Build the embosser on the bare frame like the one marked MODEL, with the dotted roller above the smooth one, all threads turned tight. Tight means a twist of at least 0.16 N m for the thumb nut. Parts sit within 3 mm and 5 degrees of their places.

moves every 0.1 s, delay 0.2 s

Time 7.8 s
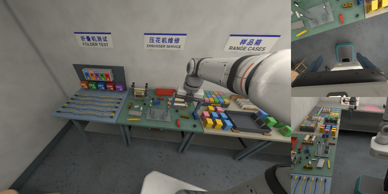C539 R554595343501600500595500469110e547516253

hold
B503500501
B512500505
B523500510
B533501517
B540501523
B544501526
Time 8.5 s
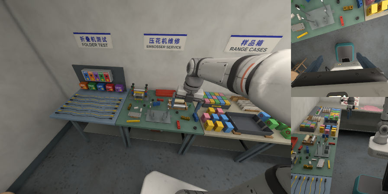C539 R554594343501600500595500469110e547516253

R500500500 B544501527
B541502526
B533502523
B523502516
B511503508
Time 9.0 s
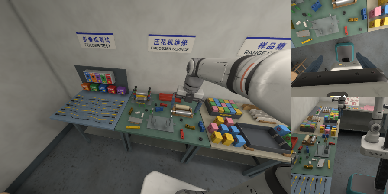C539 R554595343501600500595500469110e547516252

hold
hold
hold
hold
hold
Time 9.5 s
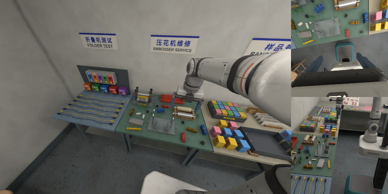C539 R554595343501600500595500469110e547516253

hold
hold
R507505503498500501484 B500500500
R514512506496501501500
R524521512493501502500
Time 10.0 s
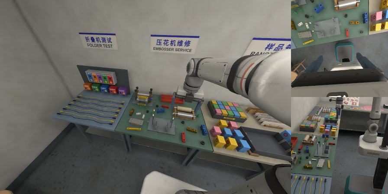C539 R555595344500600499595500469110e548516254

R531527515490501503500
R536530517489501504500
R538532518488501504500
R539532518488502504500
R539533519488502504500
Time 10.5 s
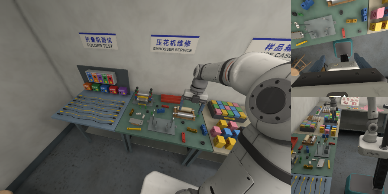C539 R571609351494598482594500467094e554520277

R539533518489501504500
R538533518489501503500
R535535517490501503500
R531540515491501503500
R525545512493501503500
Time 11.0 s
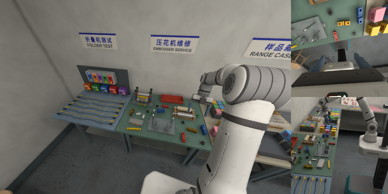C539 R592627361485591462593500464094e569535305

R518549508495501502500
R510553504497501500500
R504554502499500500500
R501552501
R500547500
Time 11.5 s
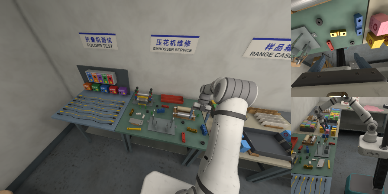C539 R600654365482587454593500463094e579552321

R500536499
R499524499
R500512500
R500503500
hold
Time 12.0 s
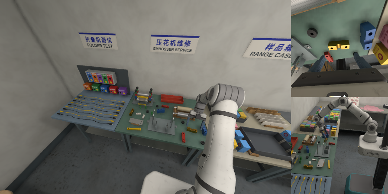C539 R600671365482587454593500463094e581561327

hold
hold
hold
R500506500
R500514500
R500520500499500500500
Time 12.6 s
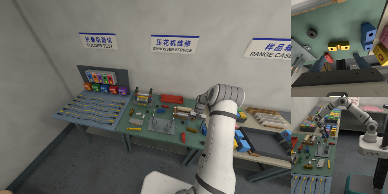C539 R600672365482587454593500463094e582561327

R500522500
R500519500
R500515500
R500509500
R500505500501500500474
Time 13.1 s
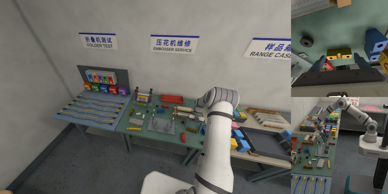C539 R600682365482587453593500463094e583568331

hold
R500499500500500500500
R500499500
hold
hold
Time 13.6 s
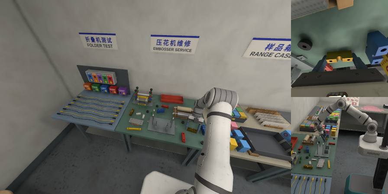C539 R600683365482587454593500463078e583568331

R500498500
R500491500
R498480500500502500500
R490469502500508500500
R482462505499516500500
R472462508499525500500
R466466511499531500500
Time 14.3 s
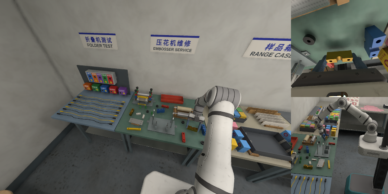C539 R598674366478587455590500456078e581561327

R464469512499533500500
R464469512499534500500
R464469512499534501500
R465469512499534501500
R465469513499534501500
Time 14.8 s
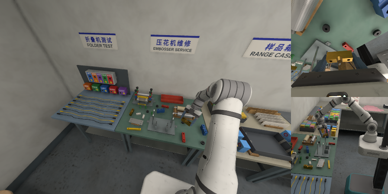C539 R580657371458586473551498414078e575548318

R466469513500534500500
R467471513500533500500
R470477512500531501500
R480493508500521501500
R491507503500510501500
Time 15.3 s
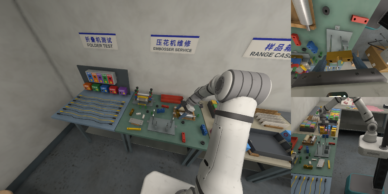C539 R561642379449586502492498400078e566535306

R498509501
R500503501500501500500
hold
hold
R501502499
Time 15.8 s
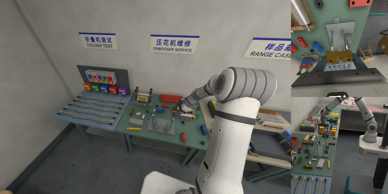C539 R557643380449586510478498403078e565535306

R500505498
R500507499
R500508500
R501509500
R501510500
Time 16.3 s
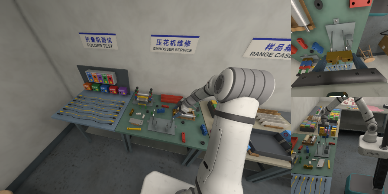C539 R557646380449586510478498403078e565536307

R501512500
R500514499
R500519499501500498500
R500524499502500497500
R500530499
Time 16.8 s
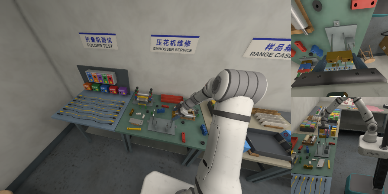C539 R558653380449586510478498402078e567539311

R501534499
R501536499
R500534500
R501529500
R501522499
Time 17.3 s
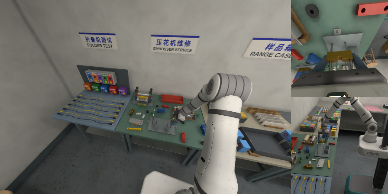C539 R557671380451587511478500402078e569548320

R500514499
R501508499
R501503500
hold
hold
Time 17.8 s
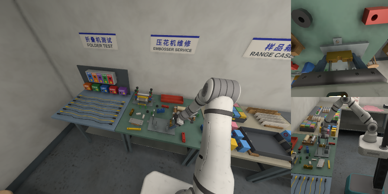C539 R558681380451587512478501402078e571552324

R500501500500500500510
R500501500500500500507
hold
hold
R500494499
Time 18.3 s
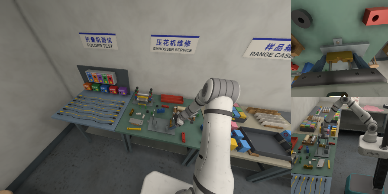C539 R558681380451587512478501402087e570553324

R500484499
R500470500
R500457500
R499447500
R497442500
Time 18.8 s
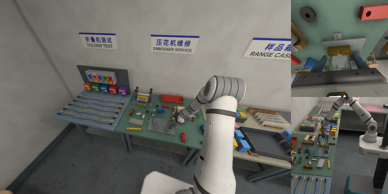C539 R558669380451587512478501402085e568545318

R489445504
R476453510
R462467516499500500509
R452485520500501500500
R446498522
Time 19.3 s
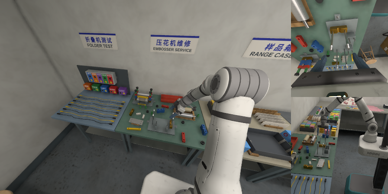C539 R548643384452587511478500403085e560534307

R445504523500502500500
R445505523
R446505523
R446505523500501501500
R445505523500502501500
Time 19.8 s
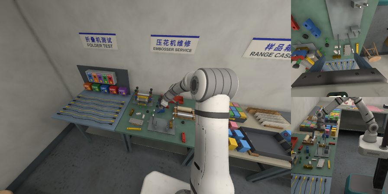C539 R519644396453587512476500403094e547538314

R445505523
R445506523501501500500
R446506523501501500500
R446506523501502501500
R448512522
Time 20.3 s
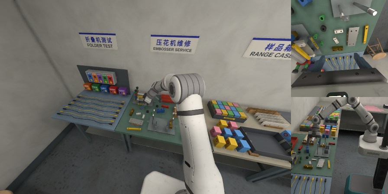C539 R490647409453587513473500404094e533548323

R452523520
R463535516500501500500
R477544510
R489543505
R497534502
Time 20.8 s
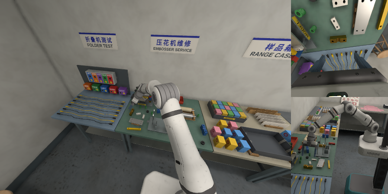C539 R468661418453587514472500404094e520565332

R500520501
hold
R501501500
hold
hold
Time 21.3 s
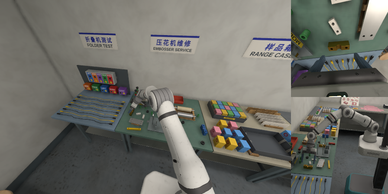C539 R467671419452587514471500404094e519571335

R501506500
R501514499
R500520500500501500500
R500522500
R500520499
R500516500
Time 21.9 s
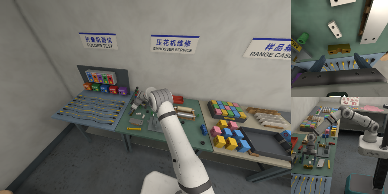C539 R467677419452587515471500404094e518575337

R500510500
R500504500500500500474
R500501499
hold
hold
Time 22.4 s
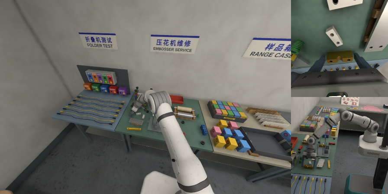C539 R467683419452587515471500404094e518578339

hold
hold
R501498500
R501490499500498500500
R503481497500494500500
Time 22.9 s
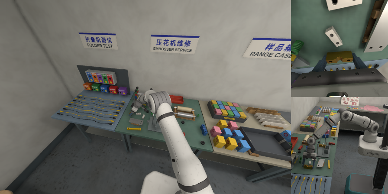C539 R467684418453587515471500404078e518578338

R508477493501482501500
R514477488501471501500
R518480486500466501500
R519480485500465501500
R519482485500464501500
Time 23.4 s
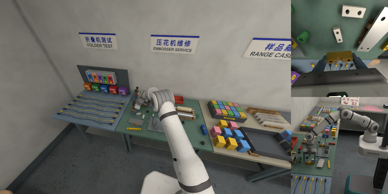C539 R472674414450586497507501400078e523575339

R519482485500464500500
R520481485500464500500
R521481485500464501500
R521482485499463501500
R521482486499463500500
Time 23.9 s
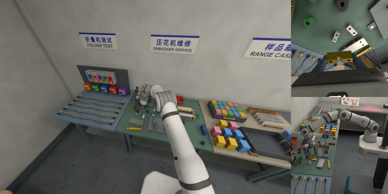C539 R483664406462586467567501425078e525579341

R521481487500464500500
R522481487500464501500
R523481487499464501500
R523482488499464500500
R522481488500464500500
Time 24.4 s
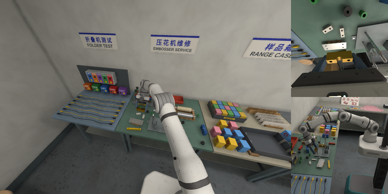C539 R495655399490586450598502482078e523581341

R522481489500464500500
R522481490500464500500
R523481490499463500500
R522481491499463500500
R521481491500464500500
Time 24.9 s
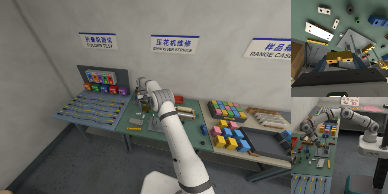C539 R507646393522586454589502546078e520570335

R521481492500464500500
R521482492500464500500
R520490493500464499500
R518500494500467499500
R512510496500478500500
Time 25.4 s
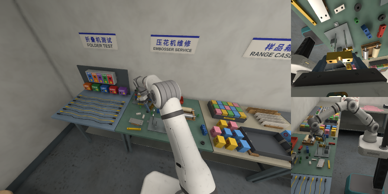C539 R518638390547585477542502591078e520552323

R505515498500490500500
R501511500
hold
hold
hold
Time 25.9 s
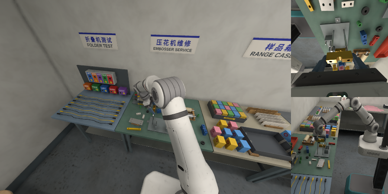C539 R521644389551585487522502598078e521549320

R499502499
R498505499
R499507499
R499507500
R500509500
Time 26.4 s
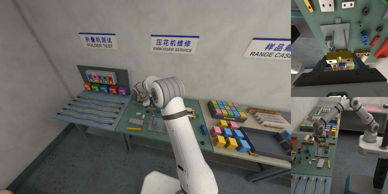C539 R521646388551585487522502598078e520550321

R500511500
R500512500
R500514500
R500518499501500501500
R500523499503500502500
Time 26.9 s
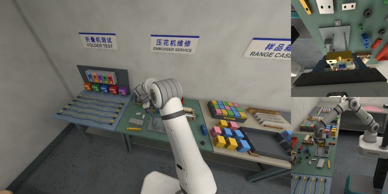C539 R521652389551585487522502598078e519553323

R500530499
R500535499
R499536500
R500534500
R500529499
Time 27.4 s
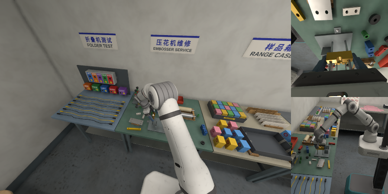C539 R521669388549586489522500598078e517559328

R500522499
R499514500
R500508500
R500503500
hold
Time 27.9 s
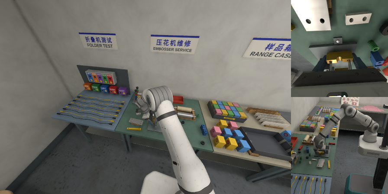C539 R521681389549586489522500598078e516566332

hold
R500500499500500500510
R500500499500500500507
hold
hold
R500494500
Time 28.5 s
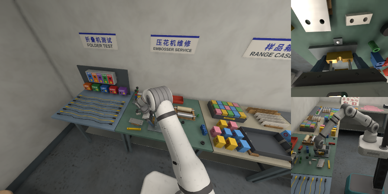C539 R521681389549587489522499598085e516566332

R500484500
R500470500
R500456500
R500446500
R500441500
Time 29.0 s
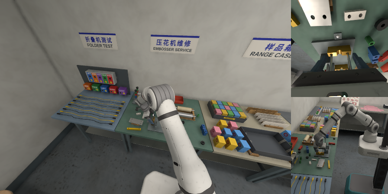C539 R521669389549587490522499598085e518559327

R504441501
R510443504500500502500
R523456510501500504475
R538477517501501507500
R548498522501501508500
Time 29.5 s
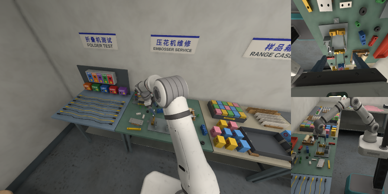C539 R526640391546588490522499598085e525545318

R552511524502500509500
R551517523503500509500
R551518523503500509500
R551519523502500509500
R550519523502500509500
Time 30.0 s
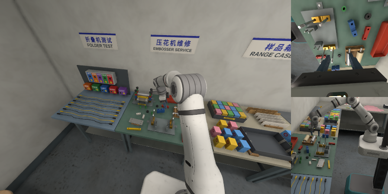C539 R552644402531595493523500597060e541547323

R550518523503500509500
R550517523503500509500
R551518523503500509500
R551518523502500509500
R549517522502500509500
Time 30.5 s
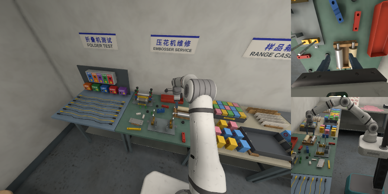C539 R580654414514599497523500597060e559559332

R547516521503500508500
R537516517502500506500
R522516510501500504500
R509513505
R503506501
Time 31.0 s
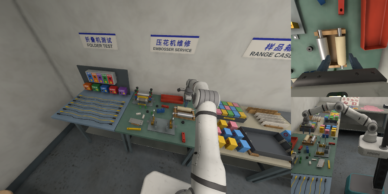C539 R601663423501600499523500597060e574577339

hold
hold
hold
hold
R500509500
R500520499500501500500
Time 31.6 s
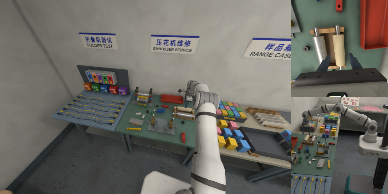C539 R602665424501600500523500597060e575578339

R500527499
R500527500
R500526500
R500521500
R500513500
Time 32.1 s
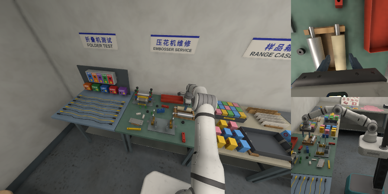C539 R602676424501600500524500597060e575585342

R500505500501500500500
hold
hold
hold
R500500500500500500474
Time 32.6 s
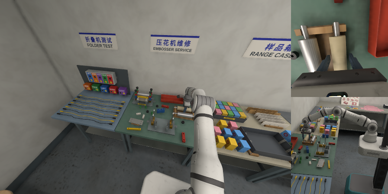C539 R602681424501600500524499597060e575586342

hold
hold
hold
hold
hold
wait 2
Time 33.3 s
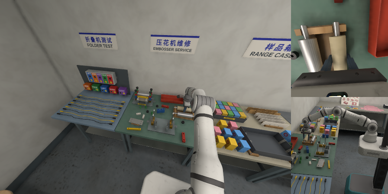C539 R602681424501600500524499597044e575586342

R499494499
R499483499
R496469498
R490457494
R481455487
R471460481
R465469477
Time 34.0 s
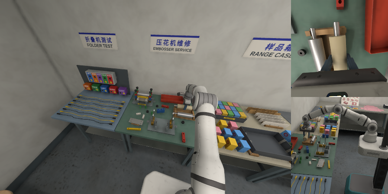C539 R599669422501600501524499597043e572573337

R462475475
R460477474
R460477473
R460477473
R460478474
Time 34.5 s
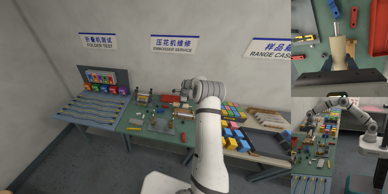C539 R579654410501600501524499597044e561552326

R460478474499499501500
R460478474
R460478474
R460480474500500500500
R461491475
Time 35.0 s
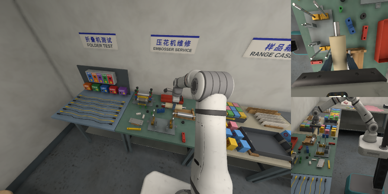C539 R558644396500600500523500597044e550538313

R464508476
R473526482
R485540491
R495547497
R499549499
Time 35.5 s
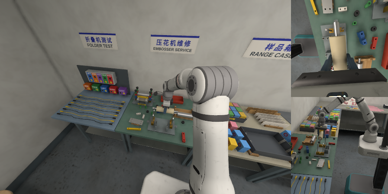C539 R540648385501600501523499597043e544536311

R500541499
R500531500
R501518500
hold
hold
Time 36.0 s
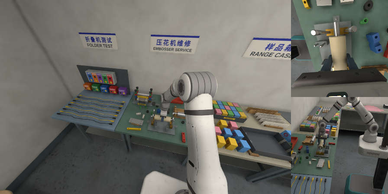C539 R539670384500600500523500597043e543545320

hold
hold
R500501500500499500500
R500504499
R500507499
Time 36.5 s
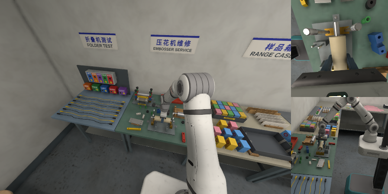C539 R539672384500600500522500598044e543545321

R500508500
R500509500
R500510499
R500509499
R500506500
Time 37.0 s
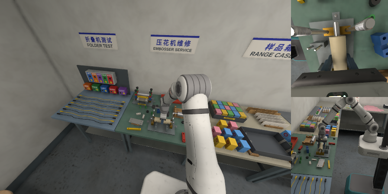C539 R539677384500600500522500598044e543548324

R500502500
hold
hold
R500500500500500500510
R500500500500500500508
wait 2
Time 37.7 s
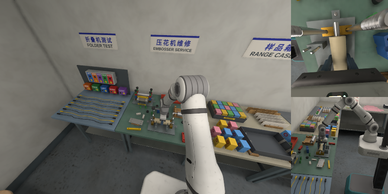C539 R539679385500600500522500598044e542549325

hold
hold
R500494499
R500484499
R500469499
R500455500
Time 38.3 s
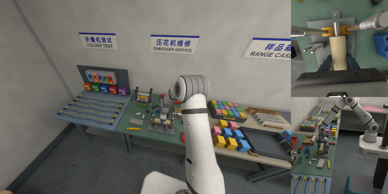C539 R539676384500600500522500598052e543547323

R498446500
R493443501
R481448502500501500515
R465460503
R451475504500501500500
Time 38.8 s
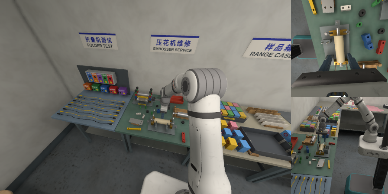C539 R536649385500600501522499597054e542536310

R443490504500501500500
R440499504499502500500
R439502505
R440505505500501501500
R441509504501502501500
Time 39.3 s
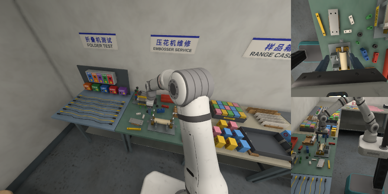C539 R506643387501600500525500597067e529538310

R448520504
R459536504500501500500
R474548503
R488553501
R497546500
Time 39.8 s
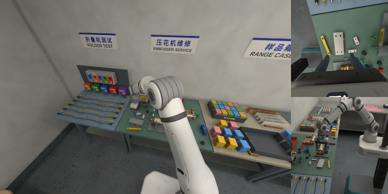C539 R482658389501600500527499596067e515549318

R500534500
R501520500
R501508499
hold
R500499500
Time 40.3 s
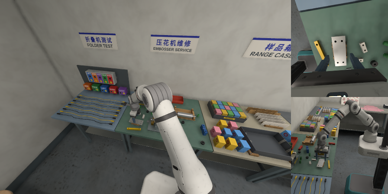C539 R481674389501600500527499596067e512557323

hold
R500505500
R500514500
R500521501
R500522501
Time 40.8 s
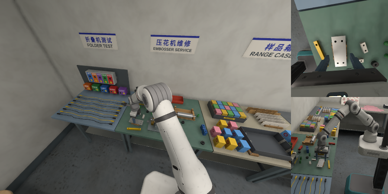C539 R481676390500600501527499596067e511558325

R500517500
R500509500
R500503500
hold
R500500500500501500474
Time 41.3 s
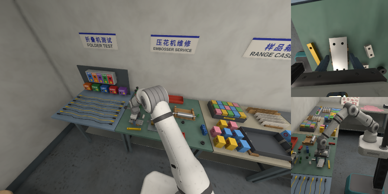C539 R481684390500600501527499596067e510563327

hold
hold
hold
hold
hold
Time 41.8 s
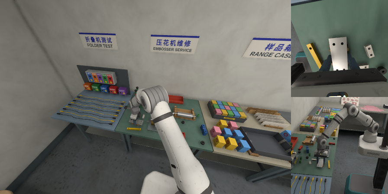C539 R481684390501600501528499596049e510563327

R500498499
R500489499
R500478500
R501464500
R503453499
R509447496500499500500
R518448493
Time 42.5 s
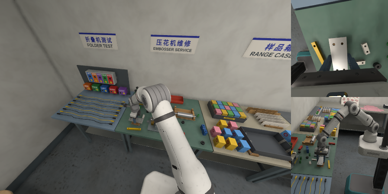C539 R481672390500600501528499596049e513555322

R530455490
R540462487499499500500
R547471484
R550476482500498500500
R551479482
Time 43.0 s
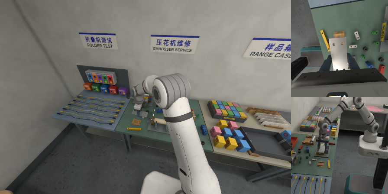C539 R496648385500600500526500597049e525538310

R551480482500499499500
R552483482500499499500
R551488482500498500500
R545507484
R536529488499499499500
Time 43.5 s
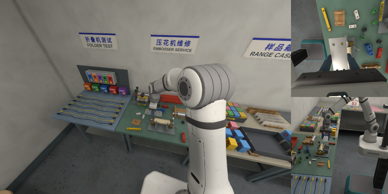C539 R523638375500600501524499597049e539528297

R521544494
R508546498
R502537499
R500525500
R500512500
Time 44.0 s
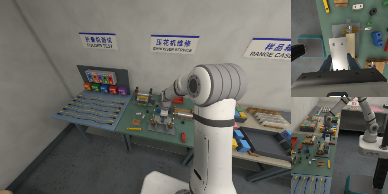C539 R536656370500600500522500598049e542532305

hold
R500500499
hold
R500500500
R499502501
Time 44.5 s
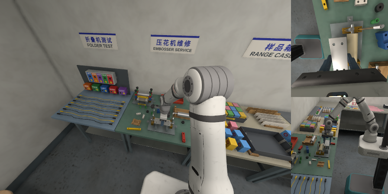C539 R536661370501600500522500598049e542534307

R499506500
R499508500
R500509500
R500510500
R500512500
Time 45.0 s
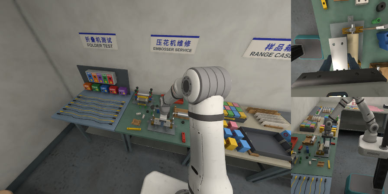C539 R536664370500600500522500598049e541535310

R500515500
R500516499
R500513500501500500500
R500509500
R500504500
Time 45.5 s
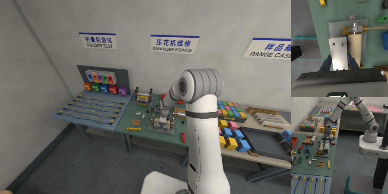C539 R536671370500600500522500598049e541539314

hold
hold
R500501500500500500510
R500501500500500500506
hold
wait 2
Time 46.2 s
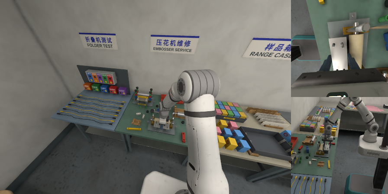C539 R536673371500600501522499598055e541540315

hold
R500494500
R500483500
R500469500
R500455500500499500500
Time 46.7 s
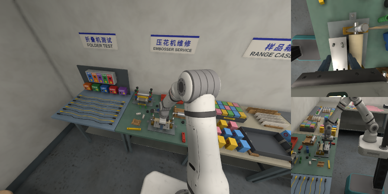C539 R536670370500600501522499598055e541538313

R494448505500493500500
R485448513500482500500
R473460523499470500479
R464478532499458500500
R458493537500451500500
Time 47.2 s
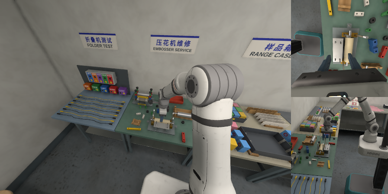C539 R530645376500600501497499600055e540531302

R456500539500449500500
R456505538500450500500
R457511538500450501500
R462522534500455501500
R469537528501464500500
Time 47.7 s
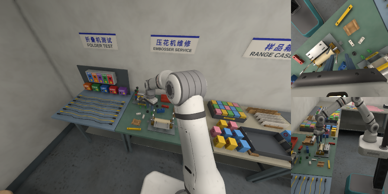C539 R507645396501600500419501559034e529543317

R480549518501476500500
R491554508501488501500
R498547502
R501535500
R500521500500500500500
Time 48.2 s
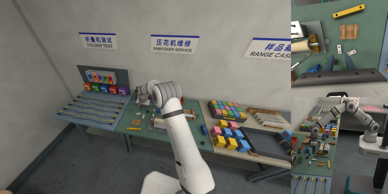C539 R498669404500600500403500523034e521560330

hold
R500501500
hold
hold
R501510500
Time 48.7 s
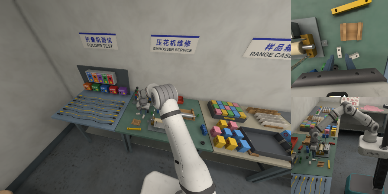C539 R498674405500600500403500523034e521563332

R501520500500499500500
R500524500500498500500
R500521500
R500513500
R500506500500500500474
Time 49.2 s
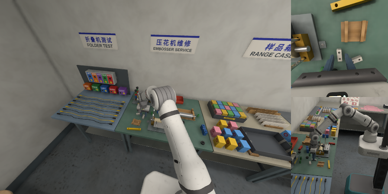C539 R498683405500600500402500522034e520568334

hold
hold
hold
hold
hold
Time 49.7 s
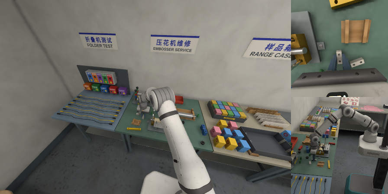C539 R498685405500600500402500521015e520569335

R500498500
R500490500
R500478500
R500463499
R501451498
R505445494
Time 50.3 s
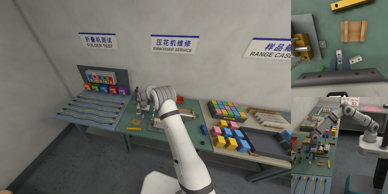C539 R498676405500600501402500522015e521564332

R511445488
R519452478
R526460469
R532470462
R535478459
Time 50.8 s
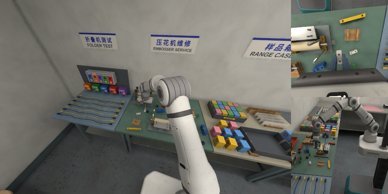C539 R505650396500600501402500522015e527545318

R537489458
R536500459
R527520468
R516536481
R507537492
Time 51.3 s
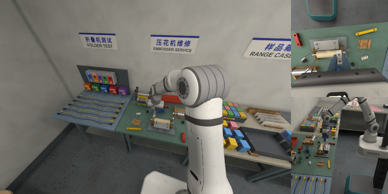C539 R523647375500600501402500522015e537531304

R503526498
R501512499501501500500
R500504500
R499500500500500500500
hold
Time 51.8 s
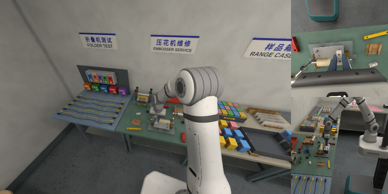C539 R525659373500600501403500522015e537535308

hold
R500503500
R500506500
R500509500
R500509500
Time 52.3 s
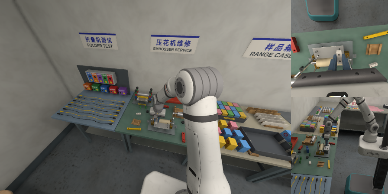C539 R525660373500600500402500522015e536535309

R500511499
R500513500
R500513500
R500512500
R500510499
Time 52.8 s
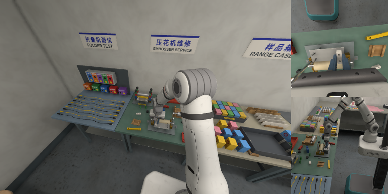C539 R524667373500600500402500522015e536538312

R500507500
hold
hold
R500501500500500500510
R500501500500500500508
hold
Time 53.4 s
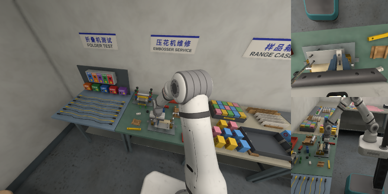C539 R524670373500600500402500522015e535540314

hold
hold
hold
R500494500
R500484500
R500470500
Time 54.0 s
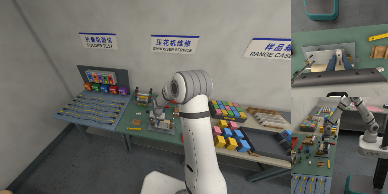C539 R524669373500600500402500522023e535539314

R500456500
R495449505500505500500
R486450514500513500500
R475465526500522500511
R465486536500530500500
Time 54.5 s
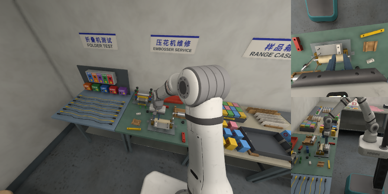C539 R522647376500600501405500530023e536532303

R459503541499535500500
R458512543499537500500
R459515542500537500500
R459516541501537500500
R461521539501535501500
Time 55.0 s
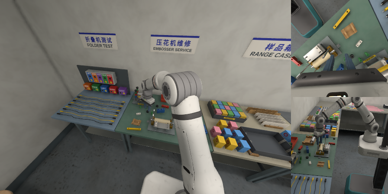C539 R502647397501600500441501580034e526545318

R466531536501531501500
R474541528501524500500
R483548518501516500500
R491544509501508501500
R497534503
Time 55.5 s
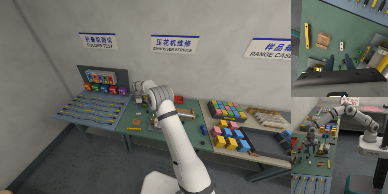C539 R486664413501600500487500599034e516569333

R500520500
R500509500500500500500
R500501500
hold
hold
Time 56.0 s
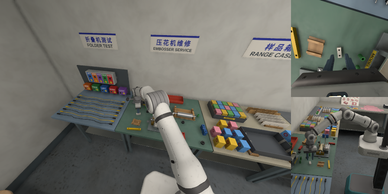C539 R485674414500600500489500599034e514575336

hold
R501510500
R501520500
R500525500
R500521500
R500513499
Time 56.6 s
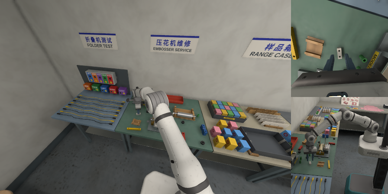C539 R485680414500600500489500599034e514578337

R500505500500500500474
R500501500
hold
hold
hold
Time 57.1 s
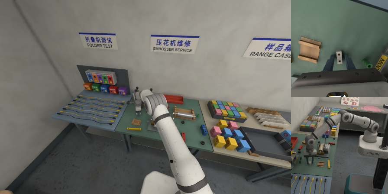C539 R485685414500600500489500599028e514580338

hold
R500498500
R500489500
R500477500
R500461499
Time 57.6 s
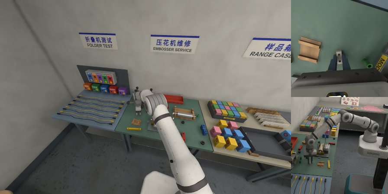C539 R485684414500600500489500599015e514579338

R501450498500502500500
R508444494500507500500
R517446488500514500500
R528456479500524500500
R537468473499532500500
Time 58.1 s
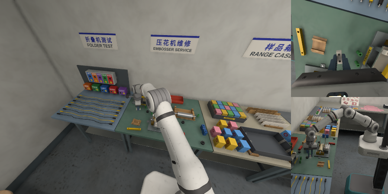C539 R488661412500600501496499600015e518563330

R542479470499536500500
R543486469499538500500
R543490468499538499500
R543490468499538499500
R543490468500538500500
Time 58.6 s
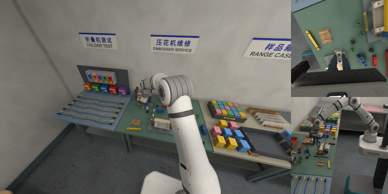C539 R508647397500600501555500584015e530543317

R543490468500538500500
R543490468499538500500
R543491469499537500500
R542498469500537499500
R540509470500536499500
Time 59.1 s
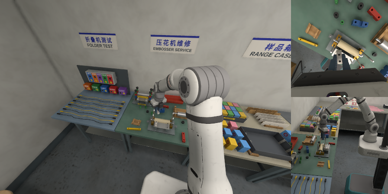C539 R531642380500600501596500528015e541530302

R531526477499528500500
R521539486499518500500
R510538494500509499500
R503527498
R500513499
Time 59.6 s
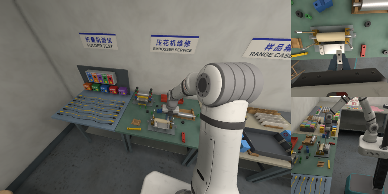C539 R547654368500600500598500479015e547530302

R500505500
hold
hold
R500502500
R500506500499500501500
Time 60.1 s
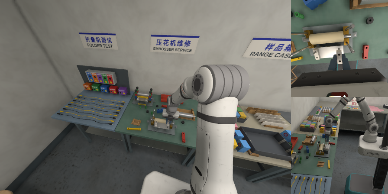C539 R547659368501600501598499478015e547532305

R500508500
R500509500
R499511500
R499513500
R500513500
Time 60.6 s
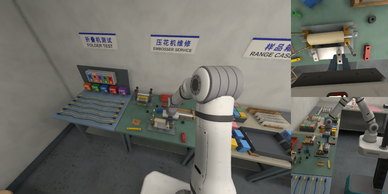C539 R547664368500600500597500478015e547534308

R500512500
R500509500
R500507500
hold
hold
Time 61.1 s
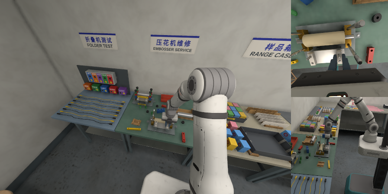C539 R547670368500600500598500478015e547537312

R500501500500500500510
R500501500500500500508
hold
hold
R500498499
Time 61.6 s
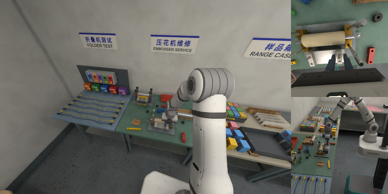C539 R547670368500600500598500478023e547537312

R500490500
R499481500500501500500
R492470500500504500500
R483465500500510500509
R467475501500519500500
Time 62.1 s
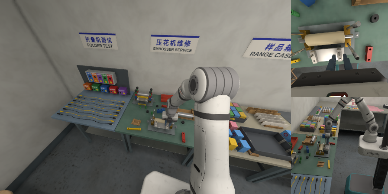C539 R546662368500600500597500475023e546533307

R454491502500527500500
R447504503499530500500
R446509502500531500500
R446511502500531500500
R446512502500532500500
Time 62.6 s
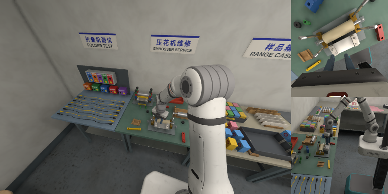C539 R522658369500600500575500434032e536533305

R446512503500532501500
R447512502501531501500
R447512501501531500500
R448512502500531500500
R453515502500528501500
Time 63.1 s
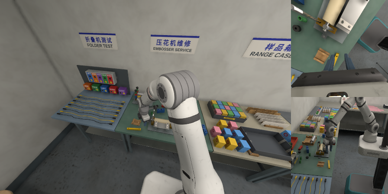C539 R494664370501600501527500404032e520540310

R461518502500523501500
R477520501500514501500
R491518501
R499511500501501500500
hold
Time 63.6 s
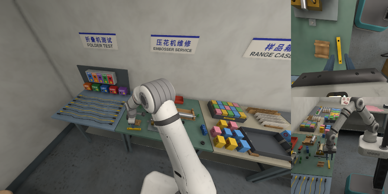C539 R477673371500600500494500400032e510549315

hold
hold
R501500500
hold
R501505500
R501515500
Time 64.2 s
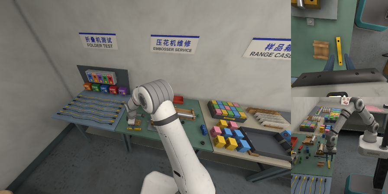C539 R477674371500600501494501400032e509549315

R500522500
R500523500
R500518500
R500510500
R500503500
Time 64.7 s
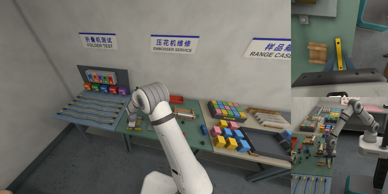C539 R477684371500600501494501400032e507555319

hold
R500500500500500500475
R500500500
hold
hold
hold
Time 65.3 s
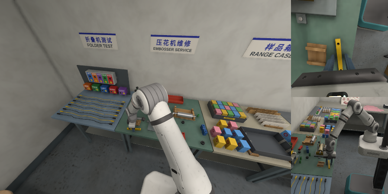C539 R477685371500600501494501400024e507555319

hold
R500498500
R500490500
R501480500
R504467500
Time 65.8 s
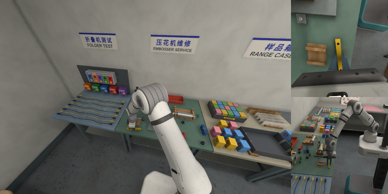C539 R477684371500600501494501400013e507554318

R510458500499501500500
R523458501499502500500
R536464501500503500500
R547476502500504500500
R552485502500504500500
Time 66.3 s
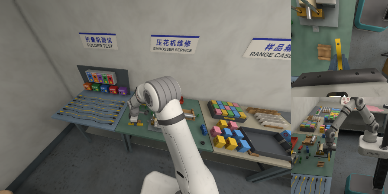C539 R487664372500600501491501400013e517542311

R555492502500504500500
R555494503500504499500
R555494502500504499500
R555494502500504499500
R552495502500504500500
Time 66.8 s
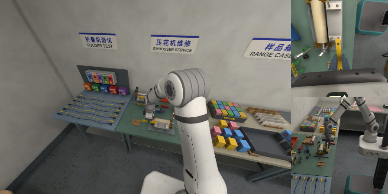C539 R515659373500600501484500401013e532535308

R546496502500504500500
R532500502
R518504501500501499500
R507505500500501499500
hold
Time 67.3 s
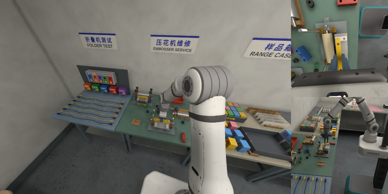C539 R536659373500600501479500402013e542534308

hold
hold
R500502500
R500506500
R500508499
R500509499
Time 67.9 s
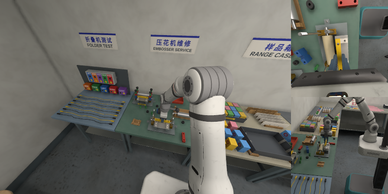C539 R537660373500600501478501402013e542535309

R500509500500499500500
R500510500
R500508500
R500505500
R500502500
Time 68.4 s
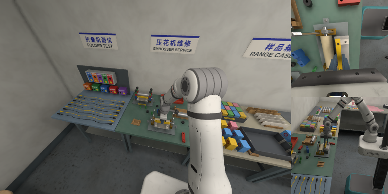C539 R537665373500600500479500402013e542537312

hold
hold
R500500500500500500510
R500500500500500500508
hold
hold
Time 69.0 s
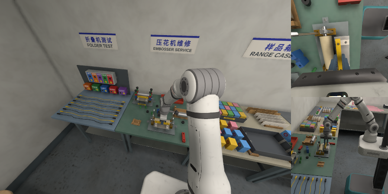C539 R537666373500600500479500402017e542537312

R500498500
R500490500
R500480503500500500519
R502477517500496500500
R504482534500492500500
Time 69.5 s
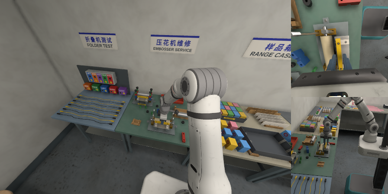C539 R537662374500600501479501402021e542536310

R505494549500490500500
R505505555500488500500
R505510558500487500500
R505511558500487500500
R505511556500488500500
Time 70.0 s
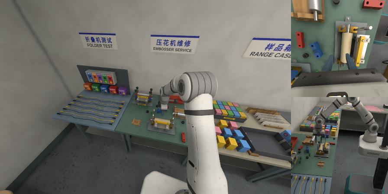C539 R539659398500600500498500400040e543547323

R505511550501489500500
R503512535501493500500
R501513518501496500500
R500509506
hold
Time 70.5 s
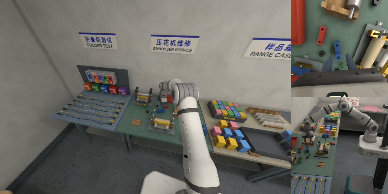C539 R541666420500600500514500401040e544565337

hold
R500499500
R500501500
R500510500
R500520500
R500525500
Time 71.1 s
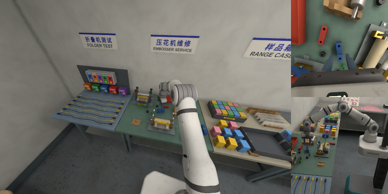C539 R541667421500600501514500401040e544567338

R500522500
R500514499
R500506500500500500472
hold
R500500500
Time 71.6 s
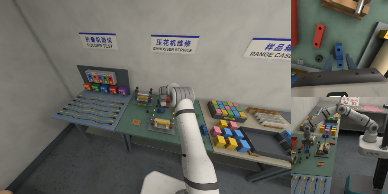C539 R541678420500600500514500401040e544572340

hold
hold
hold
R500498500
R500489499
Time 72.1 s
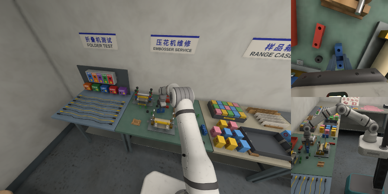C539 R541678421500600500514500401022e544572340

R500476500
R500459500
R500447500
R499440498500498500500
R497440495500495500500
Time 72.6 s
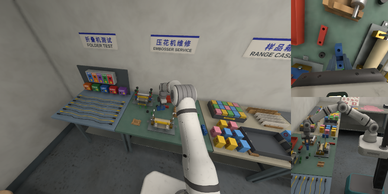C539 R541662420500600500514500401022e544564336

R490446486500485500500
R483456476499474500500
R478471468499466500500
R477485466498463501500
R477494465498462500500
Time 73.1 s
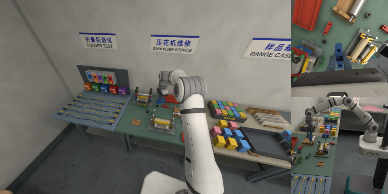C539 R535637411500600500547500412022e541548324

R476497466498462500500
R476498465499463500500
R478499467499465500500
R484503475499473500500
R490506484499482500500
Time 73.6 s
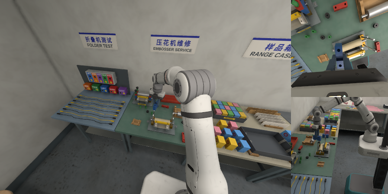C539 R522636393501600498593498462022e536537312

R496505493499491500500
hold
hold
hold
R500502500
R500506500500501500500
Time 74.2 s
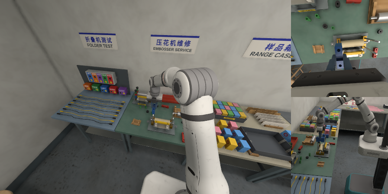C539 R520638389502600497598498478022e535536310

R500508500
R500508500
R499509500
R499511500
R500512500
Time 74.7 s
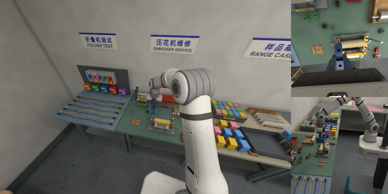C539 R519642389502600497597498477022e534538312

R500514500
R500519499502500501500
R500524499503500501500
R500529499502500501500
R500533499
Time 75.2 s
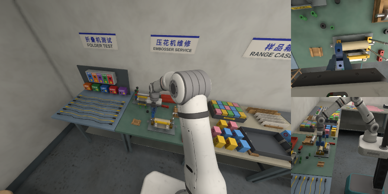C539 R519652389501600500597499478022e534540315

R500531500
R500526500
R500518499
R500511499
hold
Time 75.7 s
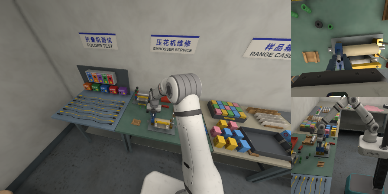C539 R519667389501600500597499478022e533546321

hold
hold
R500501500500500500510
R500501500500500500507
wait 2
R500494500
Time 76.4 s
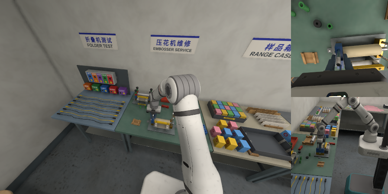C539 R519668389500600500597500478029e533547322

R500485500
R500471500
R500458499
R506450498500502500500
R515448497500506500500
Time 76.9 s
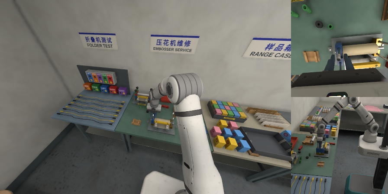C539 R519660389500600500597500478029e534542316

R528458494500512500540
R543475491500518500540
R553491489500521500540
R556502488500522500540
R556506488500523500540
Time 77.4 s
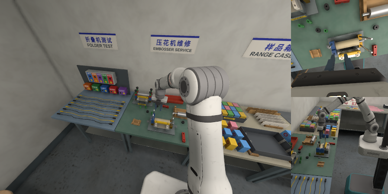C539 R534639386500600500591500458036e543532306

R556508488499523500540
R556508488500523499536
R556508487500523499500
R556507488500523499500
R556508488500523500500
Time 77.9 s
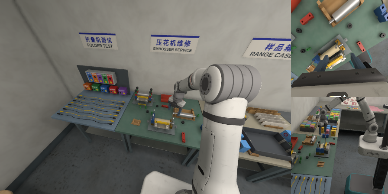C539 R564643379500600500565500424081e555531303

R556508488500522500500
R556507488500522499500
R557507488500523499500
R556508488500523500500
R555510488500522500500
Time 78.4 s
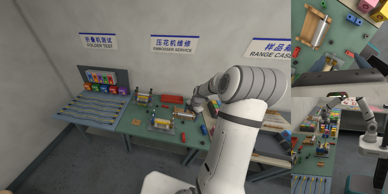C539 R594647372500600500528500404095e569533303

R554513488500522499500
R547522490500519499500
R534533493500514499500
R519537496500508499500
R508530499
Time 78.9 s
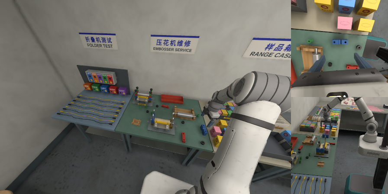C539 R621655366500600501490501401095e583540305

R502518499500501500500
R500507499500500500500
hold
hold
hold
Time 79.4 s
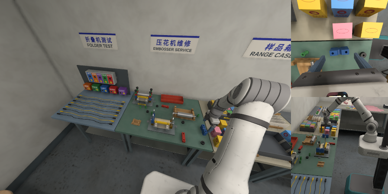C539 R625667365500600500485500401095e586545309

R500511501
R500521501500499500500
R500525501
R500522500
R500514499
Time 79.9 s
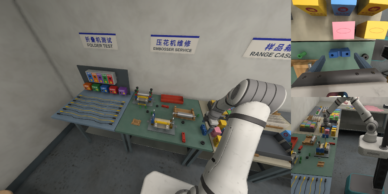C539 R625674365500600500486500401095e588548312

R500506500
R500501500
hold
R500500500500500500474
hold
hold
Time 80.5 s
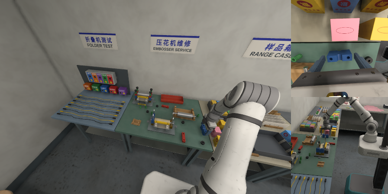C539 R625678365500600500486500401095e589550313

hold
hold
hold
R500498499
R500490499
R499480500
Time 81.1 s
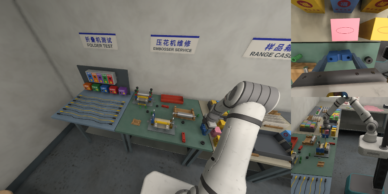C539 R625678365500600500486500401078e589550313

R496466501
R491457502
R480454504
R469458506499501501500
R458467509499502501500
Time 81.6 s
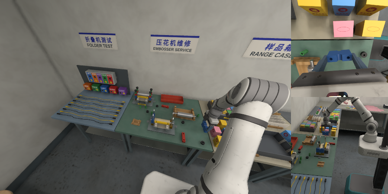C539 R622662366501600500486501401078e582541307

R452475510
R449481510500502501500
R448483510499502501500
R448484511499502501500
R447483512500502501500
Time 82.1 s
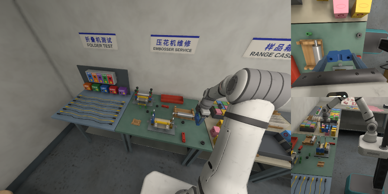C539 R599648371500600499483499402078e568533303

R447484511500502501500
R449484511500502501500
R452485511
R457487509500501501500
R469494506
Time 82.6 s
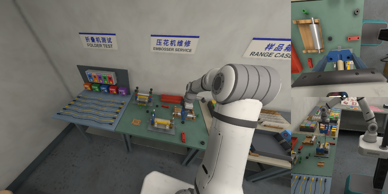C539 R571639377499600499479499402078e556530301

R482500504500501501500
R493502502
hold
hold
hold
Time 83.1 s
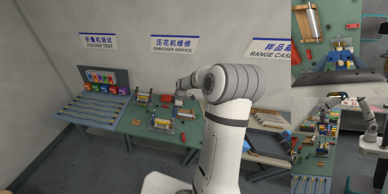C539 R559638380498600499478498403078e552530302

R500503499
R500506499
R500508500
R501508500
R501510499
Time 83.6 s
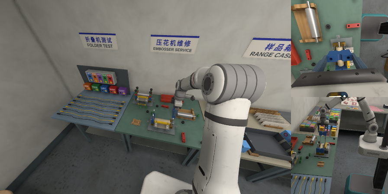C539 R559640380498600499478498402078e552531303

R501511500
R500512500
R500514500
R500519499500500498500
R500524499501500497500
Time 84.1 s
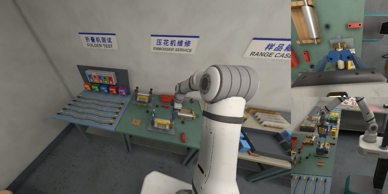C539 R559647380497600499478498402078e553533306

R500530499
R500533499501500499500
R500531500
R500526499
R500518499
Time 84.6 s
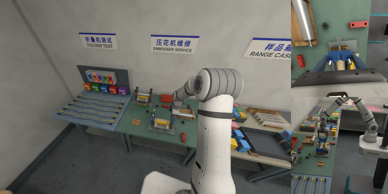C539 R559662380500600500478500402078e553539314

R500510500
R500504500
hold
hold
R500501500500500500510
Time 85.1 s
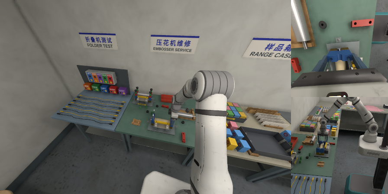C539 R559668380500600500478500402078e553541317

R500501500500500500507
hold
hold
R500494500
R500486500
R500474500
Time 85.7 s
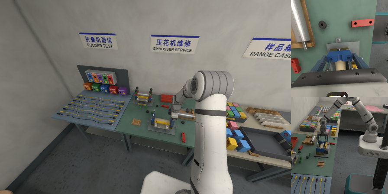C539 R559668380500600500478500402085e553541316

R500462499
R504454502
R510452506
R520465514500500500475
R532488522
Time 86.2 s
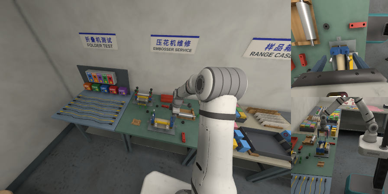C539 R560650381501600501478501402085e553533307

R540510527
R542522528499501500500
R540526527
R539526526
R538526525
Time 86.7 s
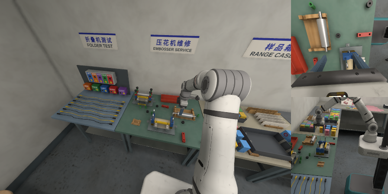C539 R578649392500600499477499403085e562543317

R536524524
R527522518
R515519510501501500500
R505513504
R502505501
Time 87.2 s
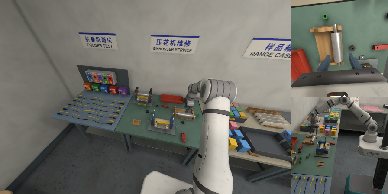C539 R596662404500600499477499403060e572557328

hold
R500500499
hold
R499505500
R500514500
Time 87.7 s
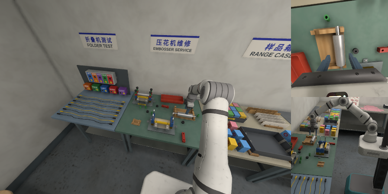C539 R597665404500600500476500403060e572558329

R500523500
R500528500
R500527500
R500524500
R500517500
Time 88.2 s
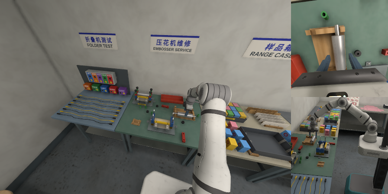C539 R597675404500600500476500403060e573564332

R500509500
hold
hold
R500500499500500500474
hold
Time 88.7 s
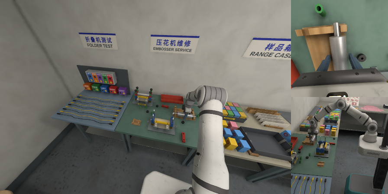C539 R597681405500600500476500403060e574567334

hold
hold
hold
hold
R500498500
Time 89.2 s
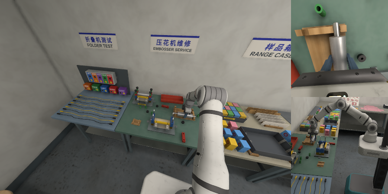C539 R597681404500600500476500403044e574567334

R500489500
R500477500
R499461500
R497450499
R490447497
R483450494
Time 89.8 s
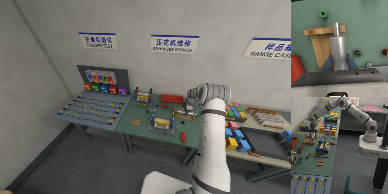C539 R596668404500600500476500403044e572559329

R473458490
R465465487500499500500
R460472485
R457477484
R455480483
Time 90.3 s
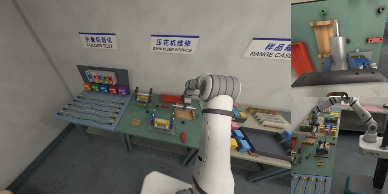C539 R581648399501600500477501403044e563545319

R454481483
R455481483
R455481484500499500500
R454485484
R455492483
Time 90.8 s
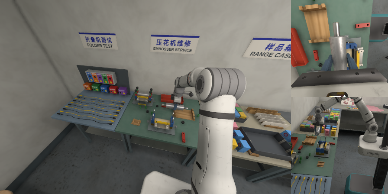C539 R557639391501600500477501403044e551535309

R462510485
R471528490
R484541495
R494543498
R500536498
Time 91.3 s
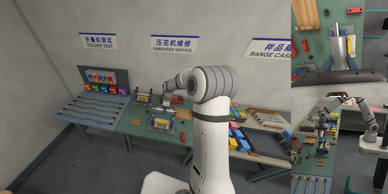C539 R539648385501600500478500402044e544535309

R501524499
R500511499
hold
R500497500
hold
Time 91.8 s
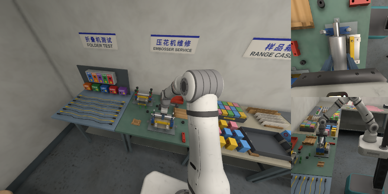C539 R539660384500600500478500402044e543539315

hold
hold
R500501499
R501504499
R501507500
R500507500
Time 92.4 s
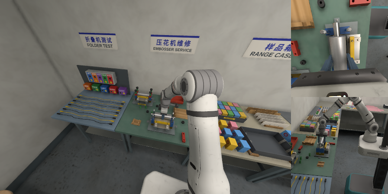C539 R539661384500600500478500402044e543540315

R500509499
R500509499
R500508500
R500506500
hold
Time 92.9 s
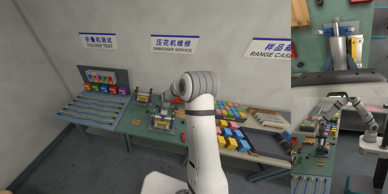C539 R539667384500600500478500402044e543543318

hold
R500500500500500500510
R500500500500500500508
hold
hold
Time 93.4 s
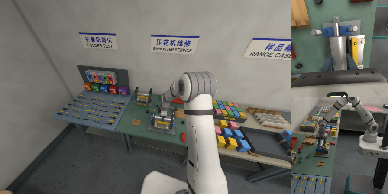C539 R539668385500600500478500402050e543543319

R500499499
R500491499
R500480499
R502466498
R506457495500500500540
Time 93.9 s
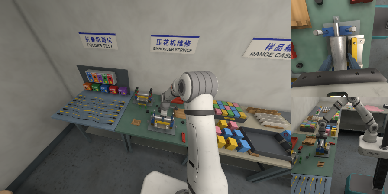C539 R539664384500600500478500402052e543541317

R516457486500500500540
R527464476500500500540
R537477469500501500537
R541489465
R543497464
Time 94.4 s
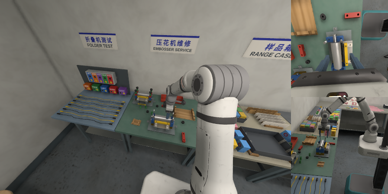C539 R550645375500600501477501403075e548530301

R543500464
R542506464
R540514466
R532529474
R522543482
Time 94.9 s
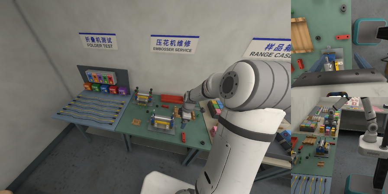C539 R572647356500600501477501403094e557524290

R511550491
R504547497
R500536500
R499524500
R500512499
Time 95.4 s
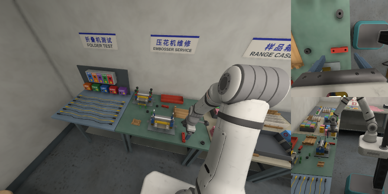C539 R578670351500600500477500403094e563533303

hold
R500500500
hold
hold
R500506500
R500513500
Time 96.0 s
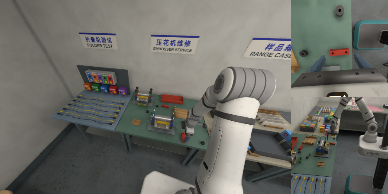C539 R578673351500600501477501403094e564534306

R500519500
R500521500
R500519500
R500515500
R500509500
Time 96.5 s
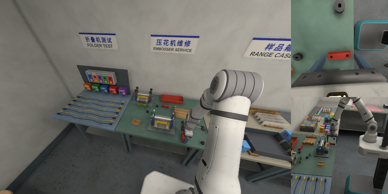C539 R578682351500600500477501403094e566540313

R500504500
hold
hold
R500500500500500500474
hold
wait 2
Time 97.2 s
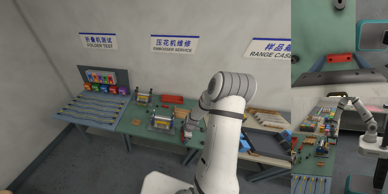C539 R578685351500600501477501403094e567542315

hold
hold
R500495500
R500486500
R500474500
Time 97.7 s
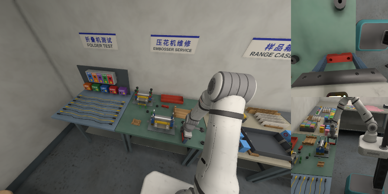C539 R578685351500600501477501403078e567541314

R500461500
R497453503
R494450508
R488452517499500500500
R482458526499500501500
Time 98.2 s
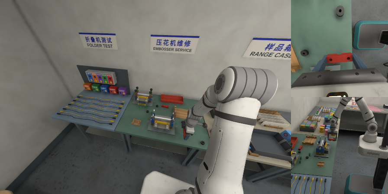C539 R578667352500600501477501403078e561530300

R477467534499499501500
R474475539499499502500
R472480540
R474483538
R479489530500500501500
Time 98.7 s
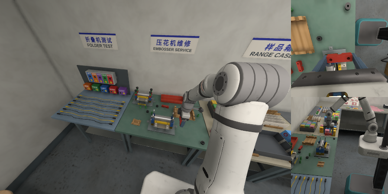C539 R567648368499600499478498402078e555529300

R487498519
R494503509500500501500
R497501503
hold
hold
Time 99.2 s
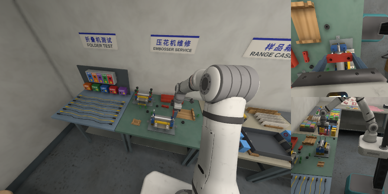C539 R559645380498600498478498402078e552532305

hold
R501503500
R501507500
R501509500
R500508500
R500509499
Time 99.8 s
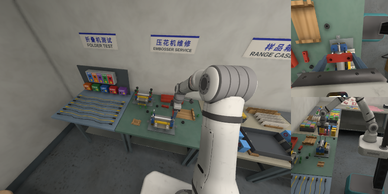C539 R559647380498600498478498402078e553533307

R501511500
R501513500
R500515500
R500518499501500498500
R500521499502500497500
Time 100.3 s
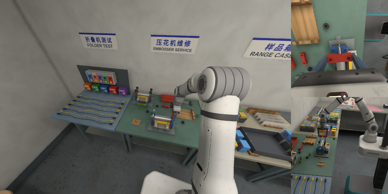C539 R559653380497600498478498402078e553536310

R500520499
R501516500501500499500
R501511500
R500507499
R500503500
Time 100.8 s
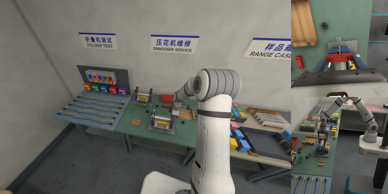C539 R559663380500600500478501402078e553539314

hold
hold
R500501500500500500510
R500501500500500500507
hold
hold
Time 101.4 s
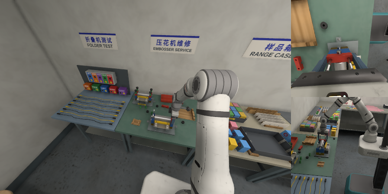C539 R559664380500600500478501402081e553539315

R500494500
R500484500
R500470500
R500457500
R500451506500496500500
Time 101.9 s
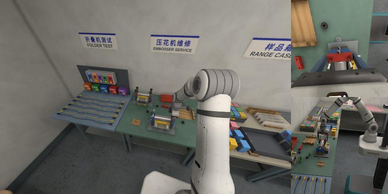C539 R559660380500600501478501402085e552536311

R499451516500488500500
R498468531499478500510
R497496544499469500500
R497519552499463500500
R497528553500462500500
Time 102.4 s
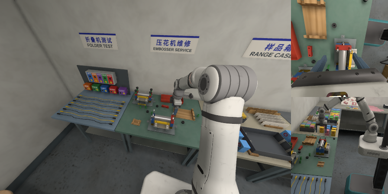C539 R559638389501600500501500400085e552536311

R497530551501463500500
R497531551501463500500
R497531552501463500500
R498531551500463500500
R498531548500465500500
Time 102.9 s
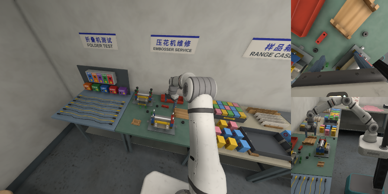C539 R557653417501600500565499424095e552560334

R498533544501469500500
R498532532501478500500
R499528516501489500500
R499518505501496500500
R500507500
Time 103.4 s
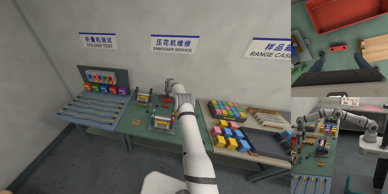C539 R557669438501600499594499467095e552591348

hold
R500500500
hold
hold
R500506500
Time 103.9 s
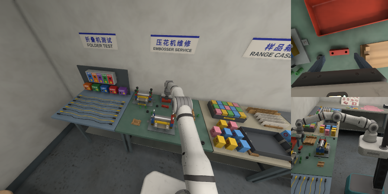C539 R556673438501600500595499468095e552592348

R500513500
R500520500500499500500
R500522500
R500519500
R500515500
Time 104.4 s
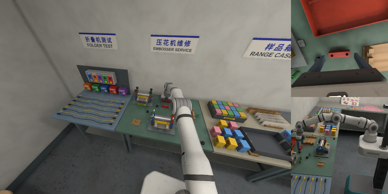C539 R556680439501600500595499469095e552597349

R500508500
R500504499500500500473
hold
hold
R500500500
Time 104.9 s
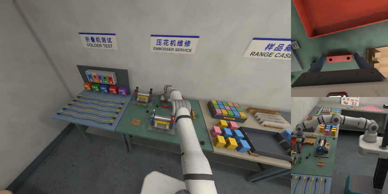C539 R556685438501600500595499469089e552599349

hold
hold
R500498500
R499490500
R498479498500502500500
R492468488500510500500
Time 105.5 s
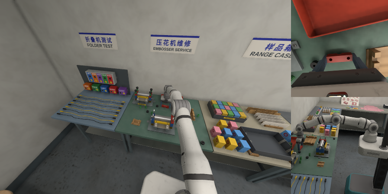C539 R556683438501600500595499469078e552598349

R484462478500518500500
R476462468500526499500
R472467461500532499500
R471470458500535499500
R471469458499536500500
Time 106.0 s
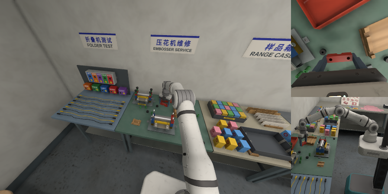C539 R547666426502600501577499437078e546571340

R470469458499535500500
R470470459499535499500
R471470459499535499500
R471470459499535500500
R471473460499534500500
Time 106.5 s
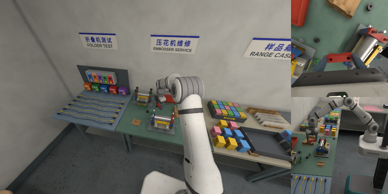C539 R531650404503600499523499403078e539547323

R474478464499531499500
R483494477499521499500
R492509490499510500500
R498512497
hold
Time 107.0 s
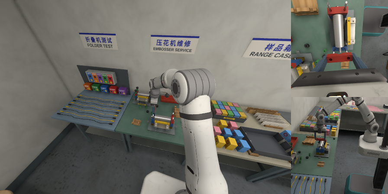C539 R520644389503600498478498402078e534538312

hold
hold
R500503501
R500506501
R500508500
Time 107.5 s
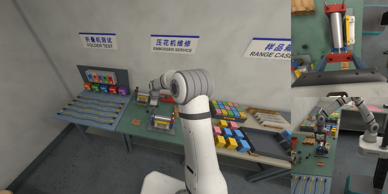C539 R520645389502600497478498402078e534539313

R500508500
R500509500
R499511500
R499514500
R500515500501501500500
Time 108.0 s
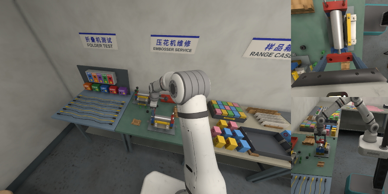C539 R520651389502600497478498402078e534540315

R500517500502501501500
R500520499503500502500
R500520499
R500517500
R500511500
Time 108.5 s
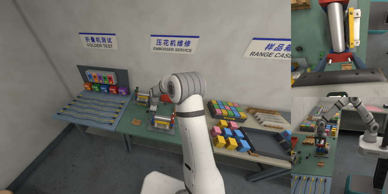C539 R519660389501600500478500403078e533543318

R500507500
R500503500501500500500
hold
hold
R500501500500500500510
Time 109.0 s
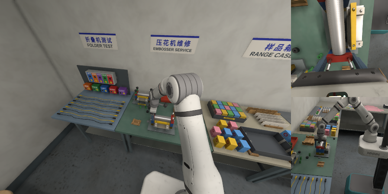C539 R519664389500600501478501403078e533545320

R500501500500500500507
hold
hold
R500498500
R500489499
R500478500
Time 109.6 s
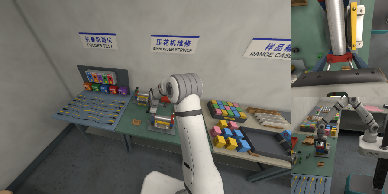C539 R519664389500600500478500402085e533545320

R500463500
R500451502500501500500
R500449511500506500500
R499458524500512500460
R499487538500519500460
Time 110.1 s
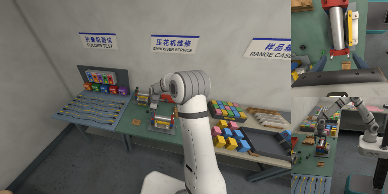C539 R519646390500600501476501403085e535538312

R499516546499523500460
R499538544499521500460
R499548535500517500466
R499552522501511500500
R499551512501506500500
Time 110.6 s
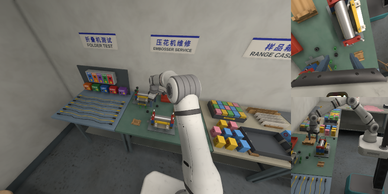C539 R519649410500600499445500417057e533554328

R499541505
R500527501501501500500
R500513499
hold
hold
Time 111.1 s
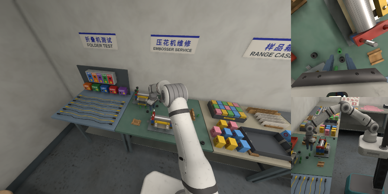C539 R519670415500600500438500422037e532565335

hold
hold
R500506500
R500513500
R500520501
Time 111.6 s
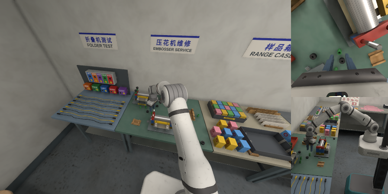C539 R519671415500600501438501422037e532565336

R500522501
R500520499
R500514499
R500509499
R500504500
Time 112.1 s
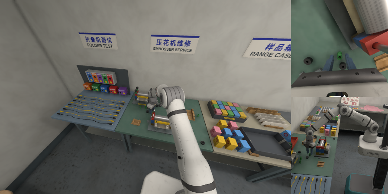C539 R519681415500600500438501422037e532570338

hold
R500500500500500500473
hold
hold
R500499500
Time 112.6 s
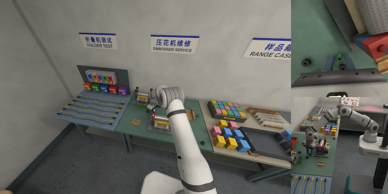C539 R519683415500600500438501422025e532571339

hold
hold
R500498500
R500490500
R500480500
R500466499
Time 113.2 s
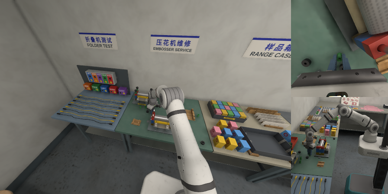C539 R519682415500600500438501422016e532570338

R500455499
R500447498
R500445495
R501447487499500500500
R503453476498500500500
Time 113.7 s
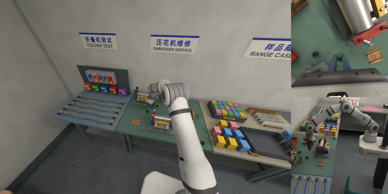C539 R519660414500600501438501422016e533558331

R505465465497500500500
R506479460497500501500
R504493468
R503501481
R501503492
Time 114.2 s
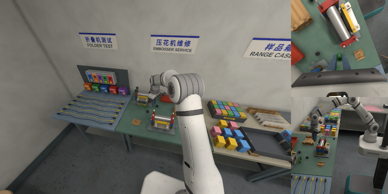C539 R521642399499600498438498422016e536542317

hold
hold
hold
R500504501
R500507500
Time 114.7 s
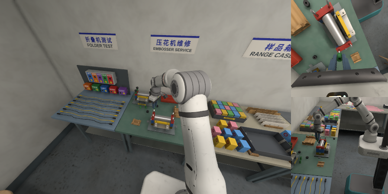C539 R521642396499600497438497422016e536541316

R500509500
R500509500
R500510500
R500511501
R500513501
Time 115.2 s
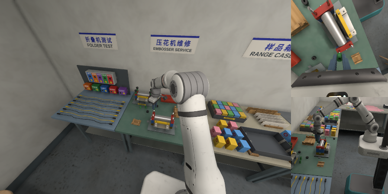C539 R521647396499600497438497422016e535543318

R500514501
R500515500502500499500
R500515499504500499500
R500512499
R500508499
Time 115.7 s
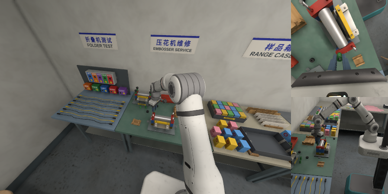C539 R521654396500600500438500422016e535544319

hold
hold
R500501500500500500510
R500501500500500500509
hold
hold
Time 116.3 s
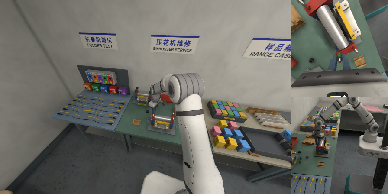C539 R521657396500600500438501422020e534545320

R500497500
R500490500
R499481501500498500500
R497470506500491500500
R494465512500482500511
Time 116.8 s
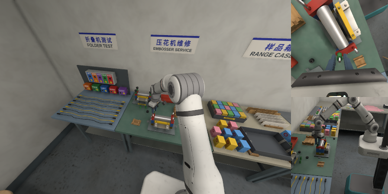C539 R521654396500600500438501422025e535544319

R491476520500470500500
R488493527500459500500
R487508531499454500500
R487515531499454500500
R486517530500454500500
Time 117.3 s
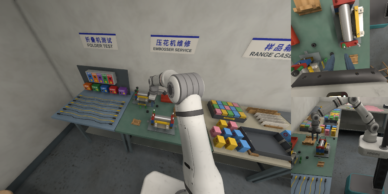C539 R517643405500600500485500401036e532549323

R486517530501454501500
R486517530501454501500
R487517530500453500500
R486518531500453500500
R487520530501455500500
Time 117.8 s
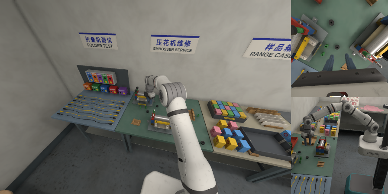C539 R510652422500600500564500423036e528568336

R489527525501461500500
R491532520501469500500
R495530512500482500500
R498522505500493500500
R500510500
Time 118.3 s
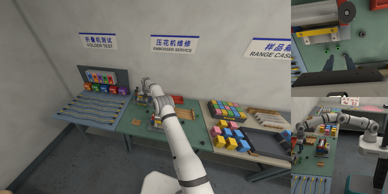C539 R504666435501600500598499483036e524594346

R500503500
R500500500
hold
R500500500
R500506500
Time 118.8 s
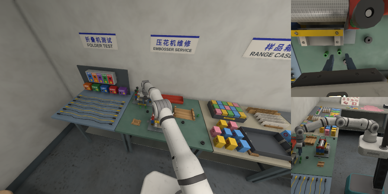C539 R504670435501600500599499485036e524596346

R500513499
R499519499
R499521499
R500519500
R500515500
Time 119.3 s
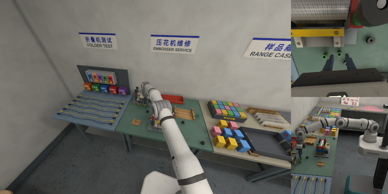C539 R504676435501600500599499485036e524600347

R500508500
R500504500501500501473
hold
R500500500500500500500
hold
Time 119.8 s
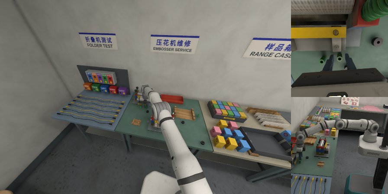C539 R504682435500600501599500485030e524601347

hold
hold
R500498499
R500490499
R500478500
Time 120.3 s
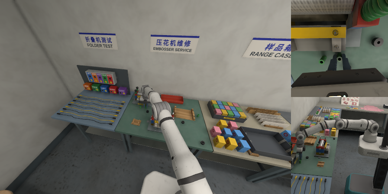C539 R504682435500600500599500485016e524601347

R500463499
R501453497
R503447489
R506449479
R510457466499500500500
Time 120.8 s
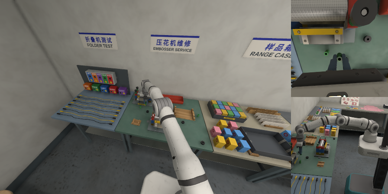C539 R504663433500600501599500485016e525587344

R513468455
R515478448498500500500
R516484445
R516487444498500500500
R516487444498500500500
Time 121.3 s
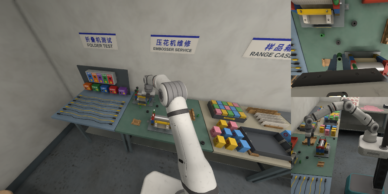C539 R511647410500600500599500486016e530553326

R515488447498500500500
R514490453498500500500
R510496466
R506502480
R502504492499500500500
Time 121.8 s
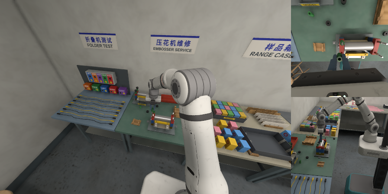C539 R518641385500600498599500486016e535535308

hold
hold
hold
R500503501
R500507501
R500509500
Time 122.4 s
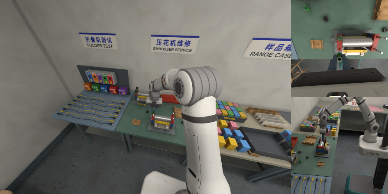C539 R518642383499600497599500486016e535535308

R500509500
R500509501
R501511501
R501513501
R500515501
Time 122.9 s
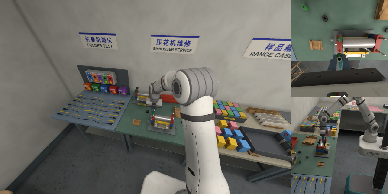C539 R518647383499600497599500486016e534537310

R500515500502500499500
R500515500504500499500
R500512500
R500508499
hold
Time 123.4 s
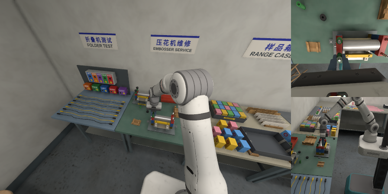C539 R518655383500600500599500486016e533538312

hold
R500501500500500500510
R500501500500500500509
hold
hold
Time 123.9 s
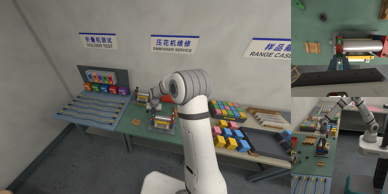C539 R518656383500600500599500486021e533539313

R500498500
R500489500
R500479500
R502465500
R508456501500498500511
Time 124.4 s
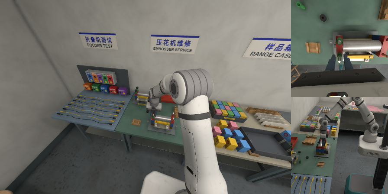C539 R518652383500600500599500486025e534537310

R523459504500494500500
R539471508500490500500
R550490511500487500500
R554504512500485500500
R555512512500485500500
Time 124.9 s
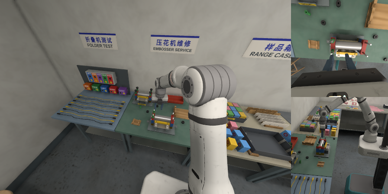C539 R533636386500600501600500499036e541532305

R555514511500485499500
R555514511500485499500
R555513511500486499500
R555513512500486500500
R555514512500485500500
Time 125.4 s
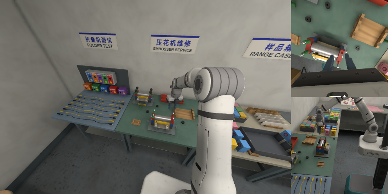C539 R563643391500600500596500526036e554537312

R554514511500485499500
R554514511500485499500
R555513512501486500500
R555513512501486500500
R555514511500485499500
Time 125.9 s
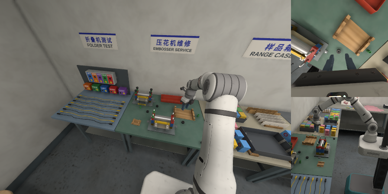C539 R592650397500600500586500551036e568547320

R555514511500485499500
R555514512501485500500
R553515512501486500500
R544522509500488499500
R534530507500491499500
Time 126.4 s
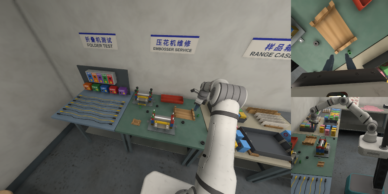C539 R622658403500600500569500573036e584562327

R519529504
R507523502501498499500
R500512500
R499504500500500500500
hold
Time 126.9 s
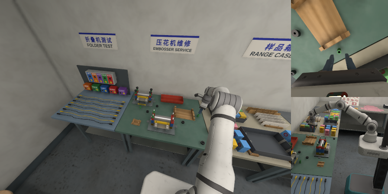C539 R631670405501600500562499579036e590573330

hold
hold
hold
R500506499
R500513499
R499519499
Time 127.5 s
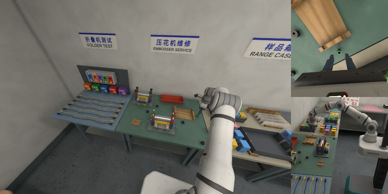C539 R631671405501600500562500578036e590574331

R499521500
R500519500
R500515500
R500509499
R500504500
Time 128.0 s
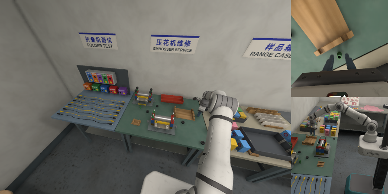C539 R631681405500600500562500578036e591579333

R500501500
hold
R500500500500500500473
R500499500
hold
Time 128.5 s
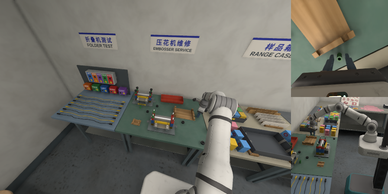C539 R631682405500600500562500578035e592580333

hold
hold
hold
R500498500
R500491500
R497481499
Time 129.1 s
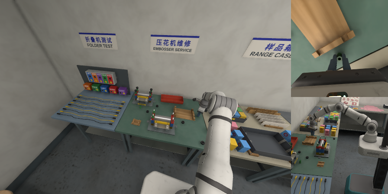C539 R631682405500600500562500578016e591580333

R487471496
R475467493
R463469490
R455474487499500500500
R451477486
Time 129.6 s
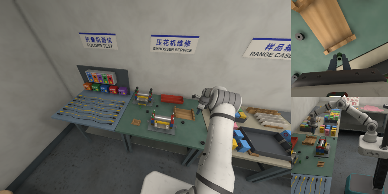C539 R621668403501600500562499578016e585566329

R450477486499500501500
R451477486498500501500
R451477486
R451477487
R451477486
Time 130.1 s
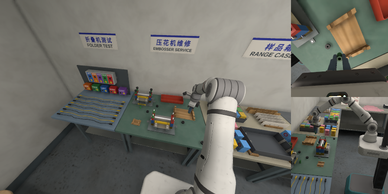C539 R595656396501600498562501578016e570549321

R451477487499500501500
R451478487
R454479488
R459481488499500500500
R471490492
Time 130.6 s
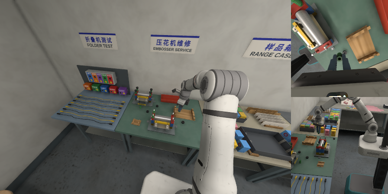C539 R569644389500600498562502578016e557537312

R483499496499500501500
R493502499
R498501499
hold
hold
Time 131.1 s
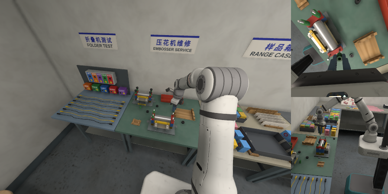C539 R560642387499600497562503578016e553535310

R501503500
R500506500
R500508500
R500509500
R500511500
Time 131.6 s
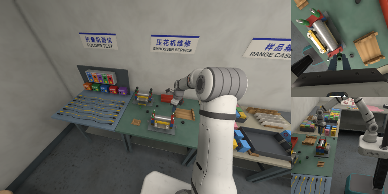C539 R560645387499600497562503578016e553536310

R500512501
R500513501
R500514501
R500515500502500499500
R500514500504500499500
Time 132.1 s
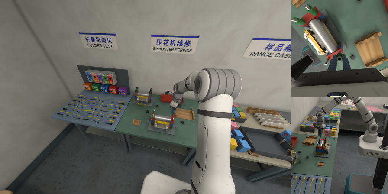C539 R560651387499600497562503578016e553538314

R500511499
R500507499
R500504500
hold
hold
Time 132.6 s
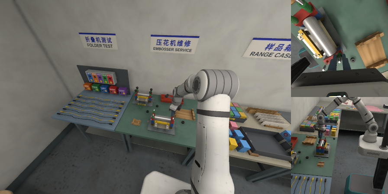C539 R560656387500600500562500578016e553539315

R500501500500500500510
R500501500500500500509
hold
R500501500
hold
hold
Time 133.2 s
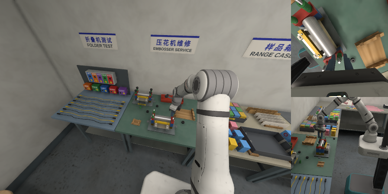C539 R560657387500600500562500578025e553539315

R500494500
R500483500
R492476505501502500511
R478477514502507501500
R465487524502511502500
R456502530503514503500
R451513533504515504500
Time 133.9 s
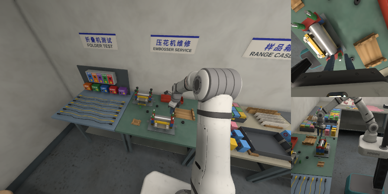C539 R554648391499600502567499574036e549538313

R450517534504515504500
R450517534504515503500
R450516534504516503500
R450516535505516503500
R451516535505515503500
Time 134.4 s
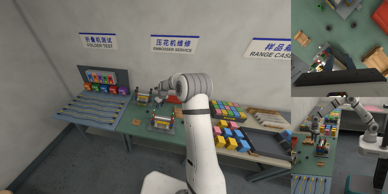C539 R528654408495599509585499553036e538550325

R452517535505515502500
R452516535505516502500
R452516534506515502500
R454515532506514501500
R464515525504512501500
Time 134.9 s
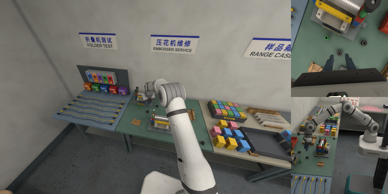C539 R503663427496598519597499526036e524568335

R478516516503507501500
R491513508502503500500
hold
hold
hold
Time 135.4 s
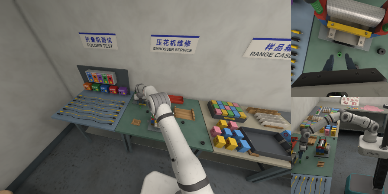C539 R489670437498597524599499511036e517581340

hold
R500500500
R500501500
R500507500
R500514500
R500520500
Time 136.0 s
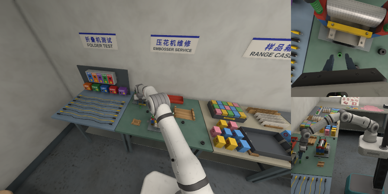C539 R489671437498597525599499512036e517581340

R500521500
R501520499
R500516499
R500509500
R500504500
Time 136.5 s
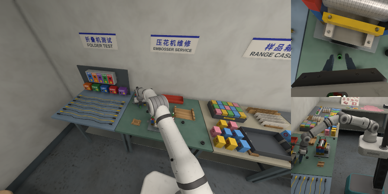C539 R489681437498597525599499512036e517587342

hold
hold
R500500500500500501473
hold
R500499500500500500500
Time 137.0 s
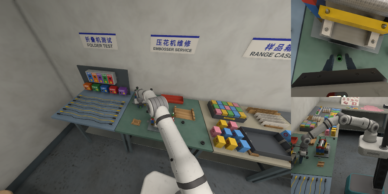C539 R489683437498597525599499512036e517587342

hold
hold
R500500500
R500498500
R500490500
R500479500
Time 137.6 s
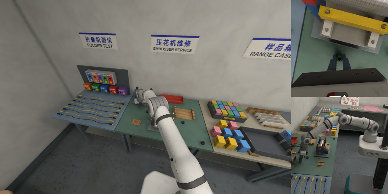C539 R489683437498597525599500512017e517587342

R501464499
R502453497
R508448492
R517451485
R528461475499500500500
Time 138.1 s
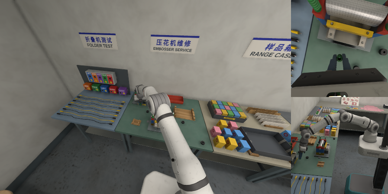C539 R490666436498597525599500512017e519575337

R535472467
R540483463499500500500
R542489462
R543492461498500500500
R542492461
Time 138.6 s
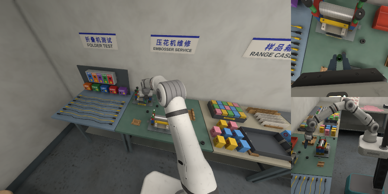C539 R507650421497597524599500512017e530550324

R543492461
R543492461
R542492461499500500500
R542492462
R543492462
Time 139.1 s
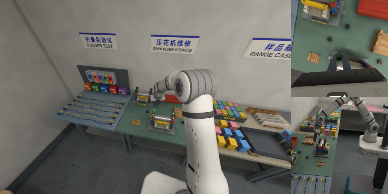C539 R529646400497597523599501512017e541535309

R542492462498500500500
R540493463
R536494467
R526499477
R515504487
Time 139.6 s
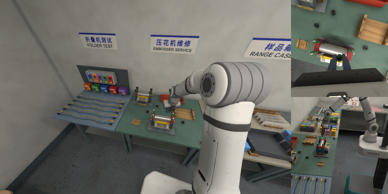C539 R551642379496598521599501512017e550526293

R506505495
hold
hold
hold
R500503500
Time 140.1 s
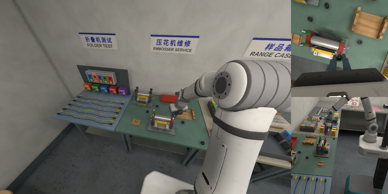C539 R557643374497598521599501512017e552525292

R500506500
R500508500
R500508501
R500510501
R500512501
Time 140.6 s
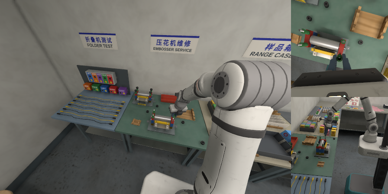C539 R557646374497598521599501512017e552526294

R500513500
R500514500
R500515500502500499500
R500514499504500499500
R500511499
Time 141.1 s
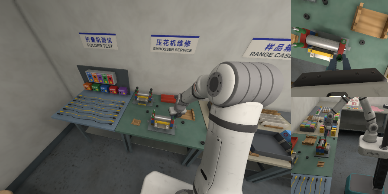C539 R557653374497598521599501512017e552528299

R500508499
hold
hold
hold
R500500500500500500510
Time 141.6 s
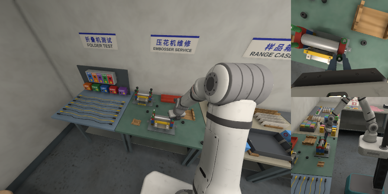C539 R557657374497597524599500512017e552529300

R500500500500500500508
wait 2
R500500500
hold
R500494500
R500484500
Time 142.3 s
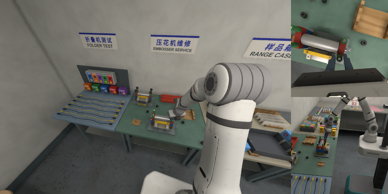C539 R557657374497597524599500512025e552529300

R501470500500497500500
R504457501499493499500
R509462504498484499518
R515480507496473499500
R520501509495465499500
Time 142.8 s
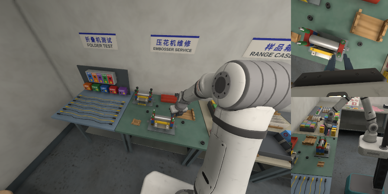C539 R559641375496597523597499524027e552525291

R521515510495462498500
R521523509496462497500
R522527509497462496500
R523528509498462496500
R523528509498462495500
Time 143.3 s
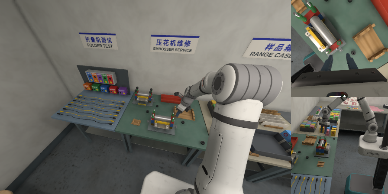C539 R570649379489599508561500580043e560532304

R523528509498463495500
R523528509499463495500
R523527510500462495500
R523527510501462494500
R519525509502469495500
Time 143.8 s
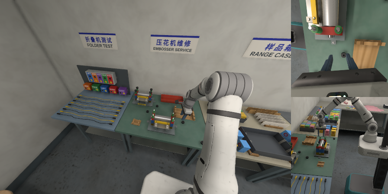C539 R582664384495600499495500600043e566544317

R513523505501481497500
R506516502501491499500
R502507501
R500500500501499500500
hold
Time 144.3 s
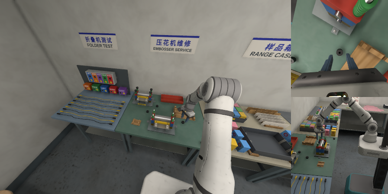C539 R589674387500600500463500593043e569550323

hold
R500511500
R500522500
R500527500
R500523500
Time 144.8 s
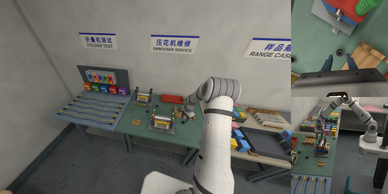C539 R589678387500600501463499593043e570553325

R500514500500500499500
R500506500500500499474
R500501500500500500500
R500500500
hold
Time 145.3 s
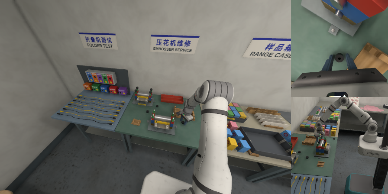C539 R589685387501600500463500593031e570557328

hold
hold
R500498500
R500489500
R500478499
R499463499
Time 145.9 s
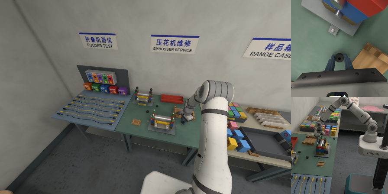C539 R589683387501600500463500593027e570556327

R497451500500498500500
R490445500500493500500
R482446499499486500500
R469453499499476500500
R458462499500468500500
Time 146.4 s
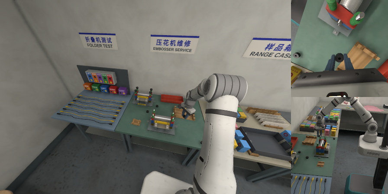C539 R585659387501600500453500588027e565542316

R452471499500464500500
R454478498500465500500
R466489499500474501500
R480499499499484501500
R492502500
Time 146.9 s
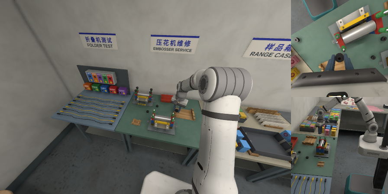C539 R563644387501600501412501548027e554535309

R497501500500498500500
hold
hold
R501503500
R501507500
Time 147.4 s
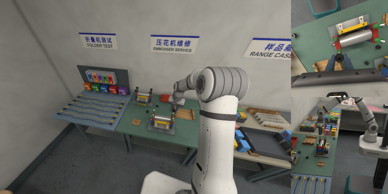C539 R560645386501600500409501542027e552535309

R500509500
R500509500
R500508500
R500507500
R500504500
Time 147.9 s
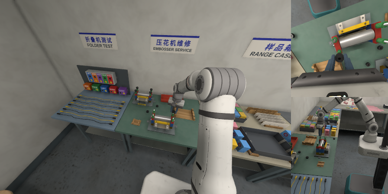C539 R560649387501600500409501542027e553536311

hold
hold
R500502500500525500500
R500502500500550500500
R500502500500560500500
R500502500500561500500
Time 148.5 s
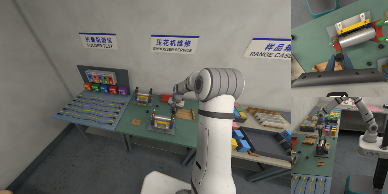C539 R560650387501600500422500563027e553537312

R500502500501562500500
R500502500500562500500
R500502499500561500500
R500502499500561500500
R500502499500562500500
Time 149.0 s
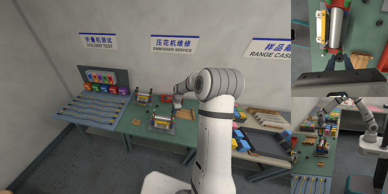C539 R560650387501600500522500598027e553537312

R500502499500562500500
R500502499500562500500
R500502499500562500500
R500502499500561500500
R500502500500561500500
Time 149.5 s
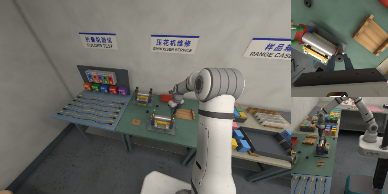C539 R560650387500600500597499523027e553537312

R500502500500562500500
R500502500500562500500
R500502500500562500500
R500502500500561500500
R500502500500561500500
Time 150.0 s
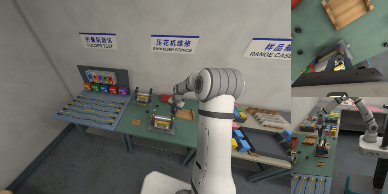C539 R560650387500600500563500422027e553537312

R500502500500562500500
R500502500500562500500
R500502500500562500500
R500502500500562500500
R500502500500559500500
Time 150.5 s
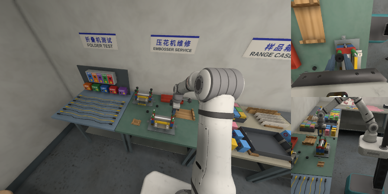C539 R560650387500600500458500409027e553537312

R500502500500549500500
R500502500500536500510
R500502500500520500509
hold
hold
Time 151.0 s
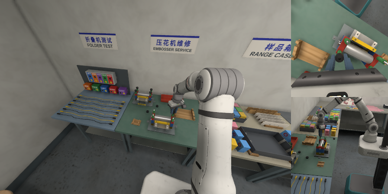C539 R560650387500600500404500473031e553537312

R500499500500496500500
R500499500500475500500
R500499500500453500500
R500499500500442500500
R500499500500440500500
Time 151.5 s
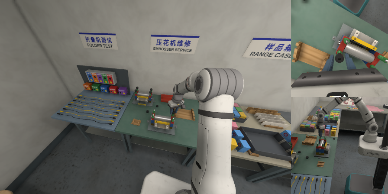C539 R560651387500600500412500453036e553537312

R500500500500439500500
R500500499500439500500
R500500499500439500500
R500500500500439500500
R500500500500439500500
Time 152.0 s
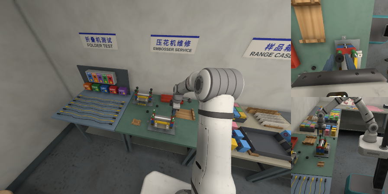C539 R560651386501600500503500400036e553537312

R500499500500439500500
R500499500500439500500
R500500500500439500500
R500500500500439500500
R500500499500439500500
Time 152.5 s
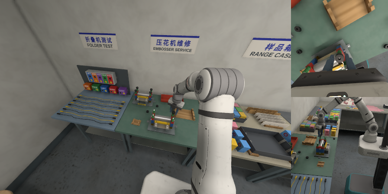C539 R560650387500600501592500460036e553537312

R500499499500439500500
R500499500500440499500
R500500501500440499500
R500500500500439500500
R500500500500439500500
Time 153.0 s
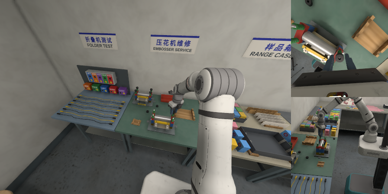C539 R560650386501600501576499565036e553537312

R500499500500441500500
R500500500500451500500
R500500500500465500485
R500500499500481500500
hold
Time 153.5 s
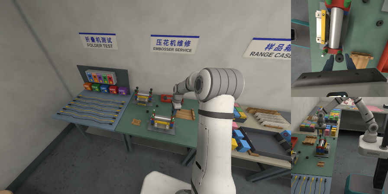C539 R560650387500600500486500599036e553537312

hold
hold
hold
R500499500500504500500
R500499500500523500490
R500500500500545500500
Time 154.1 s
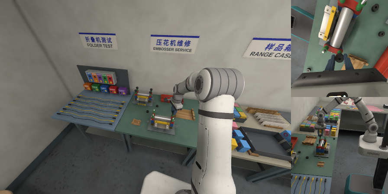C539 R560650386500600500476500597027e553537311

R500500500500555500500
R500500500500557500500
R500500500500557500500
R500500500500557500500
R500500499500557500500
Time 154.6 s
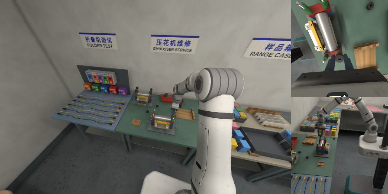C539 R560651387500600500558499582027e553537312

R500500499500557500500
R500500499500557500500
R500500499500557500500
R500500499500557500500
R500500499500557500500
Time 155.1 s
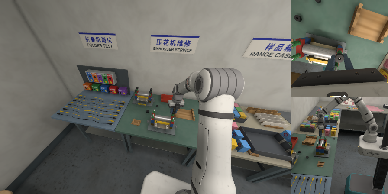C539 R560651386501600500600499491027e553537312

R500500499500557500500
R500500499500557500500
R500500500500557500500
R500500500500558500500
R500500500500558500500
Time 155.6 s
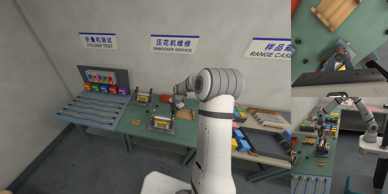C539 R560651386501600500542500409027e553537312

R500500500500557500500
R500500500500557500500
R500500500500557500500
R500500500500557500500
R500500500500555500500
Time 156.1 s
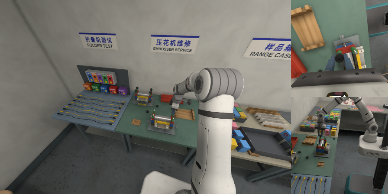C539 R560651387500600500441500419027e553537312

R500500500500545500500
R500500500500533500510
R500499500500518500509
hold
R500500500500501500500
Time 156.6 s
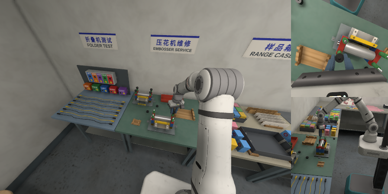C539 R560651386500600500401500486031e553537312

hold
hold
hold
R500499499500475500500
R500499500500450500500
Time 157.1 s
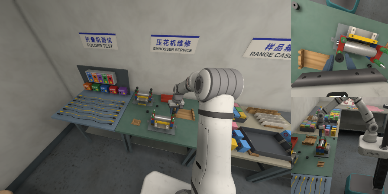C539 R560651387500600500401500489036e553537312

R500500500500440500500
R500500500500439500500
R500500500500439500500
R500500500500439500500
R500500500500439500500
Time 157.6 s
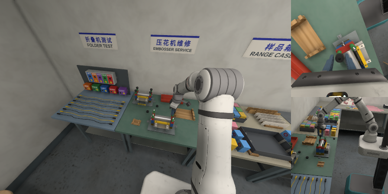C539 R560651387501600500458500409036e553537312

R500500500500439500500
R500499499500439500500
R500499499500439500500
R500500500500439500500
R500500500500440500500
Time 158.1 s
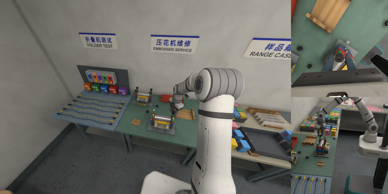C539 R560651386501600501564500423036e553537312

R500500500500440500500
R500499500500439500500
R500500500500439500500
R500500500500439500500
R500500500500439500500
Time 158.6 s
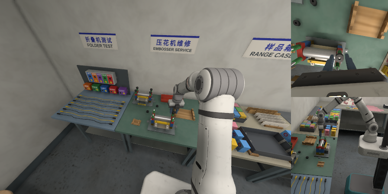C539 R560651386500600501597500524036e553537312

R500500500500439499500
R500500500500439499500
R500499500500441500500
R500499500500452500500
R500500499500465500485
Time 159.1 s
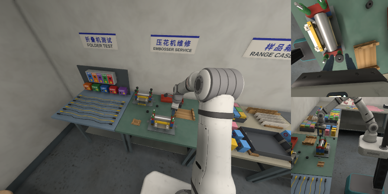C539 R560651387500600500521500598036e553537312

R499500499500481500500
R500500500
R500500500500499500500
hold
hold
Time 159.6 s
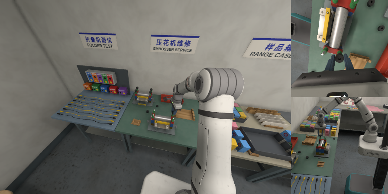C539 R560651386500600500488500599027e553537312

R500500500500505500500
R500500500500525500490
R500500500500547500500
R500500500500558500500
R500500499500561500500
R500500499500561500500
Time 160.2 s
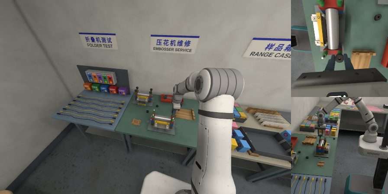C539 R560651387501600500534499594027e553537312

R500500499500561500500
R500500499500561500500
R500500499500561500500
R500500499500561500500
R500500499500561500500
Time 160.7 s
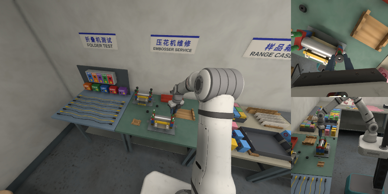C539 R560651387501600500599499510027e553537312

R500500499500561500500
R500500499500561500500
R499500499500561500500
R499500499500561500500
R499500499500561500500
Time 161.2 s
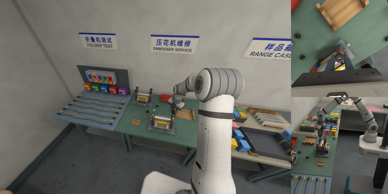C539 R560651387500600500552500415027e553537312

R499500500500561500500
R499500500500561500500
R499500500500561500500
R499500500500561500500
R499500500500559500500
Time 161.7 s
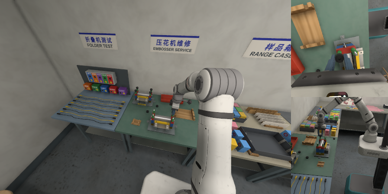C539 R560651386500600500446500416027e553537312

R499500500500548500500
R500500500500535500510
R500500500500519500509
R500500500500507500500
hold
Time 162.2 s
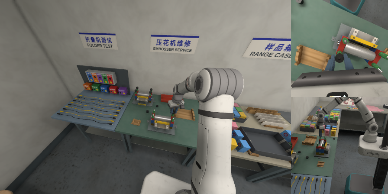C539 R560651386500600500401500486028e553537312

R500499500500496500500
R500499500500475500500
R500500500500453500500
R500500500500443500500
R500500500500441500500
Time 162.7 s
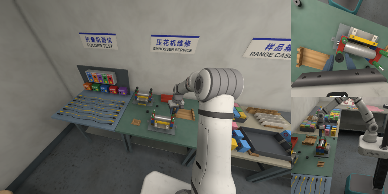C539 R560651386500600500406500465036e553537312

R500499500500440500500
R500500500500440500500
R500500500500440500500
R500500500500440500500
R500499500500441500500
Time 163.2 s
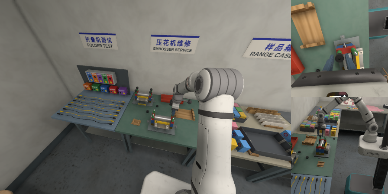C539 R560651387501600500488500401036e553537312

R500499499500441500500
R500500499500440500500
R500500500500440500500
R500500500500441500500
R500500500500441500500
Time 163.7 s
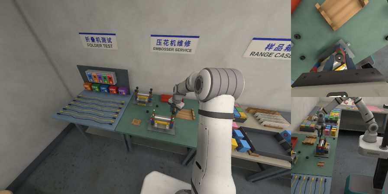C539 R560651386500600501583500444036e553537312

R500500500500440500500
R500500500500440500500
R500500500500440499500
R500499500500440499500
R500499500500440500500
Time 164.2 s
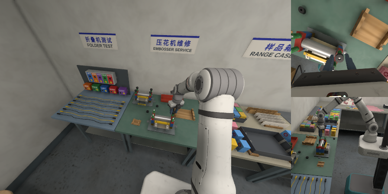C539 R560651386500600501587500549036e553537312

R500500500500441500500
R500500500500441500500
R500500500500440500500
R500500500500440500500
R500500499500443500500
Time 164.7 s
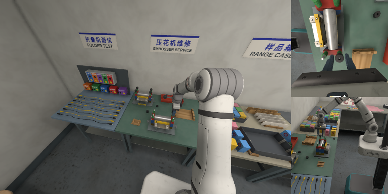C539 R560651387500600500496500600036e553537312

R500499499500453500500
R500499500500465500485
R500500500500481500500
hold
hold
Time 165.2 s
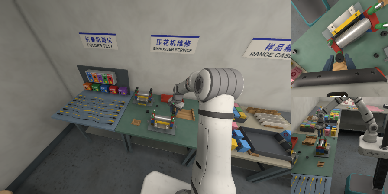C539 R560651386500600500423500563034e553537312

hold
hold
hold
R500500500500500500490
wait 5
R500500500500524500500
R500500500500549500500
R500500500500559500500
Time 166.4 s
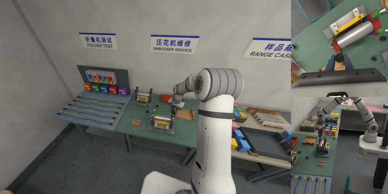C539 R560651386500600500430500572027e553537312

R500500500500559500500
R500500500500560500500
R500500500500560500500
R500500500500560500500
R500500500500560500500
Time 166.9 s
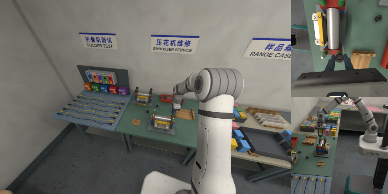C539 R560651387500600500532500595027e553537312

R500500499500559500500
R500500499500559500500
R500500499500560500500
R500500499500560500500
R500500499500560500500
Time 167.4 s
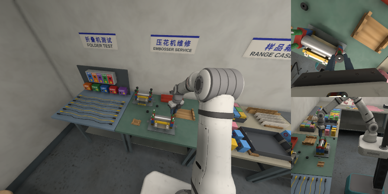C539 R560651386500600501599500515027e553537312

R500500499500560500500
R500500499500560500500
R500500499500559500500
R500500499500559500500
R500500499500560500500
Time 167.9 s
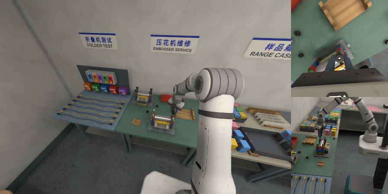C539 R560651386501600501558500419027e553537312

R500500500500560500500
R500500500500560500500
R500500500500560500500
R500500500500560500500
R500500500500559500500
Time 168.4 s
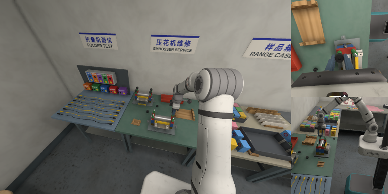C539 R560651386501600500454501411027e553537312

R500500500500557500500
R500500500500548500500
R500500500500535500510
R500500500500519500509
hold
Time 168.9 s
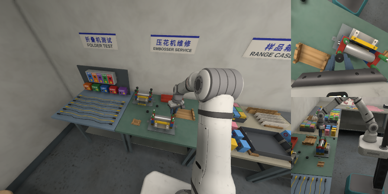C539 R560651386501600500401501483027e553537312

hold
R500499500500496500500
R500499500500476500500
R500500500500453500500
R500500500500442500500
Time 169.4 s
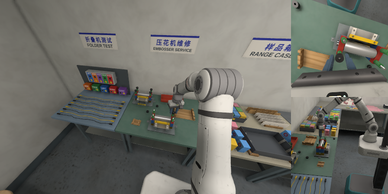C539 R560651387501600500403501475036e553537312

R500500499500441500500
R500499499500440500500
R500499500500440500500
R500500500500440500500
R500500500500441500500
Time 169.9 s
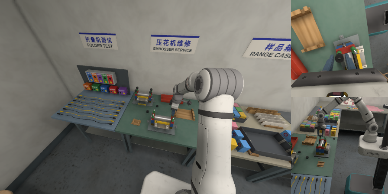C539 R560651386501600500477501403036e553537312

R500500500500441500500
R500500500500440500500
R500500500499440500500
R500500500499440500500
R500500500500441500500
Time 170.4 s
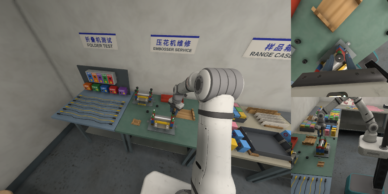C539 R560651386501600500576500436036e553537312

R500500499500441500500
R500499499500440500500
R500499500500440500500
R500500500500440500500
R500500500500440500500
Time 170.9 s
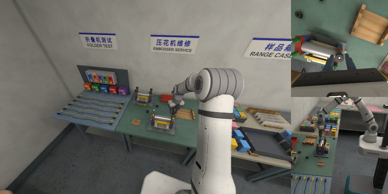C539 R560651386500600500592499539036e553537312

R500500500500441500500
R500500500500441500500
R500500500500440500500
R500499500500440500500
R500499500500441500500
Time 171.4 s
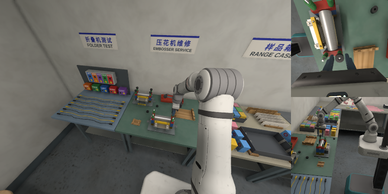C539 R560651386500600500507500600036e553537312

R500500500500443500500
R500500500500452500500
R500500500500465500485
R500499500501481500500
hold
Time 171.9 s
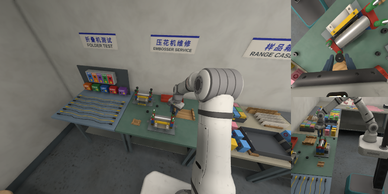C539 R560651386501600500425500566034e553537312

hold
R500500499500504500500
R500500499500524500500
R500500500500545500490
R500500500500555500500
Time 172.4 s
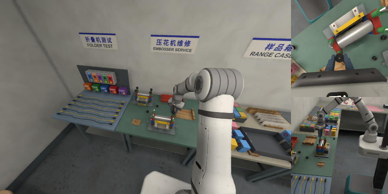C539 R560651386501600501431500572027e553537312

R500500500500556500500
R500500500500557500500
R500500500500557500500
R500500500500557500500
R500500500500557500500
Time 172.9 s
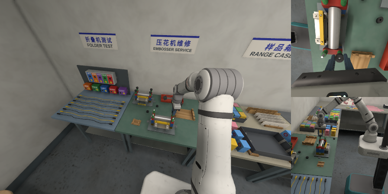C539 R560651387501600500526500596027e553537312

R500500500500557500500
R500500500500557500500
R500500500500557500500
R500500500500557500500
R500500500500557500500
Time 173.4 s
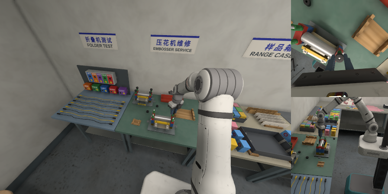C539 R560651386500600500597500525027e553537312

R500500500500557500500
R500500500500557500500
R500500500500557500500
R500500500500557500500
R500500500500557500500
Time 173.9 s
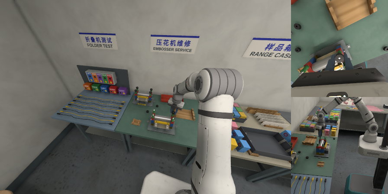C539 R560651387500600500570500429027e553537312

R500500500500557500500
R500500500500557500500
R500500500500557500500
R500500500500555500500
R500500500500546500500
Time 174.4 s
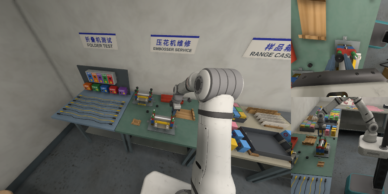C539 R560651387500600500473500404027e553537312

R500500500500534500500
R500500500500519500500
hold
hold
R500500499500510500500
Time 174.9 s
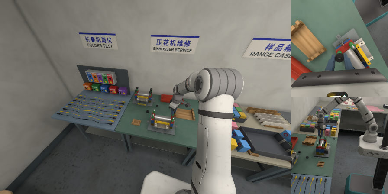C539 R560651387500600501429501429026e553537312

R500500499500519500500
R500500499500518500500
R500500500500515500500
hold
R500500500500505500500
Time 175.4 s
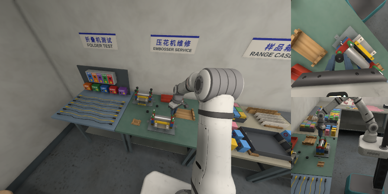C539 R560651386500600501416501447026e553537312

hold
hold
R500500500500502500510
R500500500500502500508
hold
hold
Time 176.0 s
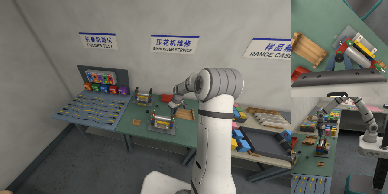C539 R560651387500600501414501449027e553537312

R500497500
R500488500500500500500
R498479501500497500509
R491478505500482500500
R483484510500466500500
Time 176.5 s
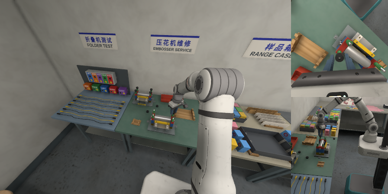C539 R560648387500600501414501450034e553536310

R478497514500455500500
R476508515500451500500
R476514516500449500500
R475515516500448500500
R475515516500448501500
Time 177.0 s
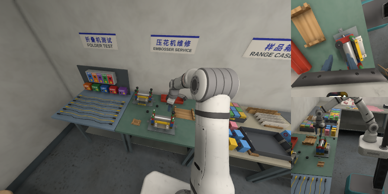C539 R550645393500600500467501406043e548539314

R476514516500449501500
R476514516500449500500
R475514515500448500500
R475515515500448500500
R476515516500449500500
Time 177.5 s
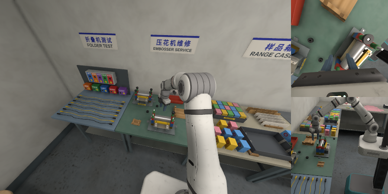C539 R537653402500600500558500419043e541547323

R476515516500449500500
R475514516500448501500
R475514516500448501500
R476514516501449500500
R476515515501449500500
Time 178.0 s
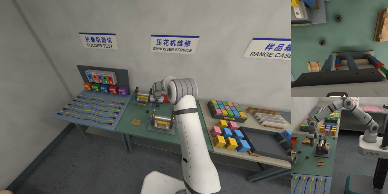C539 R524661410500600499600500501043e535558331

R476514515501449501500
R477514515500451501500
R479513514500456500500
R485514509501469500500
R492515505501482500500
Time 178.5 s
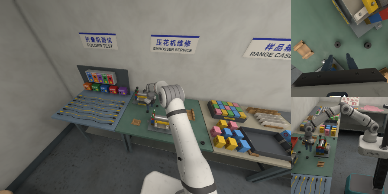C539 R512669419500600500560500580043e528570338

R497509502
R499503501500498500500
R500499500
hold
R500502500
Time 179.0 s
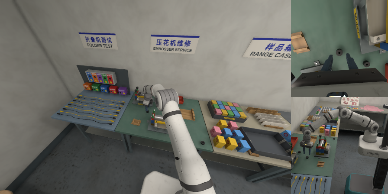C539 R508674421501600500539499592043e526574339

R500511500
R500521499
R500525499
R500522500
R500514500
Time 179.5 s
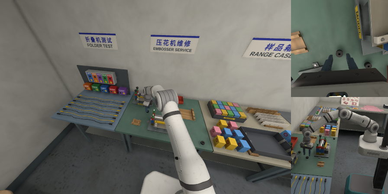C539 R508680421501600500539500592043e526578341

R500507500500500500474
hold
hold
hold
hold
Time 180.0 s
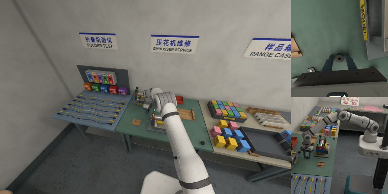C539 R508685421501600500539500592031e526580342

hold
R500498500
R500489500
R500476500
R500460500
R501449499
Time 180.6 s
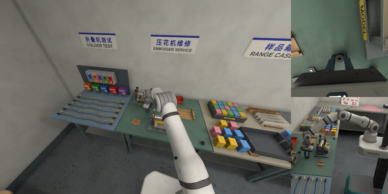C539 R508682421501600500540500592027e526578341

R504443496500497500500
R510443490500491500500
R521452480500481500500
R532463470500472500500
R539478462499465500500
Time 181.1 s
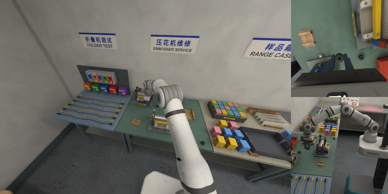C539 R511655418501600501531499595027e530559331

R543488459499461500500
R544494458499460500500
R544495457500460500500
R544495457500460499500
R544494458500460499500
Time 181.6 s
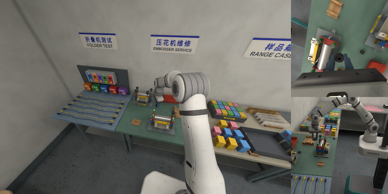C539 R533646397500600500465499594027e542539315

R543495460499461499500
R539496463499464500500
R528500473500474500500
R516504485500484500500
R507505494
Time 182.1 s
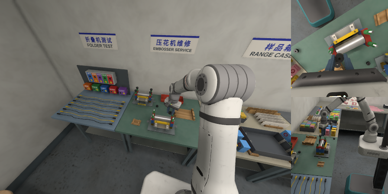C539 R554644376500600500413500550027e550529301

R502502499500498499500
hold
R499499500500500500500
R500501500
R500504500
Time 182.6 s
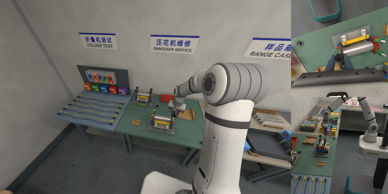C539 R557645373501600501409500541027e551529300

R500506500
R500508500
R500508499
R500508499
R500507500
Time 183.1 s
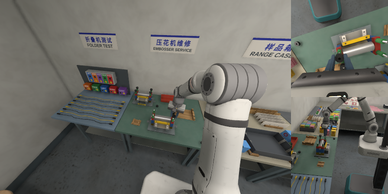C539 R557648373500600500409500541027e551530302

hold
R500501500
hold
hold
R500501500500525500500
R500501500500550500500
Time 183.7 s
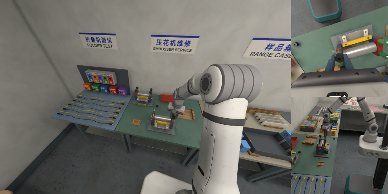C539 R557650373500600501409500541027e551531303

R500501500500560500500
R500501500500561500500
R500501500500561501500
R500501499500561501500
R500501499500562500500
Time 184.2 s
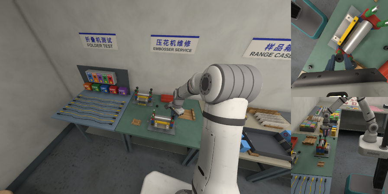C539 R557650373501600501476500597027e551531303

R500501499500562500500
R500501499500561500500
R500501499500561500500
R500501499500562500500
R500501499500562500500
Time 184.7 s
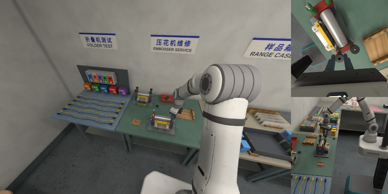C539 R557650373500600501577499564027e551531303

R500501499500561500500
R500501499500561500500
R500501499500561500500
R500501499500562500500
R500501499500562500500
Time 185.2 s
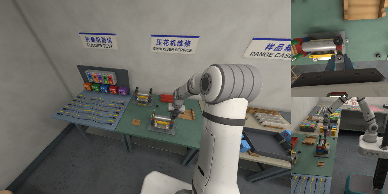C539 R557650373501600500591500458027e551531303

R500501499500561500500
R499501500500561500500
R499501500500562500500
R499501500500562500500
R500501500500561500500
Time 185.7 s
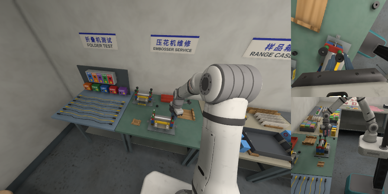C539 R557650373501600500502500400027e551531303

R500501500500561500500
R500501500500559500500
R500501500500549500500
R500501500500536500510
R500501500500520500509
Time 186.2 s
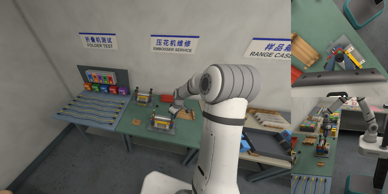C539 R557650373500600500413500452027e551531303

hold
hold
R500500500500496500500
R500499500500475500500
R500499500500453500500
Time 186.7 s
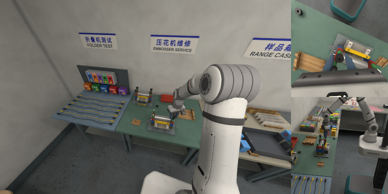C539 R557651373500600500403500474036e551531303

R500499500500442500500
R499500499500439500500
R499500499500439500500
R500500500500439500500
R500499500500439500500
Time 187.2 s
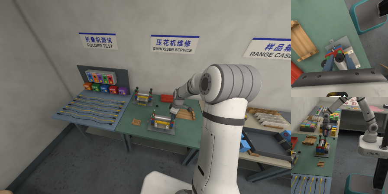C539 R557651373501600500461500408036e551531303

R500499500500439500500
R500500500500439500500
R500500500500439500500
R501500500500440500500
R500499500500440500500
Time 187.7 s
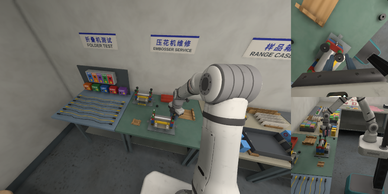C539 R557651373501600501566500425036e551531303

R500499499500439500500
R500500500500439500500
R500500500500439500500
R500500500500439499500
R500499500500439499500
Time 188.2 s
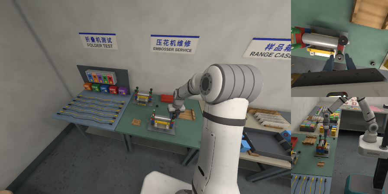C539 R557650373500600501596500527036e551531303

R500499500500439500500
R500500500500439500500
R500500500500441500500
R500500500500452500500
R500500500500465500485
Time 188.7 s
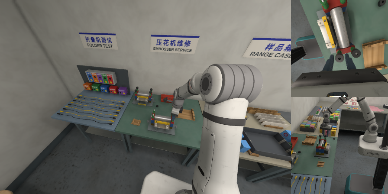C539 R557650373500600501518499598036e551531303

R500500499500481500500
hold
hold
R500499500500504500500
R500499500500523500500
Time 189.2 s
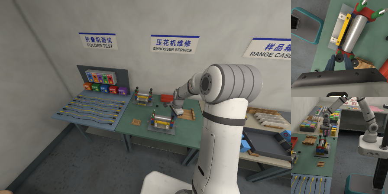C539 R557650373500600501475500597027e551531303

R500499500500544500490
R500499500500555500500
R500499500500557500500
R500499499500557500500
R500499499500557500500
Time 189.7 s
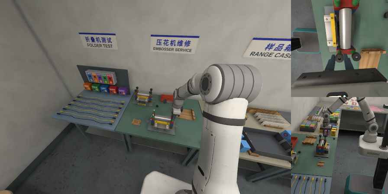C539 R557650373500600501538499593027e551531303

R500499499500557500500
R500499499500557500500
R500499499500557500500
R500499499500557500500
R500499499500557500500
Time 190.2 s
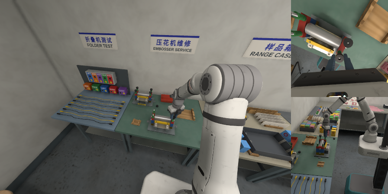C539 R557650373501600501599499513027e551531303

R500499499500557500500
R500499499500557500500
R500499499500557500500
R500499499500557500500
R500499499500558500500
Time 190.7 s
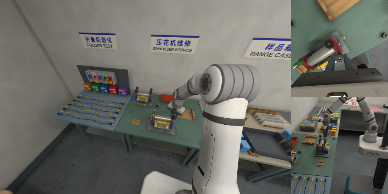C539 R557651373501600500561500421027e551531303

R500499499500558500500
R500499500501557500500
R500499500501557500500
R500499500500557500500
R500499500500557500500
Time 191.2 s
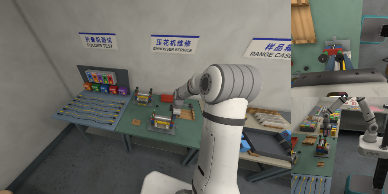C539 R557651373501600500461500408027e551531303

R500499500501555500500
R500499500501545500500
R500499500500533500510
R500499500500518500509
hold
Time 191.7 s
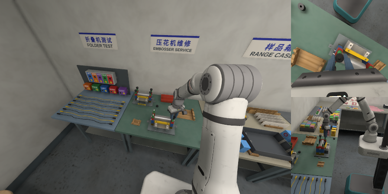C539 R557651373500600500403500477027e551531303

hold
hold
hold
R500500500500475500500
R500500500500451500500
R500500500500440500500
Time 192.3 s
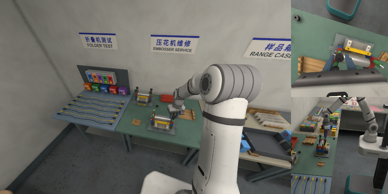C539 R557650373500600500401500483036e551531303

R500500499500439500500
R500500499500439500500
R500500500500439500500
R500500500500439500500
R500500500500439500500
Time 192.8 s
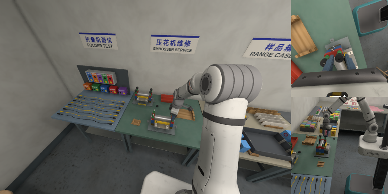C539 R557651373500600500470500404036e551531303

R500499500500440500500
R500499500500440500500
R500500500500439500500
R500500500500439500500
R500500500500439500500
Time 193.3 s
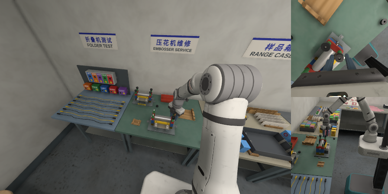C539 R557650373500600501573500432036e551531303

R500500500500439500500
R500500500500439500500
R500500500500439499500
R500499499500439499500
R499499499500439500500
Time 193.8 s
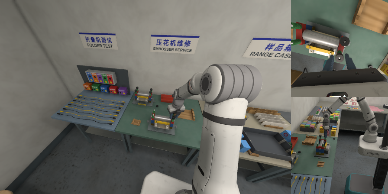C539 R557651373500600500593500536036e551531303

R500500500500439500500
R500500500500442500500
R500500500500452500500
R500500500500465500485
R500500500500481500500
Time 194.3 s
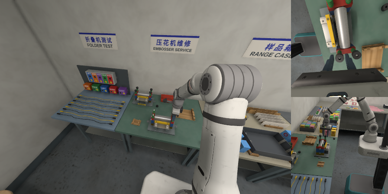C539 R557651373500600500511499599036e551531303

R500500500500493500500
hold
R500499500500504500500
R500499500500525500500
R500499500500548500490
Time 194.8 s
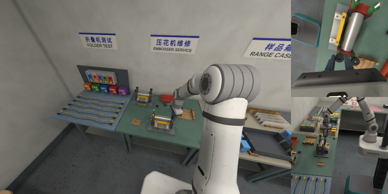C539 R557651373500600500487500599027e551531303

R500499500500559500500
R500499500500561500500
R500499499500561500500
R500499499500561500500
R500499499500561500500
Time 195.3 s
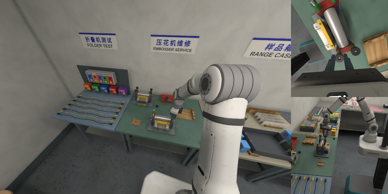C539 R557651373500600500570499571027e551531303

R500499499500561500500
R500499499500561500500
R500499499500561500500
R500499499500561500500
R500499499500561500500
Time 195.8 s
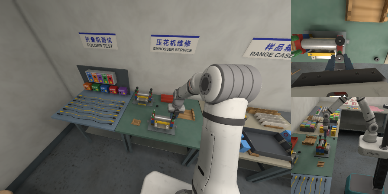C539 R557651373501600500594500467027e551531303

R500499499500561500500
R500499499500561500500
R500499499500561500500
R500499500500561500500
R500499500500561500500
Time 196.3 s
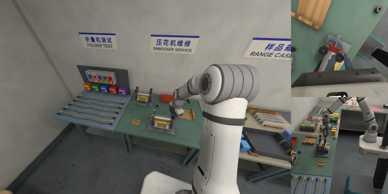C539 R557651373500600500511500401027e551531303

R500499500501561500500
R500499500501561500500
R500499500500558500500
R500499500500548500500
R500499500500535500510
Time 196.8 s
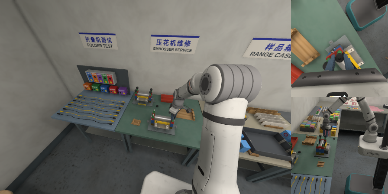C539 R557651373500600500416501446027e551531303

R500499500500519500509
R500499500500507500500
hold
R500500499500496500500
R500500499500475500500
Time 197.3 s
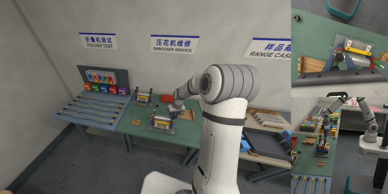C539 R557651373500600500401500487036e551531303

R500500500500453500500
R500500500500443500500
R500500500500441500500
R500500500500440500500
R500500500500440500500
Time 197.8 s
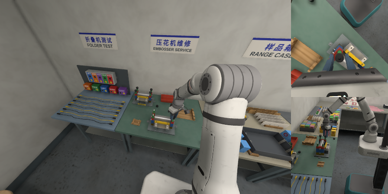C539 R557651373500600500431500428036e551531303

R500500500500440500500
R500500500500440500500
R500499500500441500500
R500500500500441500500
R500500500500440500500
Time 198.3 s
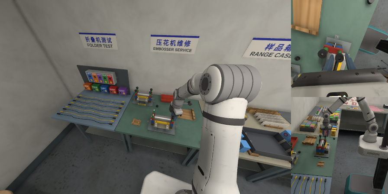C539 R557651373501600500533500406036e551531303

R500500499500440500500
R500499500500441500500
R500499500500441500500
R500500500500440500500
R500500500500440500500
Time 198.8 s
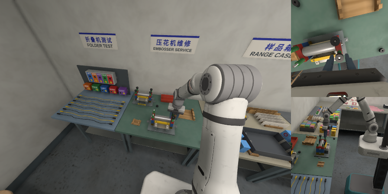C539 R557651373500600501599500486036e551531303

R500500500500440499500
R500500500500440499500
R499500499500441500500
R500500500500441500500
R500499500500440500500
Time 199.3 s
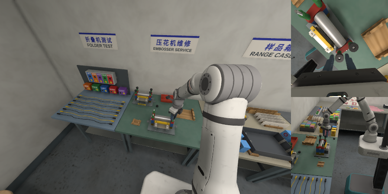C539 R557651373501600500557499582036e551531303

R500500500500440500500
R500500500500440500500
R500500500500443500500
R500499500500453500500
R500500499500465500485
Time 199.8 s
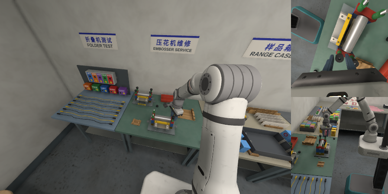C539 R557651373500600500453500588036e551531303

R500500500500481500500
R500500500
hold
hold
hold
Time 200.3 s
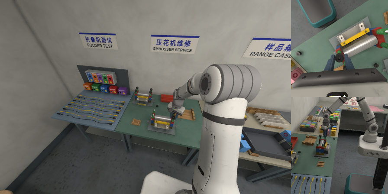C539 R557651373500600500421500561027e551531303

hold
R500499500500500500490
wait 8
R500499499500524500500
R500499499500549500500
R500499499500559500500
R500499499500559500500
R500499499500560500500
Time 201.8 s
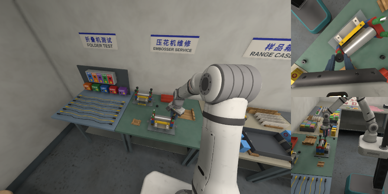C539 R557651373500600500456500590027e551531303

R500499499500560500500
R500499499500560500500
R500499499500560500500
R500499499500559500500
R500499499500559500500
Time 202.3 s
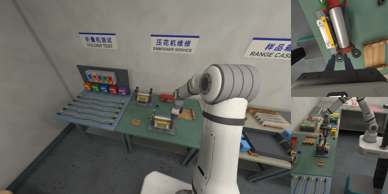C539 R557651373500600500560499580027e551531303

R500499499500560500500
R500499499500560500500
R500499499500560500500
R500499499500560500500
R500499499500560500500
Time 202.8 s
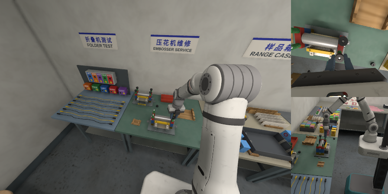C539 R557651373500600500599500484027e551531303

R500499499500559500500
R500499499500559500500
R500499499500560500500
R500499499500560500500
R500499499500560500500
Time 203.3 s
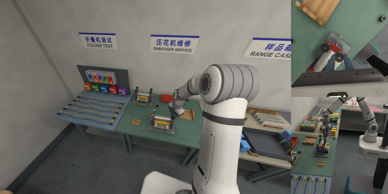C539 R557651373500600500530500405027e551531303

R500499499500560500500
R500499499500560500500
R500499499500559500500
R500499499500557500500
R500499500500548500500
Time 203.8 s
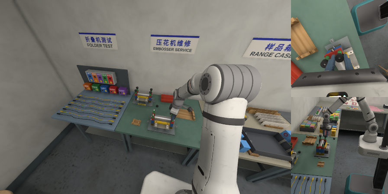C539 R557651373500600500429501430027e551531303

R500499500500535500510
R500499500500519500509
hold
hold
R500499499500496500500
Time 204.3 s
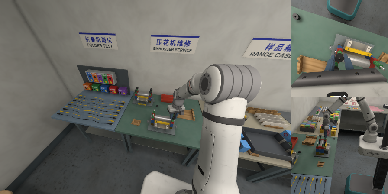C539 R557651373500600500401500487036e551531303

R500499499500475500500
R500500500500453500500
R500500500500443500500
R500500500500441500500
R500500500500440500500
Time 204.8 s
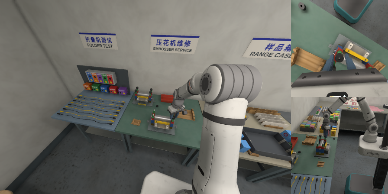C539 R557651373500600500417501445036e551531303

R500500500500440500500
R500500500500440500500
R500499500500440500500
R500499500500441500500
R500500500500441500500
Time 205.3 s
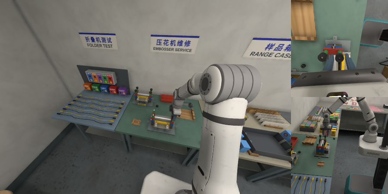C539 R557651373501600500512500401036e551531303

R500500499500440500500
R500500500500440500500
R500500500500441500500
R500500500500441500500
R500500500500440500500
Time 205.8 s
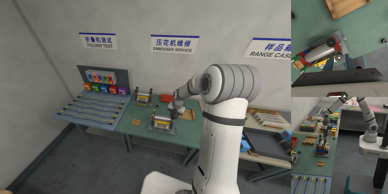C539 R557651373500600501594500465036e551531303

R500499500500440499500
R500500500500440499500
R499500500500440500500
R500500500500441500500
R500499500500441500500
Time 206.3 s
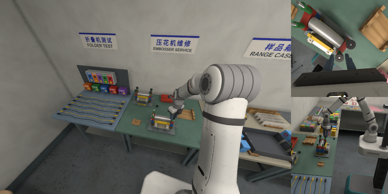C539 R557651373501600501573499568036e551531303

R500499499500440500500
R500500499500440500500
R500500500500440500500
R500500500500443500500
R500500500500453500500
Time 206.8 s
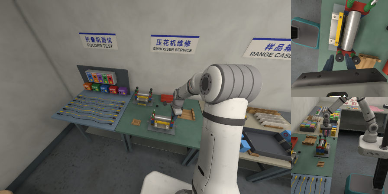C539 R557651373500600500473500596036e551531303

R500500500500465500485
R500500500500481500500
hold
hold
R500500500501504500500
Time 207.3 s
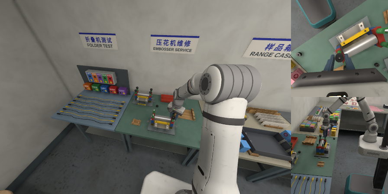C539 R557651373500600500421500561028e551531303

R500500500501523500500
R500500500500544500490
R500500500500555500500
R500500500500557500500
R500500500500557500500
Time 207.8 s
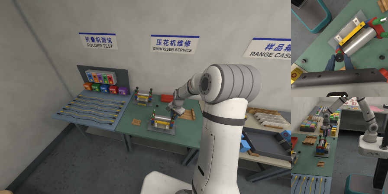C539 R557651373501600501453500588027e551531303

R500500499500557500500
R500500499500557500500
R500500499500557500500
R500500499500557500500
R500500499500557500500
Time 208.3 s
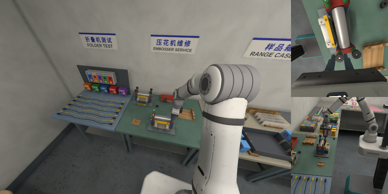C539 R557651373501600500554499584027e551531303

R500500499500557500500
R500500499501557500500
R500500499501557500500
R500500499500557500500
R500500499500557500500
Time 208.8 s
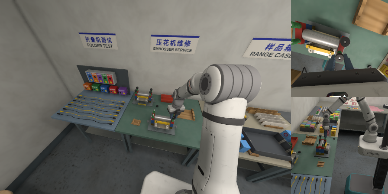C539 R557651373501600501600499496027e551531303

R500500499500557500500
R500500499500557500500
R500500499500557500500
R500500499500557501500
R499500499500557500500
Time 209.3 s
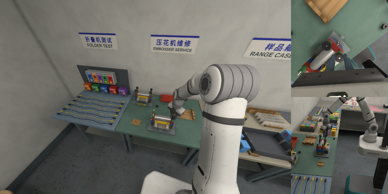C539 R557651373501600500546500411027e551531303

R499500499500557500500
R499500499501555500500
R499500500501546500500
R500500500500534500500
R500499499500519500500
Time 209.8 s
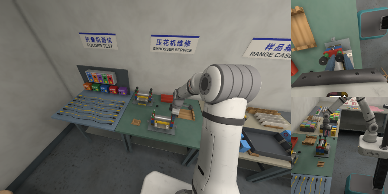C539 R557651373501600501449501414027e551531303

hold
R500499499500501500504
hold
hold
hold
hold
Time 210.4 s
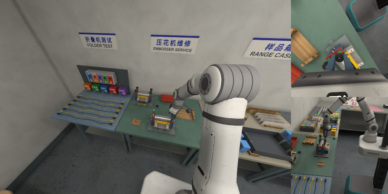C539 R557651373501600500430501428025e551531303

R500499500500507500500
R500499500500513500500
R500499500500510500500
hold
hold
R500499500500501500510
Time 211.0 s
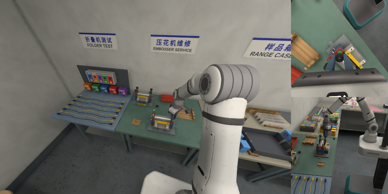C539 R557651373501600500423501436025e551531303

R500499500500501500509
hold
hold
R500499499
R500491499
R501482499500498500500
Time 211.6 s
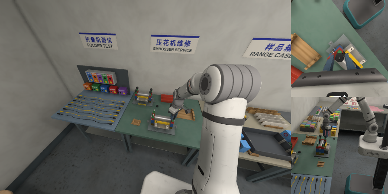C539 R557651373501600500422501437034e551531303

R508478495501486500500
R517481489500472501509
R525495484500462501500
R528509483500455500500
R529516483500452500500
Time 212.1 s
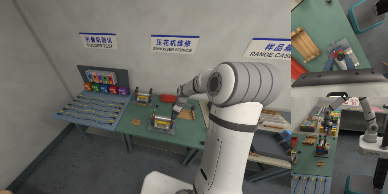C539 R564643369500600501449501414043e553527296

R529517482500452500500
R530517482500452500500
R530516482500451499500
R529516482500451499500
R529517481500452500500
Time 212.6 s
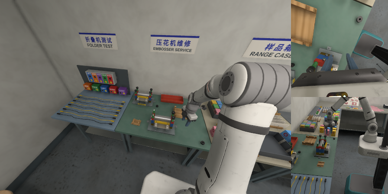C539 R579652360499600501535501406043e561528296

R529517482500452500500
R530516483500452499500
R529516482500452499500
R529517482500451499500
R530516482500451499500
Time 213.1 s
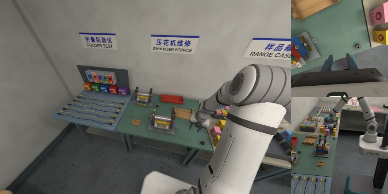C539 R595661350500600500595500467043e569530297

R529516482500452500500
R527515483500455500500
R524514485500460499500
R516515490500473499500
R508515495500486500500
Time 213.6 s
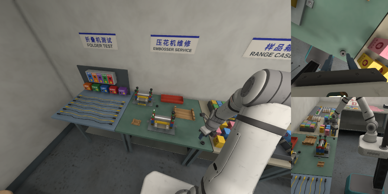C539 R610669341500600500587500549043e580534298

R503510499500494500500
hold
hold
hold
R500511500
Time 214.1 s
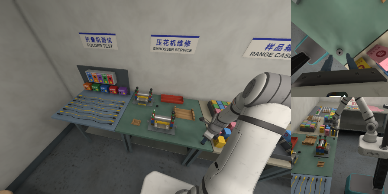C539 R612674340500600500580500560043e583536300

R500522500
R500526500
R500522500
R500514499
R500506500500500500474
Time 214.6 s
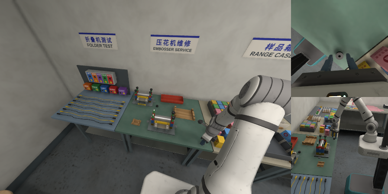C539 R612683339500600500580500560043e587542305

R500502500
R500500500
hold
hold
hold
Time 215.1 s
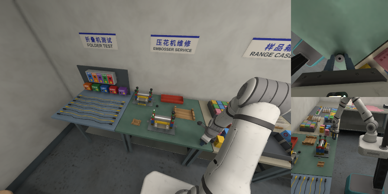C539 R612685339500600500580500560026e587543306

R500498500
R500490500
R500479500500500500490
R500465500
R500453500
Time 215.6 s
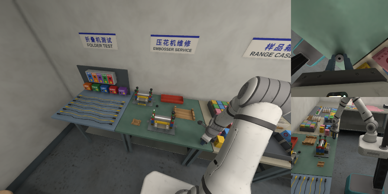C539 R612681339500600500580500560025e586540304

R499446500
R497444501500498500500
R489447507500491500500
R478453513500484500500
R466467521500475500500
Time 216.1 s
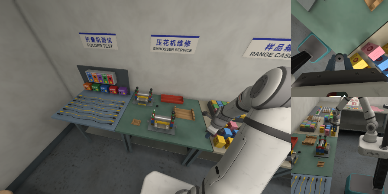C539 R610653341501600500577499564025e573527288

R457481526500468500500
R452492529500465501500
R451498530500464501500
R451500530500464501500
R450500531500464500500
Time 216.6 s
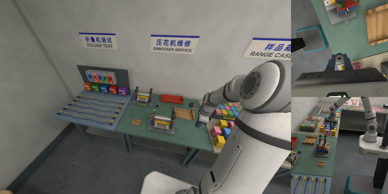C539 R588643354501600500530500595025e562524288

R450500530500463500500
R451500530500463501500
R451500530500464501500
R451501530500464501500
R450501530501464501500
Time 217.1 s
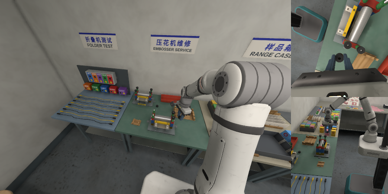C539 R561643371501600500464501593025e552528298

R451500530501464501500
R451499530500463500500
R451500530500464500500
R453500529500466501500
R458500525501469501500
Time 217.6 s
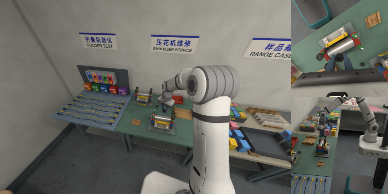C539 R535643387501600500413501550025e542535309

R471503518501478501500
R483507510501487501500
R494505505
R498502501500499500500
hold
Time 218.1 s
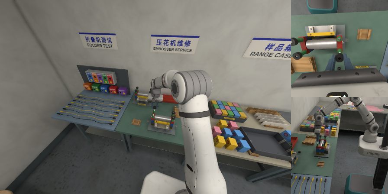C539 R521645395500600501401500516025e535541315

hold
R501503500
R501506499
R500509499
R500509499
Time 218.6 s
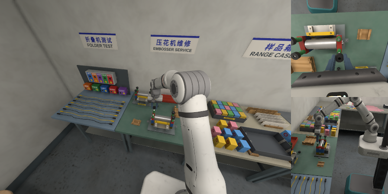C539 R521646395500600501401500517025e535541316

R500508500
R500507500
R500504500
R500502499
hold
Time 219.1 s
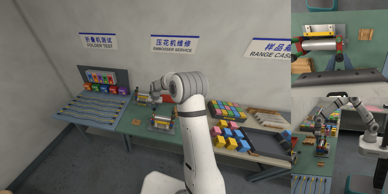C539 R521650396500600501401500517025e535542317

hold
R500502499500525500504
R500502499500549500500
R500502499500560500500
R500502499500561500500
R500502499500562500500
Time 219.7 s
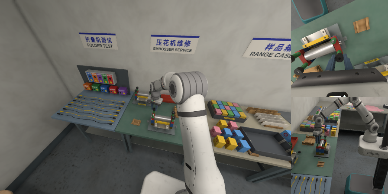C539 R521650396501600501426500567025e535542317

R500502499500562500500
R500502499500562500500
R500502499500561500500
R500502499500561500500
R500502499500562500500
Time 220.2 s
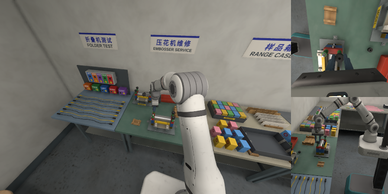C539 R521650396501600500528499596025e535542317

R500502499500562500500
R500502499500562500500
R500502499500561500500
R500502499500561500500
R500502499500562500500
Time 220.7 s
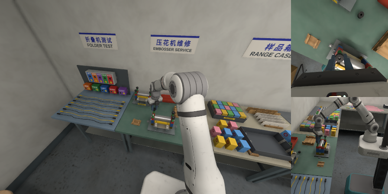C539 R521650396500600500599500517025e535542317

R500502499500562500500
R500502499500562500500
R500502499500561500500
R500502499500561500500
R500502499500562500500
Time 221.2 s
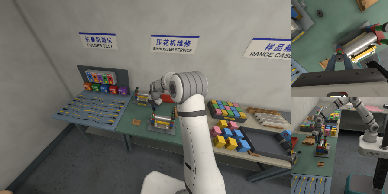C539 R521650396500600500558500419025e535542318

R500502499500562500500
R500502499500562500500
R500502499500562500500
R500502499500559500500
R500502499500549500500
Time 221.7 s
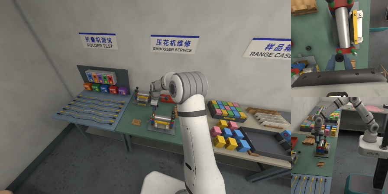C539 R521650396500600501451501413025e535542317

R500502499500536500511
R500502499500520500500
hold
hold
R500499500500496500500
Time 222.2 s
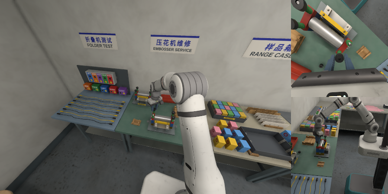C539 R521651395500600500413500451036e535543317

R500499500500475500500
R500499500500453500500
R500500500500442500500
R500500500500439500500
R500500500500439500500
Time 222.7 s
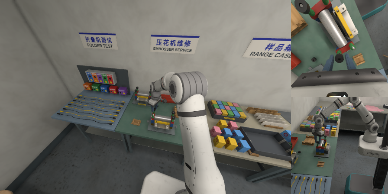C539 R521651395500600500454501411036e535543318

R500499500500439500500
R500499500500439500500
R500499500500439500500
R500500500500439500500
R500500500500439500500
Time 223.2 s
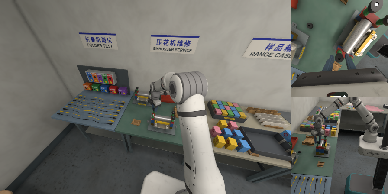C539 R521650395500600501560500420036e535543317

R500500500500440500500
R500500500500440500500
R500500499500439500500
R500499499500439500500
R500499500500439500500
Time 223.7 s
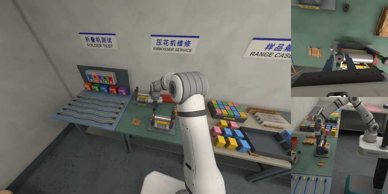C539 R521651395500600500598500519036e535543317

R500500500500439500500
R500500500500439500500
R500500500500439500500
R500499500500439500500
R500500500500441500500
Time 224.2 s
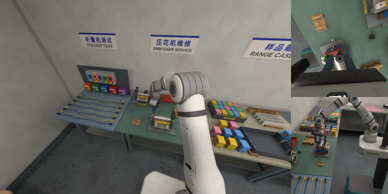C539 R521650395500600500525500597036e535543318

R500500500501452500500
R500500500501465500484
R500499499500481500500
hold
hold
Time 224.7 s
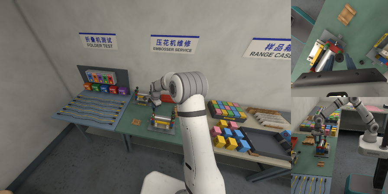C539 R521650395500600500451500587032e535543317

R500500499500500500500
hold
R500500500500504500493
R500500500500524500504
R500500500500545500500
R500500499500555500500
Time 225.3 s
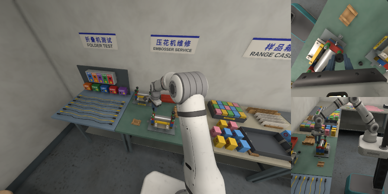C539 R521650396500600500456500590025e535543318

R500500499500556500500
R500500499500557500500
R500500499500557500500
R500500499500557500500
R500500499500557500500
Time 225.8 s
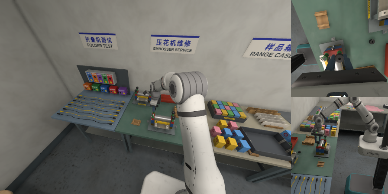C539 R521650395500600501552499585025e535542317

R500500499499557500500
R500500499499557500500
R500500499500557500500
R500500499500557500500
R500500499500557500500
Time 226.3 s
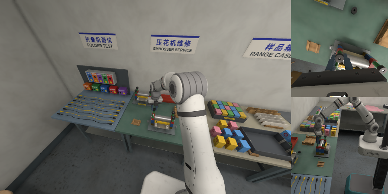C539 R521650396500600501600500497025e535543317

R500500499500557500500
R500500499500557500500
R500500499500557500500
R500500499500557500500
R499500499500557500500
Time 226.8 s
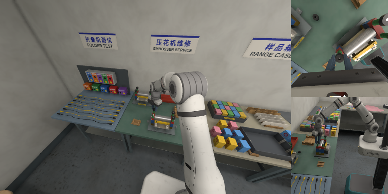C539 R521650396501600501547500412025e535543317

R499500499500557500500
R499500499500557500500
R499500499500557500500
R499500499500555500500
R500500500500546500500
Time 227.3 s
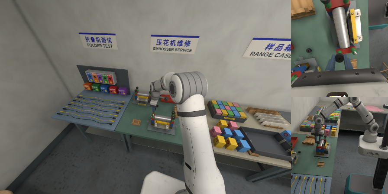C539 R521650395501600500447500415025e535543318

R500500500500533500511
R500500500500518500500
hold
hold
hold
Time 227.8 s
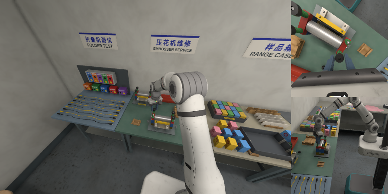C539 R521651395500600500408500462036e535543318

hold
R500499500500475500500
R500499500500450500500
R500500500500440500500
R500500499500440500500
R500500499500439500500
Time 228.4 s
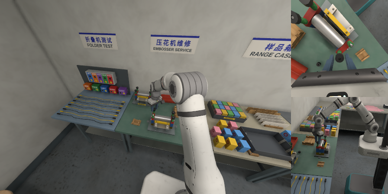C539 R521650396501600500435500424036e535543318

R500499500500439501500
R500500500500439501500
R500500500500439500500
R500500500500439500500
R499499500500439500500
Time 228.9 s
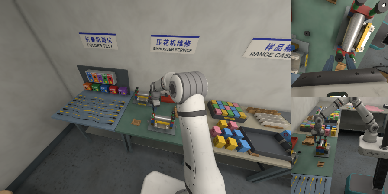C539 R521651395500600500540500408036e535543317

R500500500500439500500
R500500500500439500500
R500500500500440500500
R500500500500440500500
R500500499500439500500
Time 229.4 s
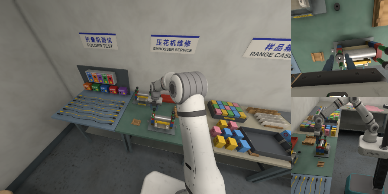C539 R521651395500600500600500496036e535543318

R500500499500439500500
R500499500500439500500
R500499500500439500500
R500500500500439500500
R500500500500441500500
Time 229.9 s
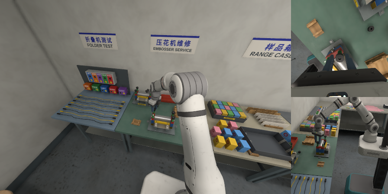C539 R521650395500600500547500588036e535543318

R500500500500452500500
R500500500500465500484
R500500500500481500500
hold
R500499499500499500500
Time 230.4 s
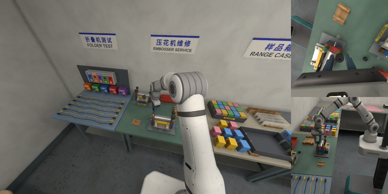C539 R521651395500600500464500593029e535543318

R500499499500504500500
R500499499500525500492
R500499499500548500500
R500499499500559500500
R500499499500561500500
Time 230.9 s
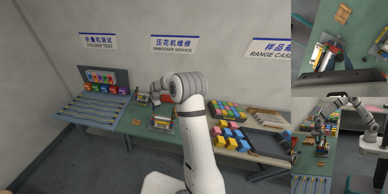C539 R521651395500600500485500599026e535543318

R500499499500561500500
R500499499500561500500
R500499499500561500500
R500500499500561500500
R500500499500561499500
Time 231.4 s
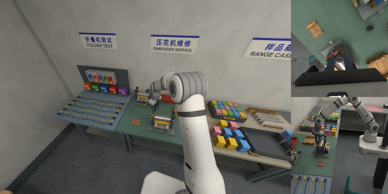C539 R521651395500600500582500557026e535543317

R500500499500561499500
R500499499500561500500
R500499499500561500500
R500499499500561500500
R500499499500561500500
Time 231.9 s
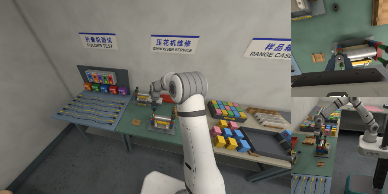C539 R521651395500600501587500450026e535543317

R500500499500561500500
R500499499500561500500
R500499499500561500500
R500499499500561500500
R500499499500561500500
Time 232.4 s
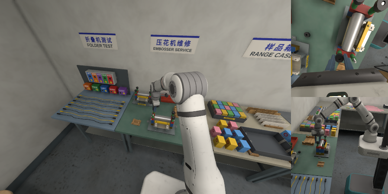C539 R521651395501600501493501400026e535543317

R500499499500559500500
R500499499500548500500
R500499499500535500510
R500499500500519500500
hold
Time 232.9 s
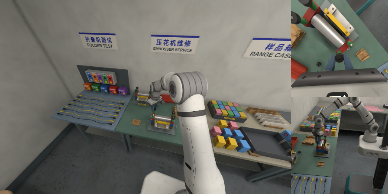C539 R521651395501600500412501452026e535543318

R500500500500501500500
R500500500500496500500
R500500500500475500500
R500500500500453500500
R500500499500443500500
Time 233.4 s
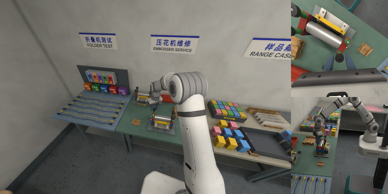C539 R521651396500600500410501456036e535543318

R500500499500441500500
R500499500500440500500
R500500500500440500500
R500500500500441500500
R500500500500441500500
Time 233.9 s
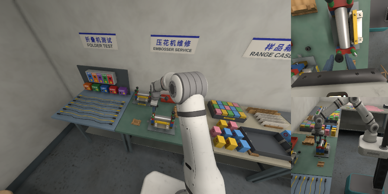C539 R521651395501600501494501400036e535543318

R500499500500440500500
R500500500500440500500
R500500500500440500500
R500500500499441500500
R500499500499441500500
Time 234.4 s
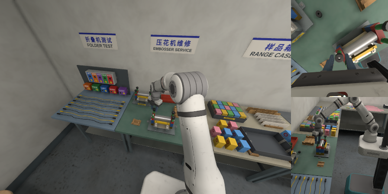C539 R521651395500600501586500449036e535543318

R500500500500440500500
R500500500500440500500
R500500499500440500500
R500500500500440500500
R500499500500441500500
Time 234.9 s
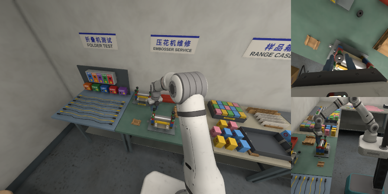C539 R521651396500600500584500554036e535543318

R500499500500441500500
R500500499500440500500
R500500499500440500500
R500500500500440500500
R500499500500441500500
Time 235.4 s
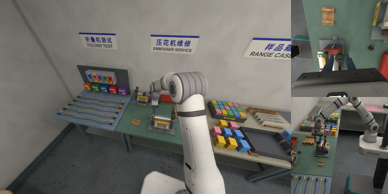C539 R521651395501600500490500600036e535543318

R500500500500443500500
R500500500500452500500
R500500500500465500485
R500499500500482501500
R500499500500494501500
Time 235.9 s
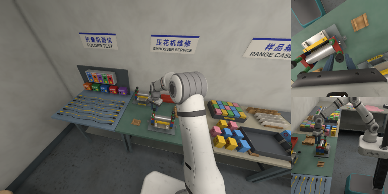C539 R521651395501600500412501548036e535543318

hold
hold
hold
hold
R500500500500500500490
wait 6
R500501500
hold
hold
R500501500500525499500
R500501500500549499500
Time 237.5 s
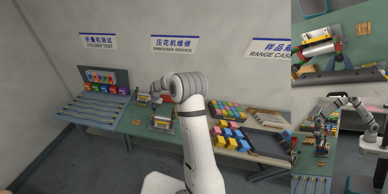C539 R521651396500600500408500538026e535543318

R500501500500559500500
R500501500500560500500
R500501500500560500500
R500501499500560500500
R500501499500560500500
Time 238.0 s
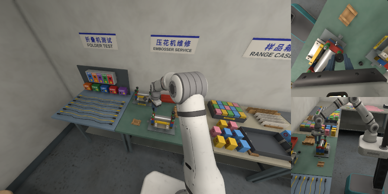C539 R521651396500600501472499596026e535543318

R500501499500559500500
R500501499500559500500
R500501499500560500500
R500501499500560500500
R500501499500560500500
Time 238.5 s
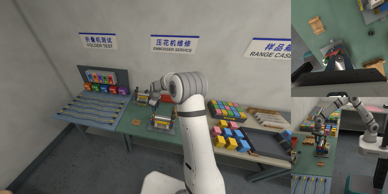C539 R521651396500600501573499569026e535543318

R500501499500560500500
R500501499500560500500
R500501499500559500500
R500501499500559500500
R500501499500560500500
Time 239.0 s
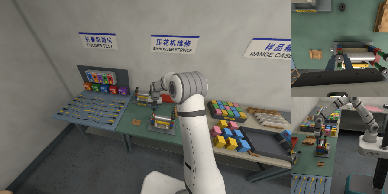C539 R521651396501600501594500466026e535543318

R500501499500560500500
R500501499500560500500
R499501499500560500500
R499501499500560500500
R499501499500559500500
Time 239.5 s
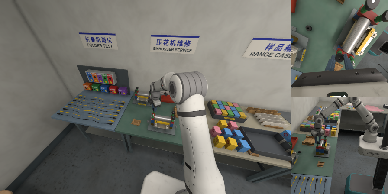C539 R521651396501600501513501401026e535543318

R499501499500559500500
R499501499500558500500
R500501500500548500500
R500501500500535500510
R500501500500519500500
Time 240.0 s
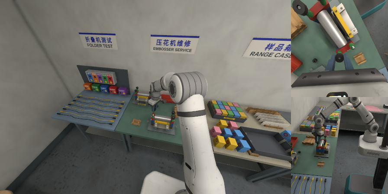C539 R521651395501600500419501441026e535543318

hold
hold
R500499499500496500500
R500500500500475500500
R500500500500453500500
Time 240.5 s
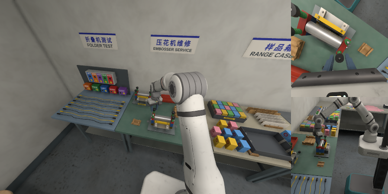C539 R521651395501600500408501461036e535543318

R499500500500443500500
R499499500500441500500
R500499500500440501500
R501500500500440501500
R501500500500441500500
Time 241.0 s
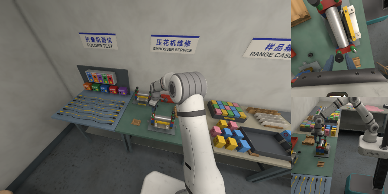C539 R521651395501600500472501404036e535543318

R500500500500441500500
R499500500500440500500
R500500499500440500500
R500500499500440500500
R500499500500440500500
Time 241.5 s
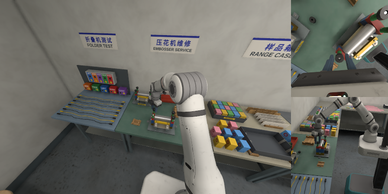C539 R521651395500600500573500432036e535543318

R500500500500441500500
R500500500500441500500
R500500500500440500500
R500499500500440500500
R500500500500440500500
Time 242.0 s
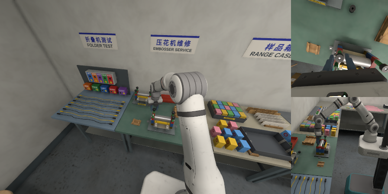C539 R521651395500600500594500534036e535543318

R500500500500441500500
R500500500500441500500
R500499500500440500500
R500499499500440500500
R500500499500440500500
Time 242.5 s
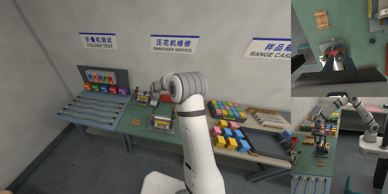C539 R521651395500600500513500599036e535543318

R500500500500441500500
R500500500500443500500
R500500500500452500500
R500500500500465500484
R500500500500482500500
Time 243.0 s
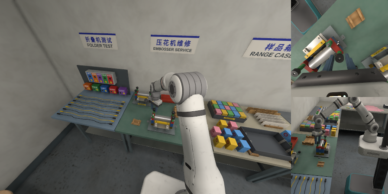C539 R521651395501600500419500559036e535543318

R500500500500494500500
hold
hold
hold
R500499500500504500500
R500499500500523500490
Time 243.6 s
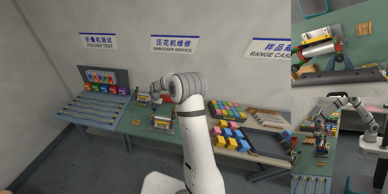C539 R521651395501600500408501538027e535543318

R500499500501544500500
R500499500501555500500
R500499500500557500500
R500499500500557500500
R500499500500557500500
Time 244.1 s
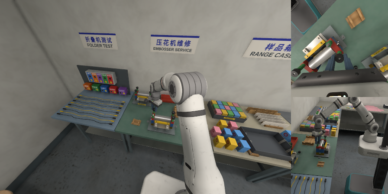C539 R521651395501600500449500586027e535543318

R500499499500557500500
R500499499500557500500
R500499499500557500500
R500499499500557500500
R500499499500557500500
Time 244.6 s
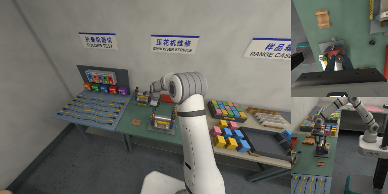C539 R521651395500600500549500587027e535543318

R500499499500557500500
R500499499500557500500
R500499499500557500500
R500499499500557500500
R500499499500557500500
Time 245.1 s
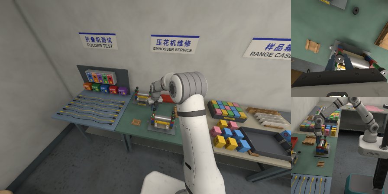C539 R521652395500600501600500501027e535543318

R500499499500557500500
R500499499499557500500
R500499499499557500500
R499499499500557500500
R499499499500557500500
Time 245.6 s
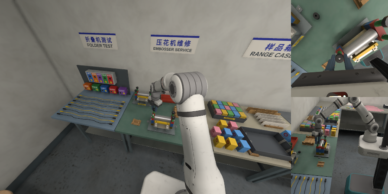C539 R521652396500600501550501414027e535543318

R499499499499555500500
R499499499499546500500
R499499499500534500500
R499499499500519500500
hold
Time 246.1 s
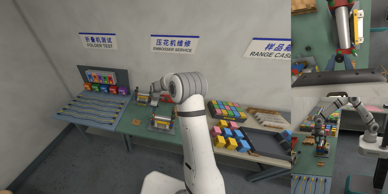C539 R521652395500600501461501408027e535543318

R500499499
hold
R500499499499501500510
R500499499499501500507
hold
R500500499500501500500
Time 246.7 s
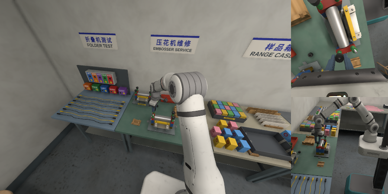C539 R521652395501600500452501412028e535543318

R500498500
R500489500
R501479503500497500509
R505477517500485500500
R510483533500470500500
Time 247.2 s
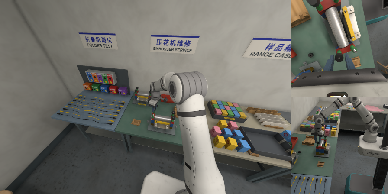C539 R521648395501600500451501413034e535542316

R514497547499458500500
R516509554500452500500
R517516557500449500500
R517519556500450500500
R515527552501453500500
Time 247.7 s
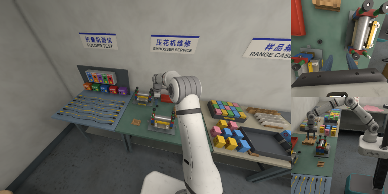C539 R528645417501600500515500401043e538558332

R513537545501459500500
R509545531501471500500
R505549518500483500500
R502540508501493500500
R500529503501498500500
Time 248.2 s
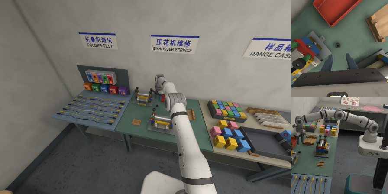C539 R534663439501600500576500435043e540593348

R500513500
hold
R500499500
hold
R500502500
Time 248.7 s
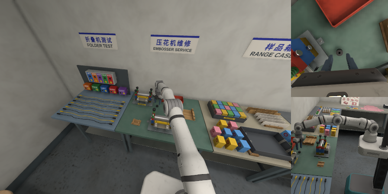C539 R535674440501600500578500438043e540597349

R500511500
R500521500
R500525500
R500523499
R500514500
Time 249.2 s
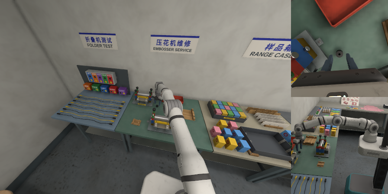C539 R535680440501600500578500438043e540601350

R500506500500500500474
R500501500
hold
hold
hold
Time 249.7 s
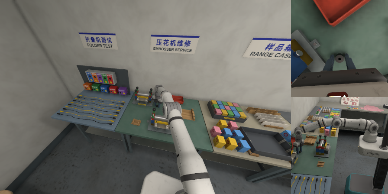C539 R535685440501600501578500438028e540604350

hold
R500498499
R499490499
R499479498500497500500
R497469491500484500500
R496465483500470500500
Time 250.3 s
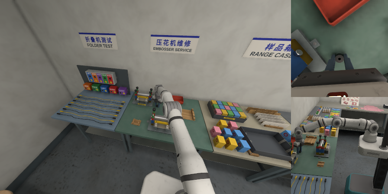C539 R535682440501600501579500438027e540600349

R494467477500460500500
R493473475499455500500
R492476474499452500500
R492476473499451501500
R493475473500452501500
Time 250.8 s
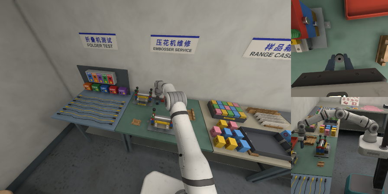C539 R532667430500600501600500498027e539575341

R493476473500452500500
R493477473500452500500
R493477473500451500500
R493476474500451500500
R493476474499452499500
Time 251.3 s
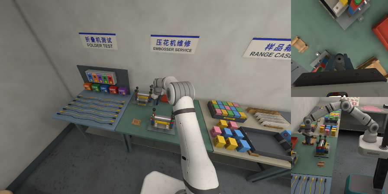C539 R528654416499600500564500576027e538556330

R493477474499452499500
R493477473500452500500
R492476473500451501500
R492476473500451500500
R493478474500452500500
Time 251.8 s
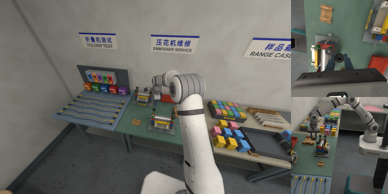C539 R524642402500600500480500598027e536542317

R493480474500452500500
R493486474500452500500
R493496475500453500500
R494515479500461500500
R496530485500472500500
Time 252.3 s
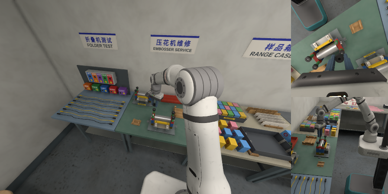C539 R520632388501600501411500546027e536532305

R498532492499485500500
R499524497
R500513500500499500500
hold
hold
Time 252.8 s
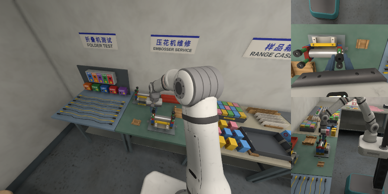C539 R518645382500600500401500513027e534534307

hold
hold
R500503499
R500506499
R500508499
R500509500
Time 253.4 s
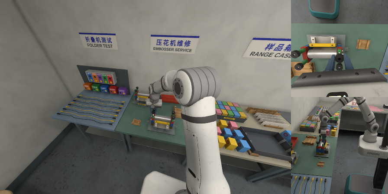C539 R518646382501600500401501512027e534535308

R500508500
R500507500
R500504500
hold
R500501500501500500500
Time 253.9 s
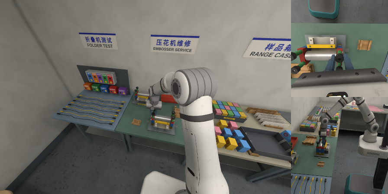C539 R518650382500600500401500512027e534536309

hold
hold
R500501500500525500500
R500501500500550500500
R500501500500560500500
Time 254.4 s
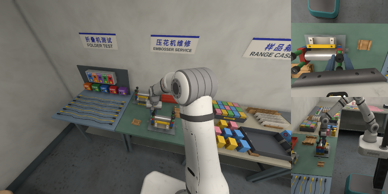C539 R518650382500600501403500526027e534536309

R500501500500561500500
R500501500500561500500
R500501500500562500500
R500501500500562500500
R500501500500561500500
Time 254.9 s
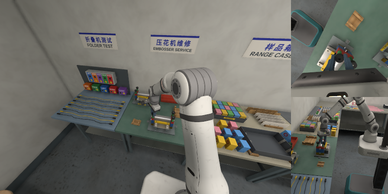C539 R518650382501600500480500598027e534536309

R500501500501561500500
R500501500501562500500
R500501500500562500500
R500501500500561500500
R500501500500561500500
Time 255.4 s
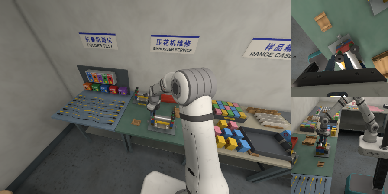C539 R518650383501600500579499561027e534536310

R500501500500562500500
R500501500500562500500
R500501500500561500500
R500501500500560500500
R500501500500561500500
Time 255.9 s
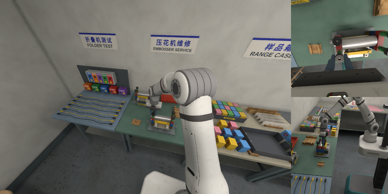C539 R518650383500600500589500455027e534536310

R500501500500561500500
R500501500500561500500
R500501500500561500500
R500501500500561500500
R500501500500561500500
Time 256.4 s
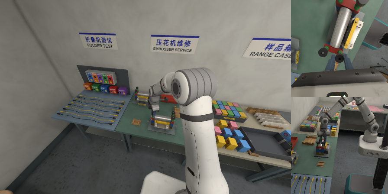C539 R518650383500600500498500400027e534536310

R500501500500559500500
R500501500500548500500
R500501500500535500510
R500501500500519500500
R500501500500507500500
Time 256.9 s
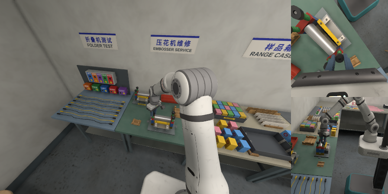C539 R518650382500600501418500442029e534536309

hold
R500499500500496500500
R500499500500475500500
R500499500500452500500
R500500500500441500500
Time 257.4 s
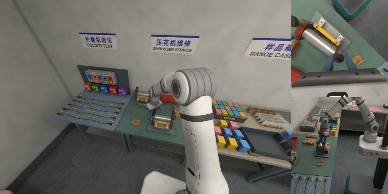C539 R518651382500600500424500436037e534536309

R500500500500439500500
R500500500500439500500
R500499500500439500500
R500499500500439500500
R500499500500439500500
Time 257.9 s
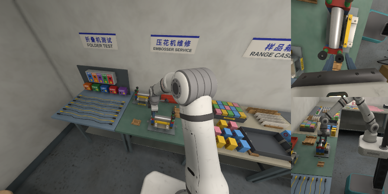C539 R518651382500600500523500403037e534536310

R500500500500439500500
R500500500500440500500
R499500500500440500500
R499499500500439500500
R500499500500439500500
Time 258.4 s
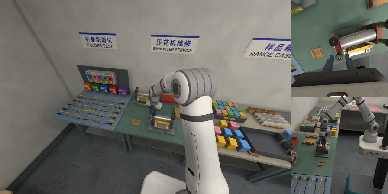C539 R518650383500600500598500478037e534536309

R500500500500439500500
R500500500500439500500
R500500500500439500500
R500499499500439500500
R501499499500439500500
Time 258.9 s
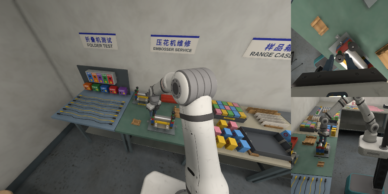C539 R518650383500600500561500579037e534536310

R500500500501439500500
R500500500501441500500
R500500500500452500500
R500499500500465499484
R500500500500481500500
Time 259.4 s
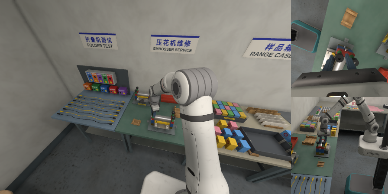C539 R518650382500600501462499593037e534536309

hold
hold
hold
hold
R500500500500504500500
R500500500500523500490
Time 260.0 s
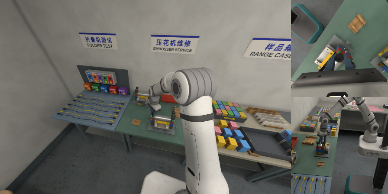C539 R518650382500600500447500585027e534536309

R500500500500544500500
R500500500500555500500
R500500500500557500500
R500500500500557500500
R500500500500557500500
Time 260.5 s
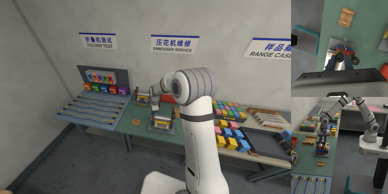C539 R518650382500600501509499600027e534536309

R500500500500557500500
R500500500500557500500
R500500500500557500500
R500500500500557500500
R500500500500557500500
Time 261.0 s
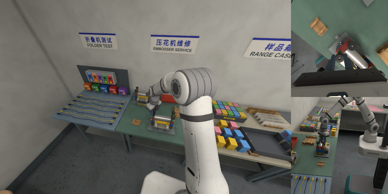C539 R518650383500600501591499542027e534536309

R500500500500557500500
R500500500500557500500
R500500500500557500500
R500500500500557500500
R500500500500557500500
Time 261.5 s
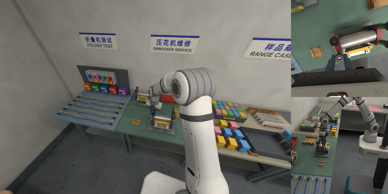C539 R518650383501600500582500442027e534536310

R499500500500557500500
R499500500500557500500
R499500500501558500500
R499500500501558500500
R499500500500557500500
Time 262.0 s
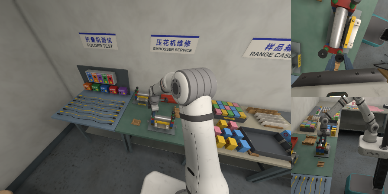C539 R518650382501600500490500400027e534536310

R499500500500555500500
R499500500501545500500
R500500500501533500510
R500499500500518500500
hold
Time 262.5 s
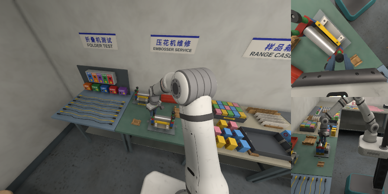C539 R518651382500600500414501449027e534536309

R500500500
hold
hold
hold
R500500500500475500500
R500500500500450500500
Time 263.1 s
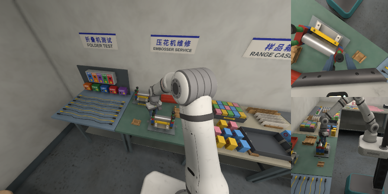C539 R518650382500600500409501458037e534536309

R500500500500440500500
R500499500500440500500
R500499500500439500500
R500500500500439500500
R500500500500439500500
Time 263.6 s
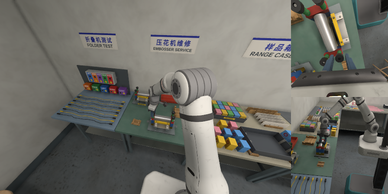C539 R518650382501600500477501403037e534536309

R500500500500439500500
R500500500500439500500
R500500500500440500500
R500500500500440500500
R500499499500439500500
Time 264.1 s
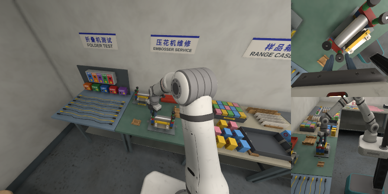C539 R518650383500600501578500438037e534536309

R500499499500439500500
R500500500500439499500
R500500500500439499500
R500500500500439500500
R500499500500439500500
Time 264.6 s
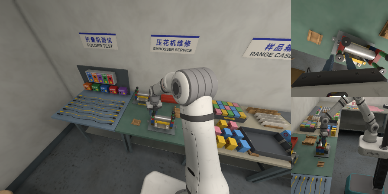C539 R518650382500600501590499543037e534536309

R500500500500439500500
R500500500500439499500
R500500500500441499500
R500500500500452500500
R500500500500465500484
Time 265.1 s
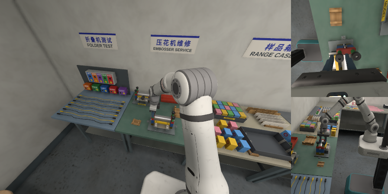C539 R518650382501600501500499600037e534536309

R500500500500481500500
hold
hold
hold
hold
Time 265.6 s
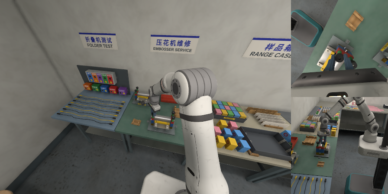C539 R518650382501600500458500591026e534536309

R500500500500504500492
R500500500500525500500
R500500500500547500500
R500500500500558500500
R500500500500561500500
R500500500500561500500
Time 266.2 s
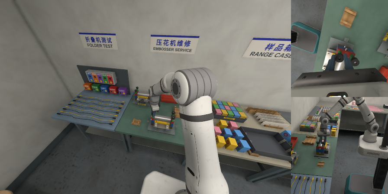C539 R518651382501600500503500600026e534536310

R500500500500561500500
R500500500500561500500
R500500500500561500500
R500500500500561500500
R500500500501561500500
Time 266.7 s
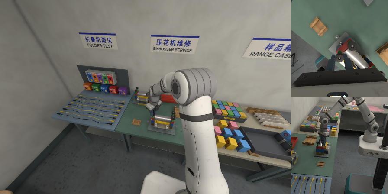C539 R518651382500600500591500541026e534536310

R500500500501561500500
R500500500500561500500
R500500500500561500500
R500500500500561500500
R500500500500561500500
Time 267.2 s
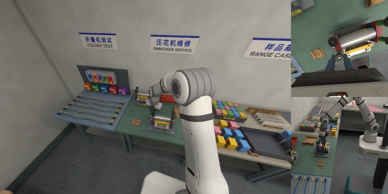C539 R518651382500600501576500435026e534536310

R500500500500561500500
R500500500500561500500
R500500500500561500500
R500500500500561500500
R500500500500559500500
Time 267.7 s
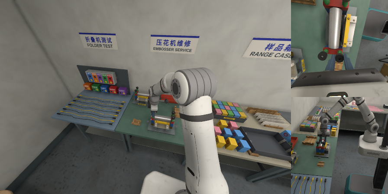C539 R518651382501600500475500403026e534536310

R500500500500548500500
R500500500500535500510
R500500500500519500500
hold
R500499500500501500500
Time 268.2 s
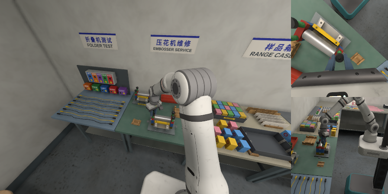C539 R518651382500600500410500456029e534536310

R500499500500496500500
R500500500501476500500
R500500500500453500500
R500500500500442500500
R500500500500441500500
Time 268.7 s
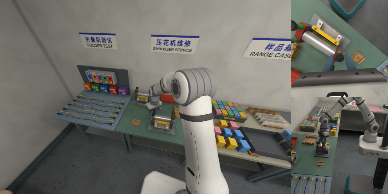C539 R518651382500600501422501438036e534536310

R500500499500441500500
R500499499500440500500
R500500500500440500500
R500500500500440500500
R500500500500441500500
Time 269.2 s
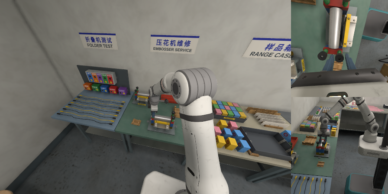C539 R518651382500600501520501402036e534536309

R500499500500441500500
R500499500500440500500
R500500500500440499500
R500500500500440499500
R500500500500440500500
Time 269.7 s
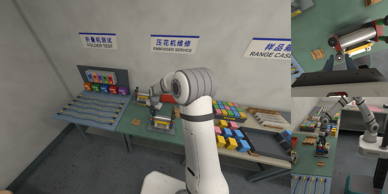C539 R518651382500600501596500473036e534536309

R500500500500441500500
R500500500500441500500
R500500500500440500500
R500500500500440500500
R500500499500441499500
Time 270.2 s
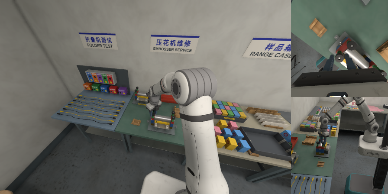C539 R518651383500600501568499573036e534536310

R500499499500441499500
R500499500500440500500
R500500500500440500500
R500500500500440500500
R500500500500442500500
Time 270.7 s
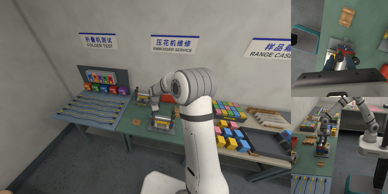C539 R518651383500600501465500594036e534536310

R500500500500453500500
R500500500500466500484
R500500500500481500500
hold
hold
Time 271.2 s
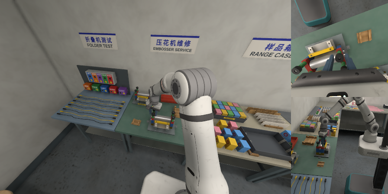C539 R518651382500600501407500537036e534536310

hold
hold
R500499500500500500492
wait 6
R500498500500525500500
R500498500500549500500
R500498500500559500500
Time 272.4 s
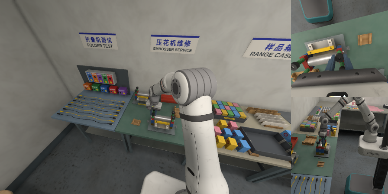C539 R518651382500600500407500538026e534536310

R500498500500559500500
R500498500500560500500
R500498500500560500500
R500498500501560500500
R500498500501559500500
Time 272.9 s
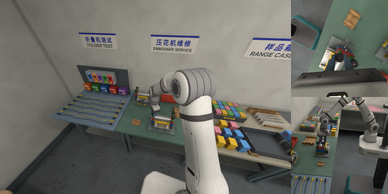C539 R518651382500600500490500599026e534536310

R500499500500559500500
R500499500500560500500
R500499500500560500500
R500499500500560500500
R500499500501560500500
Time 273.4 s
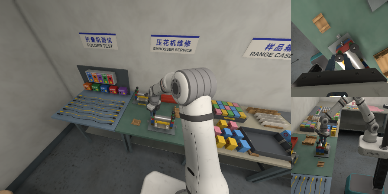C539 R518651382501600500584499554026e534536310

R500499500501560500500
R500499500500559500500
R500499500500559500500
R500499500500560500500
R500498500500560500500
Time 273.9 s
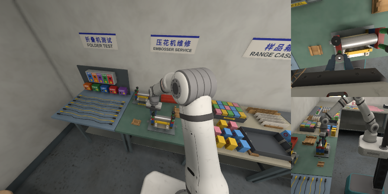C539 R518651382501600500587500450026e534536310

R500498500501560500500
R500499500501560500500
R500499500500560500500
R500499500500560500500
R500499500500559500500
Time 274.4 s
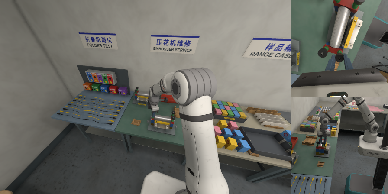C539 R518651382501600500494501400026e534536310

R500499500500557500500
R500499500501548500500
R500499500501535500510
R500499500500519500500
hold
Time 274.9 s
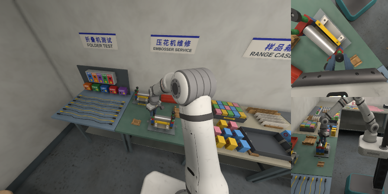C539 R518651382500600501414501449026e534536310

hold
hold
hold
hold
hold
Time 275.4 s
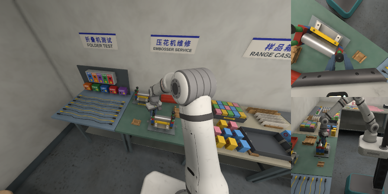C539 R518651383500600500409501458034e534536310

R500500499500496500500
R500500499500476500500
R500499500500454500500
R500499500500442500500
R500500500500440500500
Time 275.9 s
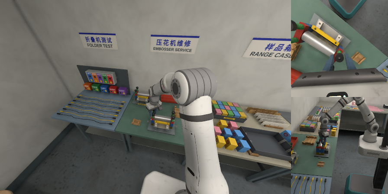C539 R518651382501600500422501438036e534536310

R500500500500440500500
R500500500500441500500
R500500500500441500500
R500500500500440500500
R500500500500440500500
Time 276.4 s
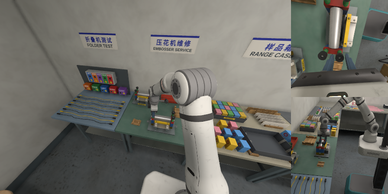C539 R518651382500600501519501402036e534536309

R501500500500440500500
R501499499500441500500
R500499499500441500500
R499500500500440499500
R500500500500440499500
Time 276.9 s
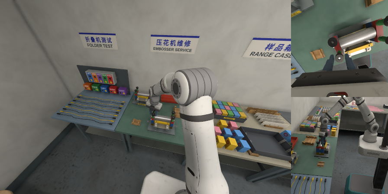C539 R518651382500600501596500472036e534536309

R500500500500440500500
R500499500500441500500
R500500500500441500500
R500500500500440500500
R500500500500440500500
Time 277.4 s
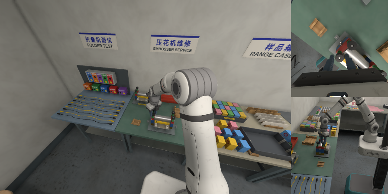C539 R518651383500600501568499573036e534536310

R500499500500440499500
R500500500500440499500
R500500500500441500500
R500500500500441500500
R500500500500442500500
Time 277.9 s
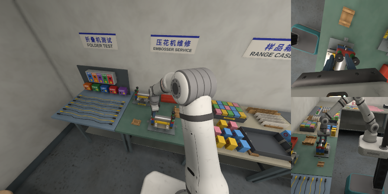C539 R518651383501600500465500594036e534536310

R500500499500452500500
R500500500500466500485
R500499500500482500500
hold
R500500500500499500500
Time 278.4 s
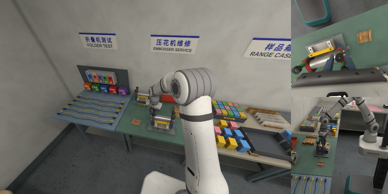C539 R518651383501600500407500537036e534536310

R500500500
hold
R500500500500504500492
R500500500500524500500
R500500500500545500500
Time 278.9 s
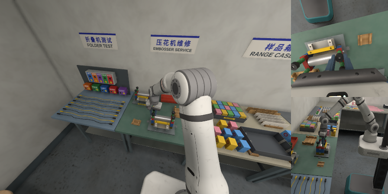C539 R518651383501600500407501536026e534536310

R500500500500555500500
R500500500501556500500
R500500500501557500500
R500500500500557500500
R500500500500557501504
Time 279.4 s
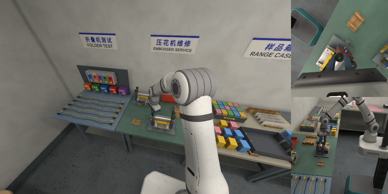C539 R518651383501600501475499597026e534536310

R500500500500557501500
R500500500500557500500
R500500500500557500500
R500500500500557500500
R500500500500557500500
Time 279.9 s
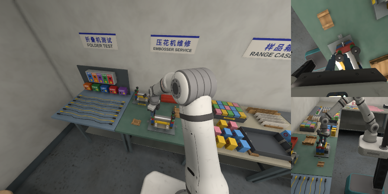C539 R518651382501600500571499570025e534536310

R500500500500557500500
R500500500501557500500
R500500500501557500500
R500500500500557500500
R500500500500557500500
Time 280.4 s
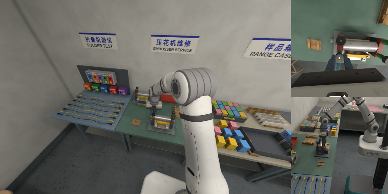C539 R518651382500600501596500473026e534536310

R500500500500557500500
R500500500500557500500
R500500500500557500500
R500500500500557500500
R500500500500555500500
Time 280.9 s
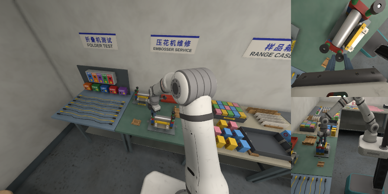C539 R518651382500600500525500403026e534536310

R500500500500546500500
R500500500500534500500
R500500500500519500500
hold
hold
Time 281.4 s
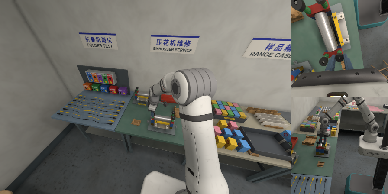C539 R518651382500600500456500410026e534536310

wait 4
R500501500
hold
hold
R500501500500501500510
R500501500500501500509
hold
hold
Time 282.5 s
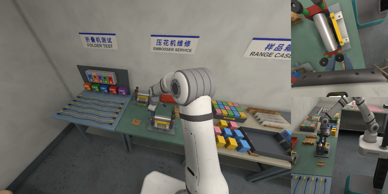C539 R518651383500600500455501411033e534536310

R501494499
R500485500
R501473498
R501463494
R503458487500500500526
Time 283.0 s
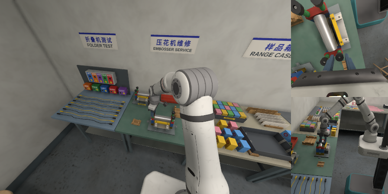C539 R518647382500600500454501411035e534534307

R505459478
R505466476
R504475481
R503486489
R501494496
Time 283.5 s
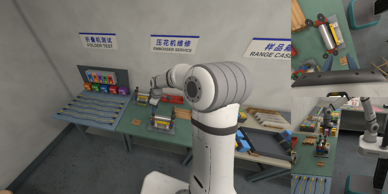C539 R520627374500600501454501411053e538525292

hold
R500500500
hold
hold
hold
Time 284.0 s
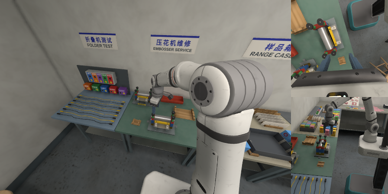C539 R521625371500600500454501411061e538524290

hold
hold
hold
hold
hold
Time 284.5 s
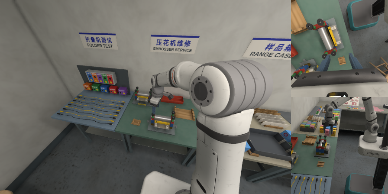C539 R521625371500600500454500411061e538525290

done
